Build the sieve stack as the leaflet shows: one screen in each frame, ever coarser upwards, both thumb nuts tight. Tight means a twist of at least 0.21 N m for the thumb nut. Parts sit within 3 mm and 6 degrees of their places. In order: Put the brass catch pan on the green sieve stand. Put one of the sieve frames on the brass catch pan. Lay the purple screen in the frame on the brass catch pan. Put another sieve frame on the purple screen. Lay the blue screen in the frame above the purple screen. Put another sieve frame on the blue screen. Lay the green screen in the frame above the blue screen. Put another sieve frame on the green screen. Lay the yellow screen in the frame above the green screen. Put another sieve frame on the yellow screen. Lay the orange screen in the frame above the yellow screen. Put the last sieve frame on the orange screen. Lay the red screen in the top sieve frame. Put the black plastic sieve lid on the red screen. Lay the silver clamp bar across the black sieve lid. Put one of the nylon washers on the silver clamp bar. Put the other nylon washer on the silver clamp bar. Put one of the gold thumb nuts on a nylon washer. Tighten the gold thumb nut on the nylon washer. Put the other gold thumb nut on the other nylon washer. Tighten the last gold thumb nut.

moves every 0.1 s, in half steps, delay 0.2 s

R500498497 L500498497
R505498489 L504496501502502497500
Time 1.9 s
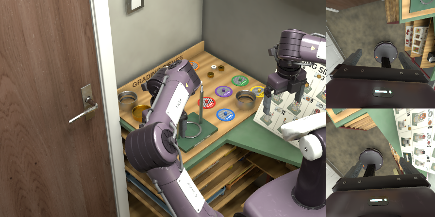C541 R587766562500600500589500546110e649696517 L495767525500600500589500546110e490694448

R516498477e515494481 L514490508507506493500
R530498457500502500500e530486460 L535474520516516484500
R544496438500504500500e547488447 L562450534527526472500
R549494427500504500500e553494442 L576432538531532466500e456526486
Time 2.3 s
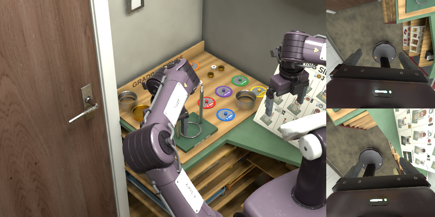C541 R589766560500600500589500546110e651696515 L497766526503600502590497544110e489694447

R550496428500504500500e553502445 L576422534533534467500e454532492
R541498441500504500500e540502450 L575412526537536468500e456530486
R529498459e524500463 L578396518540540467500e461528480
R514498476498502499500e510500482 L575384504540540467500e465528480
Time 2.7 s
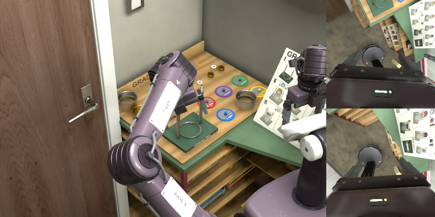C541 R599765545500600500590500543110e663695502 L512752534527594520593469519110e481698443

R505500489 L569380492541538470500e467528482
L562374478544540472500e468530480
L559366461546542473500e468532483
L553366445546540473500e470532484
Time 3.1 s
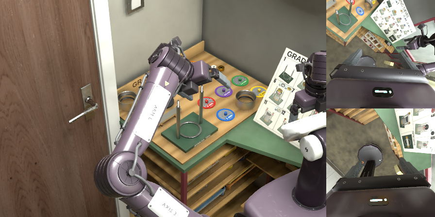C541 R603765540500600500591500542110e668695497 L528728536556576534583448479110e473704438

L547370433545538478500
R501498498 L541376421545538480500
L534380409547540482500
L528388397550540484500
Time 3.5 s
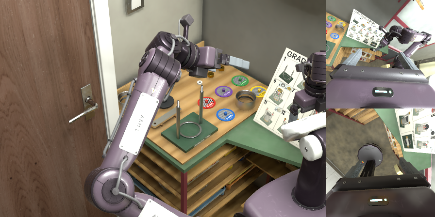C541 R603765540500600500591500542110e667695497 L541696523580548534557451434110e467710434

L523396387551540487500
L519406379548540487500e482528497
L513420377547538489500
L511436373547538492500
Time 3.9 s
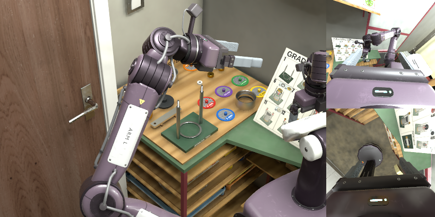C541 R603765540500600500591500542110e667695497 L547671500594528522529477407110e463717433

L509444365550540491500
L505454357550542491500
L501464352550544491500
L496478353550546491500
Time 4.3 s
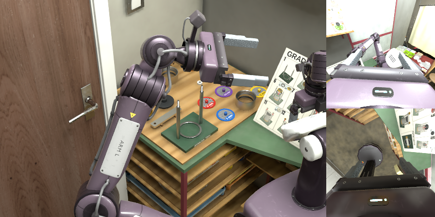C541 R603765540500600500591500542110e667695497 L548657472599517502500513401110e460722434

L489488363546544490500
L481496370544544489500
L472502368544546487500e515516559
L462508369544548487500e520514563
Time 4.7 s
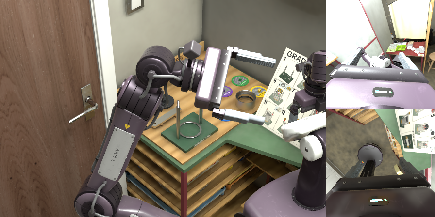C541 R603765540500600500591500542110e667695497 L546653441596514476472549417110e459728442

L451514368544550487500e528506568
L440520373543550484500
L433528380541548483500
L425536384540548481500
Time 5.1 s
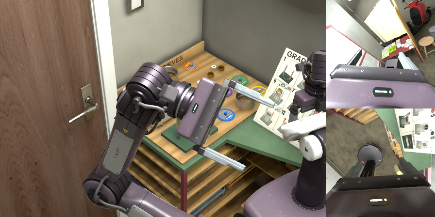C541 R603765540500600500591500542110e667695497 L536655412584517449456576452110e463730455

L415544384543548481500
L410554388545548480500
L408562394545546480500
L407570403544546482500e545460519
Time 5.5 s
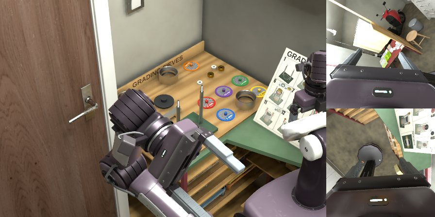C541 R603765540500600500591500542110e667695497 L521663390569524431458590490110e472728467

L408578411544544482500
L407588420544544482500
L405598426547546482500
L410604440548544484500
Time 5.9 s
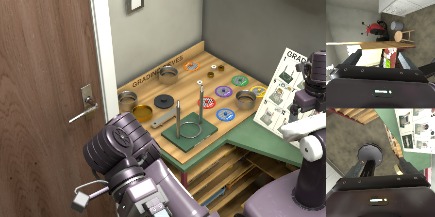C541 R603765540500600500591500542110e667695497 L497681366547543423480590538110e481719471

L418602453545542488500
L420606464545542488500
L416618473548544487500e520446453
L417620486550546488500e518448447
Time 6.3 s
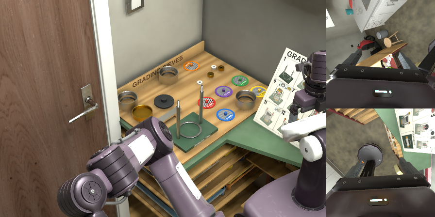C541 R603765540500600500591500542110e667695497 L478704354530564430508572569110e488707467

L426612497547544492500e517452444
L430610512547544496500
L427614527549546496500
L430608541548546497500e504470427
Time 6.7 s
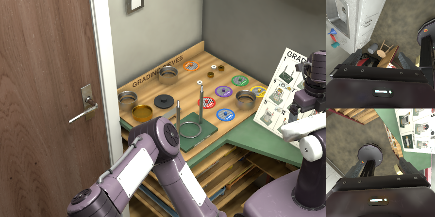C541 R603765540500600500591500542110e667695497 L462727352518583447536545582110e492697456

L437592549545544502500e503478433
L448576554541540504500
L457562555537536504500
L466546549531530505500
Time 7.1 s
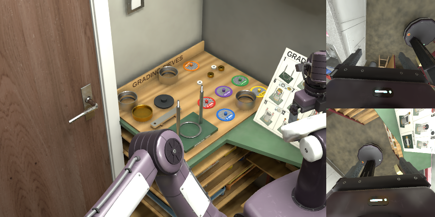C541 R603765540500600500591500542110e667695497 L445752362506598479567512573110e493690441

L474532540523522506500
L484518526514514505500
hold
hold
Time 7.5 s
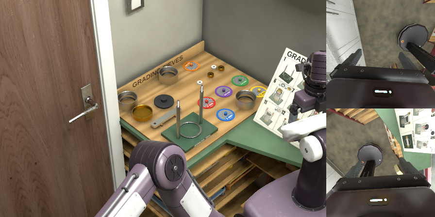C541 R603765540500600500591500542110e667695497 L437762372500600498581501559110e494687430

hold
hold
L504498498
R505498496 L505498496
L505498496
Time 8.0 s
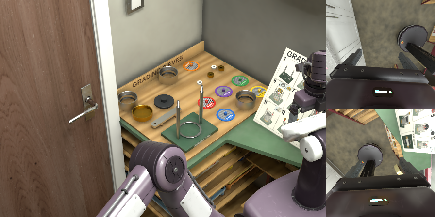C541 R603765540500600500591500542110e667695497 L437763373500600499582500558110e494687429

hold
hold
hold
B500500498
B502499491
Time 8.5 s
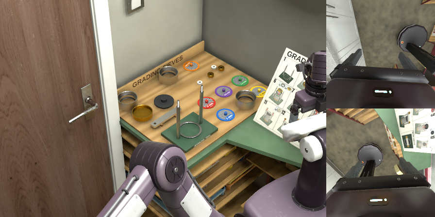C541 R603765539500600500591500542110e667695497 L437762373500600499582500558110e494687429

B505498481
B507497471
L505496503500500500500 B509496461
B512494452
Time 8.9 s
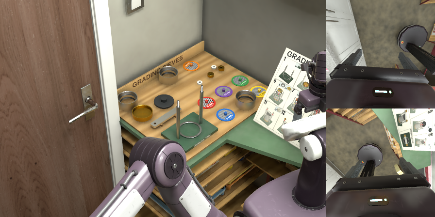C541 R607765540500600500592500538110e669695495 L435763380500600500584500555110e494687433

B514493444
B515493437
B515492432
B516491427
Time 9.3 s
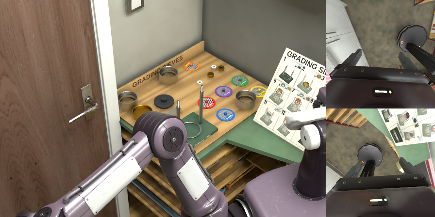C541 R621765541500600500597500526110e677695488 L429762405500600500590500543110e495687451

B518491424
B518491422
B518491422
B518491424
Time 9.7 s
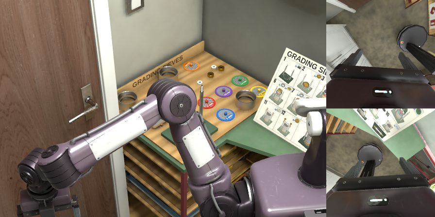C541 R647765538500600500600500501110e687695475 L427762454500600500598500519110e501687479

B517491427
B516492430
B515493435
B514493442
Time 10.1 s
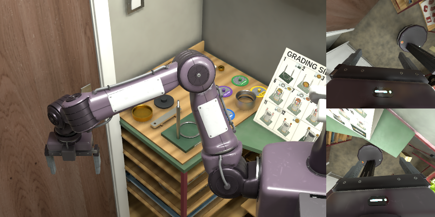C541 R670765530500600500597500478110e694695458 L437762499500600499600500496110e515687506

B512494450
B509496459
B507497468
B505497478
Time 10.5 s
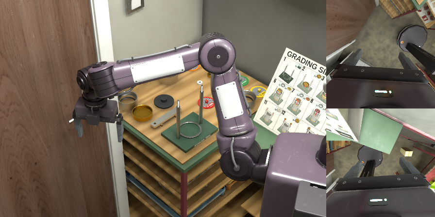C541 R686765520500600500592500461110e697695445 L451762530500600500598500479110e529687524

B503499489
B502501494
B503505487
B507510473
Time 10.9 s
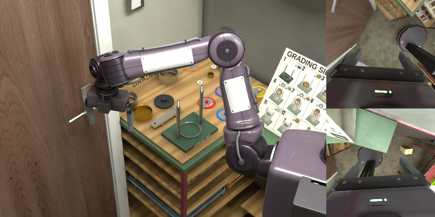C541 R690765516500600500590500456110e698695439 L456762539500600500596500473110e535687531

B511515459
B515519447
B517522438
B519524432
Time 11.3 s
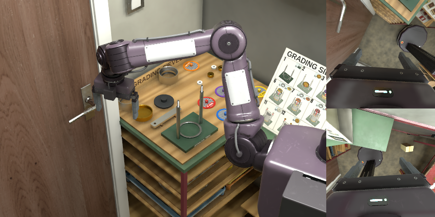C541 R692765512500600500585500448110e693695436 L461762557500600500593500464110e538687539

B520524429
B520524429
B519524431
L501498496 B517522437
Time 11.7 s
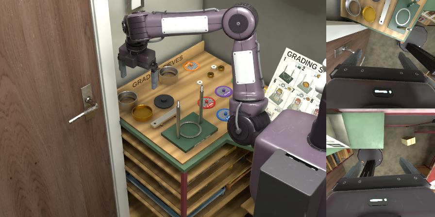C541 R694765505500600500574500433110e680695429 L475762592500600500585500448110e549687561

B515519446
B511515457
B508511469
B504506484
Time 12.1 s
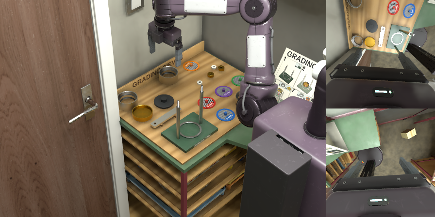C541 R694765496500600500559500419110e666695424 L499763627500600500572500431110e564687580

hold
hold
R498500496 B500500500
R501510498e502508504 L500510500e502510501
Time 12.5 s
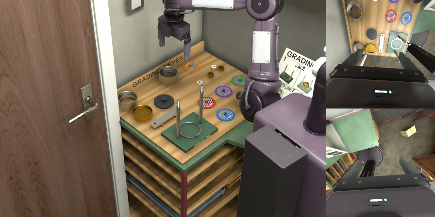C541 R694765494500600500555500416110e661695423 L505762633500600500569500428110e569687585

R502526501e500524503 L502526501e502526501
R500534500e499536502 L501534498e500538500
R498532496e499536502 L500530497e501536498
R498520496e500524500 L498520496e501522498
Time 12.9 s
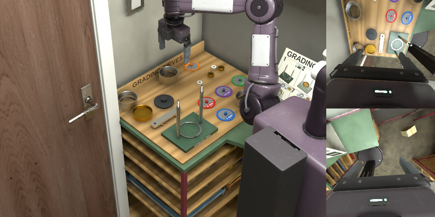C541 R694769494500600500555500417110e662698424 L505766633500600500569500428110e569690585

hold
hold
hold
hold
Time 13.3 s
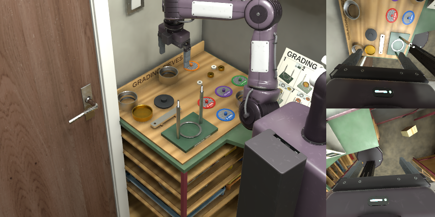C541 R694772493500600500555500416110e661703424 L505770633500600500569500428110e569695585

hold
L489512495500508500485
L477528494500520500500
L466548493500536500500
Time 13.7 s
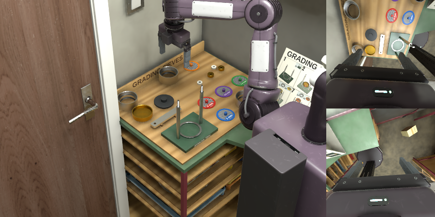C541 R694773494500600500555500416110e662703424 L505770633500600500569500428110e569695585

L454562492500550500500
L448574491500556500500
L444578490500560500500
L444578490502562501500
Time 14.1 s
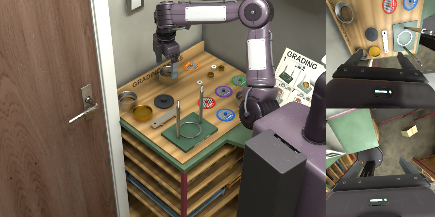C541 R694773493500600500555500416110e662703424 L496782632500600499543500410095e565700594

L444578490502562501500
R501500496 L445578488502562501500
L445578488500560500500
L448574491500552500500
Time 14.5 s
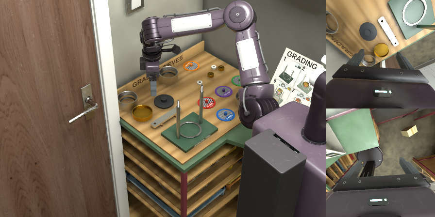C541 R694772494500600500555500417110e662703424 L484800630500600500497500400095e556711605

L457568492502542501500
L473552493502524501500
L486534495
L495516497
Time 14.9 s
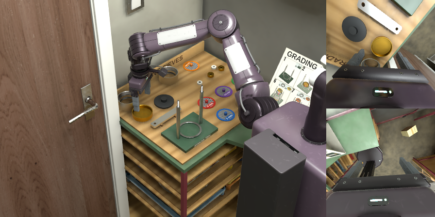C541 R694772493500600500555500416110e662703424 L473817628500600499462500407095e544723611

hold
hold
hold
hold
hold
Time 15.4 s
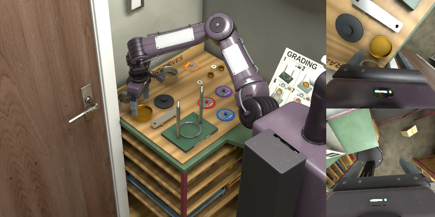C541 R694773493500600500555500416110e662703424 L472820628500600500461500408095e542726612

L501498498
hold
L501498498
hold
hold
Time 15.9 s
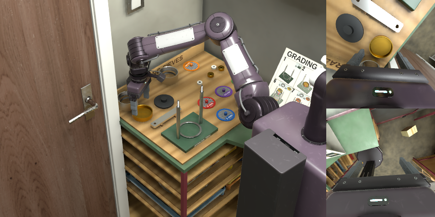C541 R694773493500600500555500416110e662703424 L473820628500600500461500408095e542726612

L500514497
L500532497
L500538497
L498534499
L500524497
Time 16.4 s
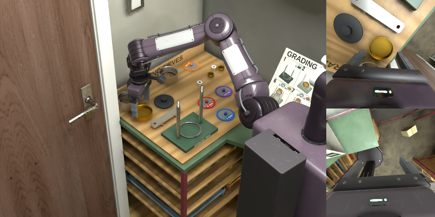C541 R694773493500600500555500416110e662703424 L473822628500600500461500408095e542727613

L501516498503500500476
hold
L500500497500500500500
L500498497
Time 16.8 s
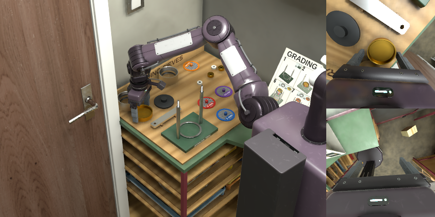C541 R694773493500600500555500416110e662703424 L473829628500600500461500408095e541730614

hold
hold
L500496497
L501486498
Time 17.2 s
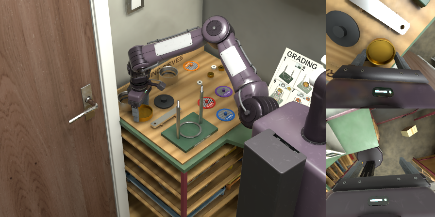C541 R694773493500600500555500416110e662703424 L473830628500600500461500408079e540730614

L505472496
L521450490
L536432486500494500500
L549420486500472500500
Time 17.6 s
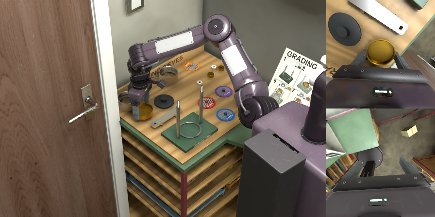C541 R694772494500600500555500416110e662703424 L474826628500600500461500408079e542729614

L555416487500448500500
L555416492500430497500
L552418499500422497500
L548420504500420497500
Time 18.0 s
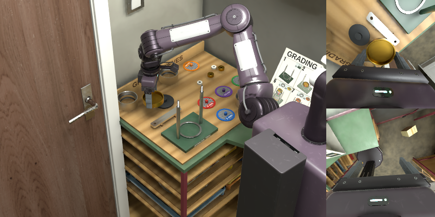C541 R694773493500600500555500416110e662703424 L483811626499600501481500402079e554717610

L549420507498418499500
L553422505500418500500
L554422496500420500500
L556430473500430497500
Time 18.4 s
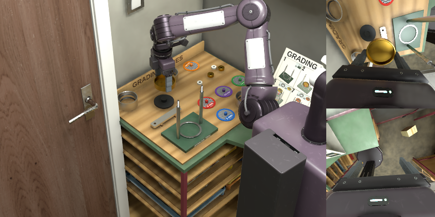C541 R694772493500600500555500416110e662703424 L496791628500600500548500412079e565705600

L558444445500446497500
L552466419500470500500
L545488404500490500500
L538510407
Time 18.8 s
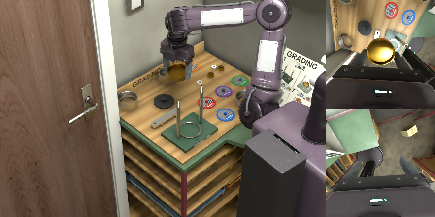C541 R694772493500600500555500416110e662703424 L509778620500600501583500444079e577696585

L529532420
L515568454
L503598485
L497610498
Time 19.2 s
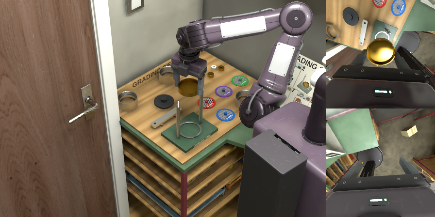C541 R695773493500600500555500416110e662703424 L517782602500600501584501446079e591697581

L496610499
L498604499
L500594497
L500570497
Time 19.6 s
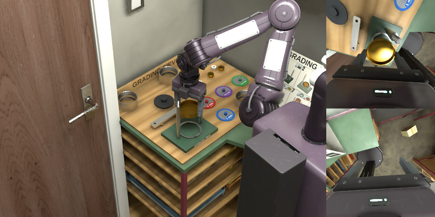C541 R694773494500600500555500416110e662703424 L517806601500600500584500446079e587703594

L498546499
L498520499
L500504497
hold
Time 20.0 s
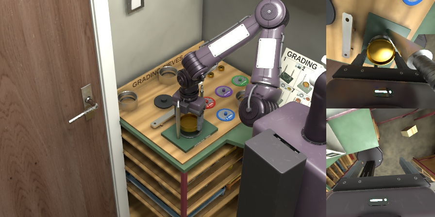C541 R694773493500600500555500416110e662703424 L517821601500600500584500446079e579708602

hold
L500506497
L501514496
L501514496
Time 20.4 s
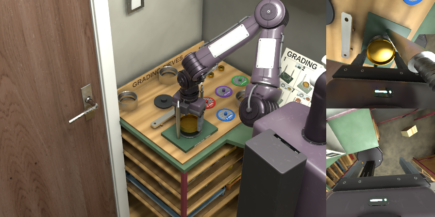C541 R694773493500600500555500416110e662703424 L517821601500600500584500446079e579708602

L500512497
L500512497
L500510497
hold
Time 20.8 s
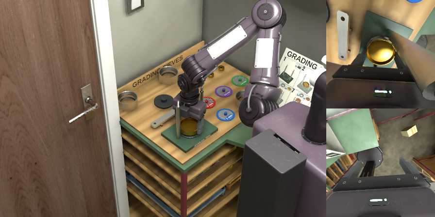C541 R694773493500600500555500416110e662703424 L517824601500600500584500446079e577709604

L500500497
hold
hold
L500500500500500500513
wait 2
L500500497
hold
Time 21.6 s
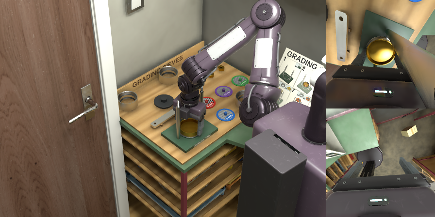C541 R694773493500600500555500416110e662703424 L517825601500600500584500446079e577709605

hold
L498494499
L498482499
L500468497
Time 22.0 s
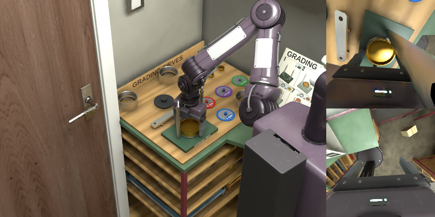C541 R694773493500600500555500416110e662703424 L517826601500600500584500446092e577710605

L500456497
L500436497
L498412499
L497398498
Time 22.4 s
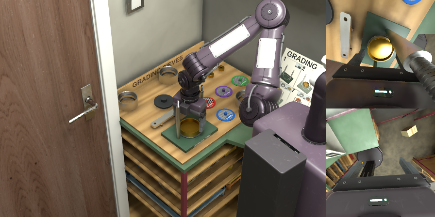C541 R694773493500600500555500416110e662703424 L517819601500600500584500446092e581707602

L500392497
L501390498
L500392500498504499500
L516410516498512499503
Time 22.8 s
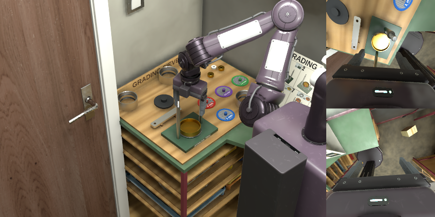C541 R694773493500600500555500416110e662703424 L517798601499600501584501446092e590702591

L546444542501520498500
L569478563500526500500
L576504570498528499500
L576522573500528497500
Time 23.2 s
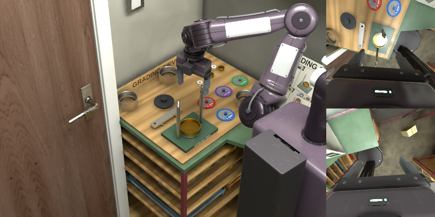C541 R694773493500600500555500416110e662703424 L522779605500600501579501439092e596699580

L574534569501526498500
L572540568503526500500
L573544566501528498500
L573546566501528498500
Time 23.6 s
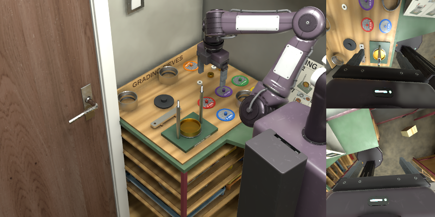C541 R695773493500600500555500416110e662703424 L537782619500600499566500425095e603701578

L572546568501526498500
L571548562501520498500
L573554556503510500500
L565564536503504500500
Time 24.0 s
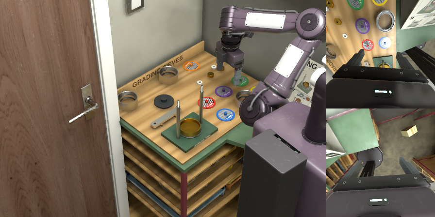C541 R694773493500600500555500416110e661703424 L556793636500600499547499412095e607705582

L552574502
L535570485
L516552487
L506532492
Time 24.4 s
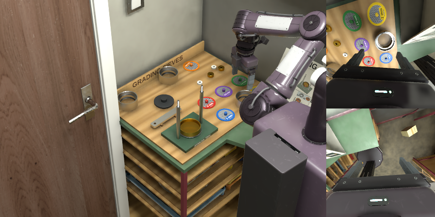C541 R694773493500600500555500416110e661703423 L570807643499600500543500410095e612712585

hold
hold
hold
hold
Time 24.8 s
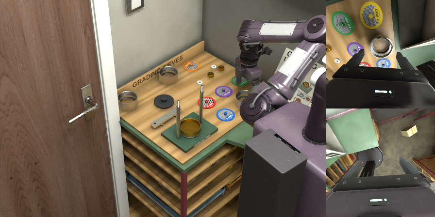C541 R694773493500600500555500416110e661703423 L573815642500600500543500410095e615715586

L500516497
L500534497498502499500
L500540497
L498534499
L498526499
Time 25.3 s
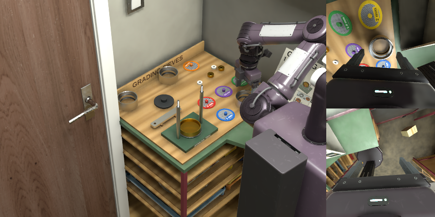C541 R694773493500600500555500416110e661703423 L573818641500600500543500410095e615717588

L497516498
L500508497
L500502497
hold
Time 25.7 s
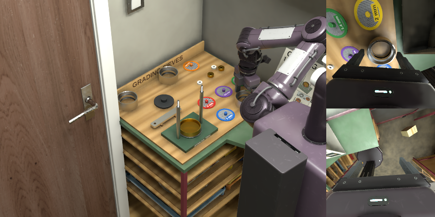C541 R694773493500600500555500416110e661703423 L573825641500600499542499409095e615720591

L498498499501500498476
hold
hold
hold
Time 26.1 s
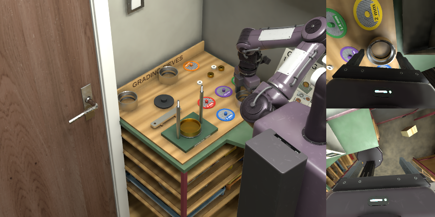C541 R694773493500600500555500416110e661703423 L573825641501600500542499409095e615720592

hold
hold
hold
hold
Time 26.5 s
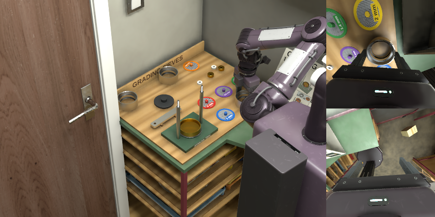C541 R694773493500600500555500416110e661703423 L573825641501600500542499409079e615720592

L498496499500500500492
L498486499
L495472497
L488452489500496500500
L478432482500492500500
L465418473500486500500
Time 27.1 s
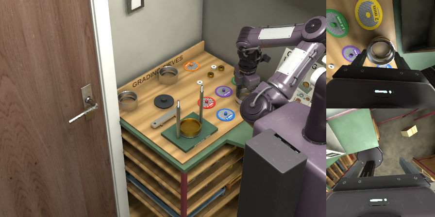C541 R694773493500600500555500416110e661703423 L572822641501600500542499409079e615718590

L452412467500482500500
L448412463500482500500e477458460
L446412462499482502500
L448412463499482502500
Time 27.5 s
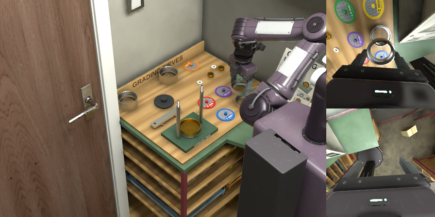C541 R694773493500600500555500416110e661703423 L565806636501600500551500414079e613710583

L446414462497482500500
L439422458498482499500
L431432452500482500500
L421450445499480502500
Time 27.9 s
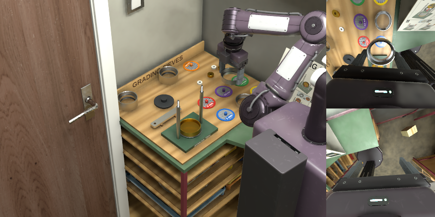C541 R694773493500600500555500416110e661703424 L554786628500600500562500422079e607702574

L415468440499480502500
L411486438499482502500
L411498438499482502500
L411508438497482500500
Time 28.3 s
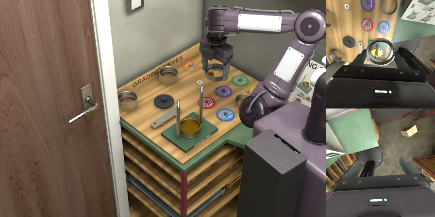C541 R694773493500600500555500416110e661703424 L538775616501600500573500432079e602698571

L417522444499482502500
L446556465500486500500
L479590485499492502500
L495606497499496502500
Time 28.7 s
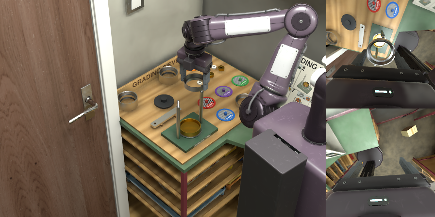C541 R694773493500600500555500416110e662703424 L519777603501600500582499442079e593697579

L498606499
L498602499
L497592498
L498570496
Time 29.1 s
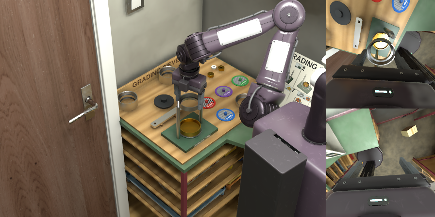C541 R695773493500600500555500416110e662703424 L517799601501600499584499445079e588702592

L500546497
L501520498
L501504498
hold
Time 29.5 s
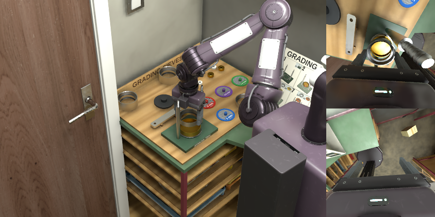C541 R694772493500600500555500416110e661703424 L517814601501600499584499446079e582706600

hold
L499508494502500501500
L499518494500500503500
L501518496
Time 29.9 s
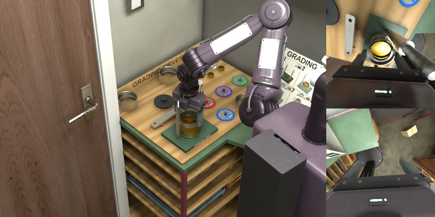C541 R694773493500600500555500416110e662703424 L517815601501600500584499445079e581706600

L500514497
L500512497
L500512497
hold
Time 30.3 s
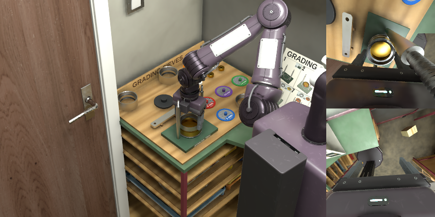C541 R694773493500600500555500416110e662703424 L517819601499600500584500445079e581708602

hold
L498500499
hold
L498500499500500500513
hold
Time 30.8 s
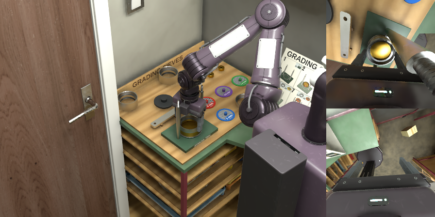C541 R694773493500600500555500416110e662703424 L517821601500600500584500445079e580708603

hold
hold
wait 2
L500498497
L500488497
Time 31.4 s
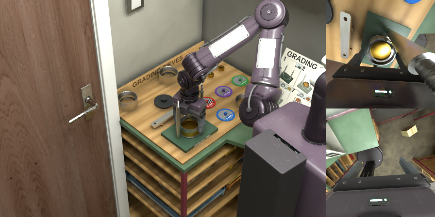C541 R694773493500600500555500416110e662703424 L517821601500600500584500445092e579708603

L500476497
L498462499
L500448497
L500426497
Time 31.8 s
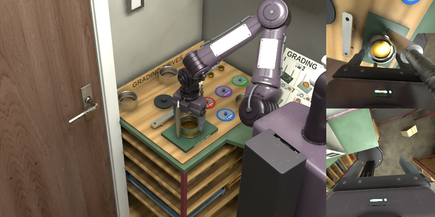C541 R694773493500600500555500416110e662703424 L517818601500600500584500445092e581708602

L500406497
L500396497
L500394500
L504396508501504498500
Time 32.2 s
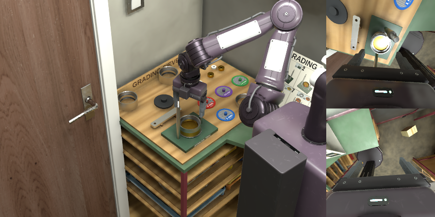C541 R694773493500600500555500416110e661703424 L517800601499600500584500445092e588704594

L512406521501508498460
L529442549500510500460
L545478578498512499460
L553504591498514499500
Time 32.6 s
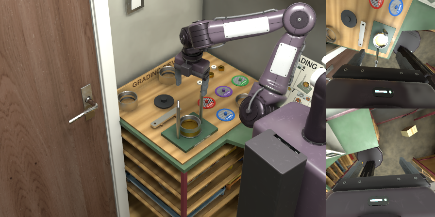C541 R694773493500600500555500416110e661703424 L519779604499600501582501442092e594699582

L553518591501516498460
L550534586503516500469
L547548579503514500500
L545560575501514498500
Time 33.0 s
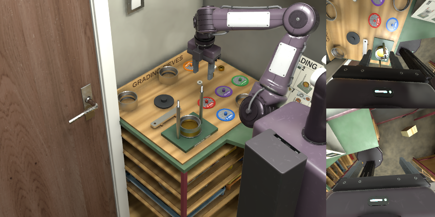C541 R695773493500600500555500417110e662703424 L531780624499600499575500434052e595698580

L543568571501516498500
L541572570503516500500
L541572570503514500500
L541572570501514498500
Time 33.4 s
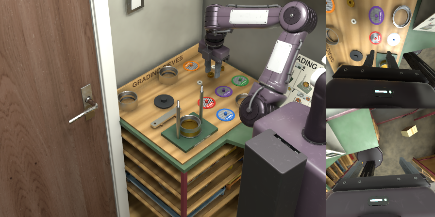C541 R694773493500600500555500416110e661703424 L540792638499600499568500426036e595702588

L539572566501514498500
L535574558503514500500
L528574547503512500500
L518560527
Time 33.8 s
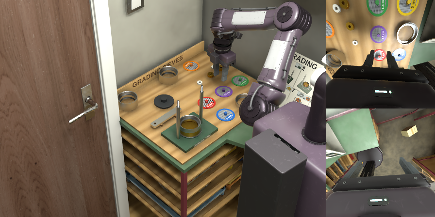C541 R694773493500600500555500416110e661703423 L550810656500600499558500419036e594710599

L505542511
L499520502
hold
hold
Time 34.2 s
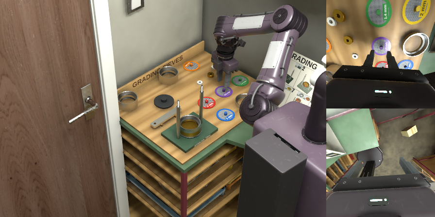C541 R694773494500600500555500416110e661703423 L553821661500600500555500417036e594717606

hold
L502514497500502500500
L503528495
L502532497
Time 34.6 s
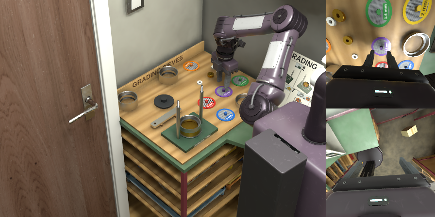C541 R694773493500600500555500416110e661703423 L553822661500600500555500417036e594717606

L501528498
L500522497
L500514497
L500506497
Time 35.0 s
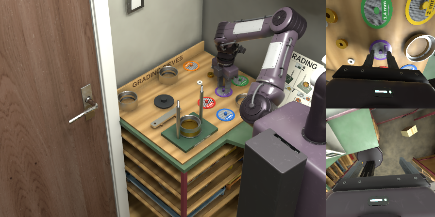C541 R694773493500600500555500416110e661703423 L554828661500600500554500416036e594720608

hold
hold
L500498497500500500464
hold
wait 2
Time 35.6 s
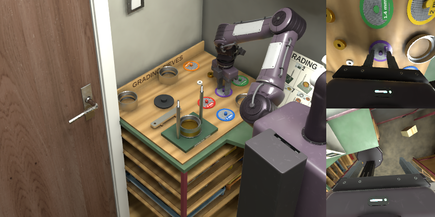C541 R694773493500600500555500416110e661703423 L554831661500600500554500416036e594722609

hold
hold
L500492497
L498480496
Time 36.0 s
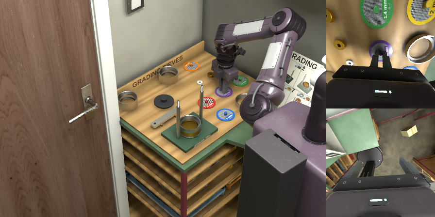C541 R694773493500600500555500416110e661703423 L554831661500600500554500416011e594722609

L494462491500498500500
L488444479500496500500
L481430465500492500500
L471422451500490500500
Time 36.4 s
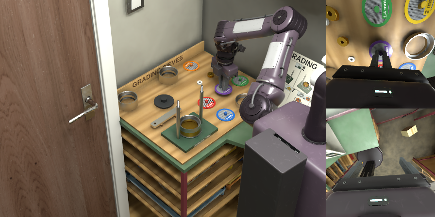C541 R694773494500600500555500416110e661703423 L553827660500600500555500416011e594719607

L464420443500488500500
L464420440498486499500
L462420439497486500500
L463422438499488502500
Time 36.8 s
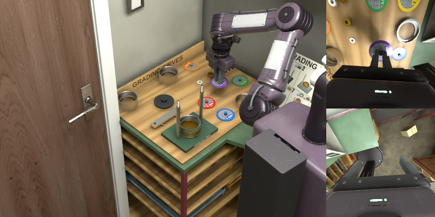C541 R694773493500600500555500416110e661703423 L547808649500600501562500422011e595710598

L463422438500486500500
L460422438498486499500
L458426434497486500500
L456434430499486502500
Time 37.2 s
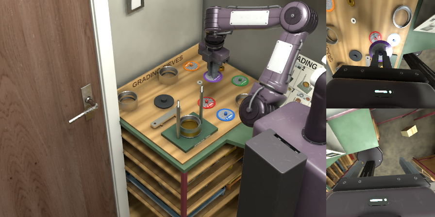C541 R694773493500600500555500416110e661703424 L540793638500600501569501428011e596702588

L451448424500488500500
L448464417498488499500
L444480412497486500500
L443494411499486502500
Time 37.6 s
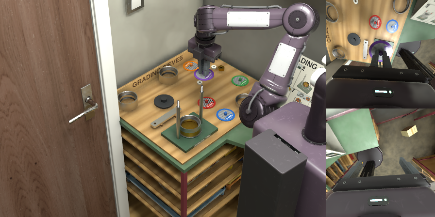C541 R694773493500600500555500416110e661703424 L529778620500600501577500436011e595698579

L452524425499488502500
L468564451497490500500
L483590476497494500500
L490602493
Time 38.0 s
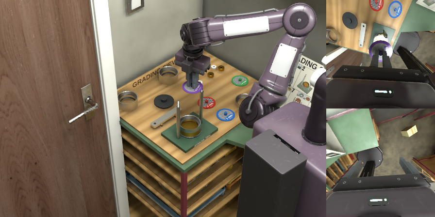C541 R694773493500600500555500416110e662703424 L519780603500600500583500444011e594698580

L494600498
L497594498
L498578496
L500554497e479510520
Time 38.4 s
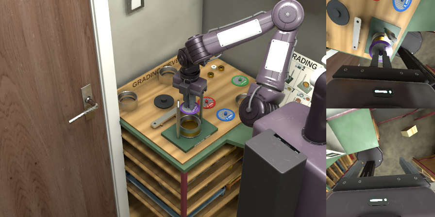C541 R694773493500600500555500416110e662703424 L517800602500600499584499445011e589703593

L501530498e489502509
hold
L500500497
hold
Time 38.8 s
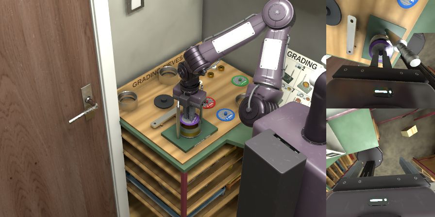C541 R694772493500600500555500416110e662703424 L517813601500600499584500445011e584706598

hold
L500510497
L500520497503498500500
L498522499
L498518499
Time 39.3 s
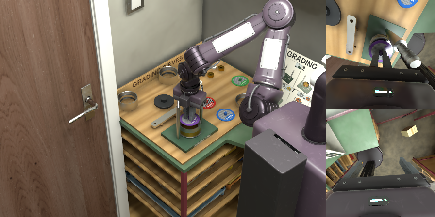C541 R694773493500600500555500416110e662703424 L517814601500600499584500445011e583706599

L500518497
L500516497
L498510499
hold
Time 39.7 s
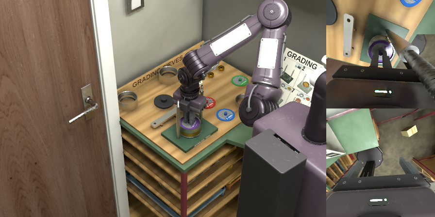C541 R694773493500600500555500416110e662703424 L517818601500600500584500446011e581707601

hold
hold
L500502500500500500517
hold
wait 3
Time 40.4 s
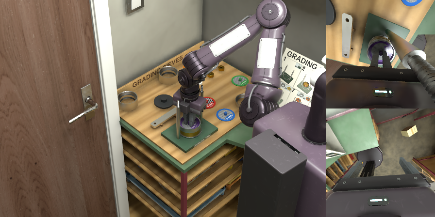C541 R694773493500600500555500416110e662703424 L517820601500600500584500446011e580707602

L500500497
L498496496
L500488497
L498478499
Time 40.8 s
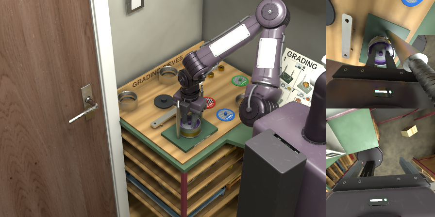C541 R694773493500600500555500416110e662703424 L518820601500600500584500446028e580707602

L498464499
L498448499
L500428497
L500410497
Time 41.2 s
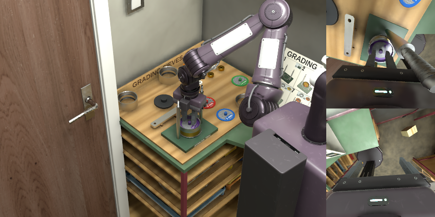C541 R694773493500600500555500416110e662703424 L517815602500600500584500446028e582706600

L498400496
L500396497500502500500
L508398503498508499500
L518408513498514499540
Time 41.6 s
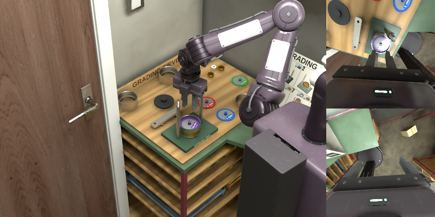C541 R694773493500600500555500416110e662703424 L517797601500600501584501446028e590702590

L543442533500522500540
L569478551500528500540
L582502560500530500540
L584516561501530498540
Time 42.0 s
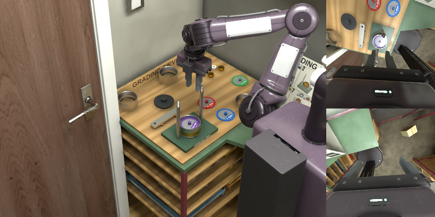C541 R694773493500600500555500416110e662703424 L521779604499600500580501440028e597698579

L579530558501530498540
L573544553501530498540
L568556550501530498528
L566564549501530498500
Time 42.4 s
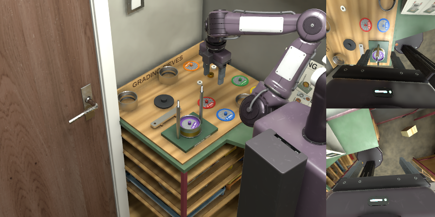C541 R695773493500600500555500416110e662703424 L541781618499600500561501421067e605701575

L564568547501530498500
L563570546501528498500
L561570545501528498500
L559570544501530498500
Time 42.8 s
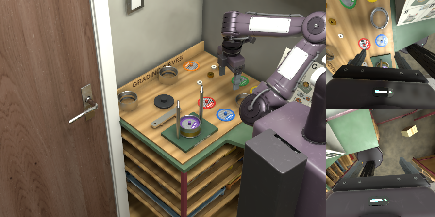C541 R694773493500600500555500416110e662703423 L554792628499600500544500410084e611707579

L553572539501526498500
L543572533501520498500e512532528
L523558519503512500500e507524522
L510540507
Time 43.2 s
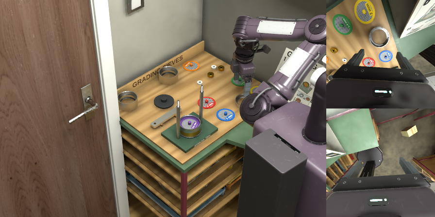C541 R694773493500600500555500416110e662703423 L568808638500600500524500403095e616715586

L500520500
L498506499
hold
hold
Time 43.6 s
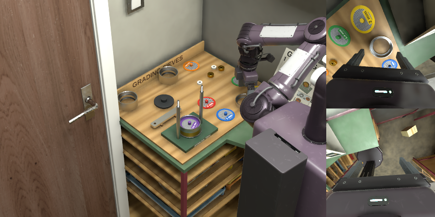C541 R694773493500600500555500416110e661703423 L572819642500600501517501401095e617719589

L500516497498502499500
L501532496
L500538497
L498536499
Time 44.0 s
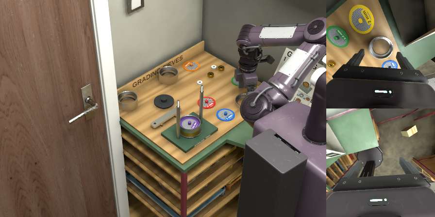C541 R694773493500600500555500416110e662703423 L573822641500600500516500401095e617719590

L498526499500500500500
L500516497
L498508499
hold
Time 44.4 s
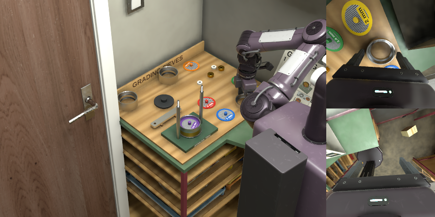C541 R694773493500600500555500416110e662703423 L573829641500600500516499401095e617723593

hold
L501498498500500500476
hold
L498498499
hold
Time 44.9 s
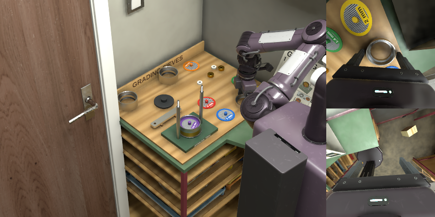C541 R694773493500600500555500416110e662703423 L573830641500600500516500401095e617724594

hold
hold
L498496499
L500486497500500500492
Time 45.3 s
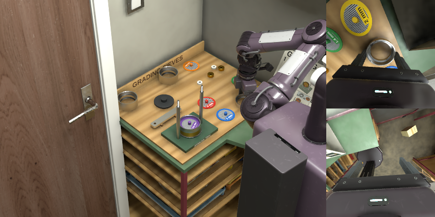C541 R694773493500600500555500416110e662703423 L573830642500600500516499401079e617724594

L498472496
L492450494
L485428490
L477412484
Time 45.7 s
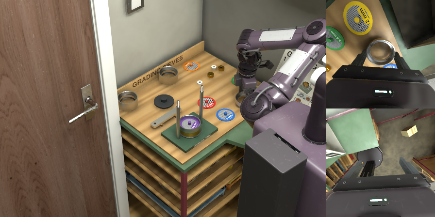C541 R694773493500600500555500416110e662703423 L572826641500600499516499401079e617722593

L473406479
L472402478
L469402478500496500500
L467404477500486500500
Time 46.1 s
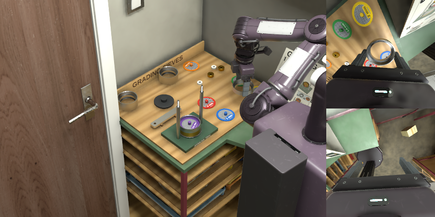C541 R694773493500600500555500416110e661703423 L568809638500600500516500401079e615714585

L466406476497476500500
L457410470497468500500
L448420463500466500500e466464462
L433442453500466500500
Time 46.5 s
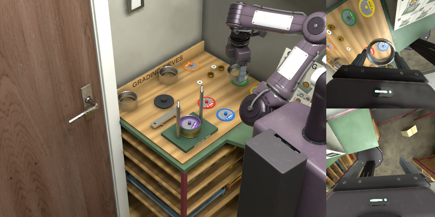C541 R694773493500600500555500416110e662703423 L561785633500600500529499404079e610705577

L421464445500466500500
L416482442500468500500
L415496440499468502500
L413500439497466500500
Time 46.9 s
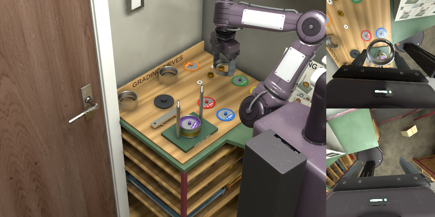C541 R694773493500600500555500416110e661703424 L546774622501600501552500415079e604699571

L413500439497466500500
L413504439499466502500
L419512441500468503500
L444546458499474502500
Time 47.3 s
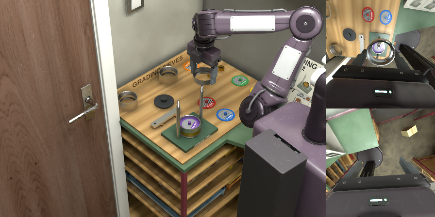C541 R694773493500600500555500416110e662703424 L527774609501600500572499431079e598697575

L472582481499480502500
L489600495
L496602499
L497596498
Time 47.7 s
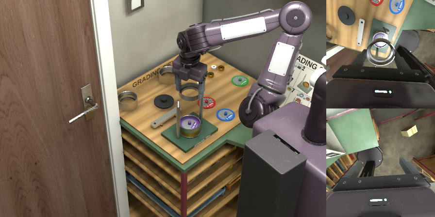C541 R694773493500600500555500416110e662703424 L517786601501600500584499445079e592699584

L498586496
L500564497
L500542497
L498520499
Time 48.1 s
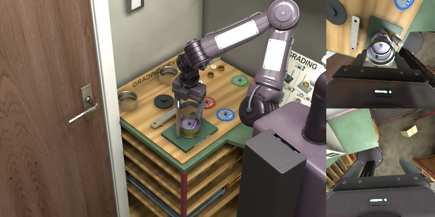C541 R694773493500600500555500416110e662703424 L517807601500600499584499445079e587704595

L498504499500498500500
hold
L500498497
L500500497
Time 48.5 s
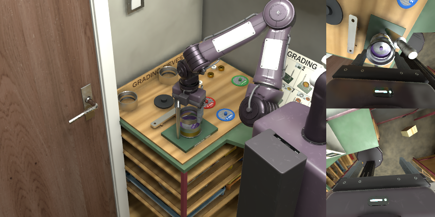C541 R694773493500600500555500416110e662703424 L517811601500600499584499446079e584706598

L500508497
L502518497503500500500
L502520497
L500516497
L500514497
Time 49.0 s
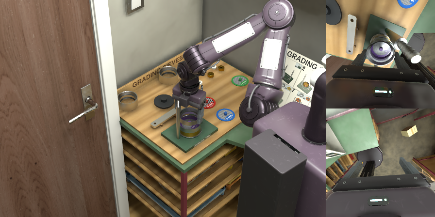C541 R694773493500600500555500416110e662703424 L517813601500600500584500446079e583706599

L500512497
L500506497
hold
hold
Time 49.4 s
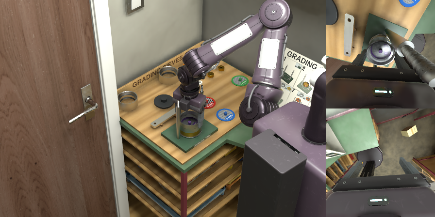C541 R694773493500600500555500416110e662703424 L517816601500600500584500446079e582707601

L498502499500500500513
hold
hold
hold
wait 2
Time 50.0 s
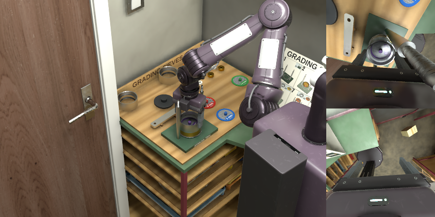C541 R694773493500600500555500416110e662703424 L517817601501600500584500446079e581707601

L500498497
hold
L500492497
L498482499
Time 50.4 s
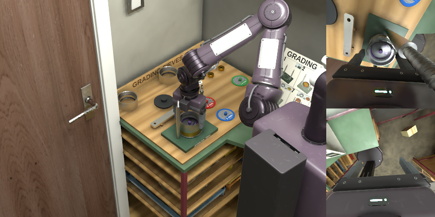C541 R694773493500600500555500416110e662703424 L517817601500600500584500446092e581707601

L498470499
L500456497
L500436497
L500412497
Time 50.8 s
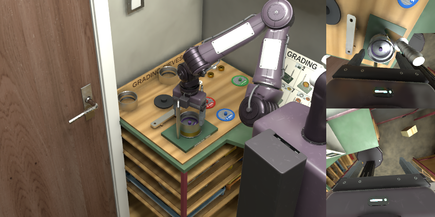C541 R694773493500600500555500416110e662703424 L517812601500600500584500446092e583706599

L500396497
L500392497500502500500
L510404507500504500460
L533422523500506500460
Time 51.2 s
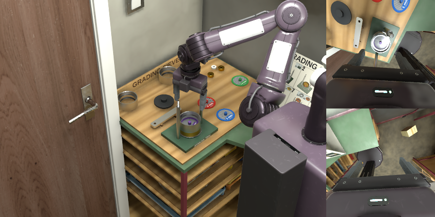C541 R694773493500600500555500416110e662703424 L517792601500600500584500446092e591702590

L557450540500508500460
L577482554498508499500
L584514558500508497460
L577540554501510498465
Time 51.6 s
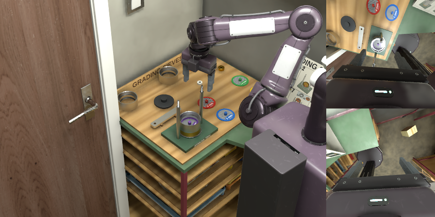C541 R694773493500600500555500416110e662703424 L527778607499600500581501441078e598699578

L566564546501510498500
L551584536501510498500e523524523
L541596529501510498500e518526534
L533602526503510500500e515532542
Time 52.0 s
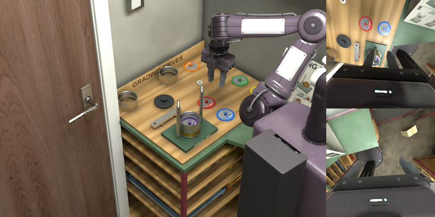C541 R695773493500600500555500416110e661703424 L543788619500600500577500436036e606702576

L528600522503508500500
L525596517501508498500
L516582511
L507560505
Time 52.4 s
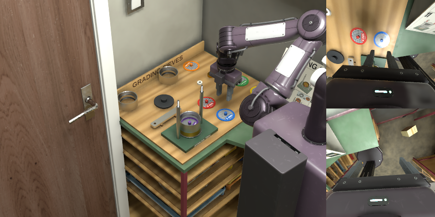C541 R694773493500600500555500416110e661703424 L551810625500600500572500431036e609709585

L500534500502502501500
L500512497
L500502497
hold
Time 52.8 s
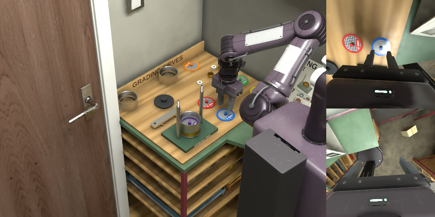C541 R694773493500600500555500416110e661703423 L553821626500600500570500429036e609715593

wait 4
L498500499
hold
hold
L498498499
L498500499
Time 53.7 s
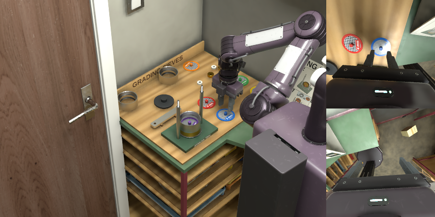C541 R694773493500600500555500416110e661703424 L553822626500600500571500429036e609715593

L498514499
L500528497500498500500
L498530499
L498528499
L498522499
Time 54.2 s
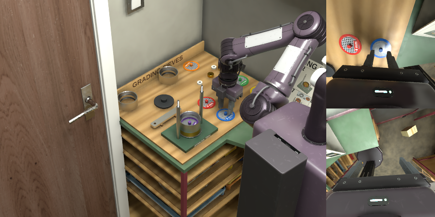C541 R694773493500600500555500416110e661703424 L553826626500600500571500430036e609716595

L498514499
L500506497
hold
hold
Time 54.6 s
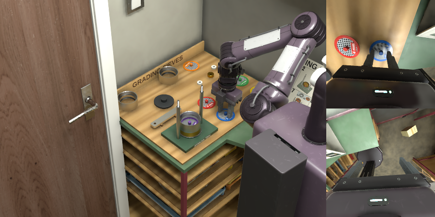C541 R694773493500600500555500416110e661703424 L553830626500600500571500430036e608719598

L498500499501500498464
hold
hold
hold
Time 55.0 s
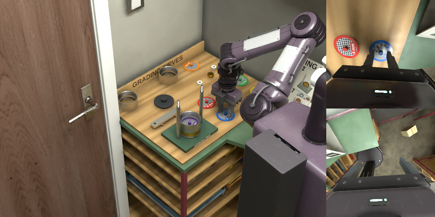C541 R694773493500600500555500416110e661703424 L553830626500600500571500430036e608719598

hold
hold
hold
hold
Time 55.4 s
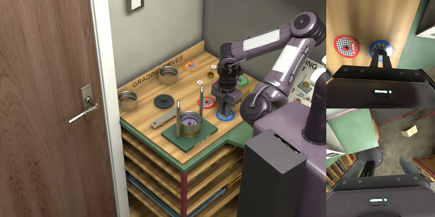C541 R694773493500600500555500416110e661703424 L553830626500600501571500430011e608719598

L498496499
L498486499
L500472497
L498448496500498500500
L493428495
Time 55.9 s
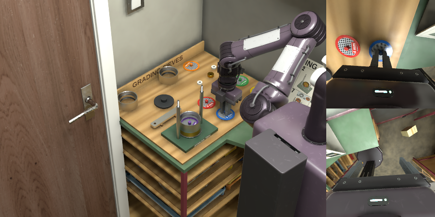C541 R694773493500600500555500416110e661703424 L553828626500600501571500430011e608718598

L493412493498496499500
L490400490498492499500
L489396492500492500500
L489396492499492502500
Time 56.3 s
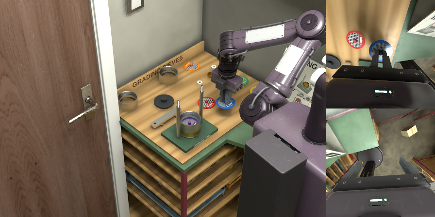C541 R694773493500600500555500416110e661703424 L552814625500600501572500431011e609712589

L485396490497492500500e486462444
L480398486498494499500
L461410475500494500500
L443428463500492500500
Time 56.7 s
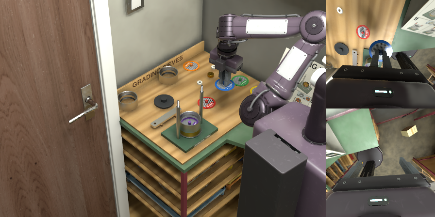C541 R695773493500600500555500416110e661703424 L550791623500600500577500436011e608704576

L427458451498492499500
L415482443498492499500
L412496441499492502500
L414504442499492502500
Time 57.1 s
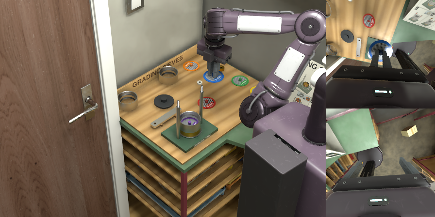C541 R694773493500600500555500416110e661703424 L536775614501600500580500440011e602698571

L428528452499494502500
L446558465499494502500
L469584481
L489598495
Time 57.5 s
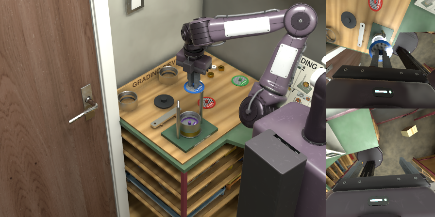C541 R694773493500600500555500416110e662703424 L519779603501600500583499445011e594697579

L498598499
L501590498
L500568497
L500542497
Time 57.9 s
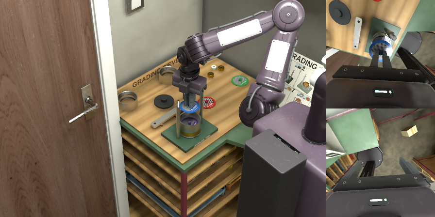C541 R695773493500600500555500416110e662703424 L517800602500600500584499446011e589702592

L500520497
hold
hold
hold
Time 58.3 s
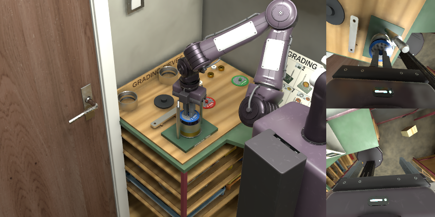C541 R694773493500600500555500416110e661703424 L517809601500600500584500446011e586705597

L500508497
L500516497
L500518497
L500518500
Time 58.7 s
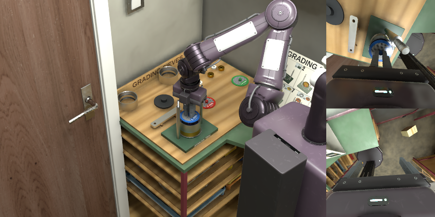C541 R694773493500600500555500416110e662703424 L517809601500600500584500446011e585705597

L500518500
L500516497
hold
L500502497
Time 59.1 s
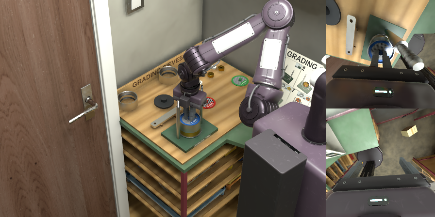C541 R694773493500600500555500416110e661703424 L517814601500600500584500446011e584706599

hold
hold
L498498499500500500518
hold
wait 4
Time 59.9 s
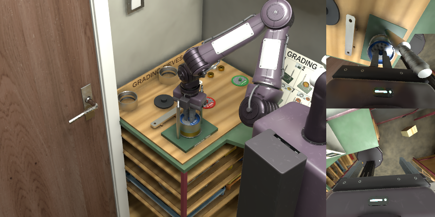C541 R694773493500600500555500416110e661703424 L517815601500600500584500446011e583707600

hold
L500488497
L500476497
L500460497
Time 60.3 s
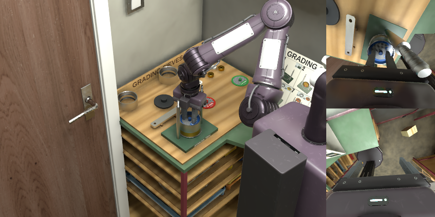C541 R694773493500600500555500416110e661703424 L517815601500600500584500446029e583707600

L498446499
L498422499
L500404497
L500394497500498500500
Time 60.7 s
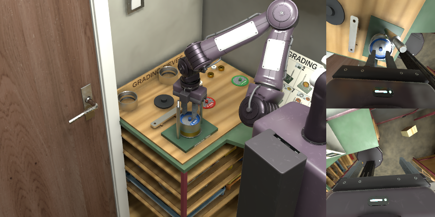C541 R694773493500600500555500416110e661703424 L517806601500600500584500446029e587705596

L497396505500496500540
L488420535501492498540
L478450570500486497540
L474482594498484499540
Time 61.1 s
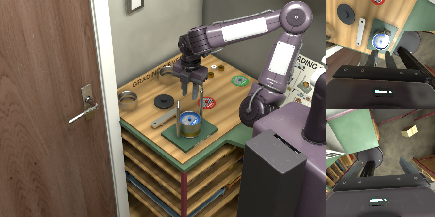C541 R694773493500600500555500416110e661703424 L517784602499600500585501447029e593700585

L472508603500484500540
L473532601503484500540
L476552590503484500532
L481570577500484500500
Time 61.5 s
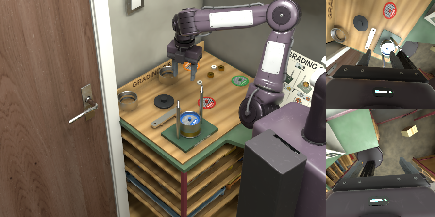C541 R694773493500600500555500416110e662703424 L512779620500600499590500457063e582696584

L483582566502484501500
L485588553502484501500
L489586541503488500500
L494568523503492500500
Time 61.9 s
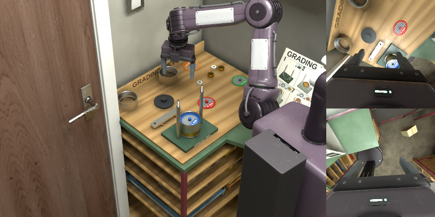C541 R694773493500600500555500416110e662703424 L508793638500600499595500469095e570701594

L497546505
L500522497
L500506497
hold
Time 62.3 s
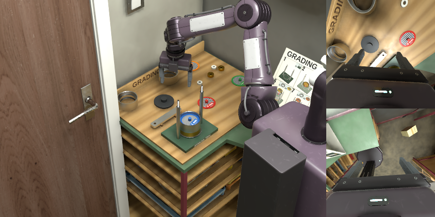C541 R694772494500600500555500416110e661703424 L506808645500600500597499475095e564706602

hold
L500498497
R500490497e502490501 L500490497e502490501
R500474497e502474501 L500474497e502476501
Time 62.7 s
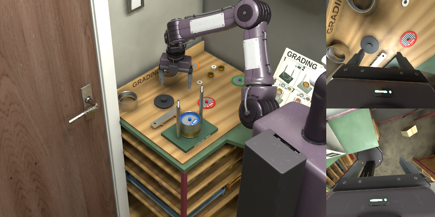C541 R694773493500600500555500416110e661703424 L506809645500600500597500475095e564707602

R500460497e499460502 L500458497e503462500
R498450496e495454504 L498448496e502456497
R500450497e497456505 L500448497e502456497
R500456497e500458503 L500456497e501460498
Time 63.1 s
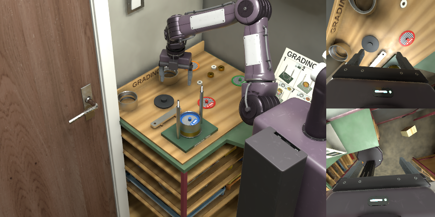C541 R694767494500600500555500416110e661698424 L506804645500600500597500475095e564702602

R501462496e502460501 L500460497e502460501
R501462496e502458501 L500458497e502460501
R500466497e506462499 L500464497e500462503
R498480496e508474499 L500480497e499474504
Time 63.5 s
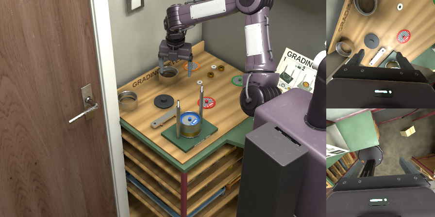C541 R694757494500600500555500416110e661689424 L506794645500600500597500475095e564692602

Re506490499
R500500497
hold
hold
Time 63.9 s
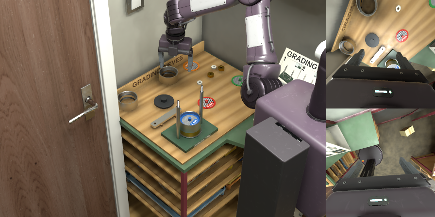C541 R694753493500600500555500416110e662683424 L506789645500600500597500475095e564687602

hold
B500505506
B500516520
B499529536
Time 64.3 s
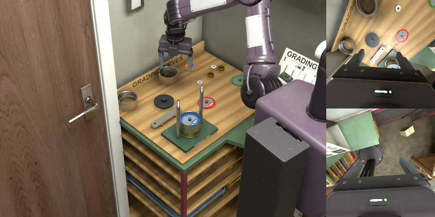C541 R694753493500600500555500416110e662683424 L506789645500600500597500475095e564687602

B499538547
B499540548
B499532539
B499519523
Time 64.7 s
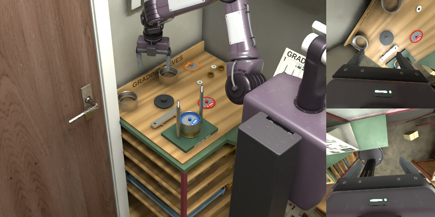C541 R688753512499600500563500422110e661683440 L486788644500600501599500484095e547687608

hold
hold
hold
hold
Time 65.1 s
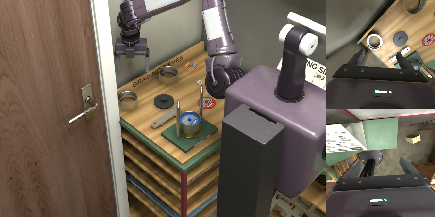C541 R678752529500600499569499428110e660684453 L467790645501600500600499492095e533686612

hold
hold
hold
hold
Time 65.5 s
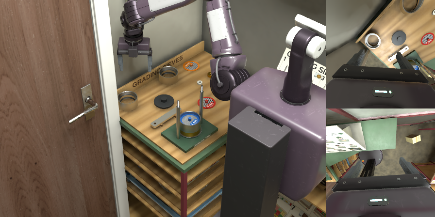C541 R680753528500600500569500427110e660683453 L469789644500600500600500492095e533687612

hold
hold
L492516497
L485534497
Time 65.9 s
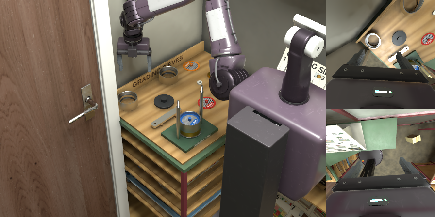C541 R680753527500600500569500427110e660683453 L469789644500600500600500492095e533687612

L481548496
L479552495
L480554493
L481554492
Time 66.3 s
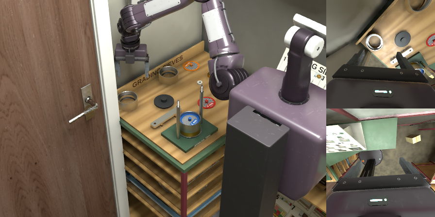C541 R680752528500600500569500427110e660683453 L465797643500600500600500492095e530690614

L480556493
L482558495
L486558495
L491556496
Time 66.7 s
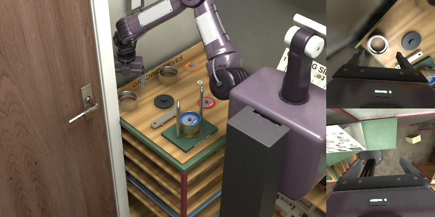C541 R680753527500600500569500427110e660683453 L461810643501600500600500492095e523697618

L498548496
L500536497
L501524498
L500516497
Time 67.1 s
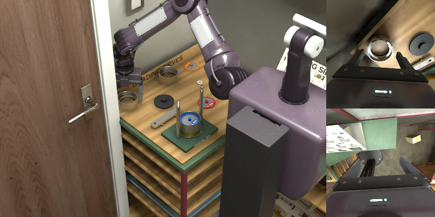C541 R680752528500600500569500427110e660683453 L460822642500600500600500492095e517704621

L500508497
hold
hold
L500498497500500500476
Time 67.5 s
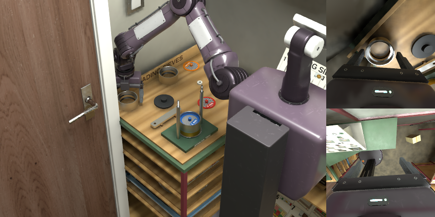C541 R680753527500600500569500427110e660683453 L459825642500600500600500492095e516706622

hold
hold
hold
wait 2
L502496497
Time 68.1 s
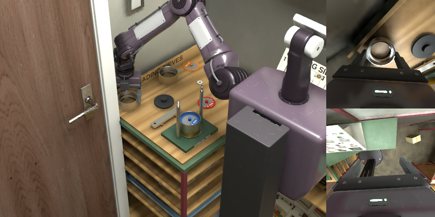C541 R680753527500600500569500427110e660683453 L459825642500600500600500492080e516706622

L502484497
L502470497
L507450497
L513430499
L522414500
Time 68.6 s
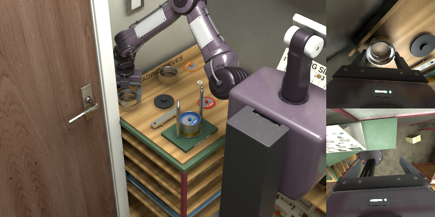C541 R680752528500600500569500427110e660683453 L460822642500600500600500492079e517704621

L529406501
L532408500
L530416499
L523438499
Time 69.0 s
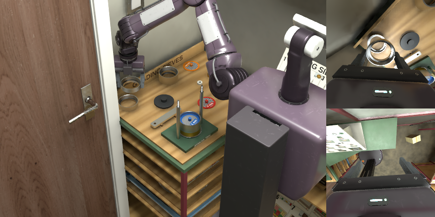C541 R680753527500600500569500427110e660683453 L464805643500600501600500492079e526694617

L513460499
L506480499
hold
L500498497
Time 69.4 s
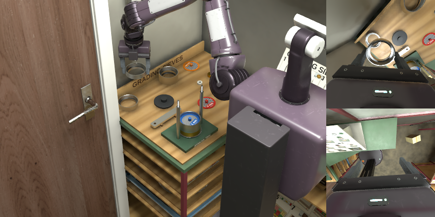C541 R680753527500600500569500427110e660683453 L469791643500600500600500492079e533687612

hold
hold
hold
hold
L501496496
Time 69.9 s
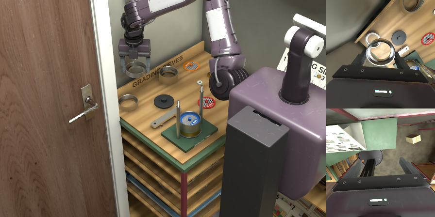C541 R680753527500600500569500427110e660683453 L469790643500600500600500492079e533687612

hold
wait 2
B500496495
B499485481
B498470464
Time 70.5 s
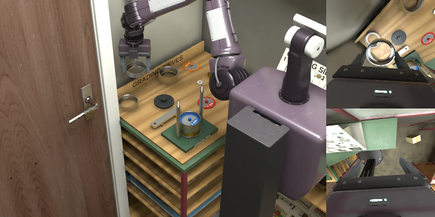C541 R680753527500600500569500427110e660683453 L470790643500600500600500492079e533686612

B497461453
B497460453
B497468462
B498483480
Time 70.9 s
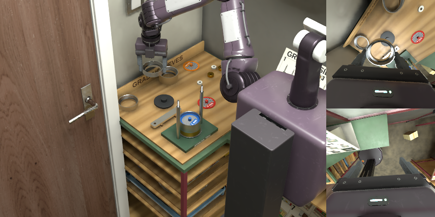C541 R686752514500600499563499422110e661684436 L485791645501600500599499484079e551686606

hold
hold
hold
hold
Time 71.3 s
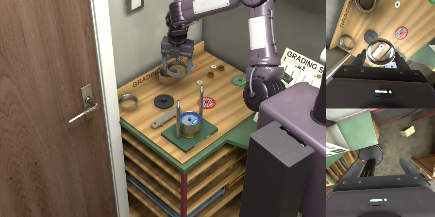C541 R694753492499600501555501417110e661683423 L506789641500600501597500475079e563687601

hold
hold
hold
hold
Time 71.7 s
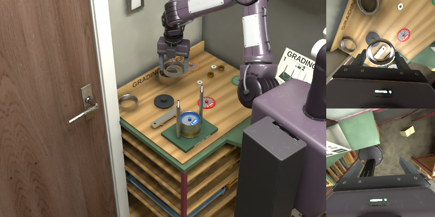C541 R693752495500600499556499417110e661683424 L505791644501600500597499476079e563686601

hold
hold
R501506496e502506501 L501502496e502506501
R502520494e502520501 L502514494e502520501
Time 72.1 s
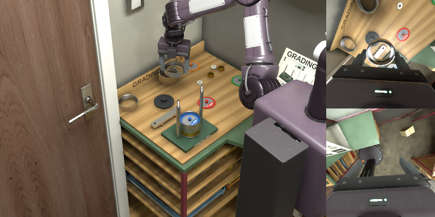C541 R693752494500600500556500417110e661683424 L505790643500600500597500476079e563686601

R501536496e502534501 L501532496e500534500
R500546497e504542501 L498546499e499544502
R498550499e506544499 L498550499e499546504
R500546497e503542500 L500544497e500542503
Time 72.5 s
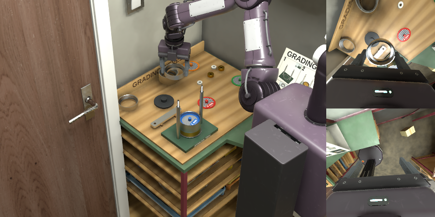C541 R693757494500600500556500417110e662687424 L505794643500600500597500476079e563691602

R499538494e500538500 L500536497e501538498
R499536494e499538502 L500534497e501538498
R500534497e498538503 L498532496e501538498
R500522497e494530505 L500522497e503532495
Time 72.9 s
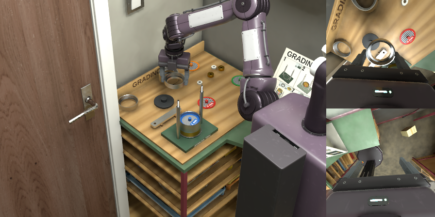C541 R693767494500600500556500417110e662697424 L505805643500600500597500476079e563700602

R500508497
hold
hold
hold
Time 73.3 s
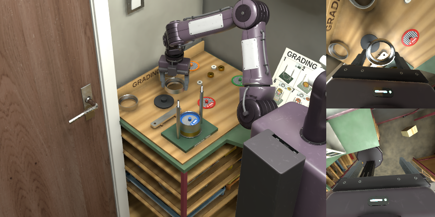C541 R693772494500600500556500417110e661703424 L505810643500600500597500476079e563706601

hold
L500482493
L501464488
L508444471500506500500
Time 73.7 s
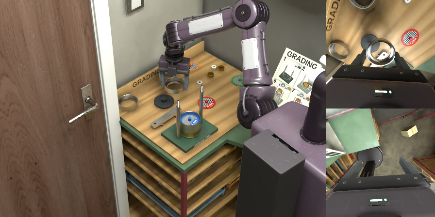C541 R693772494500600500556500417110e661703424 L505810643500600500597500476079e563706601

L512432452500510500500
L518430437500514500500
L520432426500516500500
L521434422498518499500
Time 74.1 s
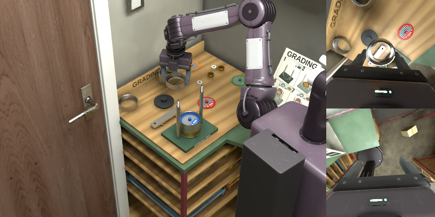C541 R693772494500600500556500417110e661703424 L507799638500600500596500472079e568701595

L522438420498518499500
L523444418498516499500
L524454414498516499500
L524484414499518502500
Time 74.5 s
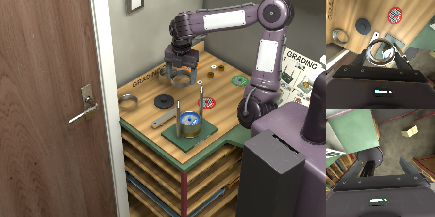C541 R693773494500600500556500417110e661703424 L511786623500600500592500461079e580696585

L522520420499516502500
L513560450498512499500
L501588481
L495596497
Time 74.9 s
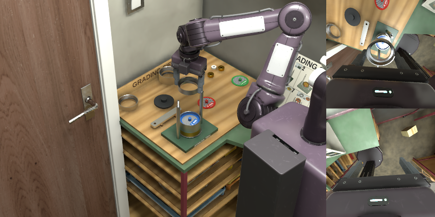C541 R693773494500600500556500417110e661703424 L517781603499600501586501448079e592697580

L497586498
L500562497
L500538497
L500518497
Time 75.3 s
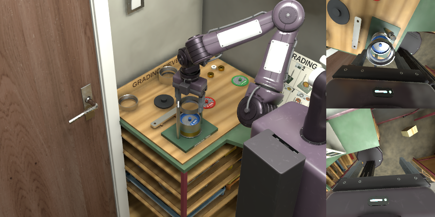C541 R693772494500600500556500417110e661703424 L518799601501600500584499446079e588702591

hold
L500498497
hold
L498500499
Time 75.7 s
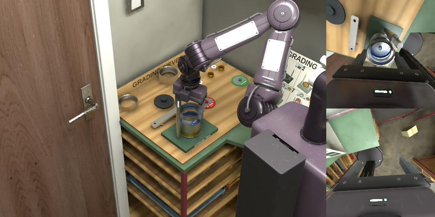C541 R693772494500600500556500417110e661703424 L518806601500600500584500446079e586703594

L498508499
L497518500
L497520500
L498516499
L500512497
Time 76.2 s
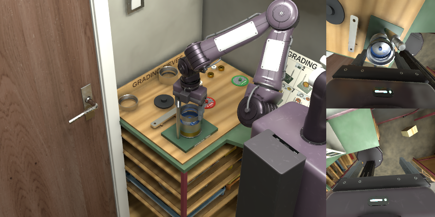C541 R693773494500600500556500417110e661703424 L517808601500600500584500446079e585704595

L500510497
L498506499
hold
L500500497
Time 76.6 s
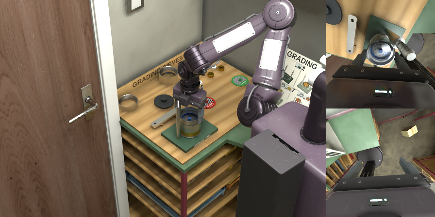C541 R693773494500600500556500417110e661703424 L517812601500600500584500446079e584705597

hold
L500500497500500500513
hold
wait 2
L498498499
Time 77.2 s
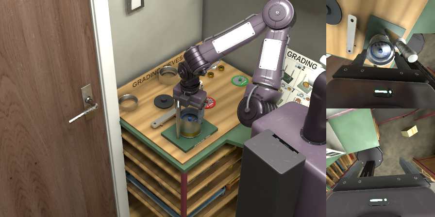C541 R693773494500600500556500417110e661703424 L517812601500600500584500446086e584705597

L498488499
L498478499
L500464497
L500448497
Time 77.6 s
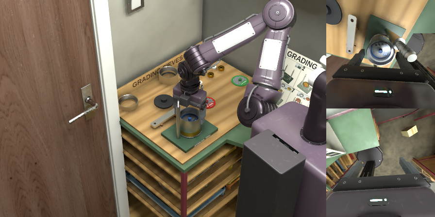C541 R693773494500600500556500417110e661703424 L517811601500600500584500446092e584705596

L498428499
L498410499
L502400501500504500500
L509404509500508500460
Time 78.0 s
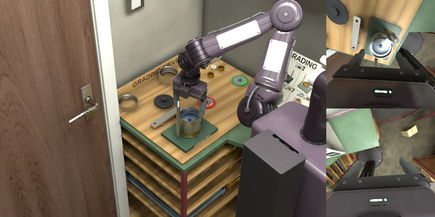C541 R693773494500600500556500417110e661703424 L517800601500600500584500446092e589702591

L526434536498512499460
L545470565498518499460
L556498581500520500500
L558516585501520498460
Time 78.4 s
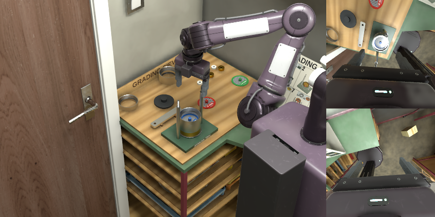C541 R693773494500600500556500417110e661703424 L520781605500600500581500442092e594698580

R498498499 L558528582501520498469
L555536578501520498500
L554542577503520500500
L554546577503520500500
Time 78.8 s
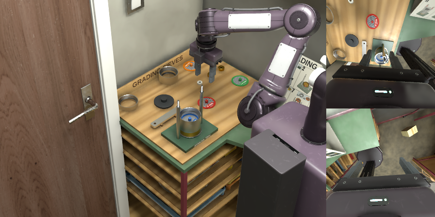C541 R694773494500600500556500417110e661703424 L533783623500600499571500430051e596699580

L554546577501520498500
L554546577501520498500
L553544574503520500500
L553544574503520500500
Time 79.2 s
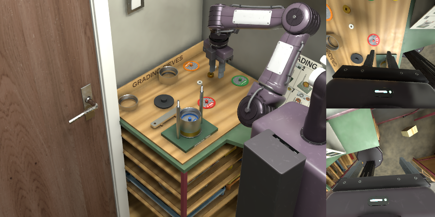C541 R693772494500600500556500417110e661703424 L545793640500600499560500420036e597703586

L555546575501520498500
L554546577501520498500
L554546577503520500500
L552546573503520500500
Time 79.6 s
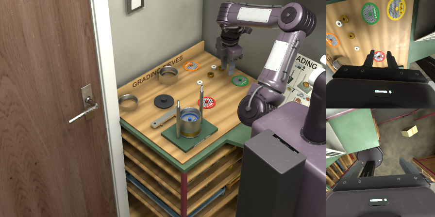C541 R693772494500600500556500417110e661703424 L556801655499600499548500412036e596709595

L546552564501518498500
L537556552501514498500
L521550532503508500500
L508538513
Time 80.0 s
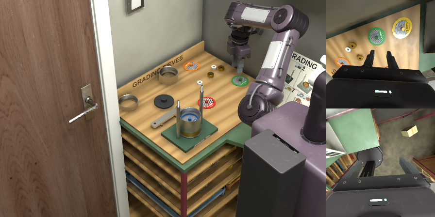C541 R693772494500600500556500417110e661703424 L569813673500600499533499406036e594717605

L502518501
L500504497500500500500
L500498497
hold
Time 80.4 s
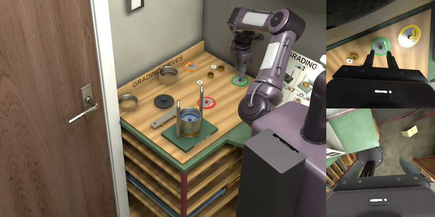C541 R693772494500600500556500417110e661703424 L572822678500600500530500404036e594722609

L500500497
L500512497
L500526500501500498500
L500530500
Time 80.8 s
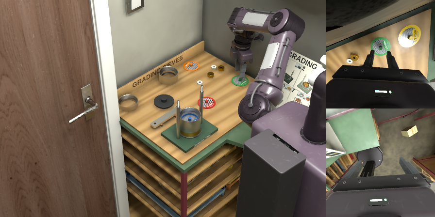C541 R693772494500600500556500417110e661703424 L572822678500600500530500404036e593723609

L500528497
L500520497
L500514497
L500506497
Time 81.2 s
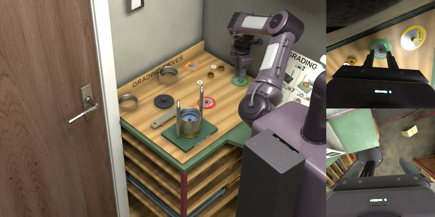C541 R693772494500600500556500417110e661703424 L572828678500600500530500404036e594726611

hold
hold
L500498497500500500464
hold
hold
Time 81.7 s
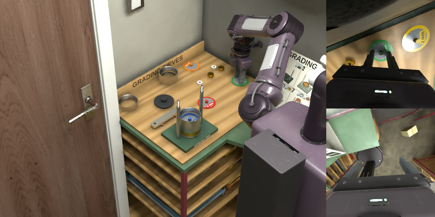C541 R693772494500600500556500417110e661703424 L572830678500600500530500404036e594727612

hold
hold
hold
hold
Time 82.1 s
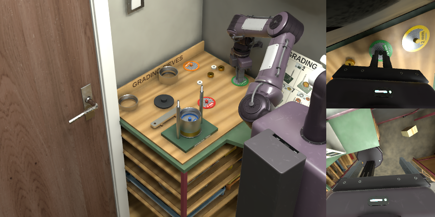C541 R693772494500600500556500417110e661703424 L572831678500600500529500404011e594727612

hold
L500490497
L498478496
L494460488
L484444474500498500500
L473432459
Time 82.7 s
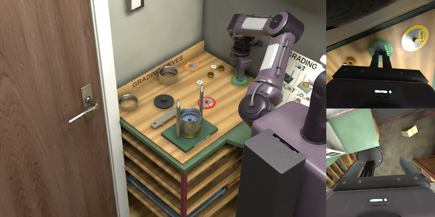C541 R693772494500600500556500417110e661703424 L572829678500600500530500404010e594726612

L461428444500498500500
L454428436500496500500
L451430434
L451430434499496502500
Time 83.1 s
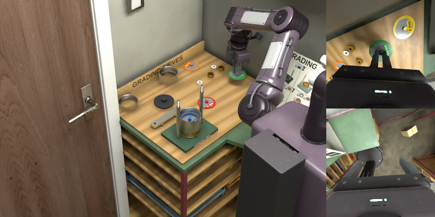C541 R693772494500600500556500417110e661703424 L566815670500600501531500405010e595717604

L452430432499496502500
L452430432497496500500
L450432431498496499500
L450432431500496500500
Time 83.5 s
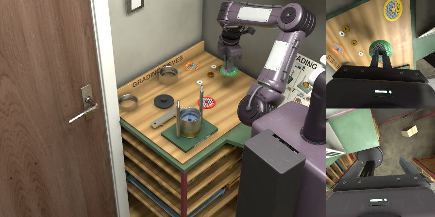C541 R693772494500600500556500417110e661703424 L556800656500600501534501406010e597708594

L450432431
L449438430497498500500
L445448425497496500500
L441460420499496502500
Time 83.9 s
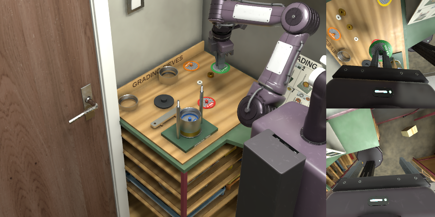C541 R693772494500600500556500417110e661703424 L547786643501600501536501407010e596701584

L438474418499496502500
L436486414497496500500
L434496413497496500500
L435506415
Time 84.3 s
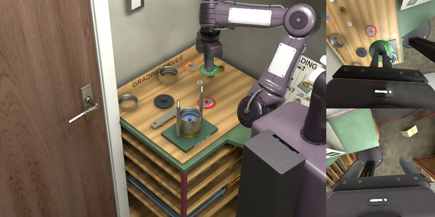C541 R693772494500600500556500417110e661703424 L535776626500600501539501408010e596698579

L440516419499496502500
L453540438
L475576470
L491596491
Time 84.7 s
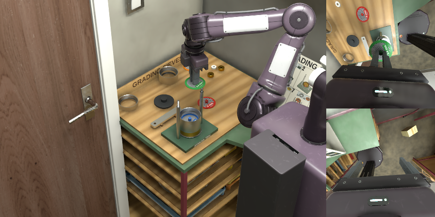C541 R693772494500600500556500417110e661703424 L520777606501600501542500409010e593699582

L498596499
L498580499
L497556498
L498530496
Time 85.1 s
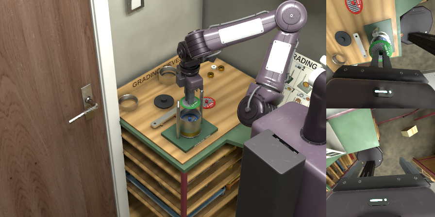C541 R693772494500600500556500417110e661703424 L517793602500600500542500409010e590705594

L498510496
hold
hold
hold
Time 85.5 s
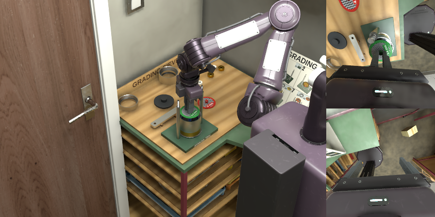C541 R693772494500600500556500417110e661703424 L517804602500600500542500409010e588707598

hold
L500508497
L501518498
L501520498
L500518497
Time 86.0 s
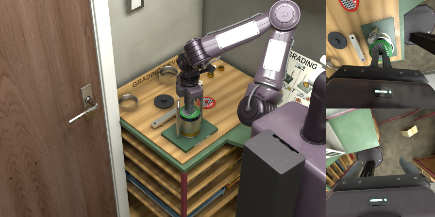C541 R693772494500600500556500417110e661703424 L517805602500600500542500409010e588707598

L498518499
L500516497
L500510497
hold
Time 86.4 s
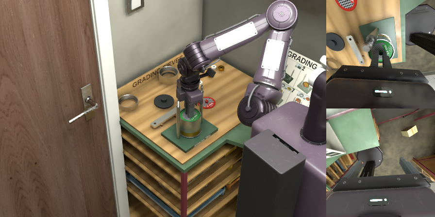C541 R693772494500600500556500417110e661703424 L517809602500600500542500409010e586708600

hold
L498500499500498500518
hold
hold
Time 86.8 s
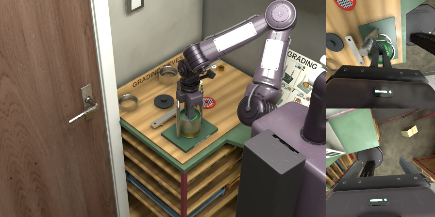C541 R693772494500600500556500417110e661703424 L517810602500600500542500409010e586709601

hold
hold
hold
L500494497
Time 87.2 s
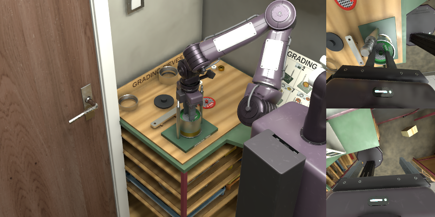C541 R693772494500600500556500417110e661703424 L517811602500600500543500410028e586709601

L500484497
L500468497
L498454499
L498436499
L498414499
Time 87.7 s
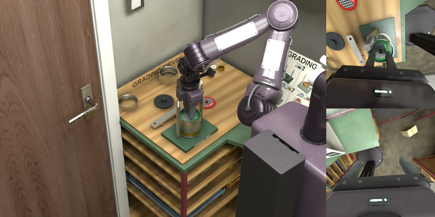C541 R693772494500600500556500417110e661703424 L517808602500600500543500410028e587708599

L498408499498512499500
L497420500498534499500
L494442508501554498500
L493460520501570498500
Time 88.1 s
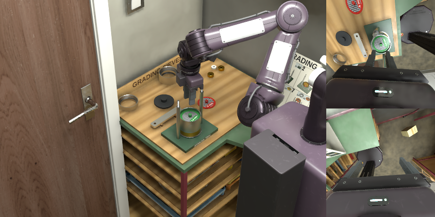C541 R693772494500600500556500417110e661703424 L517792602500600500542500409028e592704591

L491476528500578500540
L490490535500580500540e485498504
L491502538500580500540e482492497
L489508536500578500540
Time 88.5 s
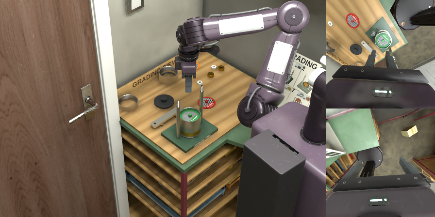C541 R693772494500600500556500417110e661703424 L516780606500600500491500400028e591702590

L489514534503578500540
L491518533503580500540e485510521
L491520533500580500540e485504511
L491522530500580500527e486510517
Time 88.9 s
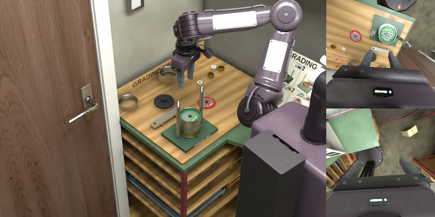C541 R693772494500600500556500417110e661703424 L514781613500600499441500419047e586702592

L492522529503580500500e489518529
L492524529502580501500e488514524
L492524529502578501500e488506514
L493524527500580500500e486514520
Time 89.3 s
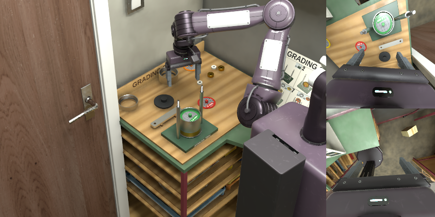C541 R693772494500600500556500417110e661703424 L512787622501600500403501476095e583705597

L492524526500580500500
L492526529503580500500e487518522
L492526529503580500500e484508513
L493524527500580500500e487514518
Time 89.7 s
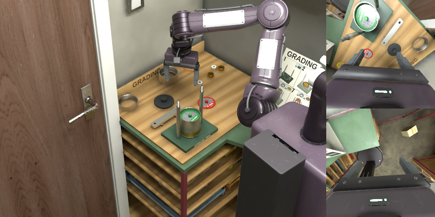C541 R693772494500600500556500417110e661703424 L511792628500600499407500536095e580708602

L494524525500580500500
L493526527502578501500
L492526526503578500500e485514514
L493526524501580498500e483510510
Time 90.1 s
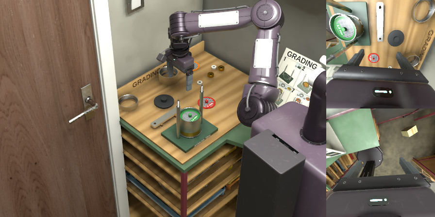C541 R693772494500600500556500417110e661703424 L509798635500600499445501583095e577712606

L494530523500578500500e488524521
L494538523502574501500
L496540519502556501500
L498538510500528500500
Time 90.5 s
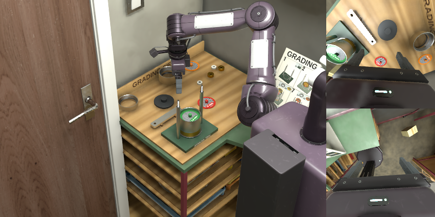C541 R693772494500600500556500417110e661703424 L508805641500600500502500600095e573716611

L498528503
hold
hold
hold
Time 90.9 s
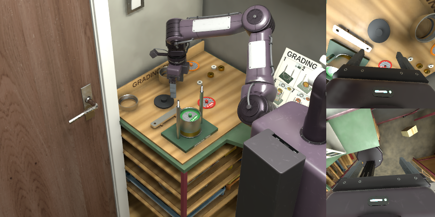C541 R693772494500600500556500417110e661703424 L507813645501600499529501596095e572722615

L500498497
B500504505
B500515519
B499528535
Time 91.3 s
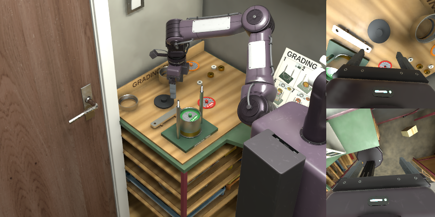C541 R693772494500600500556500417110e661703424 L507814645500600500528500596095e572722615

B499538547
B499540549
B499533540
B499518523
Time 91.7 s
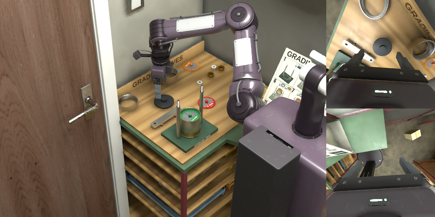C541 R687773512499600500563500423110e661703440 L487813644500600500519500598095e554722621

hold
hold
hold
hold
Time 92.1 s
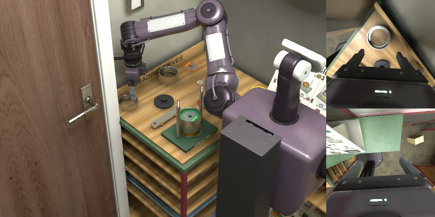C541 R677772530501600499569499428110e659703453 L467815645501600499511501599095e539722626

hold
hold
hold
hold
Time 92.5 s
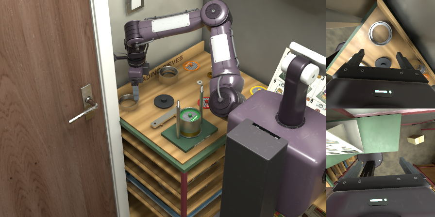C541 R679772527500600500569500428110e660703453 L470814643501600500511500599095e539722625

hold
hold
L486506500
L472514498
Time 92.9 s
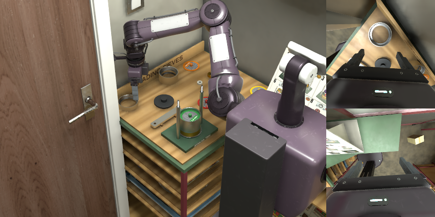C541 R679772527500600500569500428110e660703453 L470814643501600500511500599095e539722626

L463524496
L461530497502502501500
L473540496
L485546497
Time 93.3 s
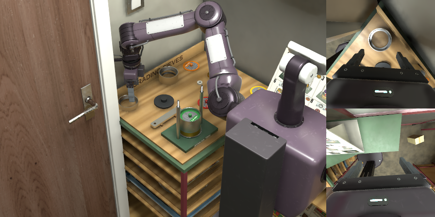C541 R679772528500600500569500428110e660703453 L465817644501600500511500599095e533724626

L494538498
L500528497
L501520498
L501514496
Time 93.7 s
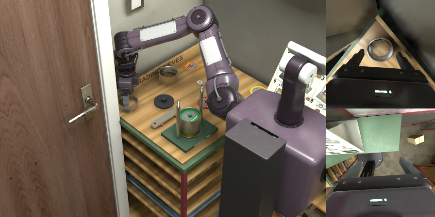C541 R679772528500600500569500428110e660703453 L460826644500600500512500599095e528729628

L500506497
hold
hold
L500498497500500500476
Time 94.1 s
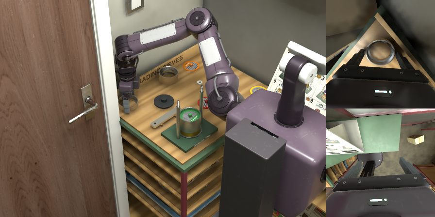C541 R679772527500600500569500428110e660703453 L461830643500600500512500599095e528731628

hold
hold
hold
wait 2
L501496498
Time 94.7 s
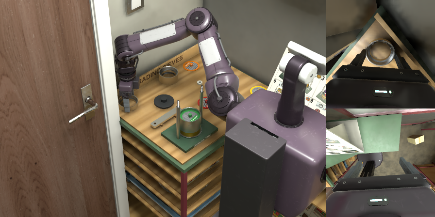C541 R679772527500600500569500428110e660703453 L460830643500600500512500599079e528731628

L502488497
L504478498
L511464498
L519454497
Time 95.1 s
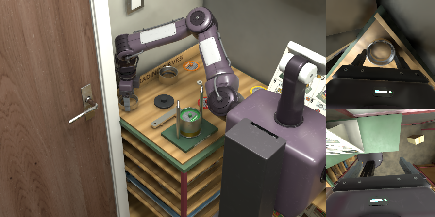C541 R679772528500600500569500428110e660703453 L461829644500600500512500599079e528731628

L533448499
L539452500e541470490
L534464500
L524476497
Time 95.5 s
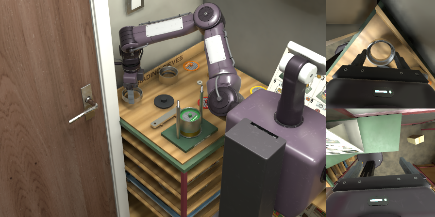C541 R679772527500600500569500428110e660703453 L466819644500600500512500599079e534726627

hold
L501496498
hold
hold
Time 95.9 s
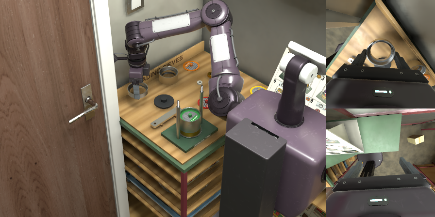C541 R679772527500600500569500428110e660703453 L471815644500600500512500599079e540723626

B500499499
B500491489
B500478472
B499465456
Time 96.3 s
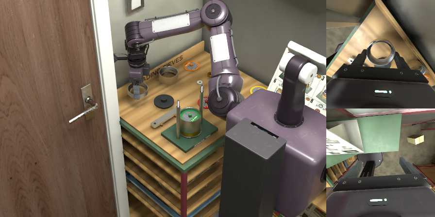C541 R679772527500600499569500427110e660703453 L471815644500600500512500599079e540723626

B499459449
B499461453
B500473467
B500489485
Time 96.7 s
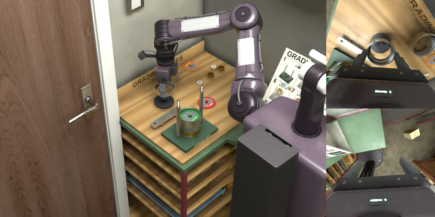C541 R690773505500600500560500420110e662703433 L497815645500600500523500597079e564722619

hold
hold
hold
hold
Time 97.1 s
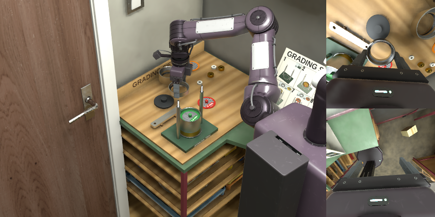C541 R694772492500600500555500417110e662703423 L510815644500600500529500596079e574723615

hold
hold
hold
hold
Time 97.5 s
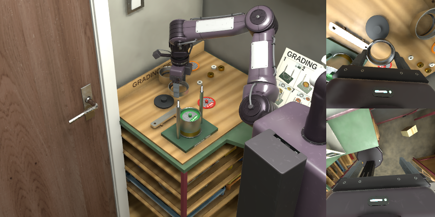C541 R695773493500600500555500417110e661703423 L510814645500600500529500596079e574723615

hold
L501478496
L502454490
L505430479500496500500e509454467
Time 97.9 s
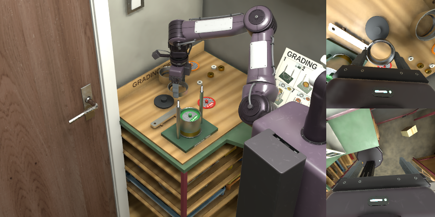C541 R694772494500600500555500417110e662703423 L509815645500600500529500596079e574723615

L506414467500492500500e510440454
L508404457500490500500e515438444
L510404451500488500500e518440437
L511406442500486500500e524448438
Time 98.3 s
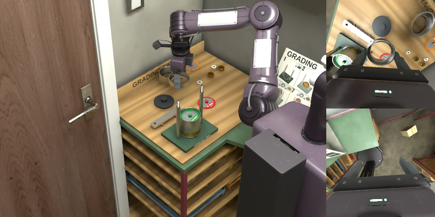C541 R694772493500600500555500417110e662703423 L511799640500600500526500597079e576714609

L514416432500488500500e526454435
L517436417498488499500e534462434
L520456402498488499500e544478448
L522478396498488499500e555496467
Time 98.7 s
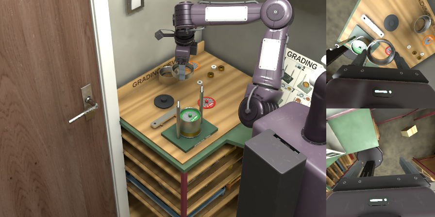C541 R694772493500600500555500417110e662703423 L514780627500600501516499599079e581702594

L522502398497488500500e554510486
L516544425497490500500
L508580457500492500500
L501596481
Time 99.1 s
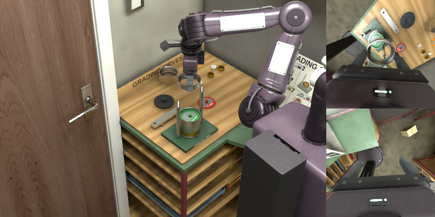C541 R694772493500600500555500417110e662703423 L519777606500600501507499600079e592700586

L496592495
L497572498e491534545
L500546497e495524531
L501520496e499510512
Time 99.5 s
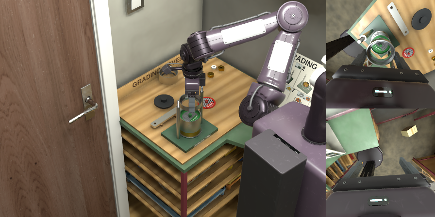C541 R694772493500600500555500417110e662703423 L519797602500600500504500600079e593707596

L501504496500500500500
L500498497
hold
hold
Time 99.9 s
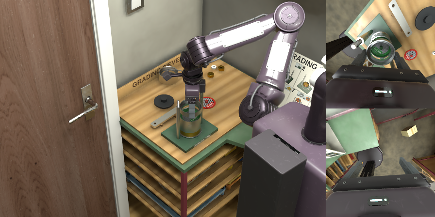C541 R694772493500600500555500417110e662703423 L519802602500600500504500600079e592710600

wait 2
L500500500
hold
L498498499
hold
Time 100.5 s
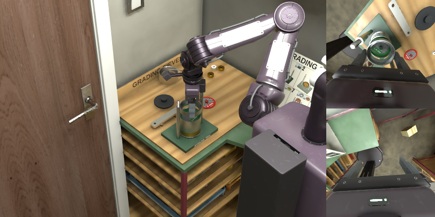C541 R694772493500600500555500417110e662703423 L520802602500600500505500600079e592710600

hold
L497510498
L495520497
L496520495
L498516496
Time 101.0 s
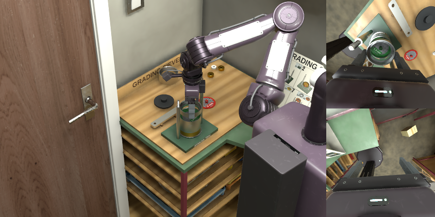C541 R694772493500600500555500417110e662703423 L519803602500600500505500600079e591711601

L498514499
L498512499
L500506497
L500502497
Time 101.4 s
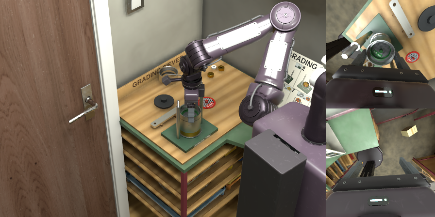C541 R694772493500600500555500417110e662703423 L519807602500600500505500600079e590712603

hold
hold
L498502499500500500513
hold
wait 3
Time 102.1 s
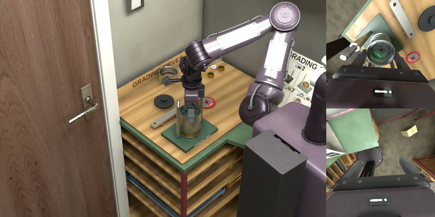C541 R694772493500600500555500417110e662703423 L519808602500600500505500600079e589712603

hold
L500492497
L500482497
L500468497
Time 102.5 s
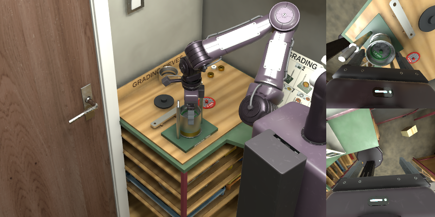C541 R694772493500600500555500417110e662703423 L519808602500600500505500600092e589712603

L500450497
L498430499
L500408497
L507402505500490500500e522466444
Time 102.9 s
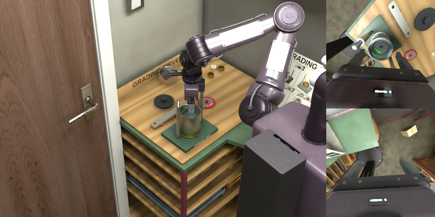C541 R694772493500600500555500417110e662703423 L519801602500600500504500600092e592711601

L525410517500474500500e525456420
L546436535500462500460e529460410
L567470554500452500460e532478427
L579500568501448498460
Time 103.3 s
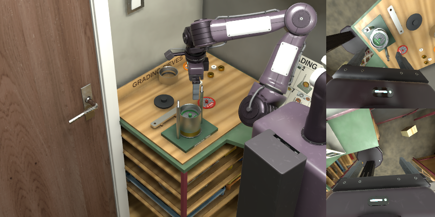C541 R694772493500600500555500417110e662703423 L523779605500600500491500600092e596703588

L583516570501448498500
L579526568501446498500
L577538564501446498460
L576546563501446498471
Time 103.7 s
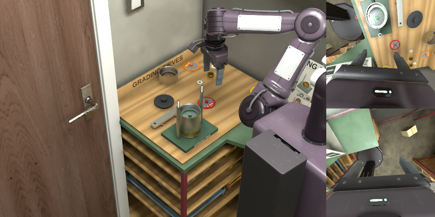C541 R694772493500600500555500417110e662703423 L540780620499600500454500589072e603701576

L574552562501446498500e505506506
L572556560503446500500e502506511
L571556559503448500500
L571556559501448498500
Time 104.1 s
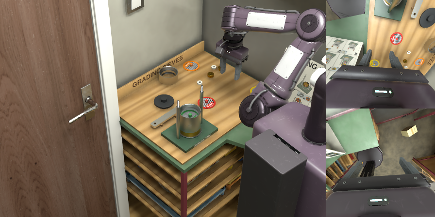C541 R694772493500600500555500417110e662703423 L557790634499600499422500563045e606702576

L572556560501446498500
L572556560501446498500
L574558559501446498500
L569560555503450500500
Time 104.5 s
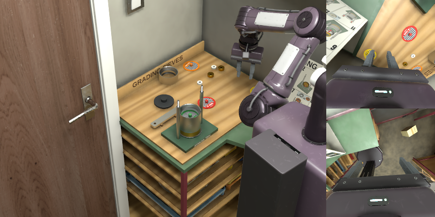C541 R694772493500600500555500417110e662703423 L571801645499600499405500532036e606704581

L559564548503456500500e492526543
L542562534501468498500
L521550519501484498500
L504532508
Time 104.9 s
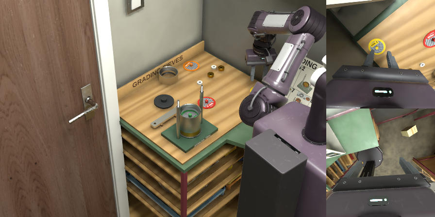C541 R694773493500600500555500417110e661703423 L587814658499600499400499495036e604709590

L498514499
hold
hold
hold
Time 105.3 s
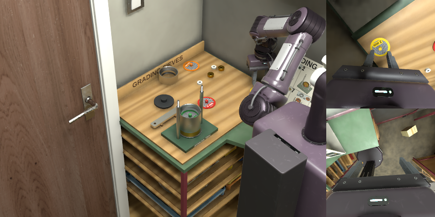C541 R694772493500600500555500417110e661703423 L589822660500600500401500488036e604713594

L500514503501498498500
L502528504
L500532503
L500528500502500501500
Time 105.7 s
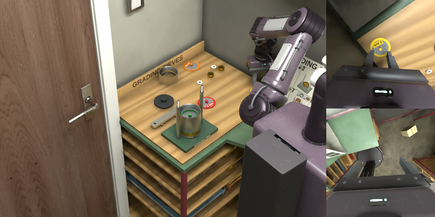C541 R694772493500600500555500417110e661703423 L590824661500600500401500487036e604713595

L498522496
L500514497
L500508497
hold
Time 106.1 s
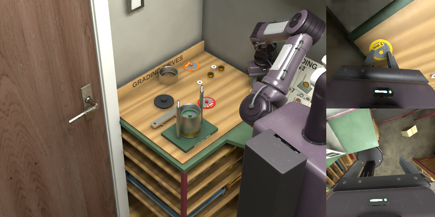C541 R694772493500600500555500417110e661703423 L590830661500600501401500487036e606717598

hold
L498498499500500500464
hold
hold
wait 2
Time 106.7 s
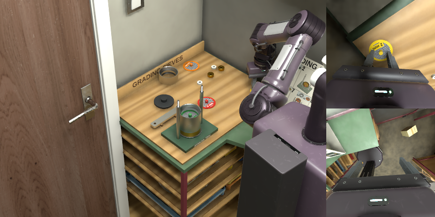C541 R694772493500600500555500417110e661703423 L590830661500600501401500487036e606718598

hold
L500496497
L498486496
L495472494
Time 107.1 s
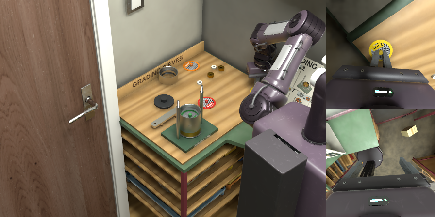C541 R694772493500600500555500417110e661703423 L590830661500600500401500487011e606718598

L483454486
L470440474500502500500
L453434460
L439434448500504500500
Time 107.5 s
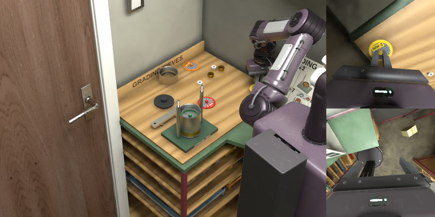C541 R694772493500600500555500417110e661703423 L588825660500600501401500487011e605714595

L432434443
L432436443498504499500e488466458
L431438445497504500500e485468458
L430438444499504502500
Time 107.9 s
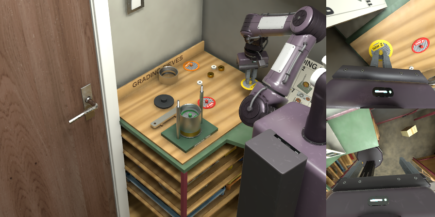C541 R694772493500600500555500417110e661703423 L576810650500600501401500489011e604706585

L430436444499504502500
L431436442497504500500
L431436442497504500500
L431438445500504500500
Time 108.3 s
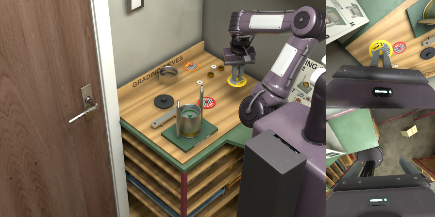C541 R694772493500600500555500417110e661703423 L561797638500600501400500492011e602700575

L428442442499504502500
L425448440499504502500e488488479
L421460438499504502500e485490490
L417470434499504502500
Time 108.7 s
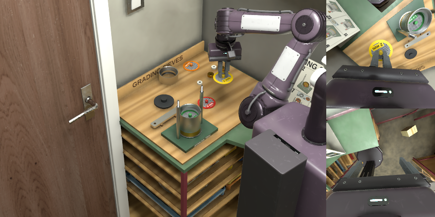C541 R694772493500600500555500417110e661703423 L546783625500600501400500495011e600697569

L413484432497504500500
L417500434497504500500
L430532446499504502500
L450564463
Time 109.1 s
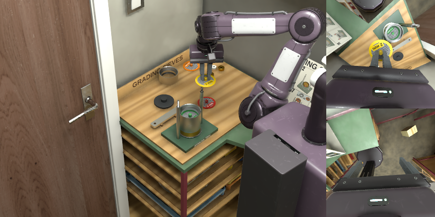C541 R694772493500600500555500417110e662703423 L529776611501600501400501499011e596695569

L474582482e481514555
L490586493e480514549
L497570498e485514539
L498546499
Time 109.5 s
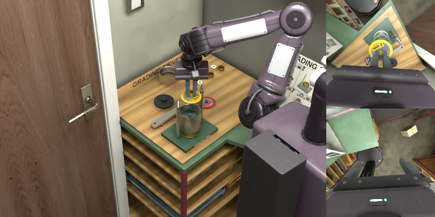C541 R694772493500600500555500417110e662703423 L519788602501600501400501500011e591697580

L498520496
L498504496
hold
hold
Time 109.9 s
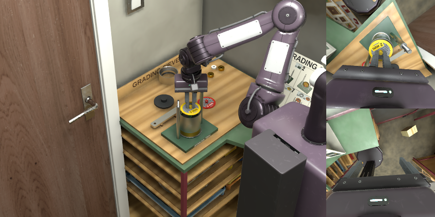C541 R694772493500600500555500417110e662703423 L518800602500600500400500500011e588699586

L499508502
L498518503
L498522503498500499500
L497520500
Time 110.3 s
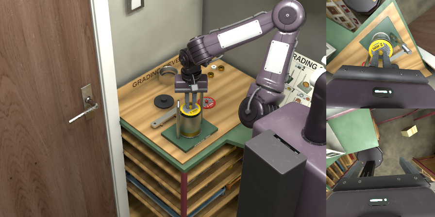C541 R694772493500600500555500417110e662703423 L518800602500600501400500500011e588699586

L498518499
L500516497
L500508497
L498502499
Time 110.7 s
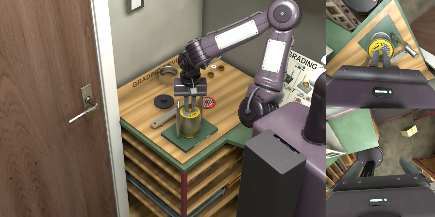C541 R694772493500600500555500417110e662703423 L518805603500600500400500500011e586700589

hold
hold
L498502499500500500517
hold
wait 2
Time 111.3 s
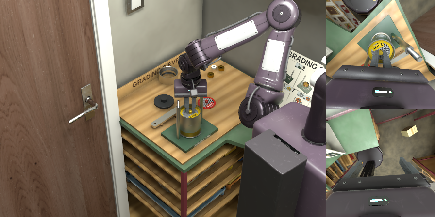C541 R694772493500600500555500417110e662703423 L518806603500600500400500500011e585700590

hold
hold
L500492497
L500482497
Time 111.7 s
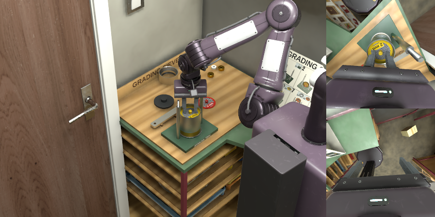C541 R694772493500600500555500417110e662703423 L518806603500600500400500500028e585700590

L498468499
L498452499
L498432499
L498412496500502500500
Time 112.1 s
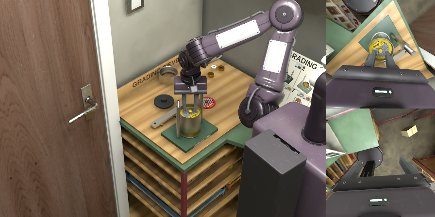C541 R694772493500600500555500417110e662703423 L518803603500600500400500500028e587700588

L495406511500514500500e511480449
L492416536500534500500
L484444565500552500540
L479480590500560500540
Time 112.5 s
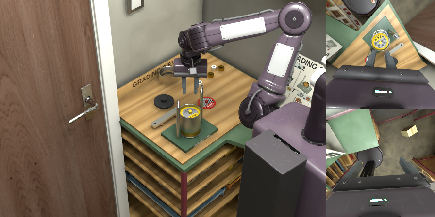C541 R694772493500600500555500417110e662703423 L518782605500600500400500509028e591696579

L475506605500564497540
L474518607501566498540
L477530603503566500540
L478538597503564500540
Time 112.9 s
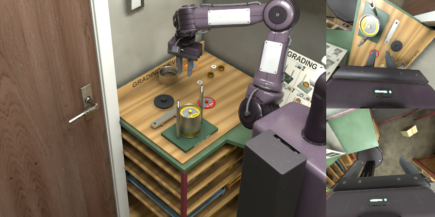C541 R694772493500600500555500417110e662703423 L513779625500600499415501552028e581695583

L479546593502564501540
L480552591502564501532
L480554591503564500500
L479554593503566500500
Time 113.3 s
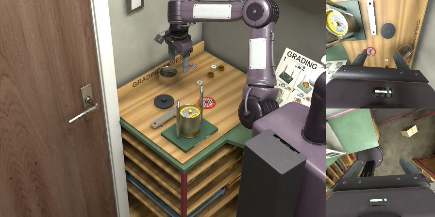C541 R694772493500600500555500417110e662703423 L508787647500600499450501587085e569702596

L479554590502566501500
L479556590502564501500
L482558585501560498500
L483564573501554498500
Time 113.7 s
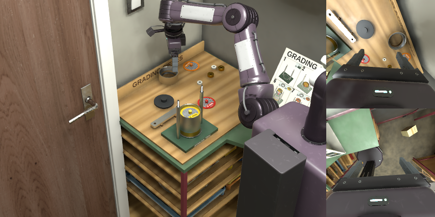C541 R694772493500600500555500417110e662703423 L504799668500600499498501600095e556715609

L485560553503538500500
L492548526502518501500
L497530508
hold
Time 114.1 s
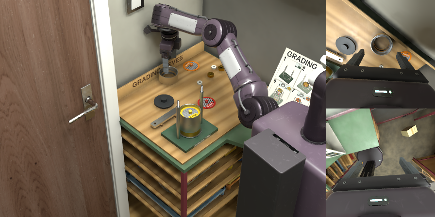C541 R694772494500600500555500417110e662703423 L501811682501600499530501595095e542732615

L500500497503500500500
L500498497
hold
L500508497
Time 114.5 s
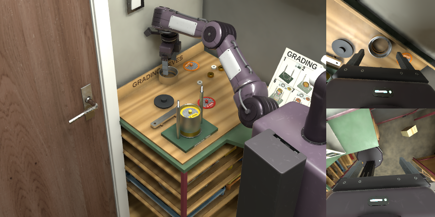C541 R694772493500600500555500417110e662703423 L501815683500600500533500594095e541735616

L499524494500498500500
L499534494
L498534496
L500530497
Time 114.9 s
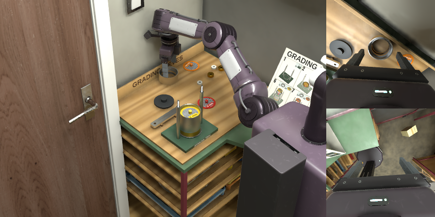C541 R694772493500600500555500417110e662703423 L501819683500600500532500595095e542736617

L498522496
L500510497
hold
L501498496
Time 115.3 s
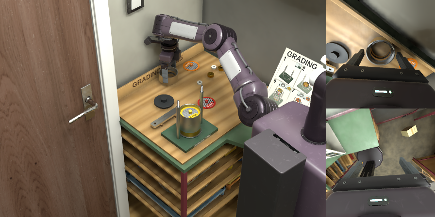C541 R694772493500600500555500417110e662703423 L500825683500600500532500595095e542739618

L501498496502500501476
hold
hold
hold
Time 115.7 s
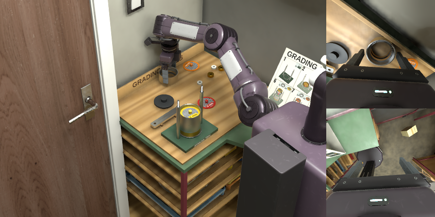C541 R694772493500600500555500417110e662703423 L501826683500600500532500595095e543739619

hold
hold
L500496497
L500486497
L500474493
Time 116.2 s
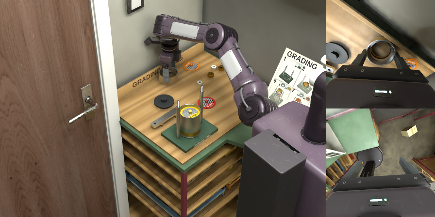C541 R694772493500600500555500417110e662703423 L500826683500600500532500595078e543739619

L505458479500498500500e516462491
L509446460500496500500
L515440437500494500500
L517440419498492499500
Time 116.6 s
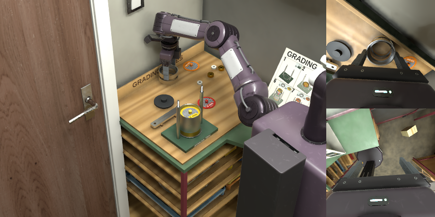C541 R694772493500600500555500417110e662703423 L500822682500600500532500595078e545735618

L520444412498492499500
L521448410498492499500
L520448409498492499500
L519446411500492500500e555452463
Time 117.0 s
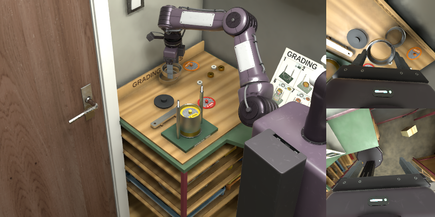C541 R694772493500600500555500417110e662703423 L505808665500600501526499597078e559722614

L519446411498492499500e549448454
L518446408498490499500e547460457
L520448409497490500500e547462454
L520448409497492500500e544460448
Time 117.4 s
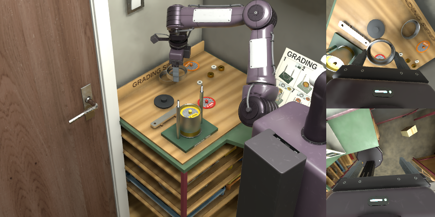C541 R694772493500600499555500417110e662703423 L509797646500600501520499598078e573711607

L520448409498492499500e542468451
L518450408498492499500e544480458
L519456406497492500500e544480450
L519468406497492500500e544482448
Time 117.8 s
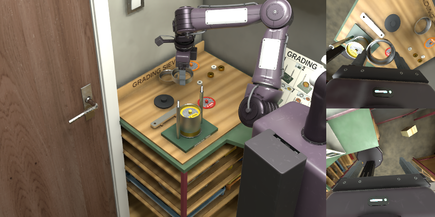C541 R694772493500600500555500417110e662703423 L514785627500600501513499599078e583704596

L517502412498492499500e539500476
L514538424498492499500e530518509
L505566457e514526532
L499578487497498500500e499534550
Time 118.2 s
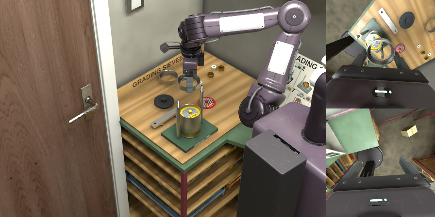C541 R694772493500600500555500417110e662703423 L519780607500600501507499600078e592701587

L497566498e495532545
L498542499
L500518497
hold
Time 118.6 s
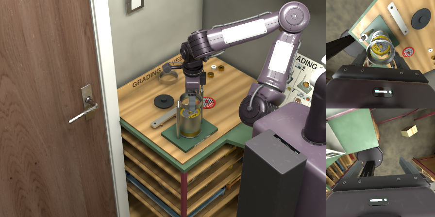C541 R694772493500600500555500417110e662703423 L520795602500600500505500600078e593707596

hold
hold
L498510499
L496520499
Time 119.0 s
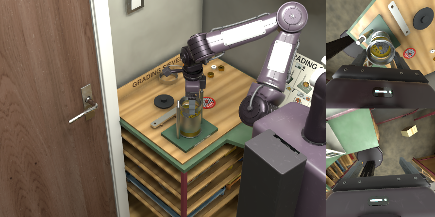C541 R694772493500600500555500417110e661703423 L520798602500600500505500600078e593708597

L496520499
L497516498
L500514497
L500512497
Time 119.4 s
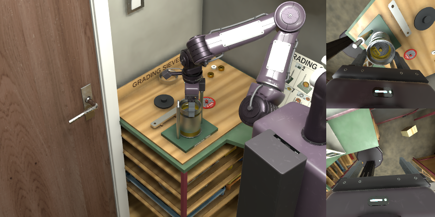C541 R694772493500600500555500417110e661703423 L519800602500600500505500600078e592709599

hold
hold
L498502499
hold
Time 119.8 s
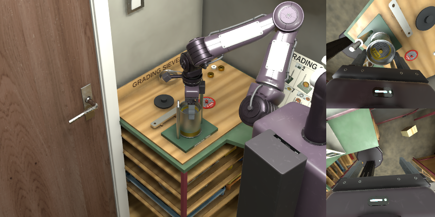C541 R694772493500600500555500417110e661703423 L519803602500600500505500600078e591710600

L498502499500500500514
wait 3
L498498499
L500488497
L500478497
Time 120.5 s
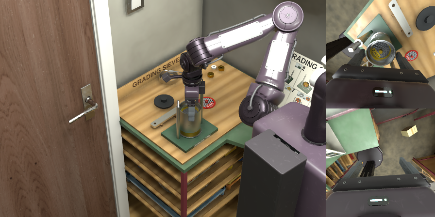C541 R694772493500600500555500417110e661703423 L519804602500600500505500600092e591710600

L500466497
L498452499
L498430499
L500414500
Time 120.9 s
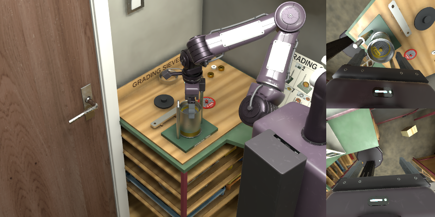C541 R694772493500600500555500417110e661703423 L519799602500600500505500600092e592709598

L499410512
L500420532500500500460e494460442
L502452563500500500460e481466457
L503484590500500500460e469482488
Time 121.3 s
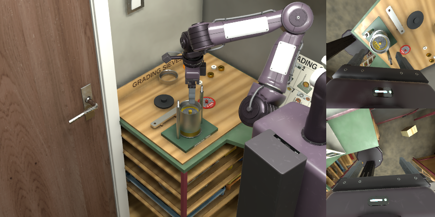C541 R694772493500600500555500417110e661703423 L519782603500600500505500600092e595704590

L504502603
L504504606501500498500
L504502603501500498460
L503502600503500500472
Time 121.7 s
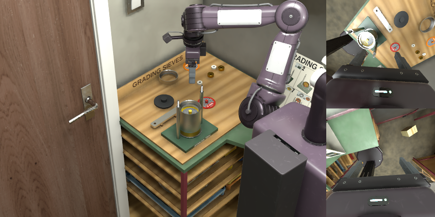C541 R694772493500600500555500417110e662703423 L520776621499600499505501600078e589699586

L503508600
L503518600
L503532597
L503542593
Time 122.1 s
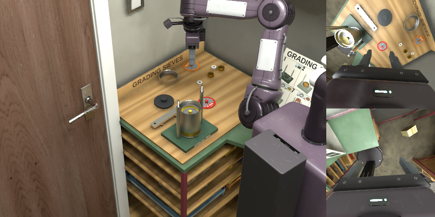C541 R694772493500600500555500417110e662703423 L521776641500600500505500600052e578699591

L504552588
L503558583
L504562581
L504562581
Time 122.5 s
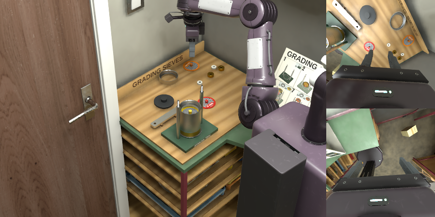C541 R694772493500600500555500417110e662703423 L522783663500600500505500600044e567706601

L503562580
L502562582
L502564582
L504564578
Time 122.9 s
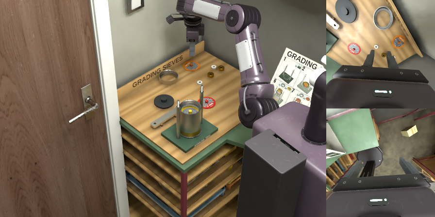C541 R694772493500600500555500417110e662703423 L523797681500600500505500600036e557718611

L502568567e463602532
L499568553e478592524
L497554529e492562514
L496538509e500532507
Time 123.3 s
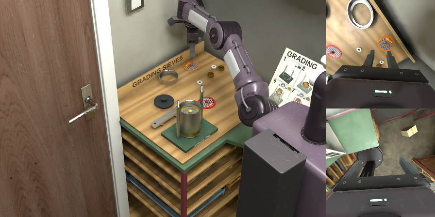C541 R694772493500600500555500417110e661703423 L524810700500600500505500600036e546739620

L497520498e500514503
hold
L498502496
L500500497
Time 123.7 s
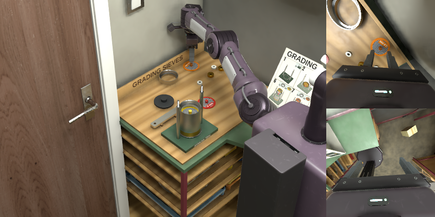C541 R694772493500600500555500417110e662703423 L524821706500600500505500600036e545747622

hold
hold
hold
L502496494
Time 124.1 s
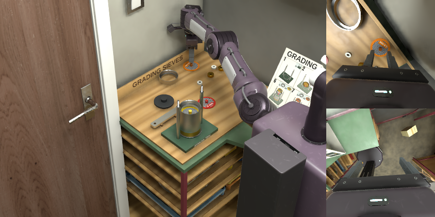C541 R694772493500600500555500417110e661703423 L524822706500600500505500600036e545748622

L502496494
L502496494
hold
hold
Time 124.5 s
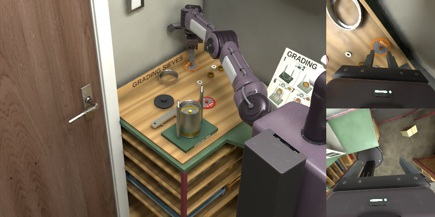C541 R694772493500600500555500417110e661703423 L524822706500600500505500600036e546747622

L501512496
L501526496
L501532496
L500528497
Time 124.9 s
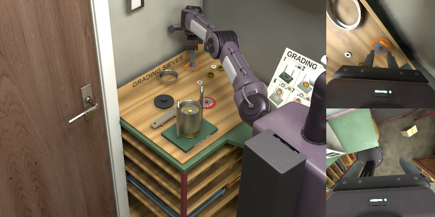C541 R694772493500600500555500417110e661703423 L524824705500600500505500600036e546747622

L500520497
L501512496500500500500
L501504496
hold
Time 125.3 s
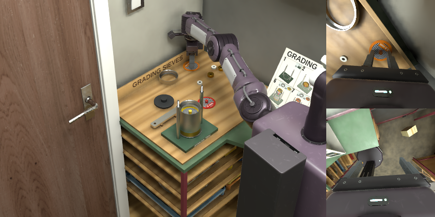C541 R694772493500600500555500417110e661703423 L524830706500600500505500600036e546751622

hold
L501498496500500500464
hold
hold
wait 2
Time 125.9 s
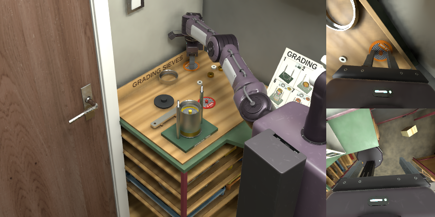C541 R694772493500600500555500417110e661703423 L525831706500600500505500600036e546752623

hold
hold
hold
L499494494
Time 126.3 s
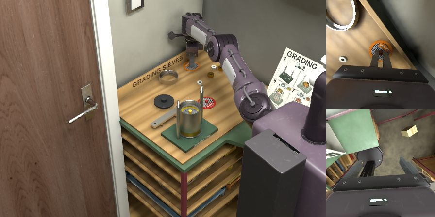C541 R694772493500600500555500417110e661703423 L525830706500600500505500600011e546752623

L499486494
L500474493
L500458478
L501446460
L498438437
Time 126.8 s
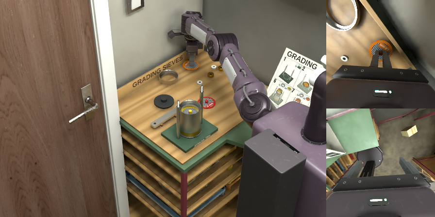C541 R694772493500600500555500417110e661703423 L524829705500600500505500600011e546750622

L494438418
L493440409
L494442408
L495446409e546430459
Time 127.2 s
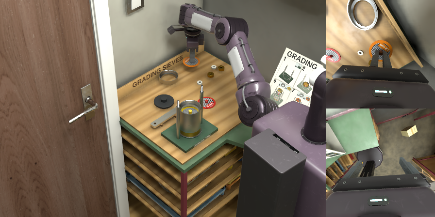C541 R694772493500600500555500417110e661703423 L524816693500600501505499600011e553730618

L495446409
L495446409
L495446409
L494446411
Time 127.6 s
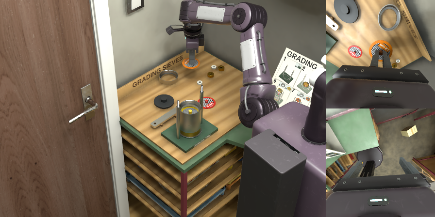C541 R694772493500600500555500417110e661703423 L523803674500600501504499600011e564713608

L494446411
L495446409
L495446409e534470451
L495448409
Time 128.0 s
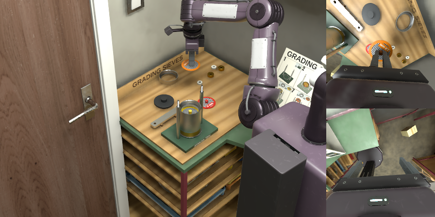C541 R694772493500600500555500417110e661703423 L521791654500600501504499600011e574704598

L495454406
L493462402
L494472401
L493484398
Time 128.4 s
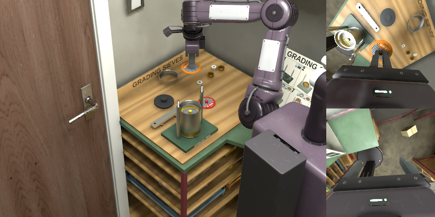C541 R694772493500600500555500417110e661703423 L521780634500600501504499600011e583698587

L492496397e538504485
L493516405
L493538419
L494564452
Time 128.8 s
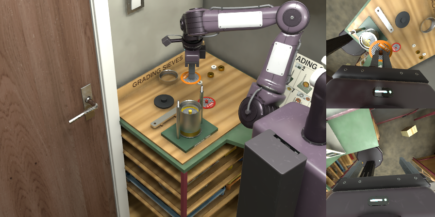C541 R694772493500600500555500417110e661703423 L520776615500600501504499600011e591698582

L496578485
L497566498
L498542499
L498520496
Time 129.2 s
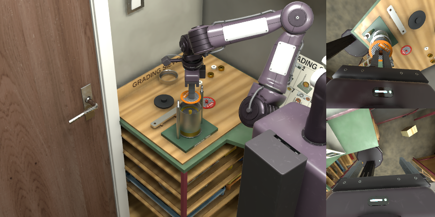C541 R694772493500600500555500417110e662703423 L519789602500600500505500600011e593702589

hold
L500498497
hold
hold
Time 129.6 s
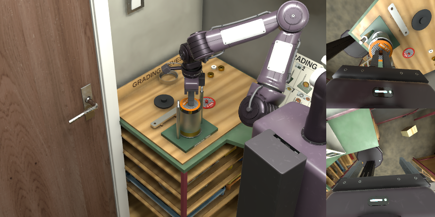C541 R694772493500600500555500417110e662703423 L519795602500600500505500600011e592704592

hold
L497500500
L496500502
hold
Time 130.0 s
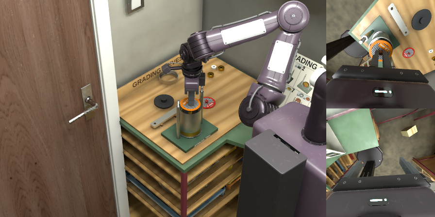C541 R694772493500600500555500417110e662703423 L519795602500600500505500600011e592704592

hold
hold
L498510496
L499520494
L500522497
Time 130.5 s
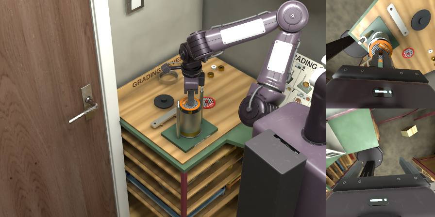C541 R694772493500600500555500417110e662703423 L519795602500600500505500600011e592704593

L500520497
L500518497
L500516497e493500503
L498510499
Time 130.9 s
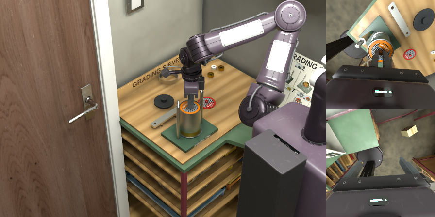C541 R694772493500600500555500417110e662703423 L519799602500600500505500600011e591706595

hold
hold
hold
L498502499500500500517
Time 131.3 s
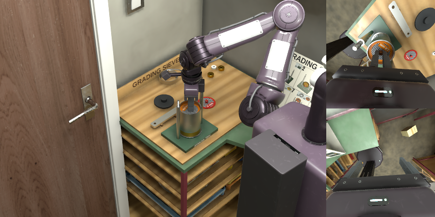C541 R694772493500600500555500417110e662703423 L519801602500600500505500600011e590705595

hold
hold
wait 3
L500494497
L500482497
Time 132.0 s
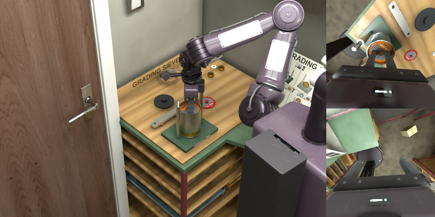C541 R694772493500600500555500417110e662703423 L519802602500600500505500600028e590706596

L500470497
L498458499
L497440500
L498418503
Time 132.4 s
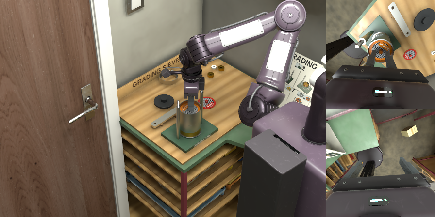C541 R694772493500600500555500417110e662703423 L519798602500600500505500600028e591705594

L493424524501504498540
L486452558501508498540
L479488586498508499540e456486501
L476518598500508500540
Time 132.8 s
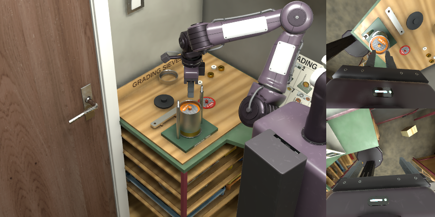C541 R694772493500600500555500417110e662703423 L518785603500600500505500600028e593701587

L477536596500510500540
L476542593500510500540
L479544593503508500540
L479546590503508500528
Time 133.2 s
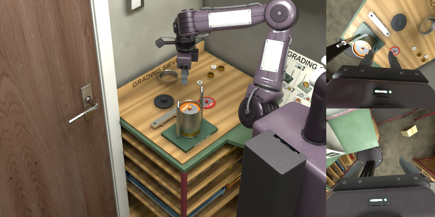C541 R694772493500600500555500417110e662703423 L513785624500600499513501599053e582700591

L479546590503510500500
L479546590503510500500e442530538
L479546590502510501500e442536535
L479544590502510501500
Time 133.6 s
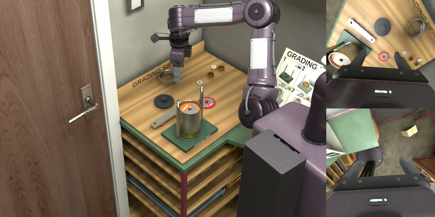C541 R694772493500600500555500417110e662703423 L509795645501600499520501598090e569705601

L479544590502508501500
L479546590502508501500
L480550584503508500500
L481556572503508500500
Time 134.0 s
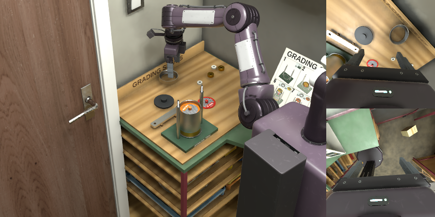C541 R694772493500600500555500417110e661703423 L504804665500600499526501596095e555715608

L487554550
L493546524502502501500
L497528508
L498510499
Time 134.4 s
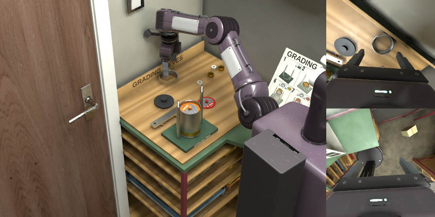C541 R694772493500600500555500417110e661703423 L501816681501600499531501595095e542730614

hold
hold
hold
hold
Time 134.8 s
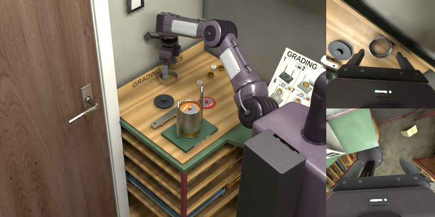C541 R694772493500600500555500417110e661703423 L500820683500600500532500595095e542733615

hold
L501498496
hold
hold
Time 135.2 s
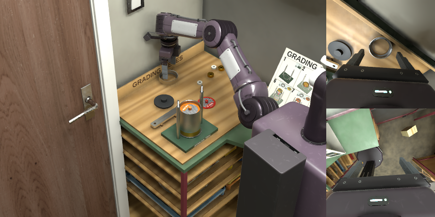C541 R694772493500600500555500417110e661703423 L500820683500600500532500595095e542733615

hold
L501514498
L501530498
L500536497
L501532498
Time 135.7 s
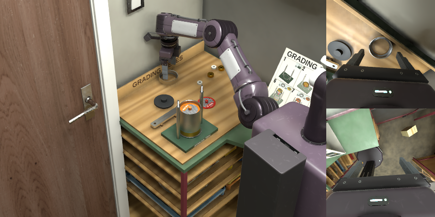C541 R694772493500600500555500417110e661703423 L500821683500600500532500595095e542733616

L501524496
L500514497
hold
L500500497
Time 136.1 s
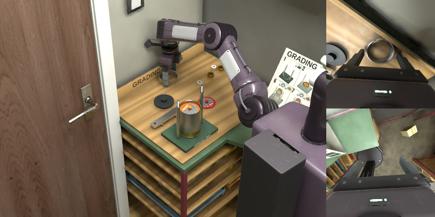C541 R694772493500600500555500417110e661703423 L501829683500600500532500595095e542737617

L501498496500502500476
hold
hold
hold
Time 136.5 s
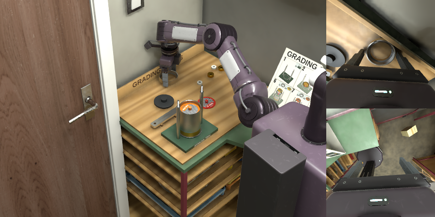C541 R694772493500600500555500417110e661703423 L500830682500600500532500595095e542738618

hold
hold
L500496497502500501493
L500486497
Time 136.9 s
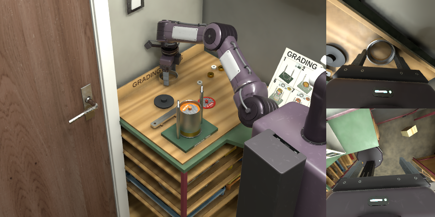C541 R694772493500600500555500417110e661703423 L501830682500600499533500595078e542738618

L500474493
L504458481501498498500
L508446464
L513438443e541434480
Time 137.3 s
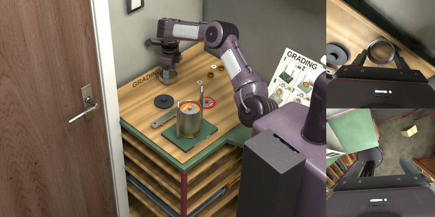C541 R694772493500600500555500417110e661703423 L501826682500600500532500595078e544736617

L517438424e554430475
L518440415497498500500e558438472
L518444415497496500500
L518444415
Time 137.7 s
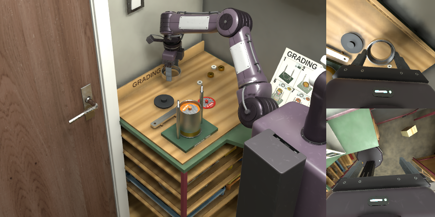C541 R694772493500600500555500417110e661703423 L504813669500600501532499595078e553722613

L517444412
L517444412498498499500
L517444412
L517444412498498499500e549466461
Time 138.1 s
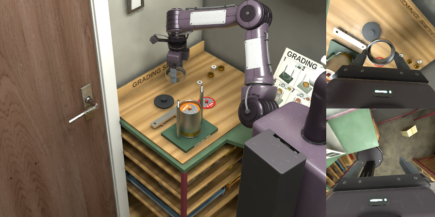C541 R694772493500600500555500417110e661703423 L508801650500600501530499595078e567711606

L516444414e547470457
L517444412498498499500e547476457
L517446412e547482460
L519448411497498500500e546484462
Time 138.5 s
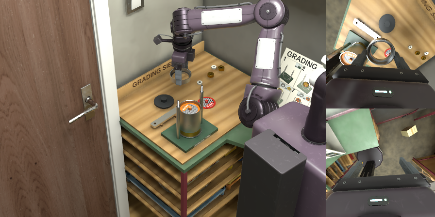C541 R694773493500600500555500417110e662703423 L512789632500600501528499596078e578704597

L518454408497498500500
L518476408
L517502412498498499500
L511538439
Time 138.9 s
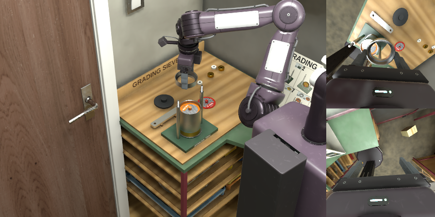C541 R694772493500600500555500417110e662703423 L517779612500600501527499596078e588700589

L503566471
L497564490
L497542498
L498518496
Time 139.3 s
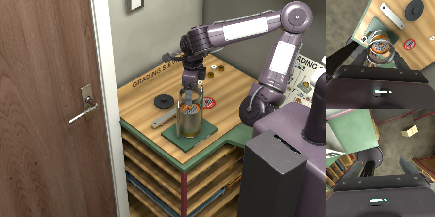C541 R694773493500600500555500417110e662703423 L519787602500600501526499597078e594704592

L499504494
hold
hold
L500508500
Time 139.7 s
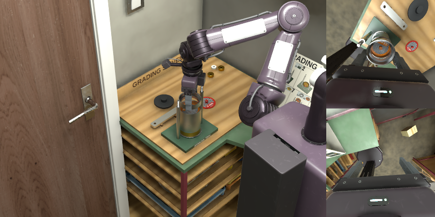C541 R694772493500600500555500417110e662703423 L519793601500600500526500597078e593706595

L500520500
L498520499
L498516499e499502502
L498514499
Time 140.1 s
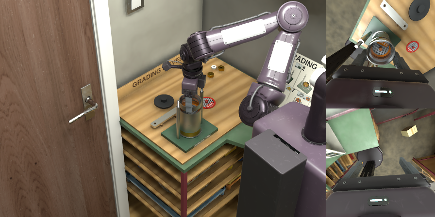C541 R694772493500600500555500417110e662703423 L519795602500600500526500597078e593707596

L498512499
hold
hold
L500502497500500500514
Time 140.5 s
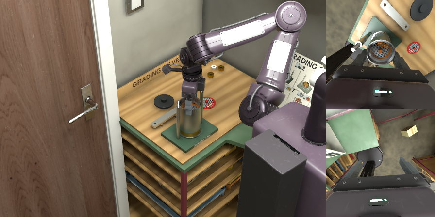C541 R694772493500600500555500417110e661703423 L519799602500600500526500597078e592708597

hold
hold
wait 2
L498500499
L498498499
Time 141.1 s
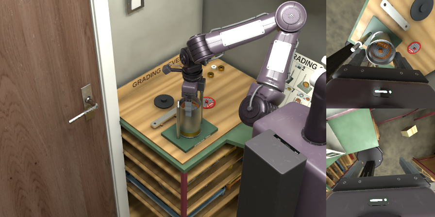C541 R694772493500600500555500417110e662703423 L519799602500600500526500597092e592708597

L498488499
L498478499
L500466497
L500454497
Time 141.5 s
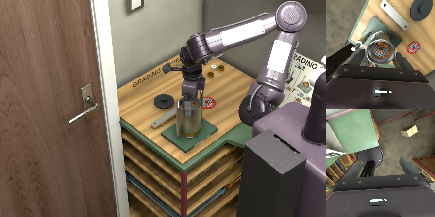C541 R694772493500600500555500417110e662703423 L519797602500600500526500597092e592708597

L498434499
L500420503500500500460
L511430530500500500460
L525452559500498500460
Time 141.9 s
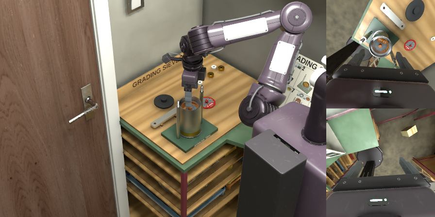C541 R694772493500600500555500417110e662703423 L519788602500600500526500597092e594705592

L534478580500500500460e499484473
L536496591500500500465
L537506594
L535516590501500498500
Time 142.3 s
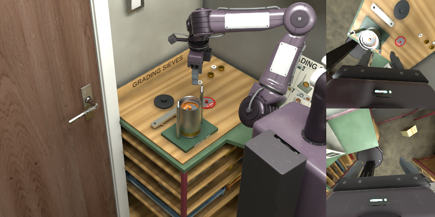C541 R694772493500600500555500417110e662703423 L525776616499600499526501597052e596701584

L533540579
L527564566
L518582547
L511594532e502532543
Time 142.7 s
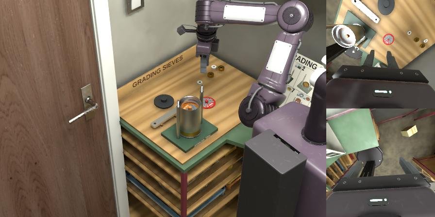C541 R694772493500600500555500417110e662703423 L533783635500600499525501597036e593701588

L508600520
L506600516
L505596513
L505586511
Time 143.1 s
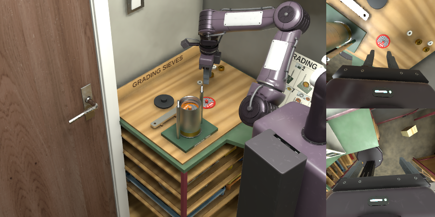C541 R694772493500600500555500417110e661703423 L536803642500600499525501597036e593708597

L501562506
L500540500
L500518497e497504505
hold
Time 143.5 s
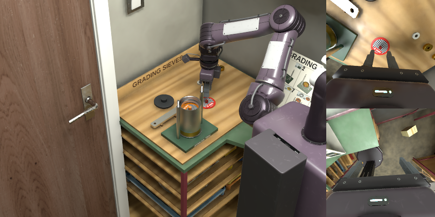C541 R694772493500600500555500417110e661703423 L537820645500600499525501597036e593717606

hold
L500498497
L500502497
L500514497
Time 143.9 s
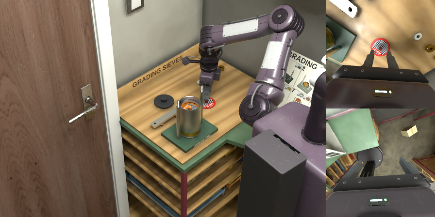C541 R694772493500600500555500417110e661703423 L537822645500600500525500597036e592717607

L501526496503498500500
L501528496
L500526497500500500500
L500522497
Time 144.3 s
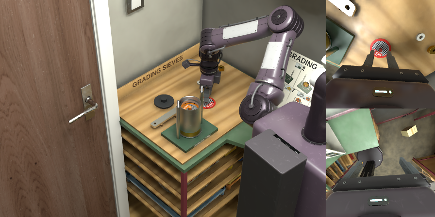C541 R694772493500600500555500417110e661703423 L537826644500600501525499597036e592719608

L500516497
hold
hold
L498498499500500500464
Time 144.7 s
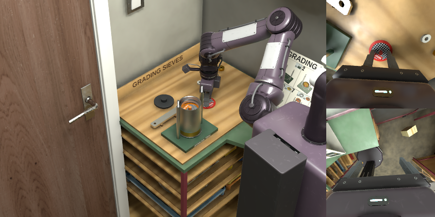C541 R694772493500600500555500417110e661703423 L537830644500600500525500597036e592721610

hold
hold
L500498497
hold
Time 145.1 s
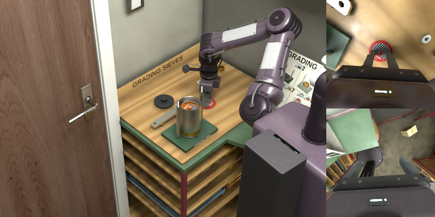C541 R694772493500600500555500417110e661703423 L537830644500600500525500597036e591722610

hold
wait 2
L500496497
L500486497
L500472497
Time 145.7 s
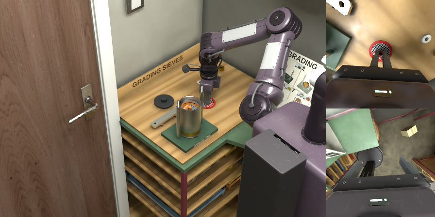C541 R694772493500600500555500417110e661703423 L537830644500600500525500597011e592722610

L499454494
L497434490
L495416487e506460463
L493404483e504454456
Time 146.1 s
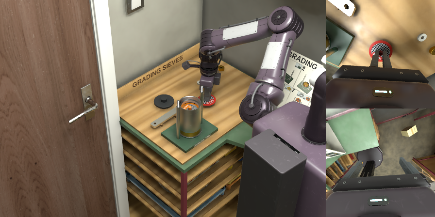C541 R694772493500600500555500417110e661703423 L537826644500600500525500597011e593719608

L492400480
L492400480
L491402481
L490404479
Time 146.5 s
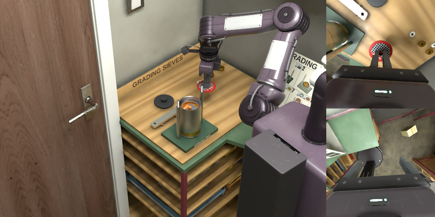C541 R694772493500600500555500417110e661703423 L536805641500600501525499597011e594710599

L485410465e493464451
L478420448
L470444428
L464468416
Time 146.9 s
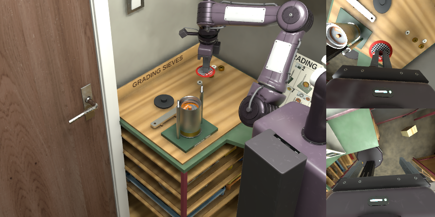C541 R694772493500600500555500417110e662703423 L534786637500600500525500597011e593702588

L461486409
L459498408
L461510409
L462522415e499510519
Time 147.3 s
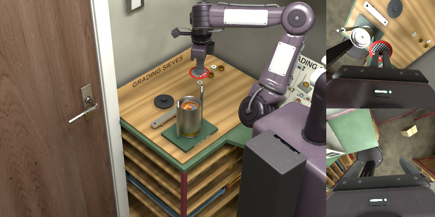C541 R694772493500600500555500417110e662703423 L526775618500600501525499597011e595700583

L475548446
L489570478
L496564495
L497542500
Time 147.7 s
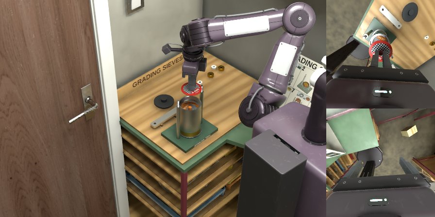C541 R694772493500600500555500417110e662703423 L519780602501600501525499597011e594702588

L498520499
L498504496
hold
hold
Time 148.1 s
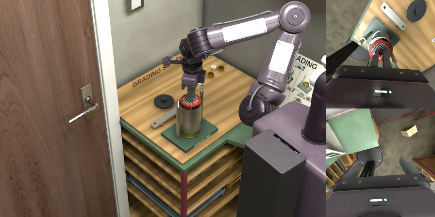C541 R694772493500600500555500417110e662703423 L519790602500600500525500597011e593706593

L497508500
L496518502
L497520500
L498520499
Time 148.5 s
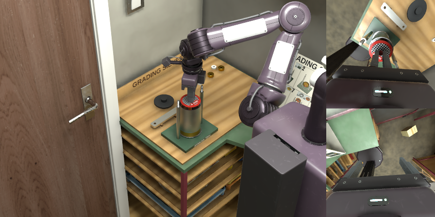C541 R694772493500600500555500417110e662703423 L519791601500600500525500597011e593706594

L498518499
L500516497
L500510497
hold
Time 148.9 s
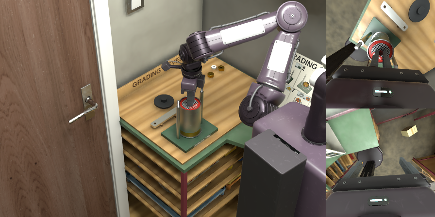C541 R694772493500600500555500417110e662703423 L519796602500600500525500597011e592707596

hold
L498500499500500500517
hold
hold
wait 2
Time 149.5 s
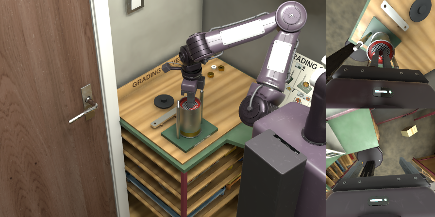C541 R694772493500600500555500417110e662703423 L519797602500600500525500597011e592708597

hold
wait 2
L498494499
L498484499
L498470499
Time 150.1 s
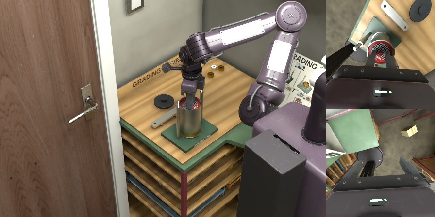C541 R694772493500600500555500417110e662703423 L519797602500600500525500597028e592708597

L500456497
L494442505
L484428523e489470463
L472448547500500500518e468472475
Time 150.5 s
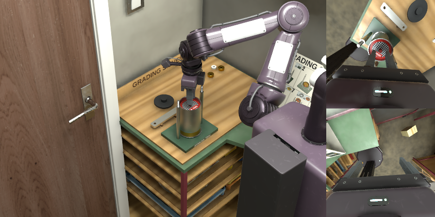C541 R694772493500600500555500417110e662703423 L519791602500600500525500597028e593706594

L459494569e448486508
L454536580
L455558581
L459566576
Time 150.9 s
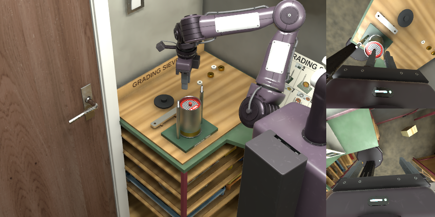C541 R694772493500600500555500417110e662703423 L513781611500600500525500597028e586701591

L461570570
L460570567
L460570567
L464574562
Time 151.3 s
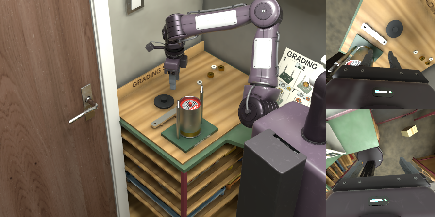C541 R694772493500600500555500417110e662703423 L504795629500600499525501597046e572706601

L469576554e448540529
L478568538e460534523
L489550516
L496530502
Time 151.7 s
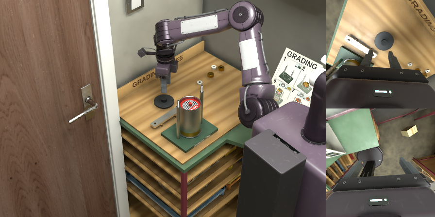C541 R694772493500600500555500417110e662703423 L496811643500600499525501597046e559714608

L500512497
L500502497
hold
hold
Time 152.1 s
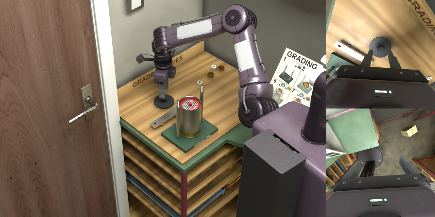C541 R694772493500600500555500417110e662703423 L494819646500600500525500597046e556718611

L500514497
L499528494
L498532496
L500528497
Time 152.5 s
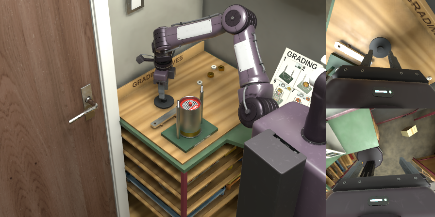C541 R694772493500600500555500417110e662703423 L494821646500600500525500597046e556719612

L500522497
L500514497
L500506497
hold
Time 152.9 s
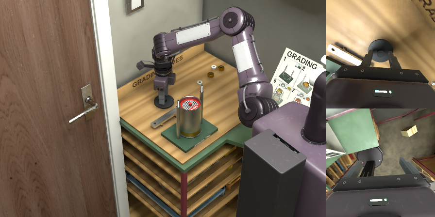C541 R694772493500600500555500417110e662703423 L494827646500600500525500597046e555722614

hold
L501498498501500498469
hold
L500498497
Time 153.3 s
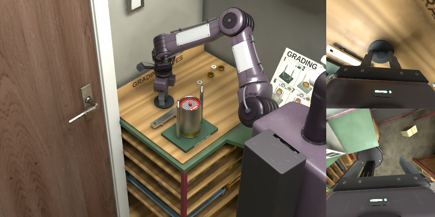C541 R694772493500600500555500417110e662703423 L494828645500600500525500597046e555722614

hold
hold
hold
L500496497
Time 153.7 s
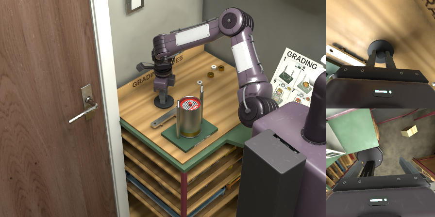C541 R694772493500600500555500417110e662703423 L494828646500600500525500597023e554722614

L500486497
L502472494
L506452485
L512436472
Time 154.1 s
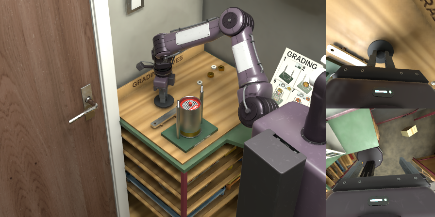C541 R694772493500600500555500417110e662703423 L494827646500600500525500597023e554722613

L521424459e542454471
L528418446e550452464
L530416440e554456462
L529416437e555460460
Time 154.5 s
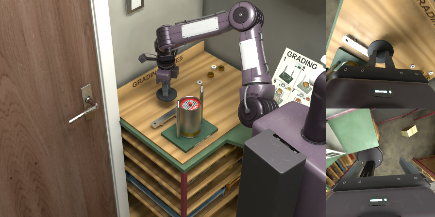C541 R694772493500600500555500417110e662703423 L498812639500600501525499597023e561715609

L529416437e553464459
L530418436e553468456
L532420437e552472453
L533422432e552474451
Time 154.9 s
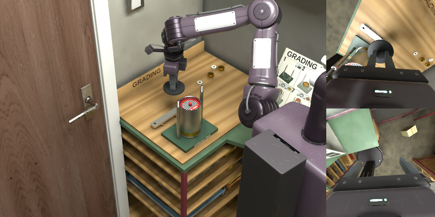C541 R694772493500600500555500417110e662703423 L505794626500600501525499597023e573705600

L536432425e557482454
L538452421e558492462
L534496431e551508487
L527536448
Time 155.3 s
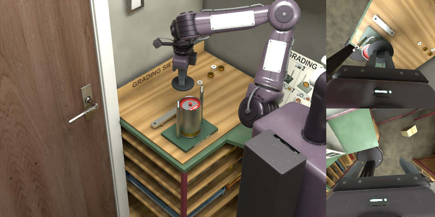C541 R694772493500600500555500417110e662703424 L512780613500600501525499597023e585700590

L513550470
L502540490
L497522498
hold
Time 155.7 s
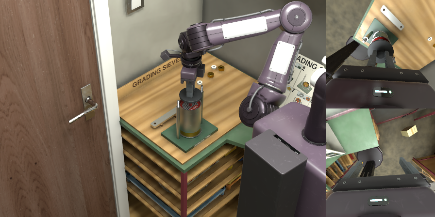C541 R694772493500600500555500417110e662703423 L518785602500600501525499597023e593703590

hold
hold
L500508500499502502500
L499520502
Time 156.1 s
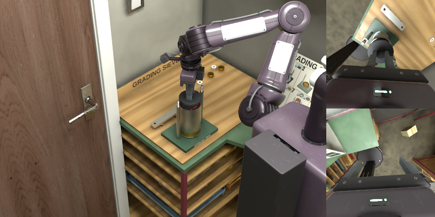C541 R694772493500600500555500417110e662703423 L518787601501600500525499597023e593704592

L497522500
L497516498
L500514497
L498512499
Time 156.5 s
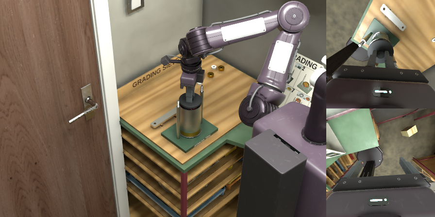C541 R694772493500600500555500417110e662703423 L518791602500600500526500597023e593706594

L498508499
hold
hold
L500502497500500500517
hold
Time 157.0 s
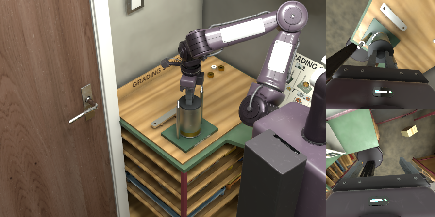C541 R694772493500600500555500417110e662703423 L518793602500600500526500597023e592706595

hold
hold
L498500499
hold
L498492499
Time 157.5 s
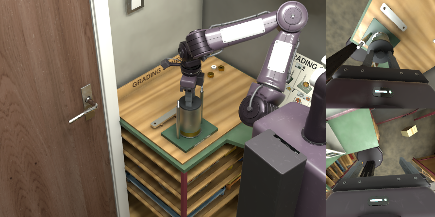C541 R694772493500600500555500417110e662703423 L518793602500600500526500597040e592707596

L500484497
L500470497500498500500
L498456499500496500500
L484452509500486500506
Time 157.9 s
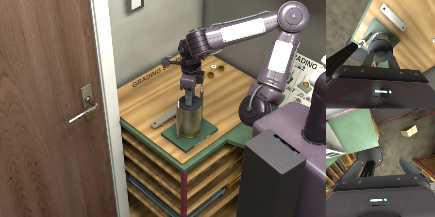C541 R694772493500600500555500417110e662703423 L518791602500600500526500597040e593706595

L462452527500466500500
L440472544500452500500e437470485
L426508553500448500500e420480503
L433546551500446500500
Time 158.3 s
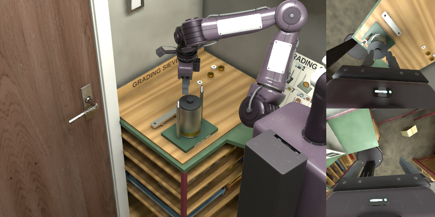C541 R694773493500600500555500417110e662703423 L513780606499600500508500600040e589702591

L450576540502444501500
L463594528502444501500
L473600518502446501500
L479600512502448501500
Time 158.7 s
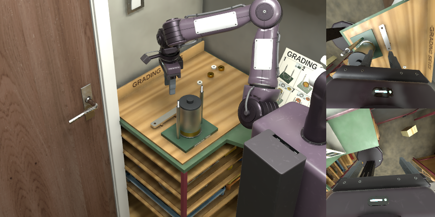C541 R694772493500600500555500417110e662703423 L499792616500600499466501594046e573701594

L483596507502454501500
L488582504502468501500e472534534
L494558501502486501500e485532531
L498532499e495520521
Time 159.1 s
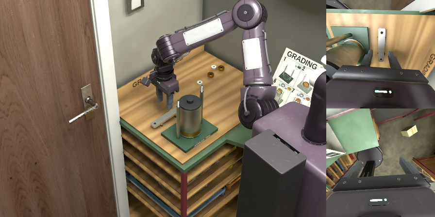C541 R694772493500600500555500417110e662703423 L496811619500600499437501578046e562707602

L501512496
hold
hold
hold
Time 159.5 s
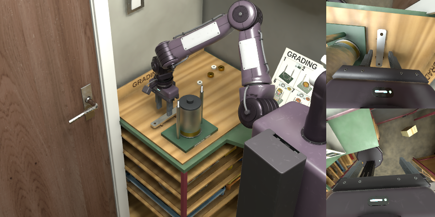C541 R694772493500600500555500417110e662703423 L495820620500600500432500574046e560711606

L498514499500498500500
L498528499
L500532497
L500528497
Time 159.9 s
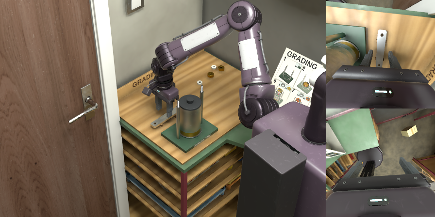C541 R694772493500600500555500417110e662703423 L495822620500600500432500573046e559712607

L500522497
L500514497
L500506497
hold
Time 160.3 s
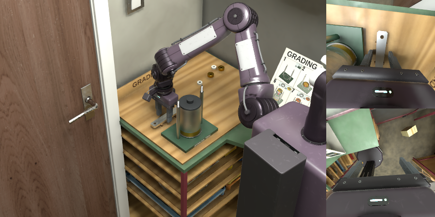C541 R694772493500600500555500417110e662703423 L495828620500600500432500573046e557715609

hold
L500498497500500500470
hold
hold
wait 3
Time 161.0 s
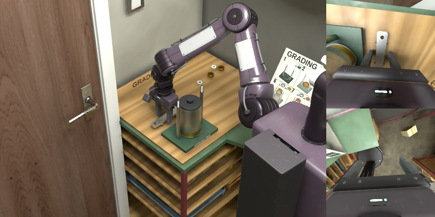C541 R694772493500600500555500417110e662703423 L495829620500600500432500573040e556715609

L500496497
L500488497
L500474497
L501452496
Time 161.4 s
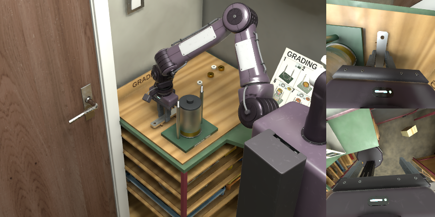C541 R694772493500600500555500417110e662703423 L495829620500600500432500573025e557715609

L503434495
L503416495e529464469
L505402493e530460460
L506396492e530460457
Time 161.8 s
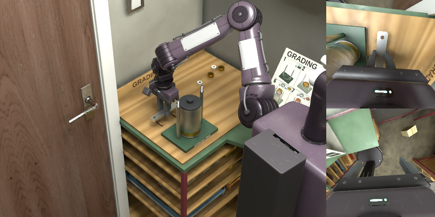C541 R694772493500600500555500417110e662703423 L495819619499600500432500573025e561711606

L506396492
L506398492
L511402488
L527412472
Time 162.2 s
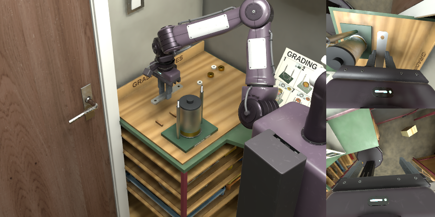C541 R694772493500600500555500417110e662703423 L496797618499600500432500573025e567703597

L544430455500498500500
L557460447
L562490446e567500474
L546510459
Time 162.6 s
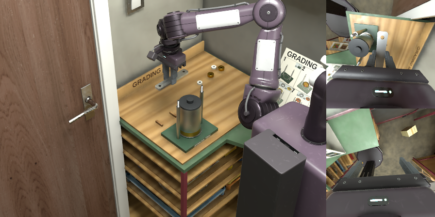C541 R694772493500600500555500417110e662703424 L501780615499600500432499573025e576697587

L522518476
L505514489
hold
hold
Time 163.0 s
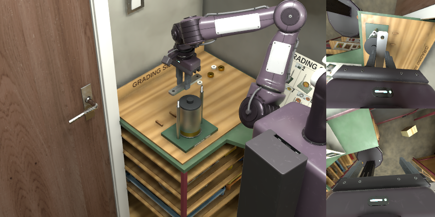C541 R694773493500600500555500417110e662703423 L512779605499600500431499573025e588698585

hold
L511504488
L520510478501502498500
L518512478
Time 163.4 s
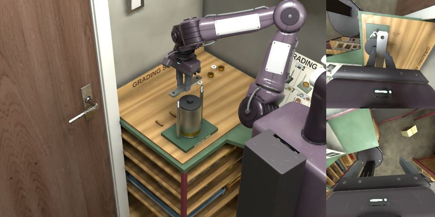C541 R694772493500600500555500417110e662703423 L512779604500600500431500573025e588698585

L510512485
L503514492
L500516497
L498516499
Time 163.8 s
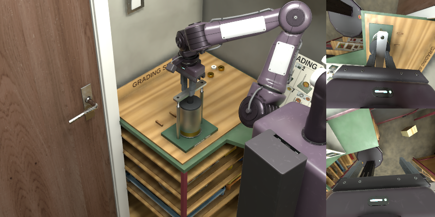C541 R694772493500600500555500417110e662703423 L516782601500600500432500573025e592699585

L500516497
L500516497
L498516499
L498516499
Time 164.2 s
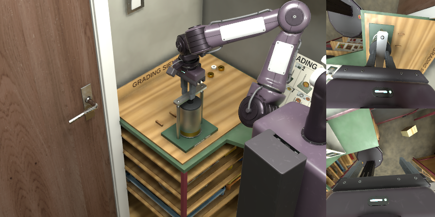C541 R694772493500600500555500417110e662703423 L516786600500600500432500573025e591700587

L500514497
L500508497
hold
hold
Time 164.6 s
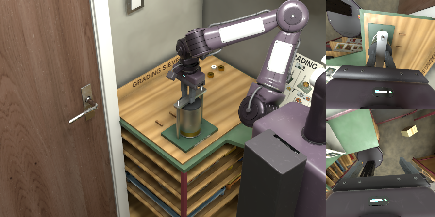C541 R694772493500600500555500417110e662703423 L516790600500600500432500573025e591702589

hold
L498502499500500500515
hold
hold
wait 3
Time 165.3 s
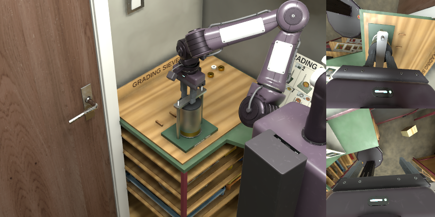C541 R694772493500600500555500417110e662703423 L516790600500600500432500573030e591702589

L500494497
L500484497
L500470497
L498456499
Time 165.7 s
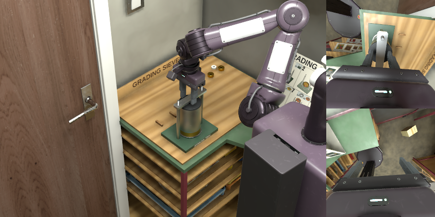C541 R694772493500600500555500417110e662703423 L516789600500600500432500573040e591702589

L502452518500500500503
L509458553
L516472582501498498500
L518492596e477488491
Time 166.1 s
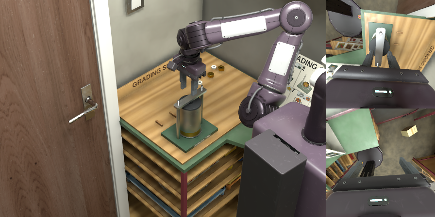C541 R694772493500600500555500417110e662703423 L517780604500600500432499573040e592700585

L519510599e474494506
L519526599e472504522
L518540596500498500500e473512535
L516552589
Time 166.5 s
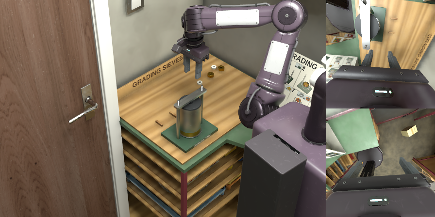C541 R694772493500600500555500417110e662703423 L521779625500600500431500573043e588697583

L516560585
L516566582
L517566580
L515566579503498500500
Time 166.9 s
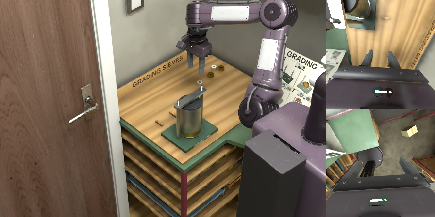C541 R694772493500600500555500417110e662703423 L525789643500600499431500572043e582701592

L513566580
L514566578
L514568574
L512572562502498501500
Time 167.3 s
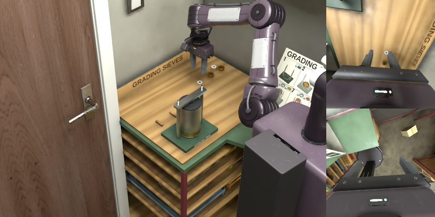C541 R694772493500600500555500417110e661703423 L529806663500600500430500571043e575709604

L507566542
L501550520
L499530504
hold
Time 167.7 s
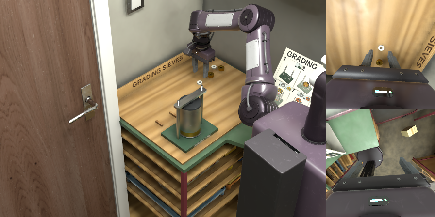C541 R694772494500600500555500417110e661703423 L531821676500600500429500571043e570719613

hold
hold
hold
L498514499
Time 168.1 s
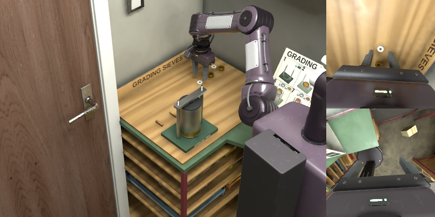C541 R694772493500600500555500417110e661703423 L531823676500600500429500571043e570722615

L500526497
L500530497
L498526496e490510508
L498520496e491508506
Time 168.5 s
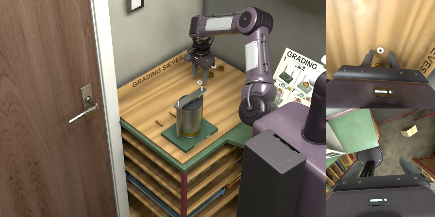C541 R694772493500600500555500417110e661703423 L532827676500600500429500571043e570723616

L500512497
L500506497
hold
hold
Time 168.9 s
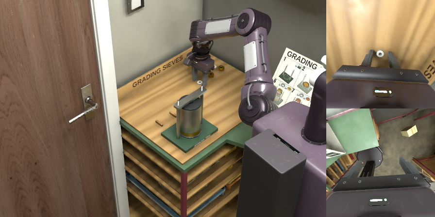C541 R694772493500600500555500417110e661703423 L531831676500600500429500571043e569725617

L500498497500500500471
hold
hold
hold
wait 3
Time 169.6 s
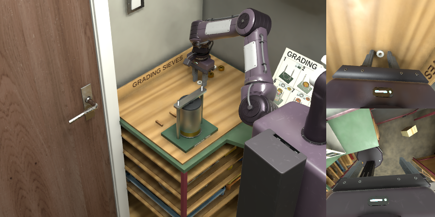C541 R694772493500600500555500417110e661703423 L531832676500600500429500571032e569725617

hold
L500494497
L501486496501500498504
L500474493
L498456482
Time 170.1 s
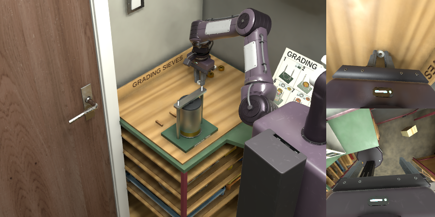C541 R694772493500600500555500417110e661703423 L531831676500600500429500571021e569725617

L497440469
L497430449
L495426433
L494428425
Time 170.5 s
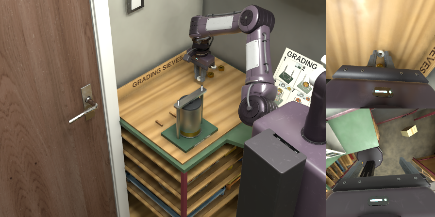C541 R694772493500600500555500417110e661703423 L531823672500600501429500571021e571719613

L492430424497500500500
L492430424
L494430425e528460446
L495430423
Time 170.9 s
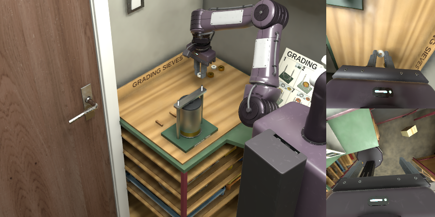C541 R694772493500600500555500417110e661703423 L530809659500600501429499571021e579709603

L493430422
L493430422
L493430422
L493434419
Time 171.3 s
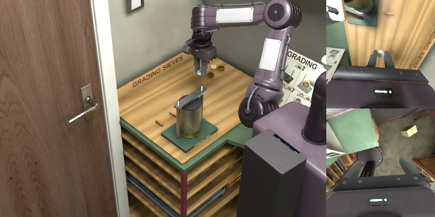C541 R694772493500600500555500417110e661703423 L529792641500600501429499571021e586701591

L492442414
L492462414
L493484419
L495504441e524504487
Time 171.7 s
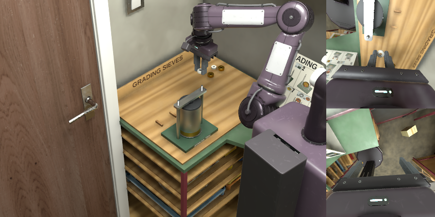C541 R694772493500600500555500417110e662703423 L528778624500600501429499571021e592697579

L495516465
L496512485
L496504495
hold
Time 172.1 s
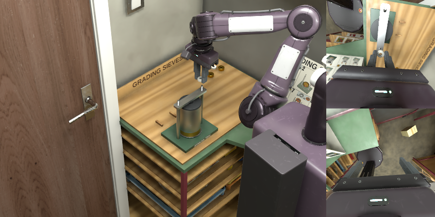C541 R694772493500600500555500417110e662703423 L527777611500600501429500571021e597697576

hold
hold
hold
L497500500
hold
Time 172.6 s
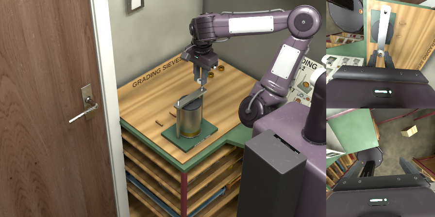C541 R694772493500600500555500417110e662703423 L527778610500600500429500571021e597698577

hold
hold
L505510503
L511520508
L510522507
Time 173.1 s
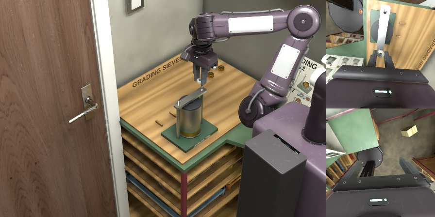C541 R694772493500600500555500417110e662703423 L527778610500600500429500571021e597698577

L503518502
L500516500
L498516499
L498516499
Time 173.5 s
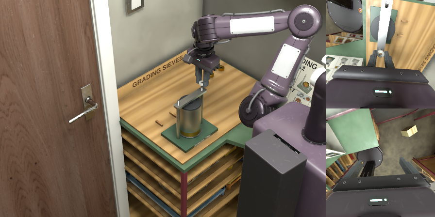C541 R694772493500600500555500417110e662703423 L529782612500600500429500571021e598699579

L498516499
L498514499
L498514499
hold
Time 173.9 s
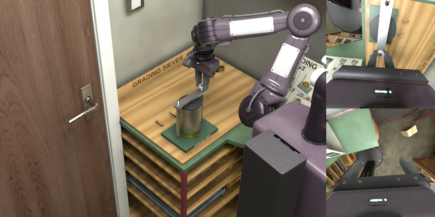C541 R694772493500600500555500417110e662703423 L529786612500600500429500571021e598700581

hold
hold
L500498497500502500515
hold
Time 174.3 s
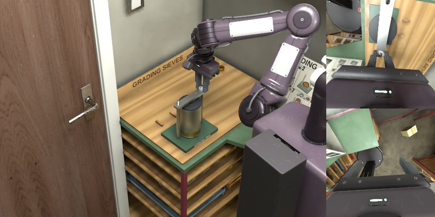C541 R694772493500600500555500417110e662703423 L529788612500600500429500571021e598701582

L498500499
hold
hold
hold
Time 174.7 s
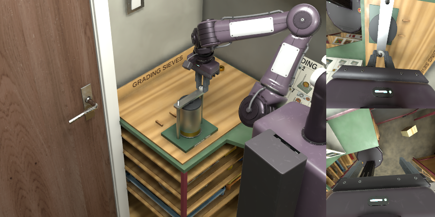C541 R694772493500600500555500417110e662703423 L529788612500600500430500571023e598701582

L500498497
L500488497
L498476499
L498462499500502500500
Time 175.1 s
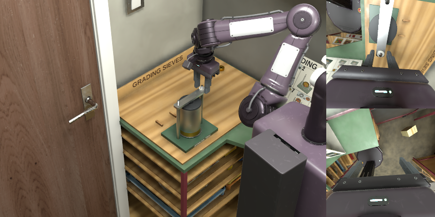C541 R694772493500600500555500417110e662703423 L529788612500600500430500571036e598701582

L500454507500506500506
L507460539500516500500
L514472574501526498500
L518486596500528500500
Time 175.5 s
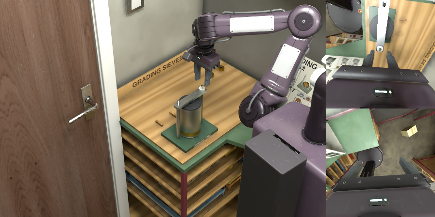C541 R694772493500600500555500417110e662703423 L529780613500600500431500573036e598699578

L521498603500530500500e464496524
L523506604501530498500
L521512603503530500500
L521524600503530500500
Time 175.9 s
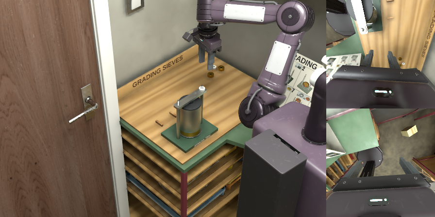C541 R694772493500600500555500417110e662703423 L534777635500600499451501587042e591697581

L520538597501532498500
L519550591502532501500
L515560586502530501500
L516564585503530500500
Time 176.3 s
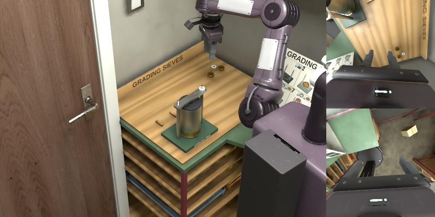C541 R694772493500600500555500417110e662703423 L538783657500600499473501596042e583701592

L518564583503530500500
L516562582503530500500
L516564582500530500500
L516564582500532500500
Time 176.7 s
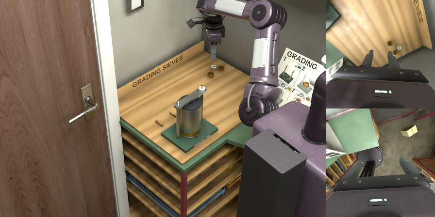C541 R694772493500600500555500417110e662703423 L542795674500600500492500600042e577711606

L516566582503530500500
L514568571503526500500
L511568557503522500500
L505556535503514500500
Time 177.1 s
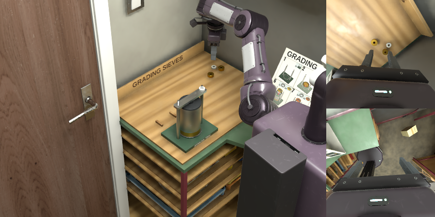C541 R694772493500600500555500417110e662703423 L547812695500600499518501598042e567727618

L499540512
L498522499
hold
hold
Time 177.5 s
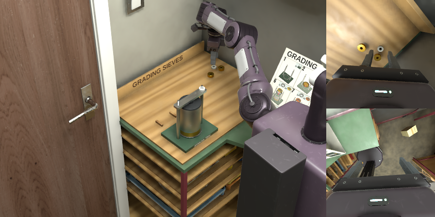C541 R694772493500600500555500417110e662703423 L548823702500600500527500596042e561741623

hold
hold
hold
hold
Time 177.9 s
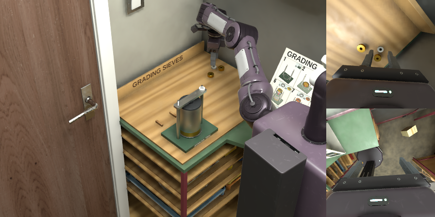C541 R694772493500600500555500417110e662703423 L548823702500600500527500596042e561741623

L501496496
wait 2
L501498496
hold
L501504496
L500518497
L500526497499500502500
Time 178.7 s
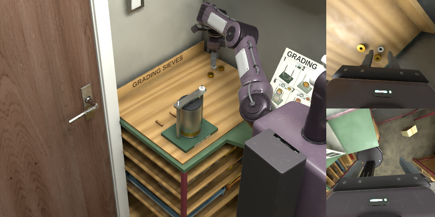C541 R694772493500600500555500417110e662703423 L548824702500600500527500596042e561741623

L500526497
L498522496
L499516494
L501508496
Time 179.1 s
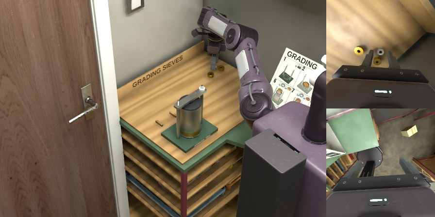C541 R694772493500600500555500417110e662703423 L548829702500600499527501596042e562744624

hold
hold
L498498496500500500472
hold
hold
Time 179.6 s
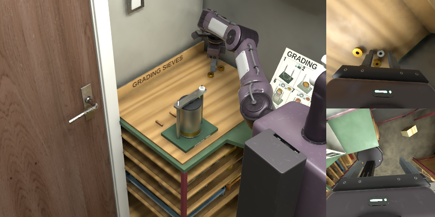C541 R694772493500600500555500417110e662703423 L548831702500600500527501596042e562746625

hold
hold
hold
L500496497
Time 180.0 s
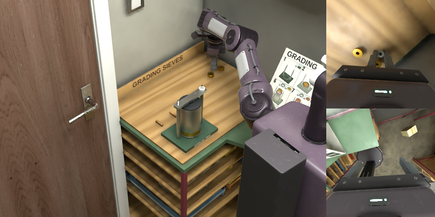C541 R694772493500600500555500417110e662703423 L548831702500600499527501596021e562746625

L500484497
L496470495
L486450492
L475430490
L466414489
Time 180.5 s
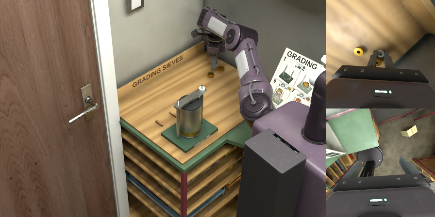C541 R694772493500600500555500417110e662703423 L547828702500600500527501596020e561744624

L459406486
L455404481500500500500e467458477
L457408475
L464420450
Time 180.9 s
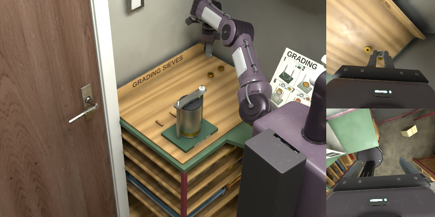C541 R694772493500600500555500417110e662703423 L540811700500600500527500596020e556736621

L468436424
L474444408e555422460
L476452402e560428456
L477456401e555442456
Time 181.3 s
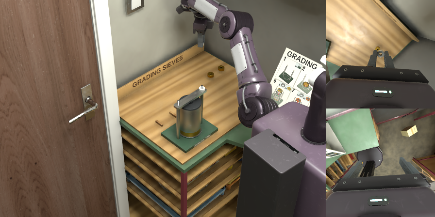C541 R694772493500600500555500417110e661703423 L532794690500600500527500596020e556723614

L476456402e546448452
L476456402e542454451
L476458402e538464456
L476458402e531464449
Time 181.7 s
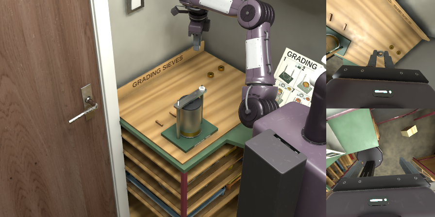C541 R694772493500600500555500417110e662703423 L527783669500600501526500596020e568708604

L477458401e528468449
L475464397e532478461
L472472397e529480462
L471482399e525482461
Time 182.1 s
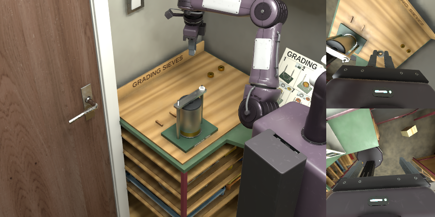C541 R694772493500600500555500417110e662703423 L521774648500600500526500596020e576700593

L470490396e527492472
L470496396499496502500
L470498396499492502500
L470500396497488500500
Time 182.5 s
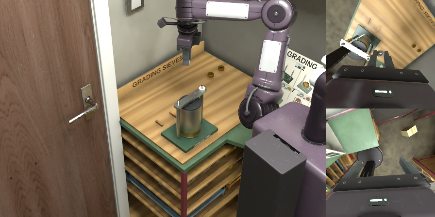C541 R694772493500600500555500417110e662703423 L516770629500600501526499596020e581696585

L469502398497486500500
L470514406499488502500
L475526421499490502500
L484532452497492500500
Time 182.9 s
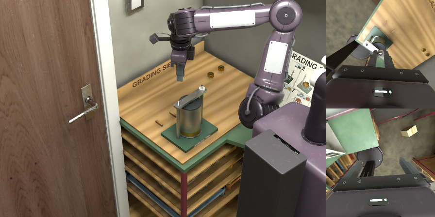C541 R694772493500600500555500417110e662703423 L510770606500600500519500598020e584697585

L491532481
L496522495
hold
hold
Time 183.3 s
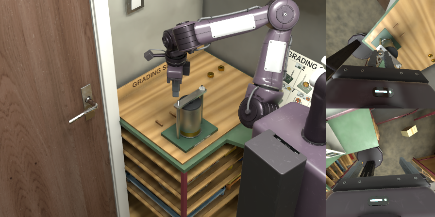C541 R694772493500600500555500417110e662703423 L505776592500600500512500599020e582700591

hold
L504510498
L510522497503500500500e509504504
L508524499e508504503
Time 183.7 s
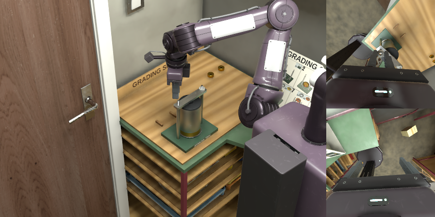C541 R694772493500600500555500417110e662703423 L506777592500600499513501599020e583700591

L504518498
L501516498
L500516497
L500516497
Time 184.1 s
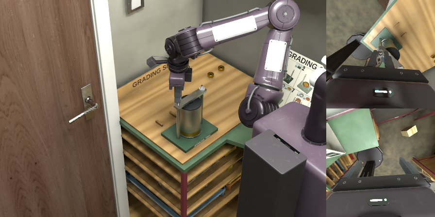C541 R694772493500600500555500417110e662703423 L507782592500600501513499599020e584702593

L498516499
L498514499
L498514499
hold
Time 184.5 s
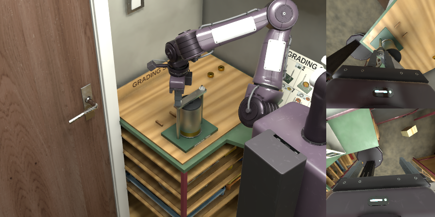C541 R694772493500600500555500417110e662703423 L507786592500600501513499599020e583703595

hold
hold
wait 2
L498500499
hold
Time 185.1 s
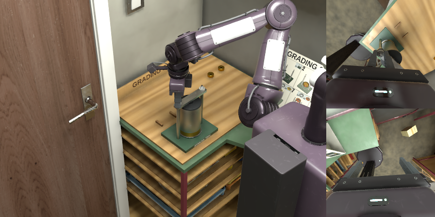C541 R694772493500600500555500417110e662703423 L507788592500600501513499599020e583703596

hold
L498500499500500500516
hold
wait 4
L500498497
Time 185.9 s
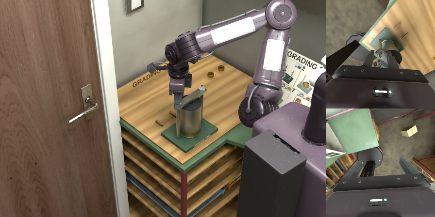C541 R694772493500600500555500417110e662703423 L507788592500600500513500599036e583703596

L500488497
L498476499
L498464499500494500500
L502456504500486500510
L513460534501470498500
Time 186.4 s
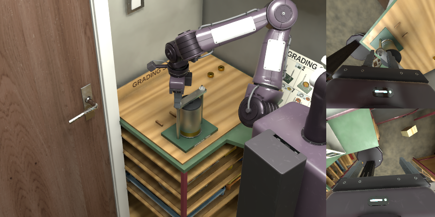C541 R694772493500600500555500417110e662703423 L507786592500600500513500599036e583703595

L523470565501452498500
L531482585500444500500
L537494594500440500500
L537504597501438498500e495484472
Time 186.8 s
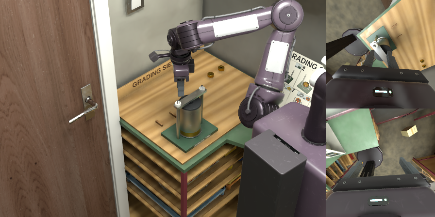C541 R694772493500600500555500417110e662703423 L510777600500600501490499599036e586699588

L536508596501438498500
L534518595501438498500
L533528592503440500500
L533540589503440500500
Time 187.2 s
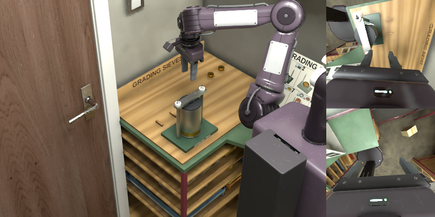C541 R694772493500600500555500417110e662703423 L518777621500600500446500584046e586696582

L532548586500438500500
L532552583501438498500
L530554582503438500500
L529554581502438501500
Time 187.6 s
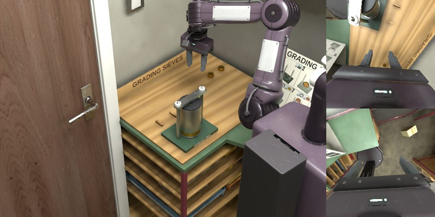C541 R694772493500600500555500417110e662703423 L526785641500600499414500551046e580697586

L530554579500440500500e461522539
L531556581501440498500
L530556582503438500500
L529556581502438501500
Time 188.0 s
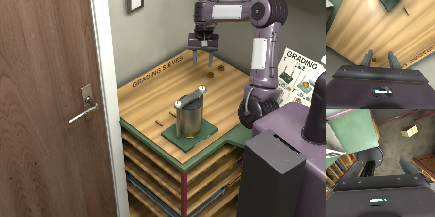C541 R694772493500600500555500417110e661703423 L532796658500600499401500513046e573701595

L530556579502440501500
L525560569503448500500
L520562555503458500500
L510554531502474501500
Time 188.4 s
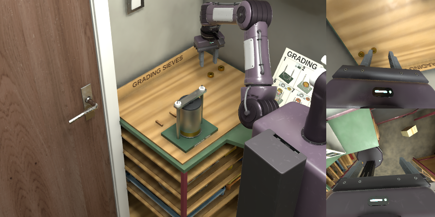C541 R694772493500600500555500417110e661703423 L539808676500600499406500467046e565710605

L502540511
L500520500
L498506496501500498500
hold
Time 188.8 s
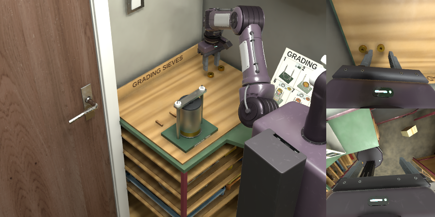C541 R694772493500600500555500417110e661703423 L543821687500600500418500443046e563719613

hold
L500512497
L500526497499500502500
L500530497
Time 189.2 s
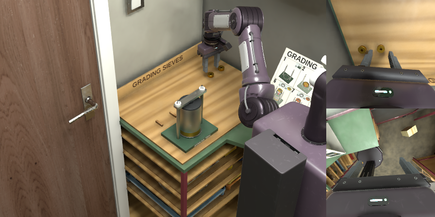C541 R694772493500600500555500417110e661703423 L543822687500600500418501443046e562719613

L500526497
L500520497
L500512497500500500460
L500506497500500500460
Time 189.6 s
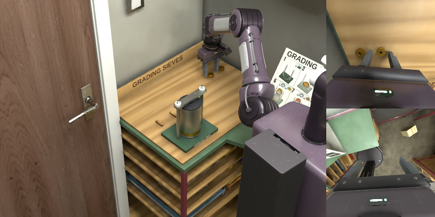C541 R694772493500600500555500417110e661703423 L543828687500600500418499443046e562723615

L500500497500500500460
hold
hold
L500498497503500500462
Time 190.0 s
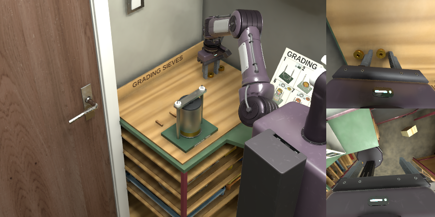C541 R694772493500600500555500417110e661703423 L543831687500600499418499443046e562724616

hold
L500498497500500500500
L500496497
L498486496
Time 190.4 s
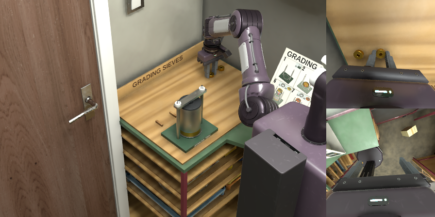C541 R694772493500600500555500417110e661703423 L543830687500600500418500443027e562724616

L497472490500496500500
L493454475500484500500
L485442458500470500500
L476438437500450500500
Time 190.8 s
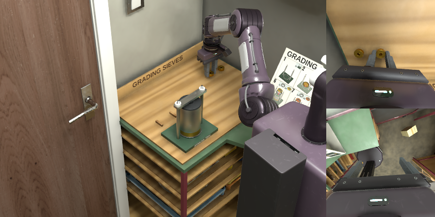C541 R694772494500600500555500417110e661703423 L543829687500600500418500443027e562722615

L469440422500434500500
L466444415500428500500e501440440
L466446413498426499500e521450446
L466446413498426499500e534460451
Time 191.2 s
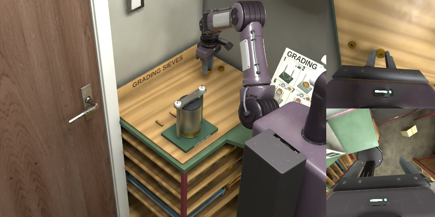C541 R694772493500600500555500417110e661703423 L538815674500600501444501417027e561708603

L465446414497426500500e542468454
L465446414497426500500e546476459
L466446413498426499500e547482464
L466446413500428500500e548488470
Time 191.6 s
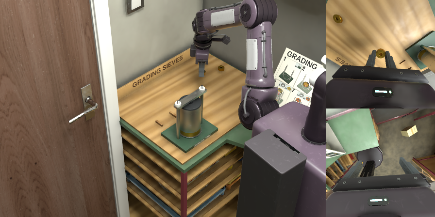C541 R694772493500600500555500417110e662703423 L530804656500600500498500400027e568699591

L466446413500428500500e548494477
L466446413498426499500e541496480
L466446413498426499500e526492470
L465446414498426499500e520490468
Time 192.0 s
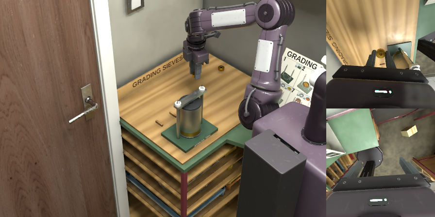C541 R694772493500600500555500417110e661703423 L523792637499600501551501414027e578695584

L465446414498426499500e516488463
L464450412497428500500e511486456
L463456410497428500500
L464470412500430500500
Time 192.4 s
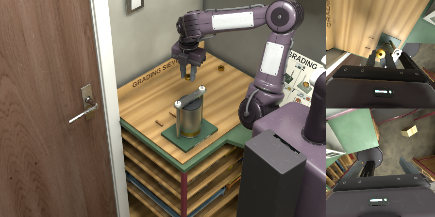C541 R694772493500600500555500417110e662703423 L516780618500600501589500455027e583693576

L467486418500438500500
L475504441497454500500
L484514467497472500500
L490512486497488500500
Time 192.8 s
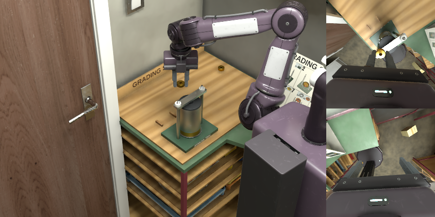C541 R694772493500600500555500417110e662703423 L509774599500600501600500505027e584691568

hold
hold
hold
L500508490502500501500
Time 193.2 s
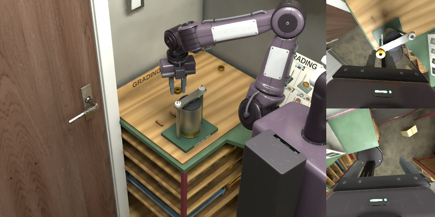C541 R694772493500600500555500417110e662703424 L507776595500600500598500519027e584691569

L501516481
L501518481
L500516486
L499516492
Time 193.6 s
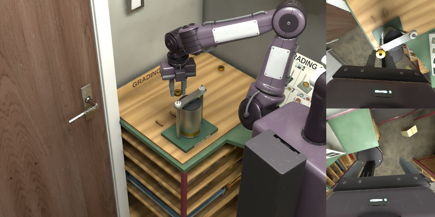C541 R694772493500600500555500417110e662703423 L507778593499600500598500518027e584691569

L498514496
L500512497
L500512497
hold
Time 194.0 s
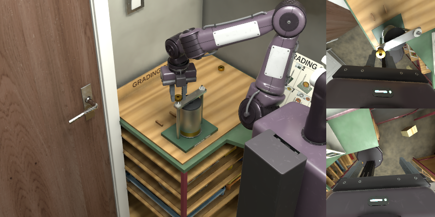C541 R694772493500600500555500417110e662703423 L507782592499600500598501518027e584692571

hold
L498500499500548500500
L496502499500596500500
L496502499500612500500
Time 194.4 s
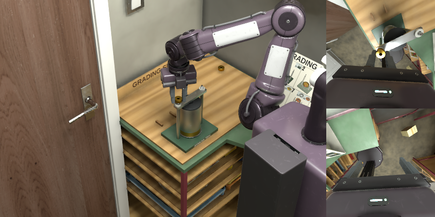C541 R694772493500600500555500417110e662703423 L507783592499600500598500518027e584692572

L497502500499612502500
L497502500499614502500
L497502500500614500500
L497502500500612500500
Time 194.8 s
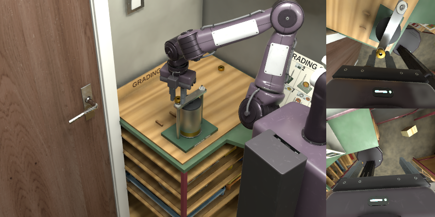C541 R694772493500600500555500417110e662703423 L507783592500600501588500452027e584694579

L497502500499614502500
L497502500500614503500
L500502500500612500500
L500502500500614500500
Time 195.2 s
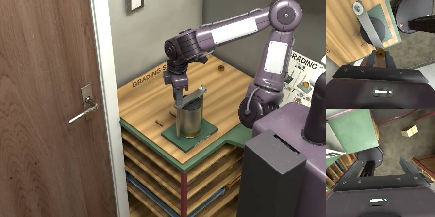C541 R694772493500600500555500417110e662703423 L507783592500600500510500400027e584697586

L500502500500614500500
L500502500500614500500
L500502500500612500500
L500502500500614500500e499516519
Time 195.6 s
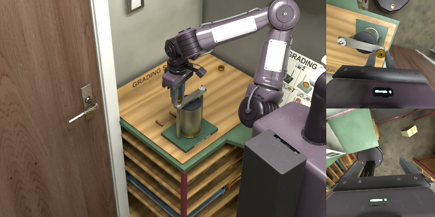C541 R694772493500600500555500417110e662703423 L507784592500600500430500428026e584701593

L501502498500614500500e503502502
L501502498500614500500
L500502497500612500500e505498496
L500502497499612502500
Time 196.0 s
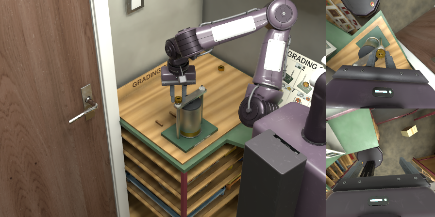C541 R694773493500600500555500417110e662703423 L507784593500600500400500496025e583704596

L500502497499614502500e506500499
L500502497500614500500e505498496
L500502497500612500500
L498502496500614500500e503500500
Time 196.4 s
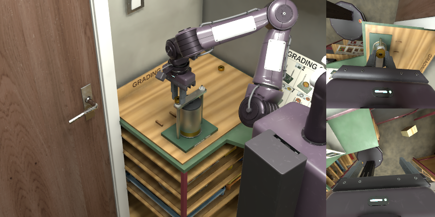C541 R694772493500600500555500417110e662703423 L508784592500600500432500573025e584704596

L498502496500606500511
L500502497502564501500
L498502499500522500500
hold
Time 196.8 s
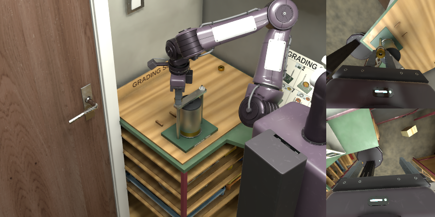C541 R694772493500600500555500417110e662703423 L508784592500600500520500598025e583704596

hold
hold
L500498497502492501500
L497498498500450500500e504488483
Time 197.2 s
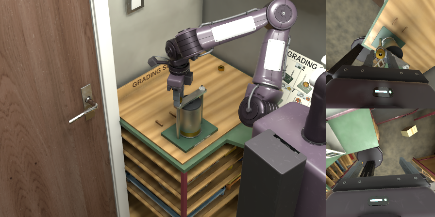C541 R694772493500600500555500417110e662703423 L508784592500600500530500595036e583705597

L496498499500406500500
L497500498501388498500
L498500496501384498500
L498498499500384500500
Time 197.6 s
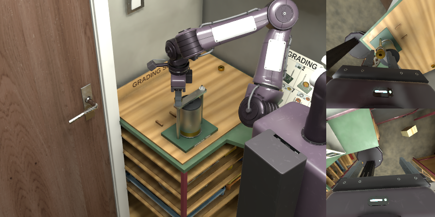C541 R694772493500600500555500417110e662703423 L507784592500600500493500600036e584703594

L500498500500384500500e507482469
L500500500500384500500
L498500499500384500500
L498500496500386500500
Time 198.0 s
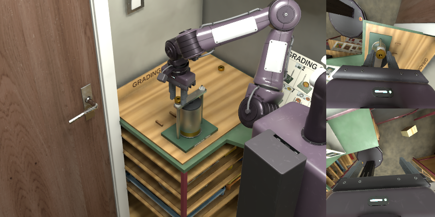C541 R694772493500600500555500417110e662703423 L507784592500600500425500566036e584699588

L500498497500386500500e502484462
L498498499501384498500
L498498499502384501500
L498500499500384500500
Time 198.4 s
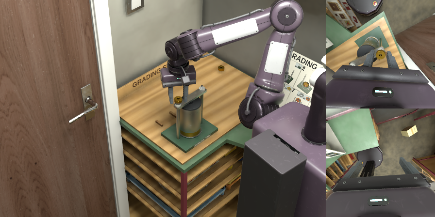C541 R694772493500600500555500417110e662703423 L507784592500600500404500474036e584695581

L500500497500384500500
L498500499500384500500e499494480
L498500499500384500500e499496487
L498498499501384498500e500500500
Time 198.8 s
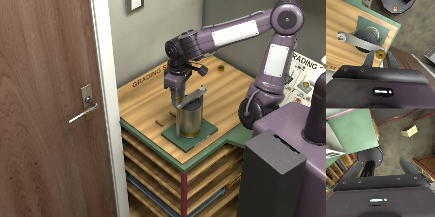C541 R694772493500600500555500417110e662703423 L507784592500600500450500413036e584692574

L498500499501384498500e502500501
L498500499500384500500e502500501
L498500499500384500500e503500502
L498500499501386498500e500500497
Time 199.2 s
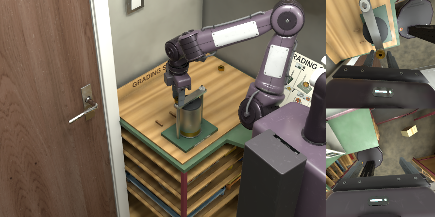C541 R694772493500600500555500417110e662703424 L507784592500600500546501411036e584692573

L498500499501384498500e499502502
L498498499500384500500
L498498499500392500464
L500500497501434498500
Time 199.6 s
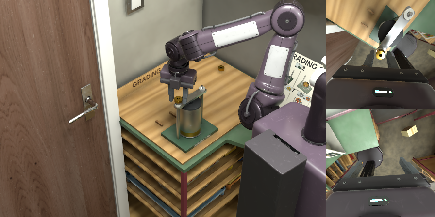C541 R694772493500600500555500417110e662703424 L507784592500600501598500479036e584692573

L498500496501476498500
hold
hold
hold
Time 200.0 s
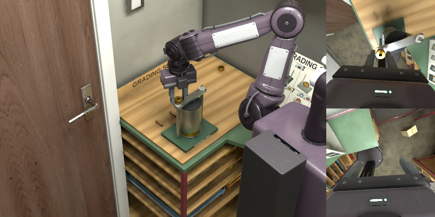C541 R694772493500600500555500417110e662703423 L507784592500600501595500531027e583691569

L498500499500510500500
L498500499500550500500
L498500499499592502500
L498500499499612502500
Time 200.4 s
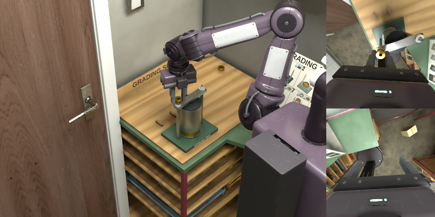C541 R694772493500600500555500417110e662703424 L507784592500600501596500528026e583691569

L498500499499616502500
L498500499500616500500
L498500499500616500500
L498500499500616500500
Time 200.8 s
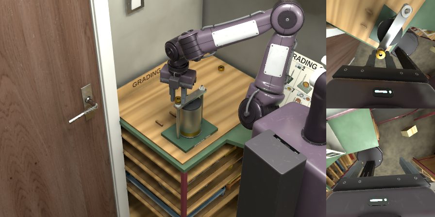C541 R694772493500600500555500417110e662703424 L507784592500600500588500452026e584693577

L498500499502616501500
L498500499502616501500
L500500497499616502500
L500500497499616502500
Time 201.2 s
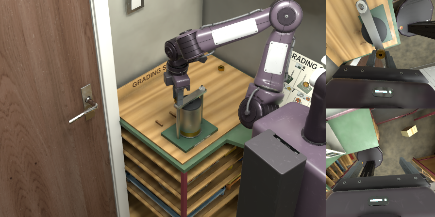C541 R694772493500600500555500417110e662703423 L507784592500600500529500404026e584697584

L500500497500616500500
L498500499500616500500
L498500499500616500500
L498500499500616500500
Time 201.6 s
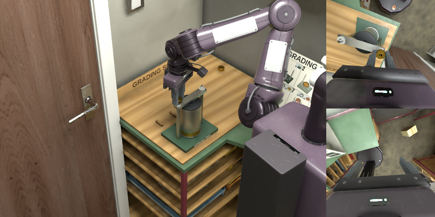C541 R694772493500600500555500417110e662703423 L507784592500600500435500424025e584701591

L498500499500616500500e499514519
L498500499500616500500e502502501
L498500499502616501500
L498500499502616501500e504498498
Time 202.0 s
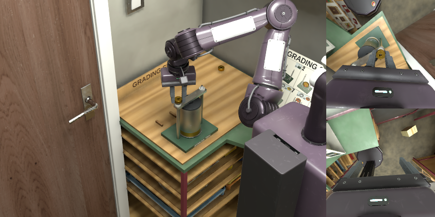C541 R694772493500600500555500417110e662703423 L507784592500600500400500491025e583704596

L498500499499616502500e504498498
L498500499500616503500e505498496
L498500499502616501500e504500498
L498500499500616500500e501506506
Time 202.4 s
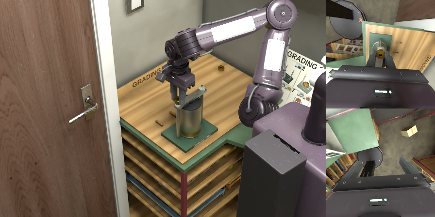C541 R694772493500600500555500417110e662703423 L507784592500600500430500571025e583704596

L498500499500608500511e504498498
L498500499502566501500
L498500499502522501500
hold
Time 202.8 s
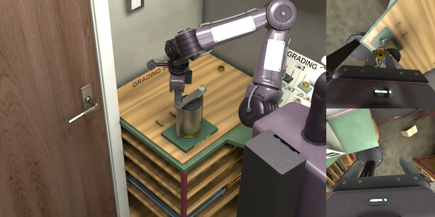C541 R694772493500600500555500417110e662703423 L507784592500600500511500599025e583704596

hold
hold
hold
hold
L500500497500450500500
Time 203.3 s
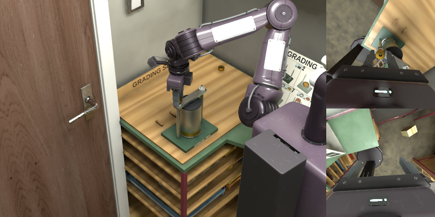C541 R694772493500600500555500417110e662703423 L507784592500600501530500596036e583704596

L500500497500402500500e506484475
L500498497501386498500
L500498497501384498500
L498500499500384500500
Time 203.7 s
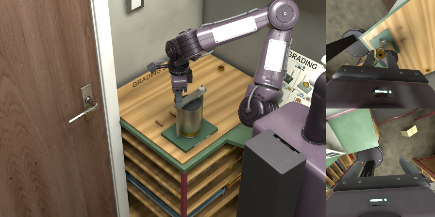C541 R694772493500600500555500417110e662703423 L507784592499600500482499598036e584702594

L498500499500384500500
L498498499501384498500e501480464
L498498499501384498500
L498498496500384500500
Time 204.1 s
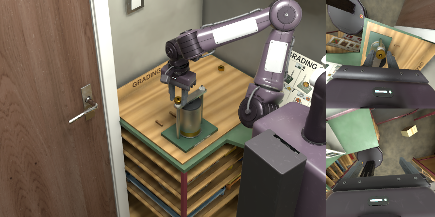C541 R694772493500600500555500417110e662703423 L507784592500600500412500548036e584699588

L500500497500386500500
L500500500500384500500e499484463
L498500499501384498500
L498498499501384498500
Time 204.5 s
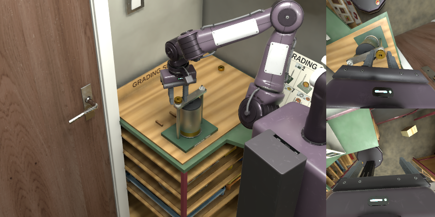C541 R694772493500600500555500417110e662703423 L507784592500600500404500473036e584695581

L498498499500384500500e501496481
L498500499500386500500e504500491
L498500499500386500500e502500497
L498500499500384500500e501498496
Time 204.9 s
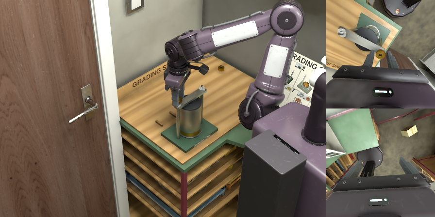C541 R694772493500600500555500417110e662703423 L507784592500600501471500404036e583692574

L498500499500384500500e500500503
L498500499501384498500e500500500
L498498499501384498500e500500500
L500498497501384498500e502500501
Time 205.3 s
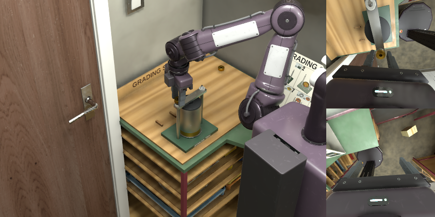C541 R694772493500600500555500417110e662703423 L507784592499600500555501417036e584692573

L498500496500384500500e500500500
L498500499498384499500
L498500499501394498464
L498500499501434498500
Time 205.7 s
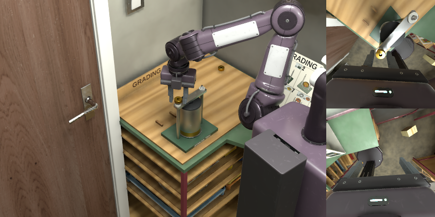C541 R694772493500600500555500417110e662703423 L507784592499600500598501480036e584692573

L498498499500476500500
L498498499
hold
hold
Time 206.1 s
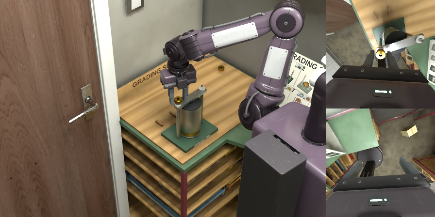C541 R694772493500600500555500417110e662703423 L507784592500600500595500531032e583691569

L498500499501510498500
L498500499500550500500
L498500499500592500500
L498500499500612500500
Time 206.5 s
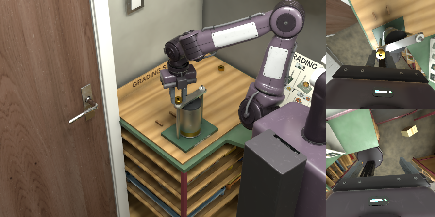C541 R694772493500600500555500417110e662703423 L507784592500600501597500523026e583691569

L498500499499616502500
L498500499499616502500
L498500499500616500500
L498500499502616501500
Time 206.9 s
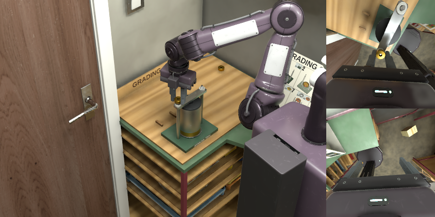C541 R694772493500600500555500417110e662703423 L507784592500600500582500443026e584693576

L498500499502616501500
L498500499500616500500
L498500499500616500500
L498502499502616501500
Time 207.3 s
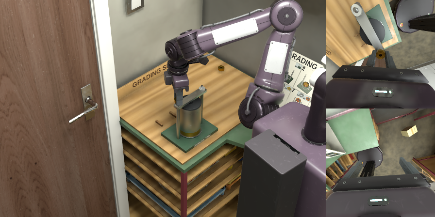C541 R694772493500600500555500417110e662703423 L507784592500600500507500400026e584696584

L498502499500616503500
L500500497499616502500
L500500497500616500500
L500500497499616502500
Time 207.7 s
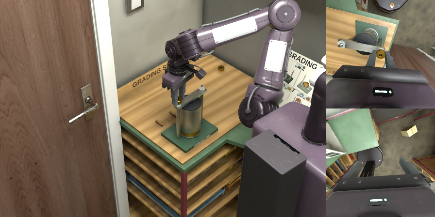C541 R694772493500600500555500417110e662703423 L507784592500600501427500431025e584700591

L500500497499616502500
L500500497499616502500e499510512
L500500497499616502500e503502500
L498500499499616502500e502504501
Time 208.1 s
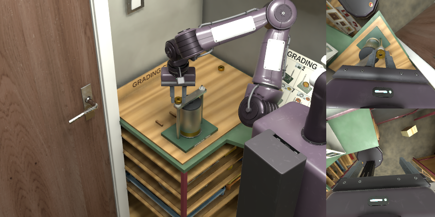C541 R694772493500600500555500417110e662703423 L507784592500600501401500513025e583704597

L498500499500616500500e502498497
L498500499500616500500
L498500499502616501500e504498498
L498500499500616503500e505498496
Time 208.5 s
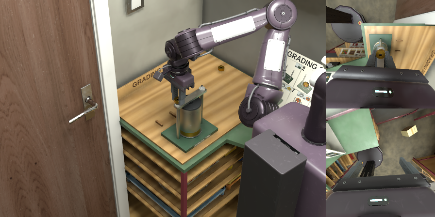C541 R694772493500600500555500417110e662703423 L507784592500600500447500585025e583704596

L498500499502608501511
L498500499500566500500
L498500499500522500500
hold
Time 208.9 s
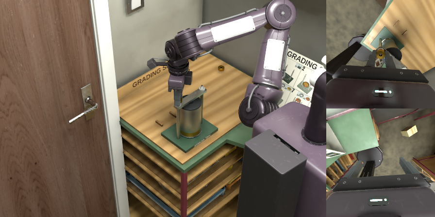C541 R694772493500600500555500417110e662703423 L507784592500600500526500597025e583705598

hold
hold
L500500497500492500500
L500500497500452500500
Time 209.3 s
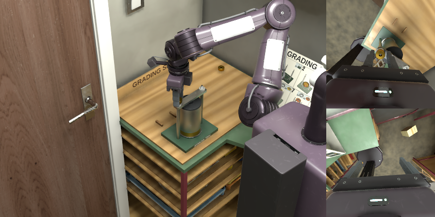C541 R694772493500600500555500417110e662703423 L507785592500600500530500596036e582705598

L500500497500406500500
L498498499500388500500
L498498499500384500500e507480469
L500500497500384500500
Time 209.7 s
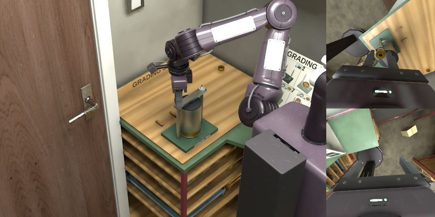C541 R694772493500600500555500417110e662703423 L507785592500600500482500598036e583704596

L500500497501384498500
L497498498502384501500
L497498498500384500500
L500500497500384500500
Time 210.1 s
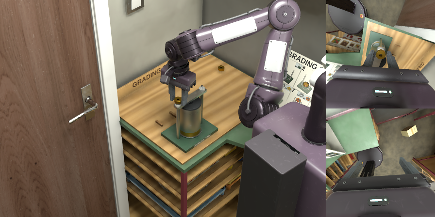C541 R694772493500600500555500417110e662703423 L507785592500600500412500548036e584700590

L498500499500386500500e504482463
L498498499501384498500
L500498497501384498500
L500500497500384500500
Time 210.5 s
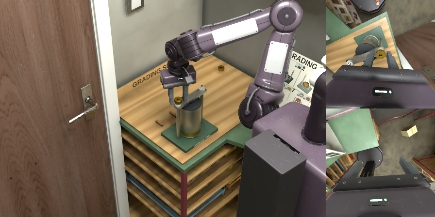C541 R694772493500600500555500417110e662703423 L507785592500600500407500463036e584696583

L500500500500384500500
L498500499500386500500
L498498499500386500500e500494483
L498498499500384500500e501498491
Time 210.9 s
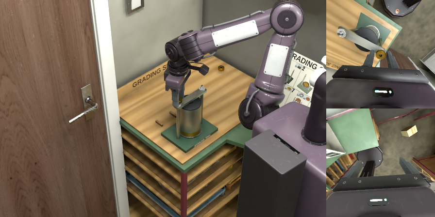C541 R694772493500600500555500417110e662703423 L507785592500600501471501404036e584693576

L498500499500384500500e500500500
L498500499501384498500e499498494
L498500499501384498500e500500497
L498500499501384498500e502502501
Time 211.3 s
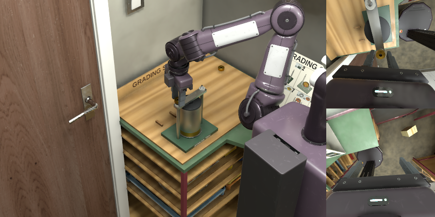C541 R694772493500600500555500417110e662703423 L507785592499600500555501417036e584692573

L498500499500384500500e500500500
L498498499500384500500
L500498497501392498464
L498500496501434498500
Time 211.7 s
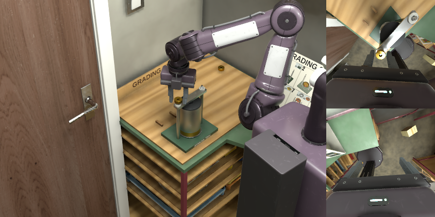C541 R694772493500600500555500417110e662703423 L507785592499600500600501490036e584692573

L497500498500478500500
hold
hold
hold
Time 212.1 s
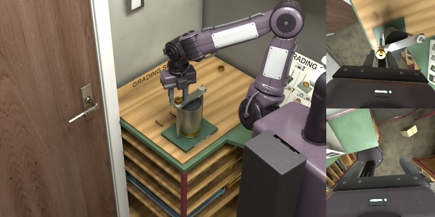C541 R694772493500600500555500417110e662703423 L507785592499600501595500531036e583691569

hold
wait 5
L497500500500548500500
L497500500500598500500
L497500500500616500500
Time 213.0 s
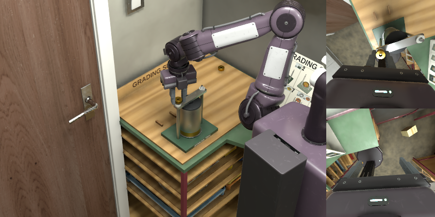C541 R694772493500600500555500417110e662703423 L507785592499600500595500531026e583691569

L498500499499616502500
L498500499499616502500
L498500499500616500500
L498500499500616500500
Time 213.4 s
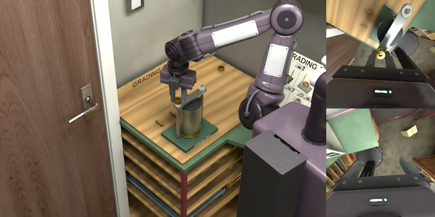C541 R694772493500600500555500417110e662703423 L507785592500600500588500452026e584693576

L498500499500616500500
L498500499502616501500
L498500499502616501500
L498500499499616502500
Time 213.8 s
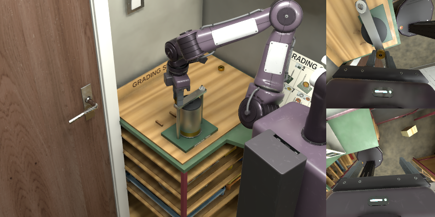C541 R694772493500600500555500417110e662703423 L507785592500600500529500404026e584696584

L498500499499616502500
L498500499500616500500
L498500499500616500500
L497500498500616500500
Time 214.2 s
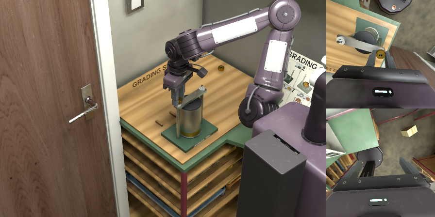C541 R694772493500600500555500417110e662703423 L507785592500600500444500417026e584700591

L497500498500614500500
L497500498500616500500e502508511
L497500498502616501500e504500498
L497500498502616501500e503502502
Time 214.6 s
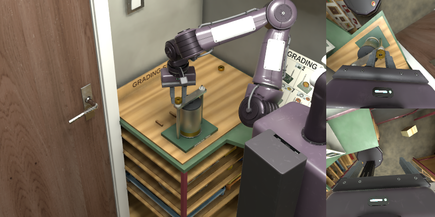C541 R694772493500600500555500417110e662703423 L507785592500600500400500491025e583704597

L497500498500616503500e505498496
L497500498500616503500
L497500498500616503500e504500498
L497500498500614503500e504500498
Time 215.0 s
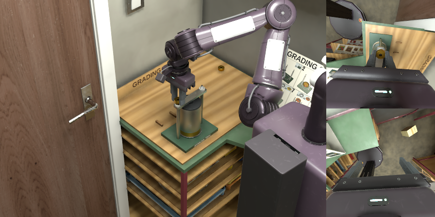C541 R694772493500600500555500417110e662703423 L507785592500600500438500579025e583704597

L496500499502606501511
L496500499500566500500
L496500499499524502500
hold
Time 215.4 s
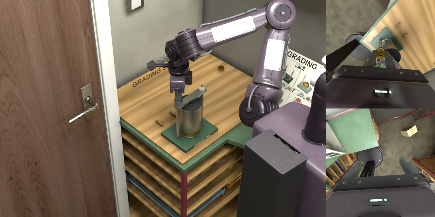C541 R694772493500600500555500417110e662703423 L507785592500600500519500598025e582705598

hold
hold
L500500497500490500500
L501500498503450500500
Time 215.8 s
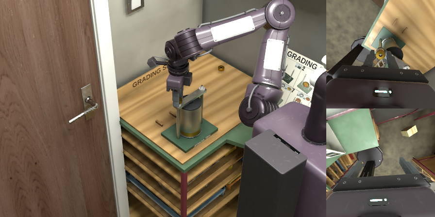C541 R694772493500600500555500417110e662703423 L507785592500600500530500595036e582706599

L500500497501408498500e507482476
L500498497500388500500
L500498497500384500500
L500500497500384500500
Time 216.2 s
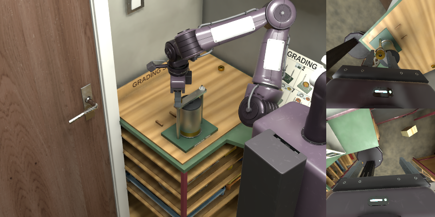C541 R694772493500600500555500417110e662703423 L507785592500600500494500600036e583704596

L498500499501384498500
L498498499501384498500e504480466
L497498498500384500500
L498498499500384500500
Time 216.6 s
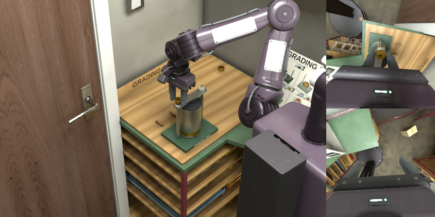C541 R694772493500600500555500417110e662703423 L507785592500600500419500558036e584700591

L498500499500384500500
L500500497500384500500
L500500497500384500500e502482462
L498498499500384500500
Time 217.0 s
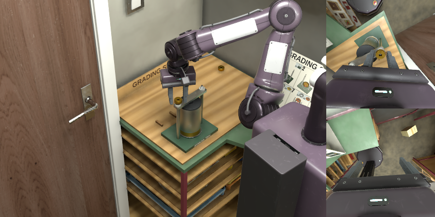C541 R694772493500600500555500417110e662703424 L507785592500600500404500473036e584697584

L498498499500384500500
L498500499500384500500
L498500499501386498500e499494484
L498500499500384500500e501498491
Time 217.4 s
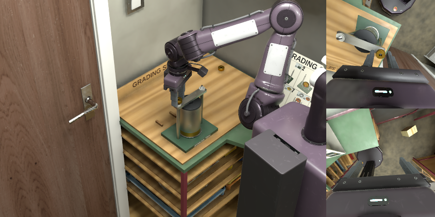C541 R694772493500600500555500417110e662703423 L507785592500600500450500413036e583693576

L498500499500384500500e503500500
L500498497501384498500e503502502
L500498497501384498500e502500501
L498500499500384500500e502500504
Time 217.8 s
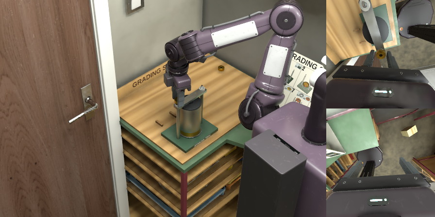C541 R694772493500600500555500417110e662703424 L507785592500600500546500411036e583692574

L498500499500384500500e501498496
L498500499501384498500
L498500499501394498484
L500500497500434500500
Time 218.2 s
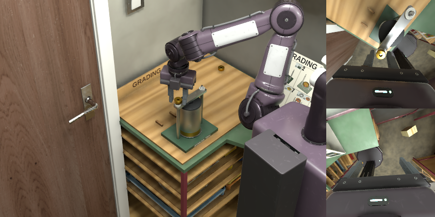C541 R694772493500600500555500417110e662703423 L507785592499600500598501480036e583692574

L498498499500476500500
hold
L498500499
hold
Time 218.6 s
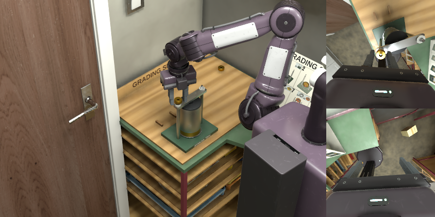C541 R694772493500600500555500417110e662703423 L507785592499600501595500531036e583691569

L497500498500508500500
L497500498500546500500
L497500498500586500500
L497500498499604502500
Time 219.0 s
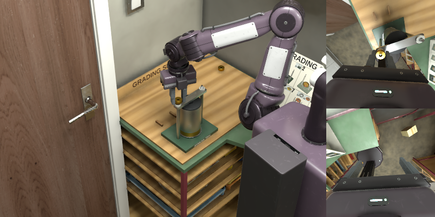C541 R694772493500600500555500417110e662703423 L507785592500600501596500529026e582691569

L497500498499608502500
L497500498499608502500
L497500498500608500500
L498502499500608500500
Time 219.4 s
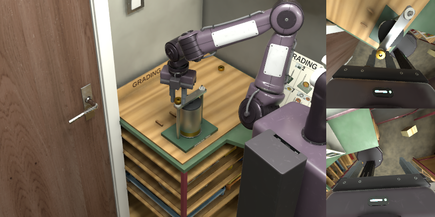C541 R694772493500600500555500417110e662703423 L507785592500600500591500458026e583693576

L498502499502608501500
L498502499502608501500
L498502499500608500500
L498502499500606500500
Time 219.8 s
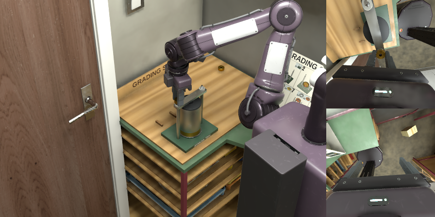C541 R694772493500600500555500417110e662703423 L507785592500600500531500405025e584696583

L498502499499606502500
L498502499500608503500
L498502499500608500500
L498502499500608500500
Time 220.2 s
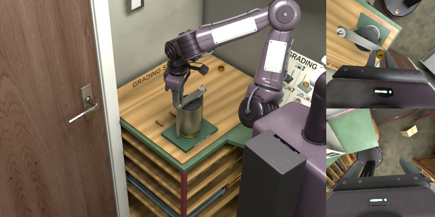C541 R694772493500600500555500417110e662703423 L507785592500600500452500412025e584699590

L497502498500608500500
L497502498500606500500
L497502498499606502500
L497502498499608502500e506502499
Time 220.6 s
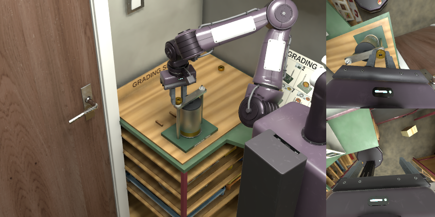C541 R694772493500600500555500417110e662703423 L507785592500600500403500476025e583703595

L497502498500606500500
L497502498502602501500e503500500
L498500499502596501500e505496493
L499500502500594500500
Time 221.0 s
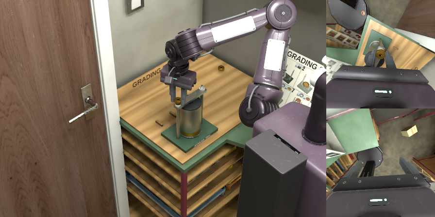C541 R694773493500600500555500417110e662703423 L507785592500600500415500553027e582705597

L498500499499592502500e500506507
L498500499500588503500e505496493
L498500499500584500500
L498500499500574500500
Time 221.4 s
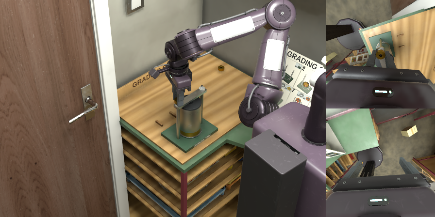C541 R694772493500600500555500417110e662703423 L507785592500600500471500596027e582705598

L498500499500558500500
L498500499500532500500
hold
hold
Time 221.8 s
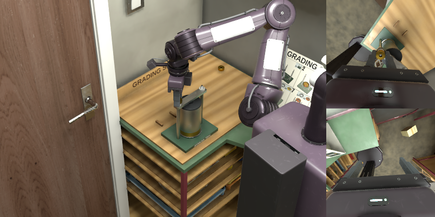C541 R694772493500600500555500417110e662703423 L507785592500600500525500597027e582706599

L500500497500518500500e502498497
L500500497500536500500e504494491
L500500497500526500500
hold
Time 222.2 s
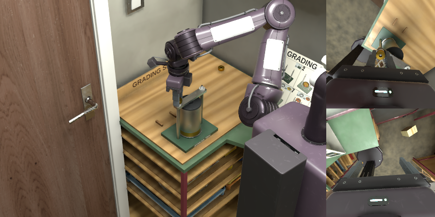C541 R694772493500600500555500417110e662703423 L507785592500600500535500594026e582706599

hold
L500500497500502500514
hold
hold
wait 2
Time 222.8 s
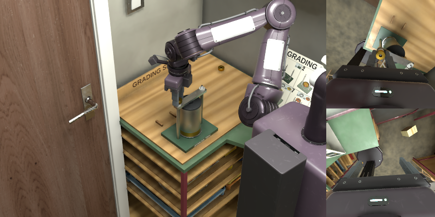C541 R694772493500600500555500417110e662703423 L507785592500600500545500589026e583705598

hold
L498496499
L498488499
L500478500500496500500
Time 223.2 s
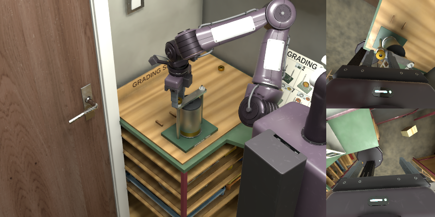C541 R694772493500600500555500417110e662703423 L507785592500600500545500589040e583705598

L505468513500486500500
L514464532501476498506e521476456
L526474560501462498500e527476451
L538490582500452500500e526484462
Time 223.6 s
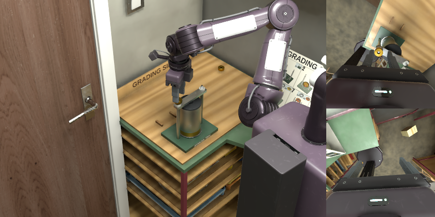C541 R694772493500600500555500417110e662703423 L508780595499600500539500592040e584704596

L543504596500448500500
L543512599503446500500
L543522596503444500500
L541530595501444498500
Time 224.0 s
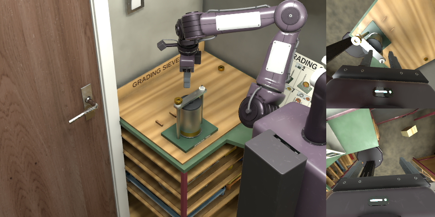C541 R694772493500600500555500417110e662703423 L517779613500600500503500600046e589700587

L541536592501446498500
L539540591503446500500
L539542591503444500500e479504517
L540544589503444500500e471506521
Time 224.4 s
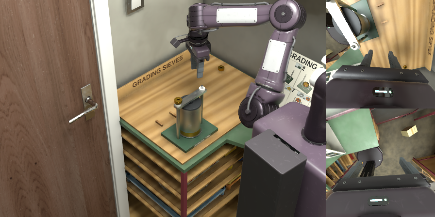C541 R694772493500600500555500417110e662703423 L525784632500600499467500594046e587699588

L540542589503446500500e469510530
L540542589500446500500e468516536
L539544591500444500500
L539544591503444500500
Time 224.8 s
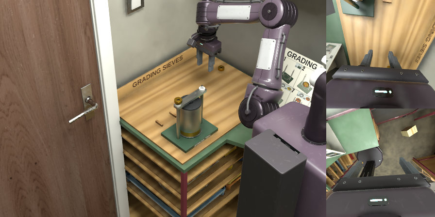C541 R694772493500600500555500417110e662703423 L535795655500600500428500569046e582701593

L540542589503446500500
L539542588503446500500
L539544588503444500500
L537546587502446501500
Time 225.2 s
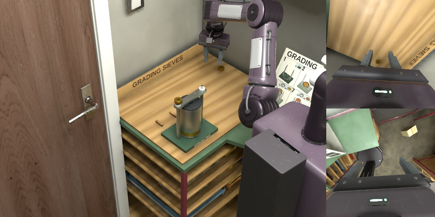C541 R694772493500600500555500417110e662703423 L543803673500600500408500538046e573707602

L534550580502452501500
L527556566503460500500
L514552539501476498500
L504540515501490498500
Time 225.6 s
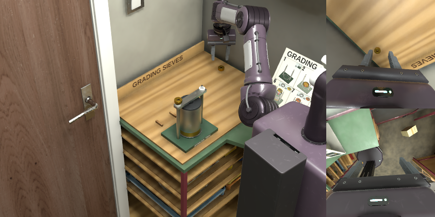C541 R694772493500600500555500417110e661703423 L552813692499600500400499500046e567719613

L499520502
L497506498502500501500
hold
hold
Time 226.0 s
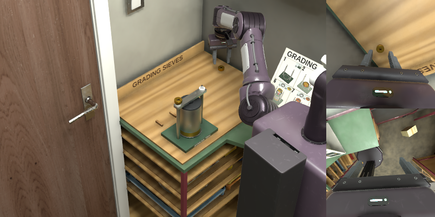C541 R694772493500600500555500417110e661703423 L555822698500600500401500488046e565727618

hold
hold
L501496496
hold
L501496496
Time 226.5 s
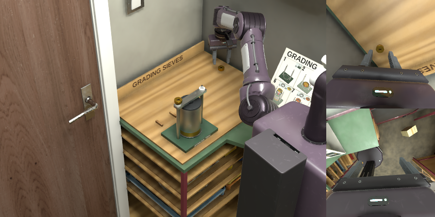C541 R694772493500600500555500417110e661703423 L554823698500600500401500488046e566728618

hold
hold
L501512498
L503524500
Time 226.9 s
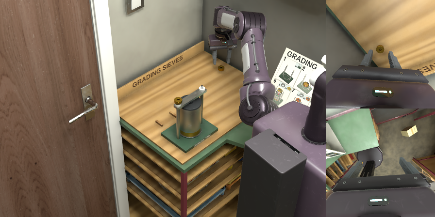C541 R694772493500600500555500417110e661703423 L555822698500600500401500488046e566727618

L501528498
L500524497
L501518496
L500512497501500498460
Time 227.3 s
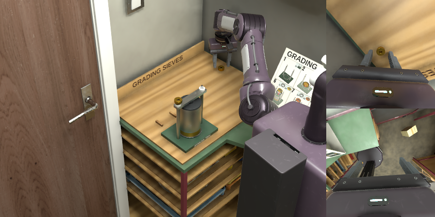C541 R694772493500600500555500417110e661703423 L555828698500600500401500488046e566730619

L500506497500500500460
L500500497500500500460
hold
hold
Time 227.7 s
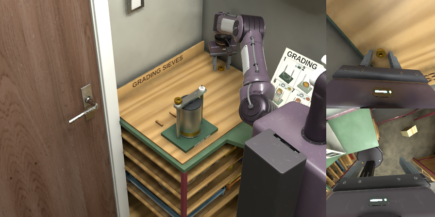C541 R694772493500600500555500417110e661703423 L555831698500600500401500488046e566732620

L498498496500500500462
hold
hold
L500496497
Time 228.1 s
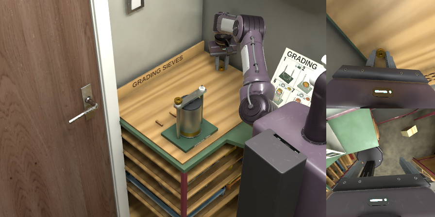C541 R694772493500600500555500417110e661703423 L555830698500600500401500488027e566732620

L499486494
L499472492500498500500
L495456479500486500500
L491444464500470500500
L485438445500450500500
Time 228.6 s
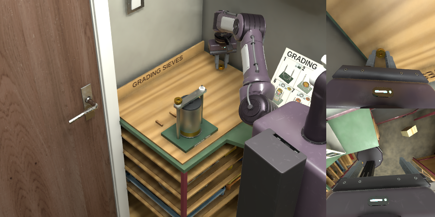C541 R694772493500600500555500417110e661703423 L555827697500600500401500486027e566730619

L478438431500434500500
L475442424500426500500
L475446421497424500500
L475446421497424500500e493442437
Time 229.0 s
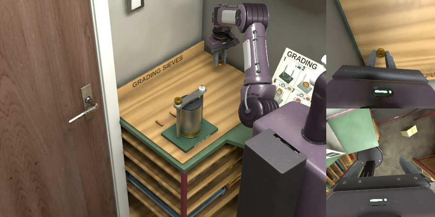C541 R694772493500600500555500417110e661703423 L552816687500600501412501453027e566715610

L476446422498424499500e512450438
L476444422498424499500e527456441
L476444420497424500500e536462442
L475444421497426500500e539468444
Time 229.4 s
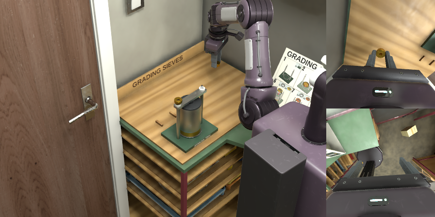C541 R694772493500600500555500417110e661703423 L546803668500600501458501409027e565701595

L475446421498424499500e541476445
L476446422500424500500e544482448
L476446422498426499500e548486453
L476444422498426499500e547492460
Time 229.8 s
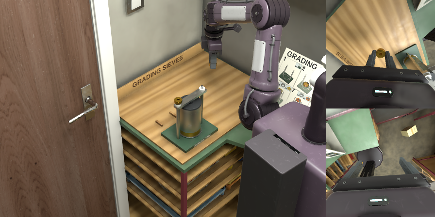C541 R694772493500600500555500417110e662703423 L540791651500600501515501401027e573694582

L475446421497424500500e548498463
L473450420497424500500e546502469
L474456418498424499500e535500464
L474470418498428499500
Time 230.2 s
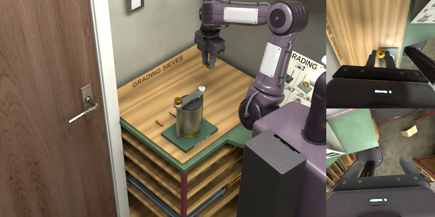C541 R694772493500600500555500417110e662703423 L535779634500600501567501425027e583692572

L475488421498436499500
L480504442499452502500
L487514469499472502500
L494512488497486500500
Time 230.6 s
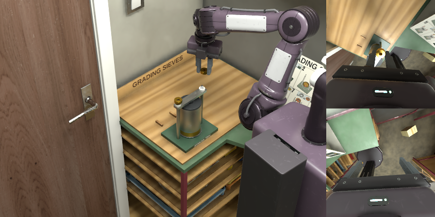C541 R694772493500600500555500417110e661703423 L530774619501600501593500464027e589691562

hold
L498500499
hold
L498500496
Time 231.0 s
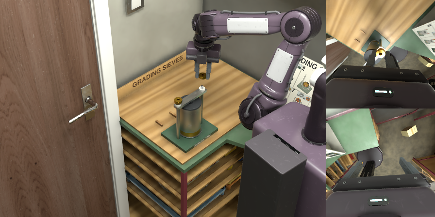C541 R694772493500600500555500417110e662703424 L529777615500600500597500477027e590691562

L497508490
L496514485502500501500
L495516482
L496516485
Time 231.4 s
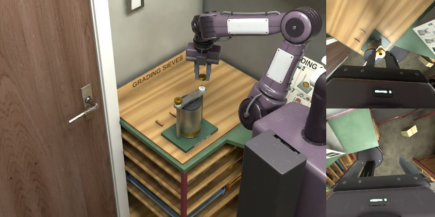C541 R694772493500600500555500417110e662703423 L529778614500600500597500477027e591692562

L497516490
L498514496
L498512499
L498512499
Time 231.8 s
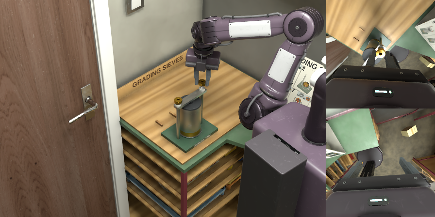C541 R694772493500600500555500417110e662703423 L528782611500600500597500477027e593692563

hold
hold
hold
L497502500500548500500
L497502500500596500500
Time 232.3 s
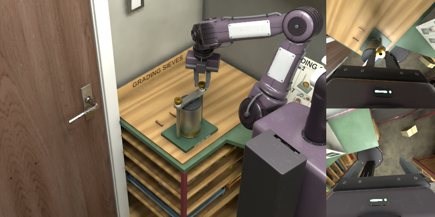C541 R694772493500600500555500417110e662703423 L528783611500600500597500477026e592693565

L497502500500614500500
L497502500500614500500
L497502500500614500500
L497502500502614501500e512512525
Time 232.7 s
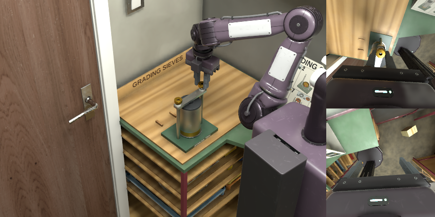C541 R694772493500600500555500417110e662703423 L528783611500600500569500428026e594694569

L499502502502616501500
L500502500502616501500
L500502500500614500500
L500502500499614502500
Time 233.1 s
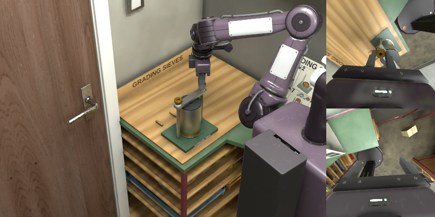C541 R694772493500600500555500417110e662703423 L528783612500600500490500400026e596697576

L500502500502614501500
L501502498500614500500e508516523
L501502498500616500500
L500502497500614500500
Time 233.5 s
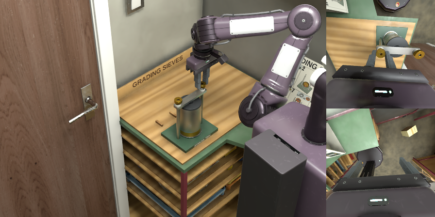C541 R694772493500600500555500417110e662703423 L528783612500600501418500443026e599701582

L500502497499614502500e509514519
L500502497499614502500e506502499
L500502497500614500500
L500502497500614500500e503502500
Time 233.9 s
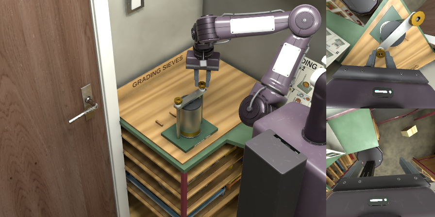C541 R694772493500600500555500417110e662703423 L529783612500600500403500526026e600704586

L498502496500614500500e503498495
L498502496502614501500e503502500
L498502496500612500500e502500497
L498502496500614500500
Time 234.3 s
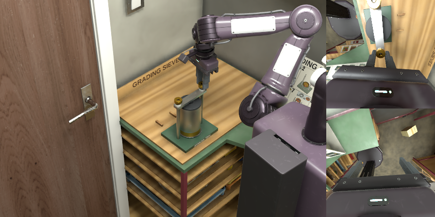C541 R694772493500600500555500417110e662703423 L529784612500600500448500585026e600704586

L498502496500614500500e503500500
L498502496500606500511e502496494
L497502498500566500500
hold
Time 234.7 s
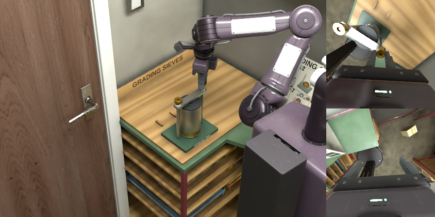C541 R694772493500600500555500417110e662703423 L529784612500600500532500595025e600704586

hold
L498502499500500500500
hold
L498500499500492500500
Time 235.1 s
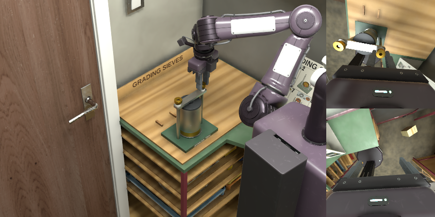C541 R694772493500600500555500417110e662703423 L529784611500600500566500575033e600704586

L498498499500450500500
L496498499500406500500e496484478
L496500499500388500500
L498500499501384498500
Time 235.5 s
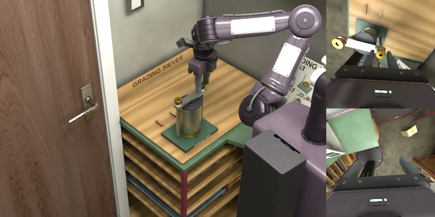C541 R694772493500600500555500417110e662703423 L529784612500600500553500585036e600704586

L498498499501384498500e495484469
L498498499500384500500
L500500497500384500500
L498500499500384500500e492482470
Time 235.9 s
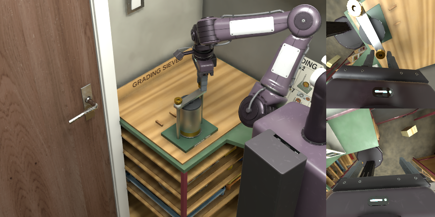C541 R694772493500600500555500417110e662703423 L528784612500600501469500595036e598700580

L498500499500384500500
L498498499501386498500
L500498497501386498500
L498498499500384500500e487486469
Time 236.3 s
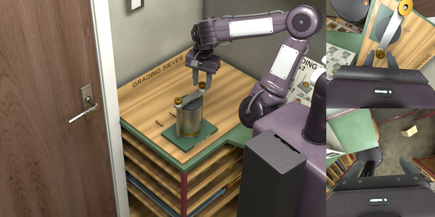C541 R694772493500600500555500417110e662703423 L529784612500600500411500546036e596696574

L498500499500384500500e493492483
L498500499500384500500e497498493
L498500499500384500500e502504504
L498498499501384498500
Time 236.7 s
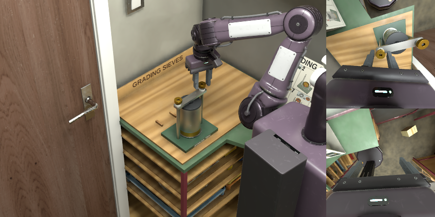C541 R694772493500600500555500417110e662703423 L529784612500600501413500451036e594694568

L498498499501384498500e500500500
L500500497498384499500e504502505
L498500499498384499500e504502505
L498500499501384498500e498500499
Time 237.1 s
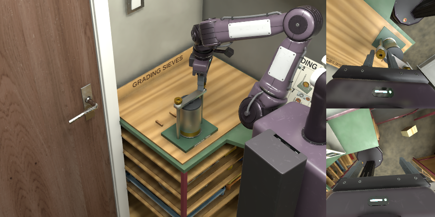C541 R694772493500600500555500417110e662703423 L529784612500600501484501401036e594694568

L497500498501384498500e501500498
L498498499500384500500e503502502
L498498499498386499500e500500500
L498500499501394498464
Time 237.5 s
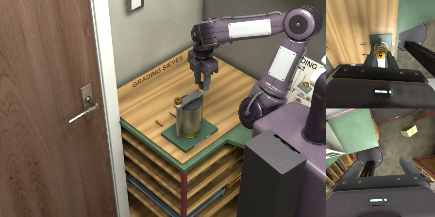C541 R694772493500600500555500417110e662703423 L529784612500600501566501425036e594694568

L498500499501432498500
L500498497500476500500
hold
L498500499
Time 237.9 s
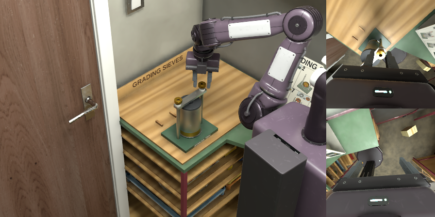C541 R694772493500600500555500417110e662703423 L529784612500600501599500488036e593693567

hold
L498500499500508500500
L498500499500550500500
L498500499500594500500
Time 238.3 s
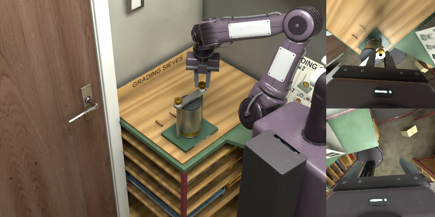C541 R694772493500600500555500417110e662703423 L529784612500600501599500489026e593693566

L498500499500612500500
L498500499500614500500
L498500499499616502500
L498500499500616503500
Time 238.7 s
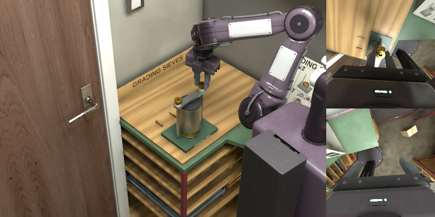C541 R694772493500600500555500417110e662703423 L528784612500600501577500436026e595695571

L498500499502616501500
L498500499500616500500
L498500499500616500500e507512522
L498500499500616500500
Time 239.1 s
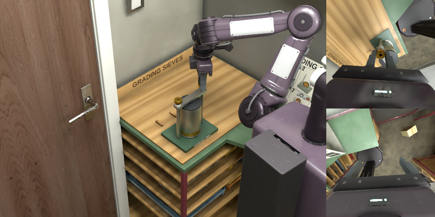C541 R694772493500600500555500417110e662703423 L529784612500600500498500400026e598699578

L498500499500616500500
L498500499502614501500
L498500499502616501500
L498500499502616501500e507512515
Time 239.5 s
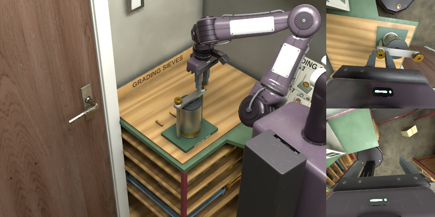C541 R694772493500600500555500417110e662703423 L529784612500600500422500438025e599702583

L498500499500616503500e502500497
L498500499502616501500
L498500499502616501500e502498497
L498500499500616503500e503500495
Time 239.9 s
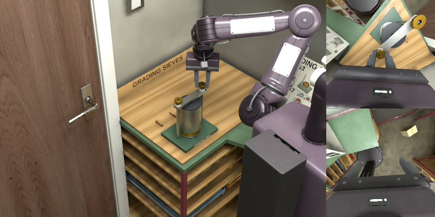C541 R694772493500600500555500417110e662703423 L529784612500600500402500522025e600704586

L498500499502616501500e503502500
L498500499502616501500e504502498
L498500499500616503500e504504501
L498500499502616501500e503498495
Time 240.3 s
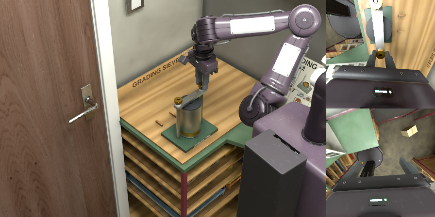C541 R694772493500600500555500417110e662703423 L529784612500600500455500589025e600704587

L498500499502616501500
L498500499502608501511e506512512
L498500499500568500500
hold
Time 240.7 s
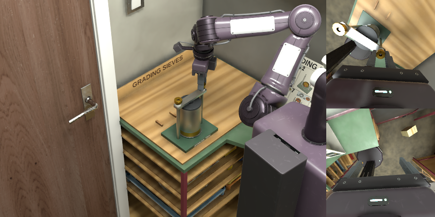C541 R694772493500600500555500417110e662703423 L529784612500600500541500591025e600705587

hold
hold
hold
hold
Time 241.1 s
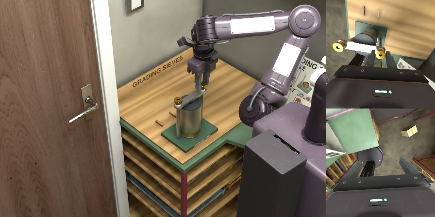C541 R694772493500600500555500417110e661703423 L529784612500600500566500575036e600705588

hold
L500500497500452500500
L498500499500402500500
L498500499500386500500e497482473
L498498496500384500500
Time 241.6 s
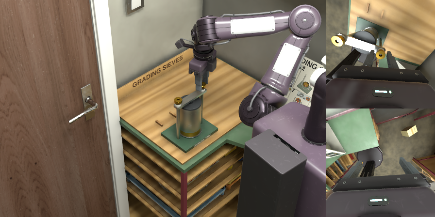C541 R694772493500600500555500417110e661703423 L529784612500600500545500590036e600705588

L498498496501384498500
L498498499501384498500
L500498500500384500500e495482469
L498500499500384500500
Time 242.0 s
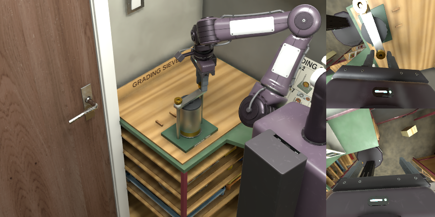C541 R694772493500600500555500417110e661703423 L528784612500600500459500591036e599701582

L500500497500384500500
L500500497500384500500
L498498499500384500500e489484468
L498498499501384498500
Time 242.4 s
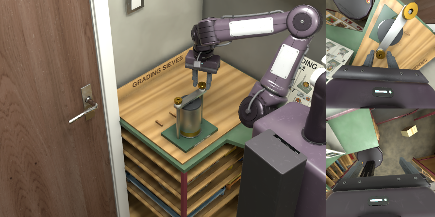C541 R694772493500600500555500417110e662703423 L528784612500600500407500536036e597698576

L498500499501386498500
L498500499500386500500
L498498499500384500500e498498489
L498498499500384500500
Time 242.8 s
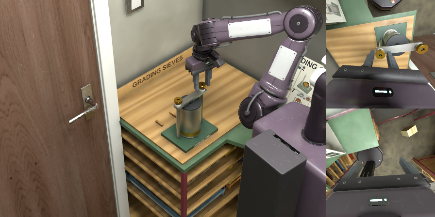C541 R694772493500600500555500417110e662703423 L529784612500600501419501441036e594694570

L498500499500384500500e500500500
L498500499501384498500e504504508
L498500499500384497500e500502503
L498500499498384499500e500500500
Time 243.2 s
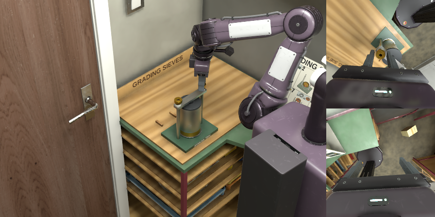C541 R694772493500600500555500417110e662703423 L528784612500600501494501400036e594694568

L498498499500384500500e500498497
L498498499500384500500e502500504
L500500497501386498500
L498500499501392498464
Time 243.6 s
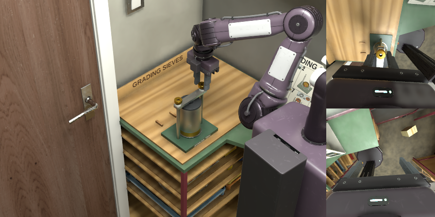C541 R694772493500600500555500417110e662703423 L528784612500600500566501425036e594694568

L498498499501432498500
hold
L500500497
hold
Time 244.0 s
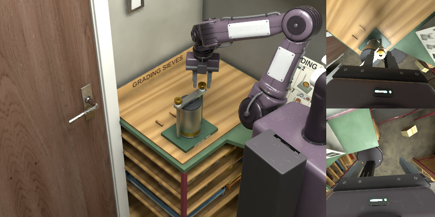C541 R694772493500600500555500417110e662703423 L528784612500600501599500489031e592692566

hold
L498500499500508500500
L498500499500548500500
L498500499499592502500
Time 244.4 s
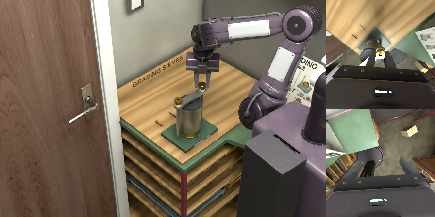C541 R694772493500600500555500417110e662703423 L529784612500600501599500489026e592692566

L498502499499612502500
L498502499499616502500
L498502499502616501500
L498502499500616500500
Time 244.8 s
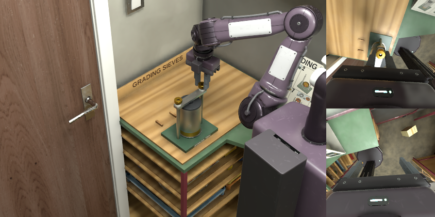C541 R694772493500600500555500417110e662703423 L529784612500600500569500428026e595694570

L498502499500616500500
L498500499500616500500
L498500499502616501500
L498500499502616501500
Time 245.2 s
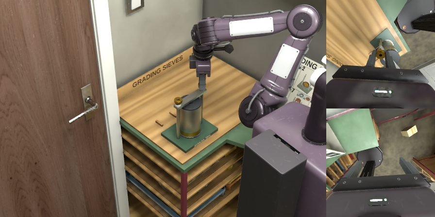C541 R694772493500600500555500417110e662703423 L529784612500600500488500401025e597698577

L498500499502616501500
L498500499502616501500
L498500499502616501500e508516520
L498500499502616501500
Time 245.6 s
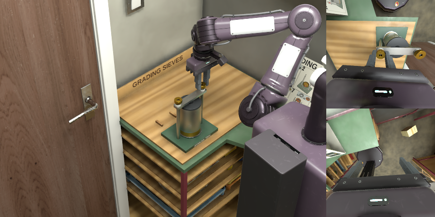C541 R694772493500600500555500417110e662703423 L529784612500600500415500447025e599702583

L498500499502616501500e503502500
L498500499500616503500
L498500499500616503500e504502501
L498500499500616500500e502496494
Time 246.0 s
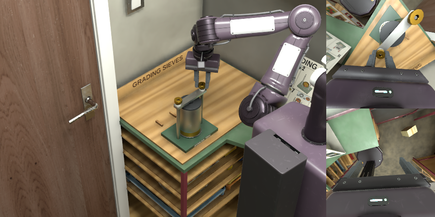C541 R694772493500600500555500417110e662703423 L529784612500600500402500521025e600704587

L498500499500616500500e503502500
L498500499502616501500e503500495
L498500499502616501500e504502501
L498500499502616501500e503500500
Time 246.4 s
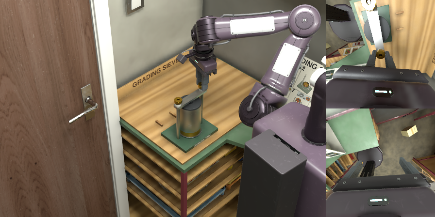C541 R694772493500600500555500417110e662703423 L529784612500600500465500594025e600704587

L498500499502616501500e502500497
L498500499502608501511
L498500499502566501500
L498500499502522501500
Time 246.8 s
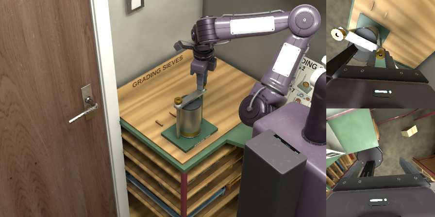C541 R694773493500600500555500417110e662703423 L529784612500600500550500587025e600704587

hold
L498500499500500500500
hold
hold
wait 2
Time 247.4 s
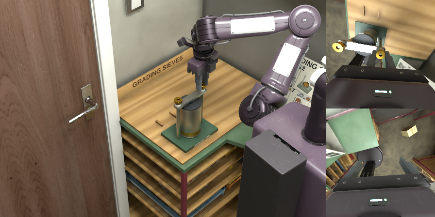C541 R694772493500600500555500417110e661703423 L529784612500600500566500575025e600706588

hold
L498500496500492500500
L500500497500450500500e500490486
L498500499500406500500
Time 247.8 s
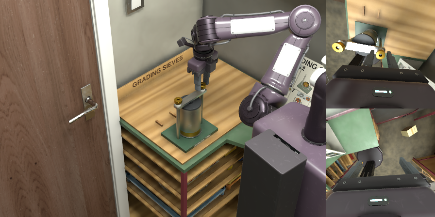C541 R694772493500600500555500417110e661703423 L529785612500600500566500575036e600706588

L498498499501388498500
L498498499501386498500e495482472
L500498497500384500500
L500500497500384500500
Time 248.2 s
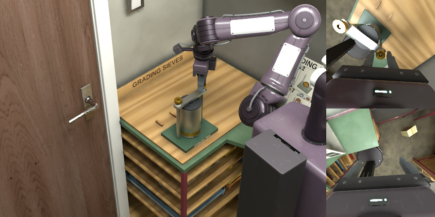C541 R694772493500600500555500417110e662703423 L528785612500600500513500599036e600703585

L498500499500384500500e493482471
L498500499501384498500
L497498498501384498500
L498498499500384500500
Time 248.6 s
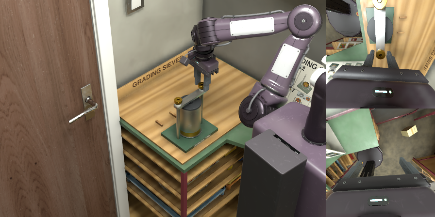C541 R694772493500600500555500417110e662703423 L529785612500600500431500573036e598699579

L498498499500384500500e490486469
L500500497500386500500
L500500497500386500500
L498498499500384500500
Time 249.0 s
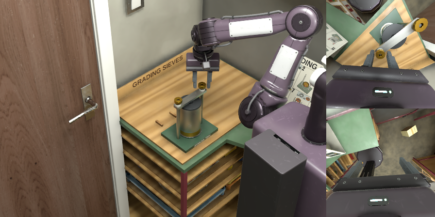C541 R694772493500600500555500417110e662703423 L528785612500600501400500492036e596696573

L498498499501384498500e494496488
L498500499501384498500e503502507
L498500499500384500500
L498500499498384499500e502500501
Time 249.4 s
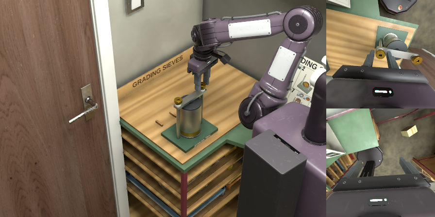C541 R694772493500600500555500417110e662703423 L529785612500600501443500418036e594694568

L498500499501384498500
L498498499501384498500e502502501
L498498499501384498500
L498500499498384499500e502502504
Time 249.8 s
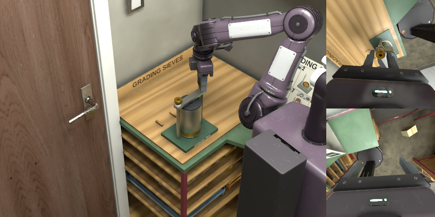C541 R694773493500600500555500417110e662703423 L528785612500600501528501404036e593694568

L500500497498384499500
L498500499500392500464
L498498499501434498500
hold
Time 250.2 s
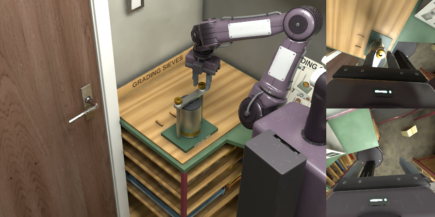C541 R694772493500600500555500417110e662703423 L528785612500600500587500451036e593694568

L498500499500498500500
hold
L498500499500500500500
hold
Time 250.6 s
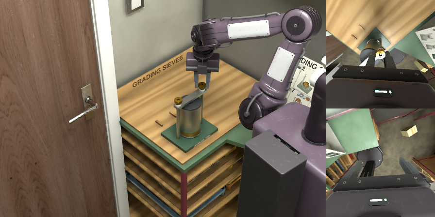C541 R694772493500600500555500417110e661703423 L529784612500600501599500489026e592693566

hold
hold
hold
L497502500
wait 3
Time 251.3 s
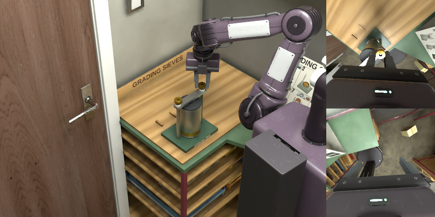C541 R694772493500600500555500417110e662703423 L529784612500600500599500489026e592693566

L497502500500550500500
L497502500500598500500
L497502500500614500500
L497502500502616501500
L497502500500618503500
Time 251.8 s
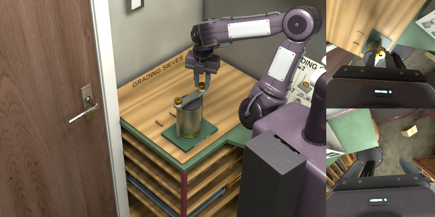C541 R694772493500600500555500417110e662703423 L529785612500600500593500464026e593694569

L497502500500618503500
L497502500500618500500
L497502500500616500500
L498502499500616500500e510514524
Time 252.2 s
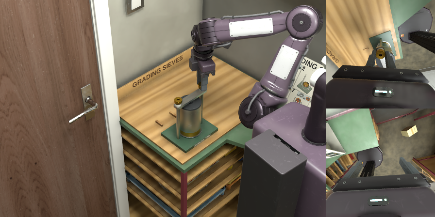C541 R694772493500600500555500417110e662703423 L528785612500600500521500402026e597697576

L498502499500618500500
L498502499500618500500
L498502499502616501500
L498502499502616501500
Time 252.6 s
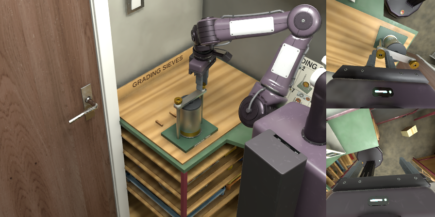C541 R694772493500600500555500417110e662703423 L529785612500600500437500422025e599701581

L498502499500618500500
L498502499500616500500e502504504
L498502499502616501500e502498494
L498502499502618501500e504504505
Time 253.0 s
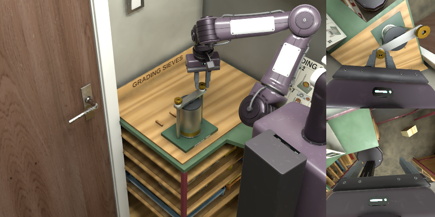C541 R694772493500600500555500417110e662703423 L529785612500600500401500488025e600705587

L497502500500616503500e503500500
L497502500500616503500
L497502500502618501500e502504501
L497502500500618500500e501500496
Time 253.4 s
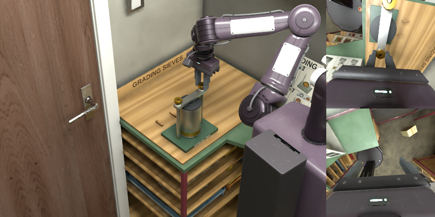C541 R694772493500600500555500417110e662703423 L529785612500600500436500577025e600704587

L497502500502616501500e503502500
L497502500502616501500e502498497
L497502500502608501511
L497502500502568501500
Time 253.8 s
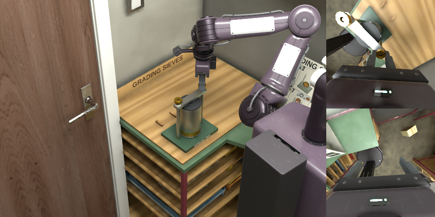C541 R694773493500600500555500417110e661703423 L529785612500600500509500600025e600705587

hold
hold
L498502499500500500500
hold
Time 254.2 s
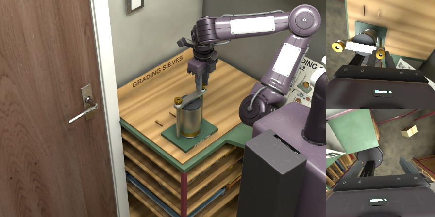C541 R694772493500600500555500417110e662703423 L529785612500600500566500575026e600705588

L498498499500492500500
L498498499500450500500e499490484
L498498499500406500500
L498498496500388500500
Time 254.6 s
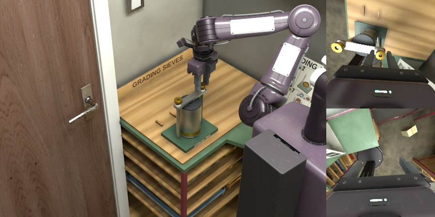C541 R694772493500600500555500417110e662703423 L528785612500600500564500577036e600705588

L498500496500386500500e495482472
L498500499500384500500
L498498499501384498500
L498498499501384498500
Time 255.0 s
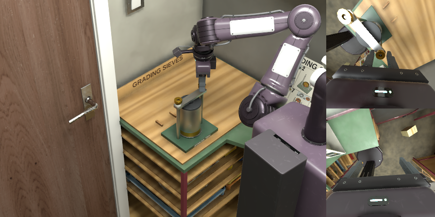C541 R694772493500600500555500417110e661703423 L528785612500600500491500600036e599702583

L500500497500384500500e493484471
L500500497500384500500
L498498499500384500500
L498498499500386500500e489486470
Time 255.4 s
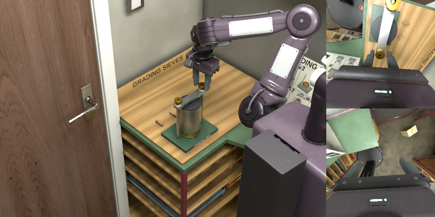C541 R694772493500600500555500417110e662703423 L528785612500600500417500556036e597698577

L498500499500384500500
L498500499500384500500
L498498499500386500500e495496487
L498498499500384500500
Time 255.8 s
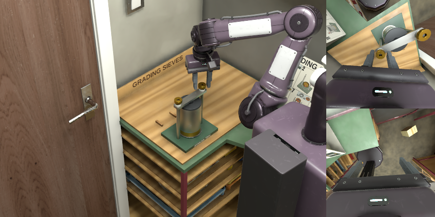C541 R694772493500600500555500417110e662703423 L528785612500600500404500470036e594695571

L498500499500384500500e501500498
L498500499501384498500e503500502
L498500499501384498500e504502505
L498500499500384500500
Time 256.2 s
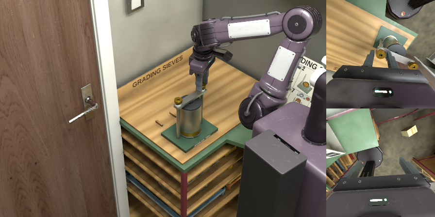C541 R694772493500600500555500417110e662703423 L528785612500600500462500407036e593694569

L498500499500384500500e500500500
L500498497501384498500e502502504
L500498497501384498500e500502503
L498500499500386497500
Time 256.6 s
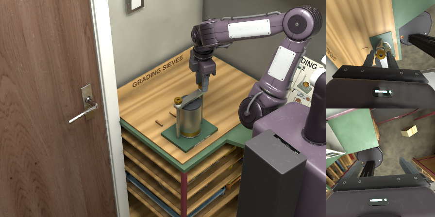C541 R694772493500600500555500417110e662703423 L528785612500600500538501407036e593694569

L498500499498394499484
L498500499500434500500
L498498499500476500500
hold
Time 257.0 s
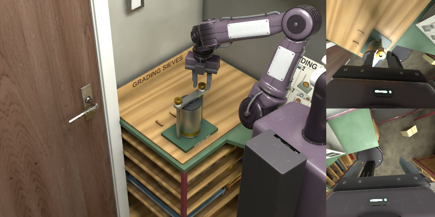C541 R694772493500600500555500417110e662703423 L528785612500600500598500479036e592693567

hold
hold
L498498499500508500500
L498498499500546500500
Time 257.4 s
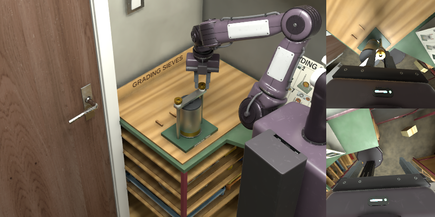C541 R694772493500600500555500417110e662703423 L529785612500600500599500490026e592693566

L498498499502586501500
L498500499502604501500
L497500498500606500500
L497500498500608500500
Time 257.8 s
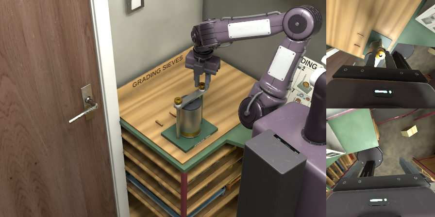C541 R694772493500600500555500417110e662703423 L529785612500600501585500448026e593694569

L496500499500608503500
L497500500500606503500e513514519
L497500500502606501500
L498500499500608500500
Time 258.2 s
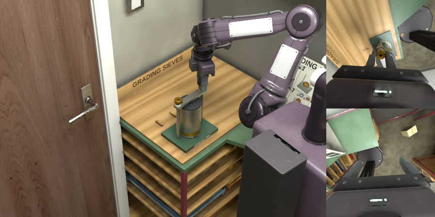C541 R694772493500600500555500417110e662703423 L528785612500600500520500402026e596697575

L498500499500606500500
L498500499500606500500
L498500499500608500500
L498500499502608501500
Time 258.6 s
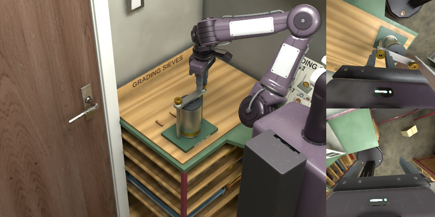C541 R694772493500600500555500417110e662703423 L528785612500600500451500413025e598700580

L498500499502606501500
L498500499500606500500e505514518
L498500499499608502500
L498500499502608501500e503502500
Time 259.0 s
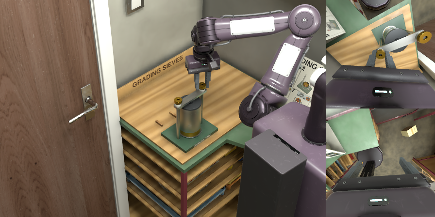C541 R694772493500600500555500417110e662703423 L529785612500600501403500477025e600704586

L498500499502608501500e501496496
L497500498500608500500e502502504
L497500498499608502500e501498498
L497500500500602500500
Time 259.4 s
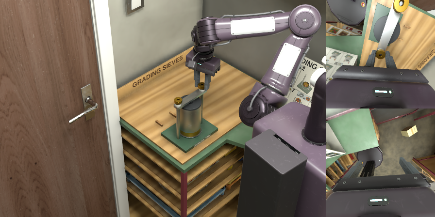C541 R694772493500600500555500417110e661703423 L529785612500600501422500563028e600705587

L497500500502596501500e504506505
L497500500502594501500e503498492
L498500499500592500500
L498500499500588500500e504506508
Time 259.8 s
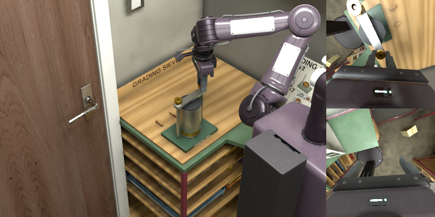C541 R694773493500600500555500417110e662703423 L528785612500600500487500599028e600705588

L497500500502584501500e503496492
L498500499502572501500
L501498498500558500500e503502500
L498498499500532500500
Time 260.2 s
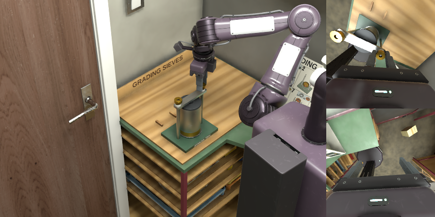C541 R694772493500600500555500417110e662703423 L528785612500600500543500590027e600705587

L498498499500512500500
hold
L498498499500500500504
hold
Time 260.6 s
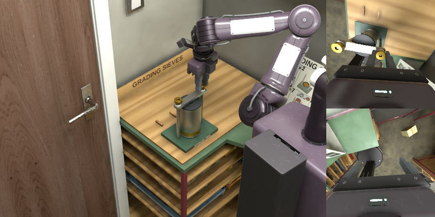C541 R694772493500600500555500417110e662703423 L528785612500600500566500575027e600705588

L498498499500504500500
L498498499500520500500
L498498499500534500500
L498500499500526500500
hold
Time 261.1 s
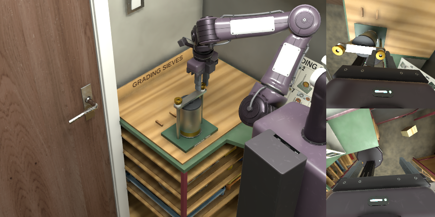C541 R694772493500600500555500417110e662703423 L528785612500600500573500568027e600705588

L500500497
hold
L500500497501502498500
L500500497501518498500
L500500497500534500500
L498500499500526500500
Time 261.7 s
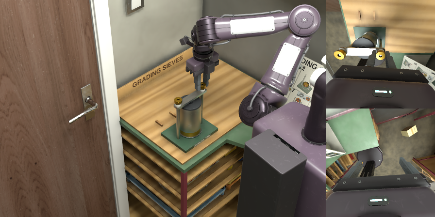C541 R694772493500600500555500417110e662703423 L528785612500600500578500562027e600706589

hold
L498500499500500500504
hold
hold
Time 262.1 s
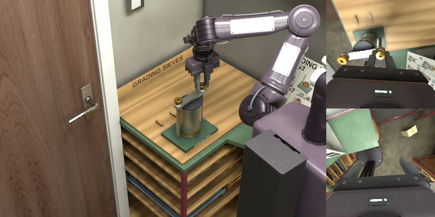C541 R694772493500600500555500417110e662703423 L528785612500600500588500548026e600707590

hold
hold
hold
hold
L498500499502500501510
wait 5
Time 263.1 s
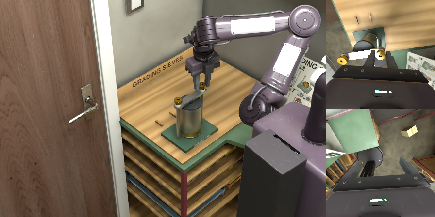C541 R694772493500600500555500417110e662703423 L528786612500600501588500548036e601707590

L500498497500476500500e498492489
L500498497498436499500
L498498499500410500500
L497500498500402500500
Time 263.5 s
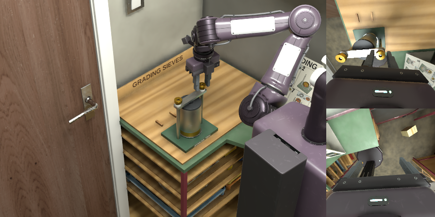C541 R694772493500600500555500417110e662703423 L528786612500600501584500554036e601706589

L500500497501400498500e494484477
L498498499501400498500
L498498499500400500500
L498500499500400500500e496486475
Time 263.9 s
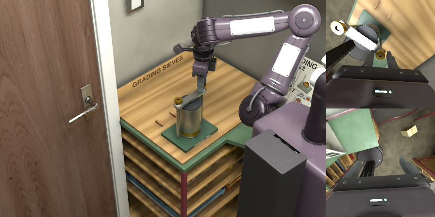C541 R694772493500600500555500417110e662703423 L528786612500600501517499598036e600703585

L500500497501400498500
L500498497501400498500
L498498499500422500484
L498500499500462500500
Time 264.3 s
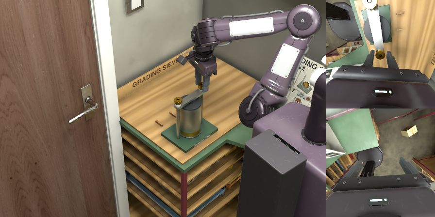C541 R694772493500600500555500417110e662703423 L528786612500600501444500583036e598700580

hold
hold
hold
hold
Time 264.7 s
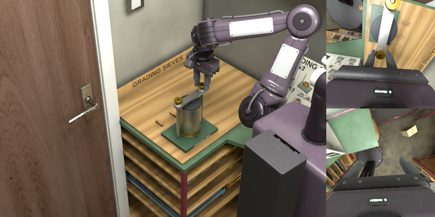C541 R694772493500600500555500417110e662703423 L528786612500600501424500565030e597699578

L497498500500522500500
L498498499500558500492e506506509
L497498498502584501500
L497500500502592501500
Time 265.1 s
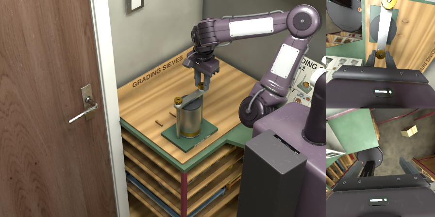C541 R694772493500600500555500417110e661703423 L529785612500600500433500574027e598699578

L497500500500590500500e506512519
L498500499500592500500
L497500500500592500500
L498500499500592500500e507512517
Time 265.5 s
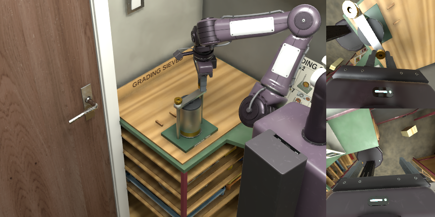C541 R694772493500600500555500417110e662703423 L529785612500600500495500600028e599701582

L498500499502572501500
L498500499500534500504
L498500499500510500500
hold
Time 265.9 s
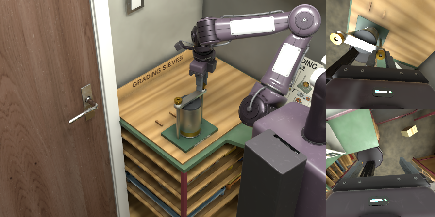C541 R694772493500600500555500417110e662703423 L528785612500600501548499588027e600704586

hold
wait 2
L498500499500520500500
L498500499500536500500
L498500499500528500500
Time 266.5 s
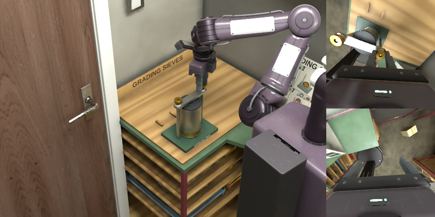C541 R694772493500600500555500417110e662703423 L528785612500600500553500585027e600704587

hold
hold
L498500499500502500518
hold
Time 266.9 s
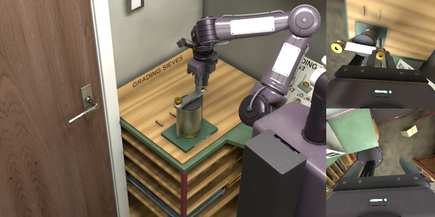C541 R694772493500600500555500417110e662703423 L528785612500600500566500575027e600705588

hold
hold
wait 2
L500496497
L500486497
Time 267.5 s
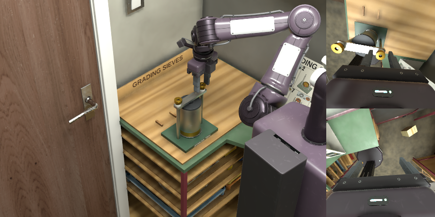C541 R694772493500600500555500417110e662703423 L528786612500600500566500575045e600705588

L500472497
L501454496e496478463
L501440491e495464438
L506432477e501468432
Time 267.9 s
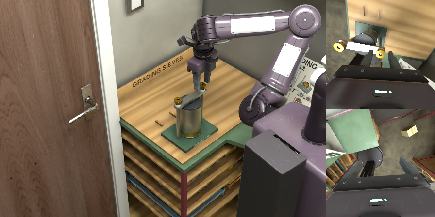C541 R694772493500600500555500417110e662703423 L528783612500600500566500575045e600704586

L514434466e509482438
L513448470
L509468480
L502486490
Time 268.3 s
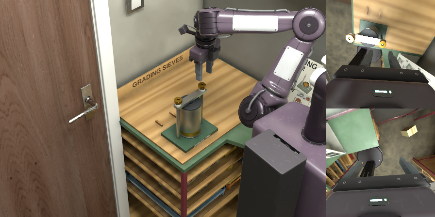C541 R694772493500600500555500417110e662703423 L530769608500600501566500575045e601698573

L498496496
hold
hold
hold
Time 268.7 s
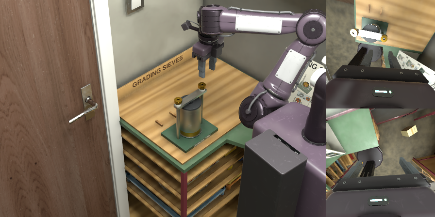C541 R694772493500600500555500417110e662703423 L532764605500600501566500575045e601697569

hold
hold
hold
hold
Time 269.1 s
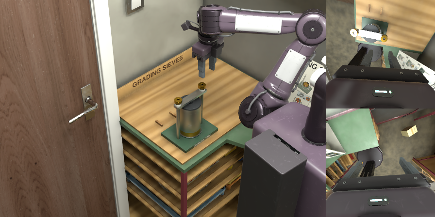C541 R694772493500600500555500417110e662703423 L532764605500600500566500575045e601697569

hold
hold
hold
hold
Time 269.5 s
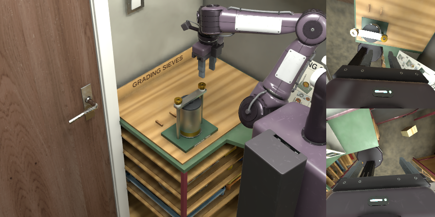C541 R694772493500600500555500417110e662703423 L532764605500600500566500575045e601697569

done
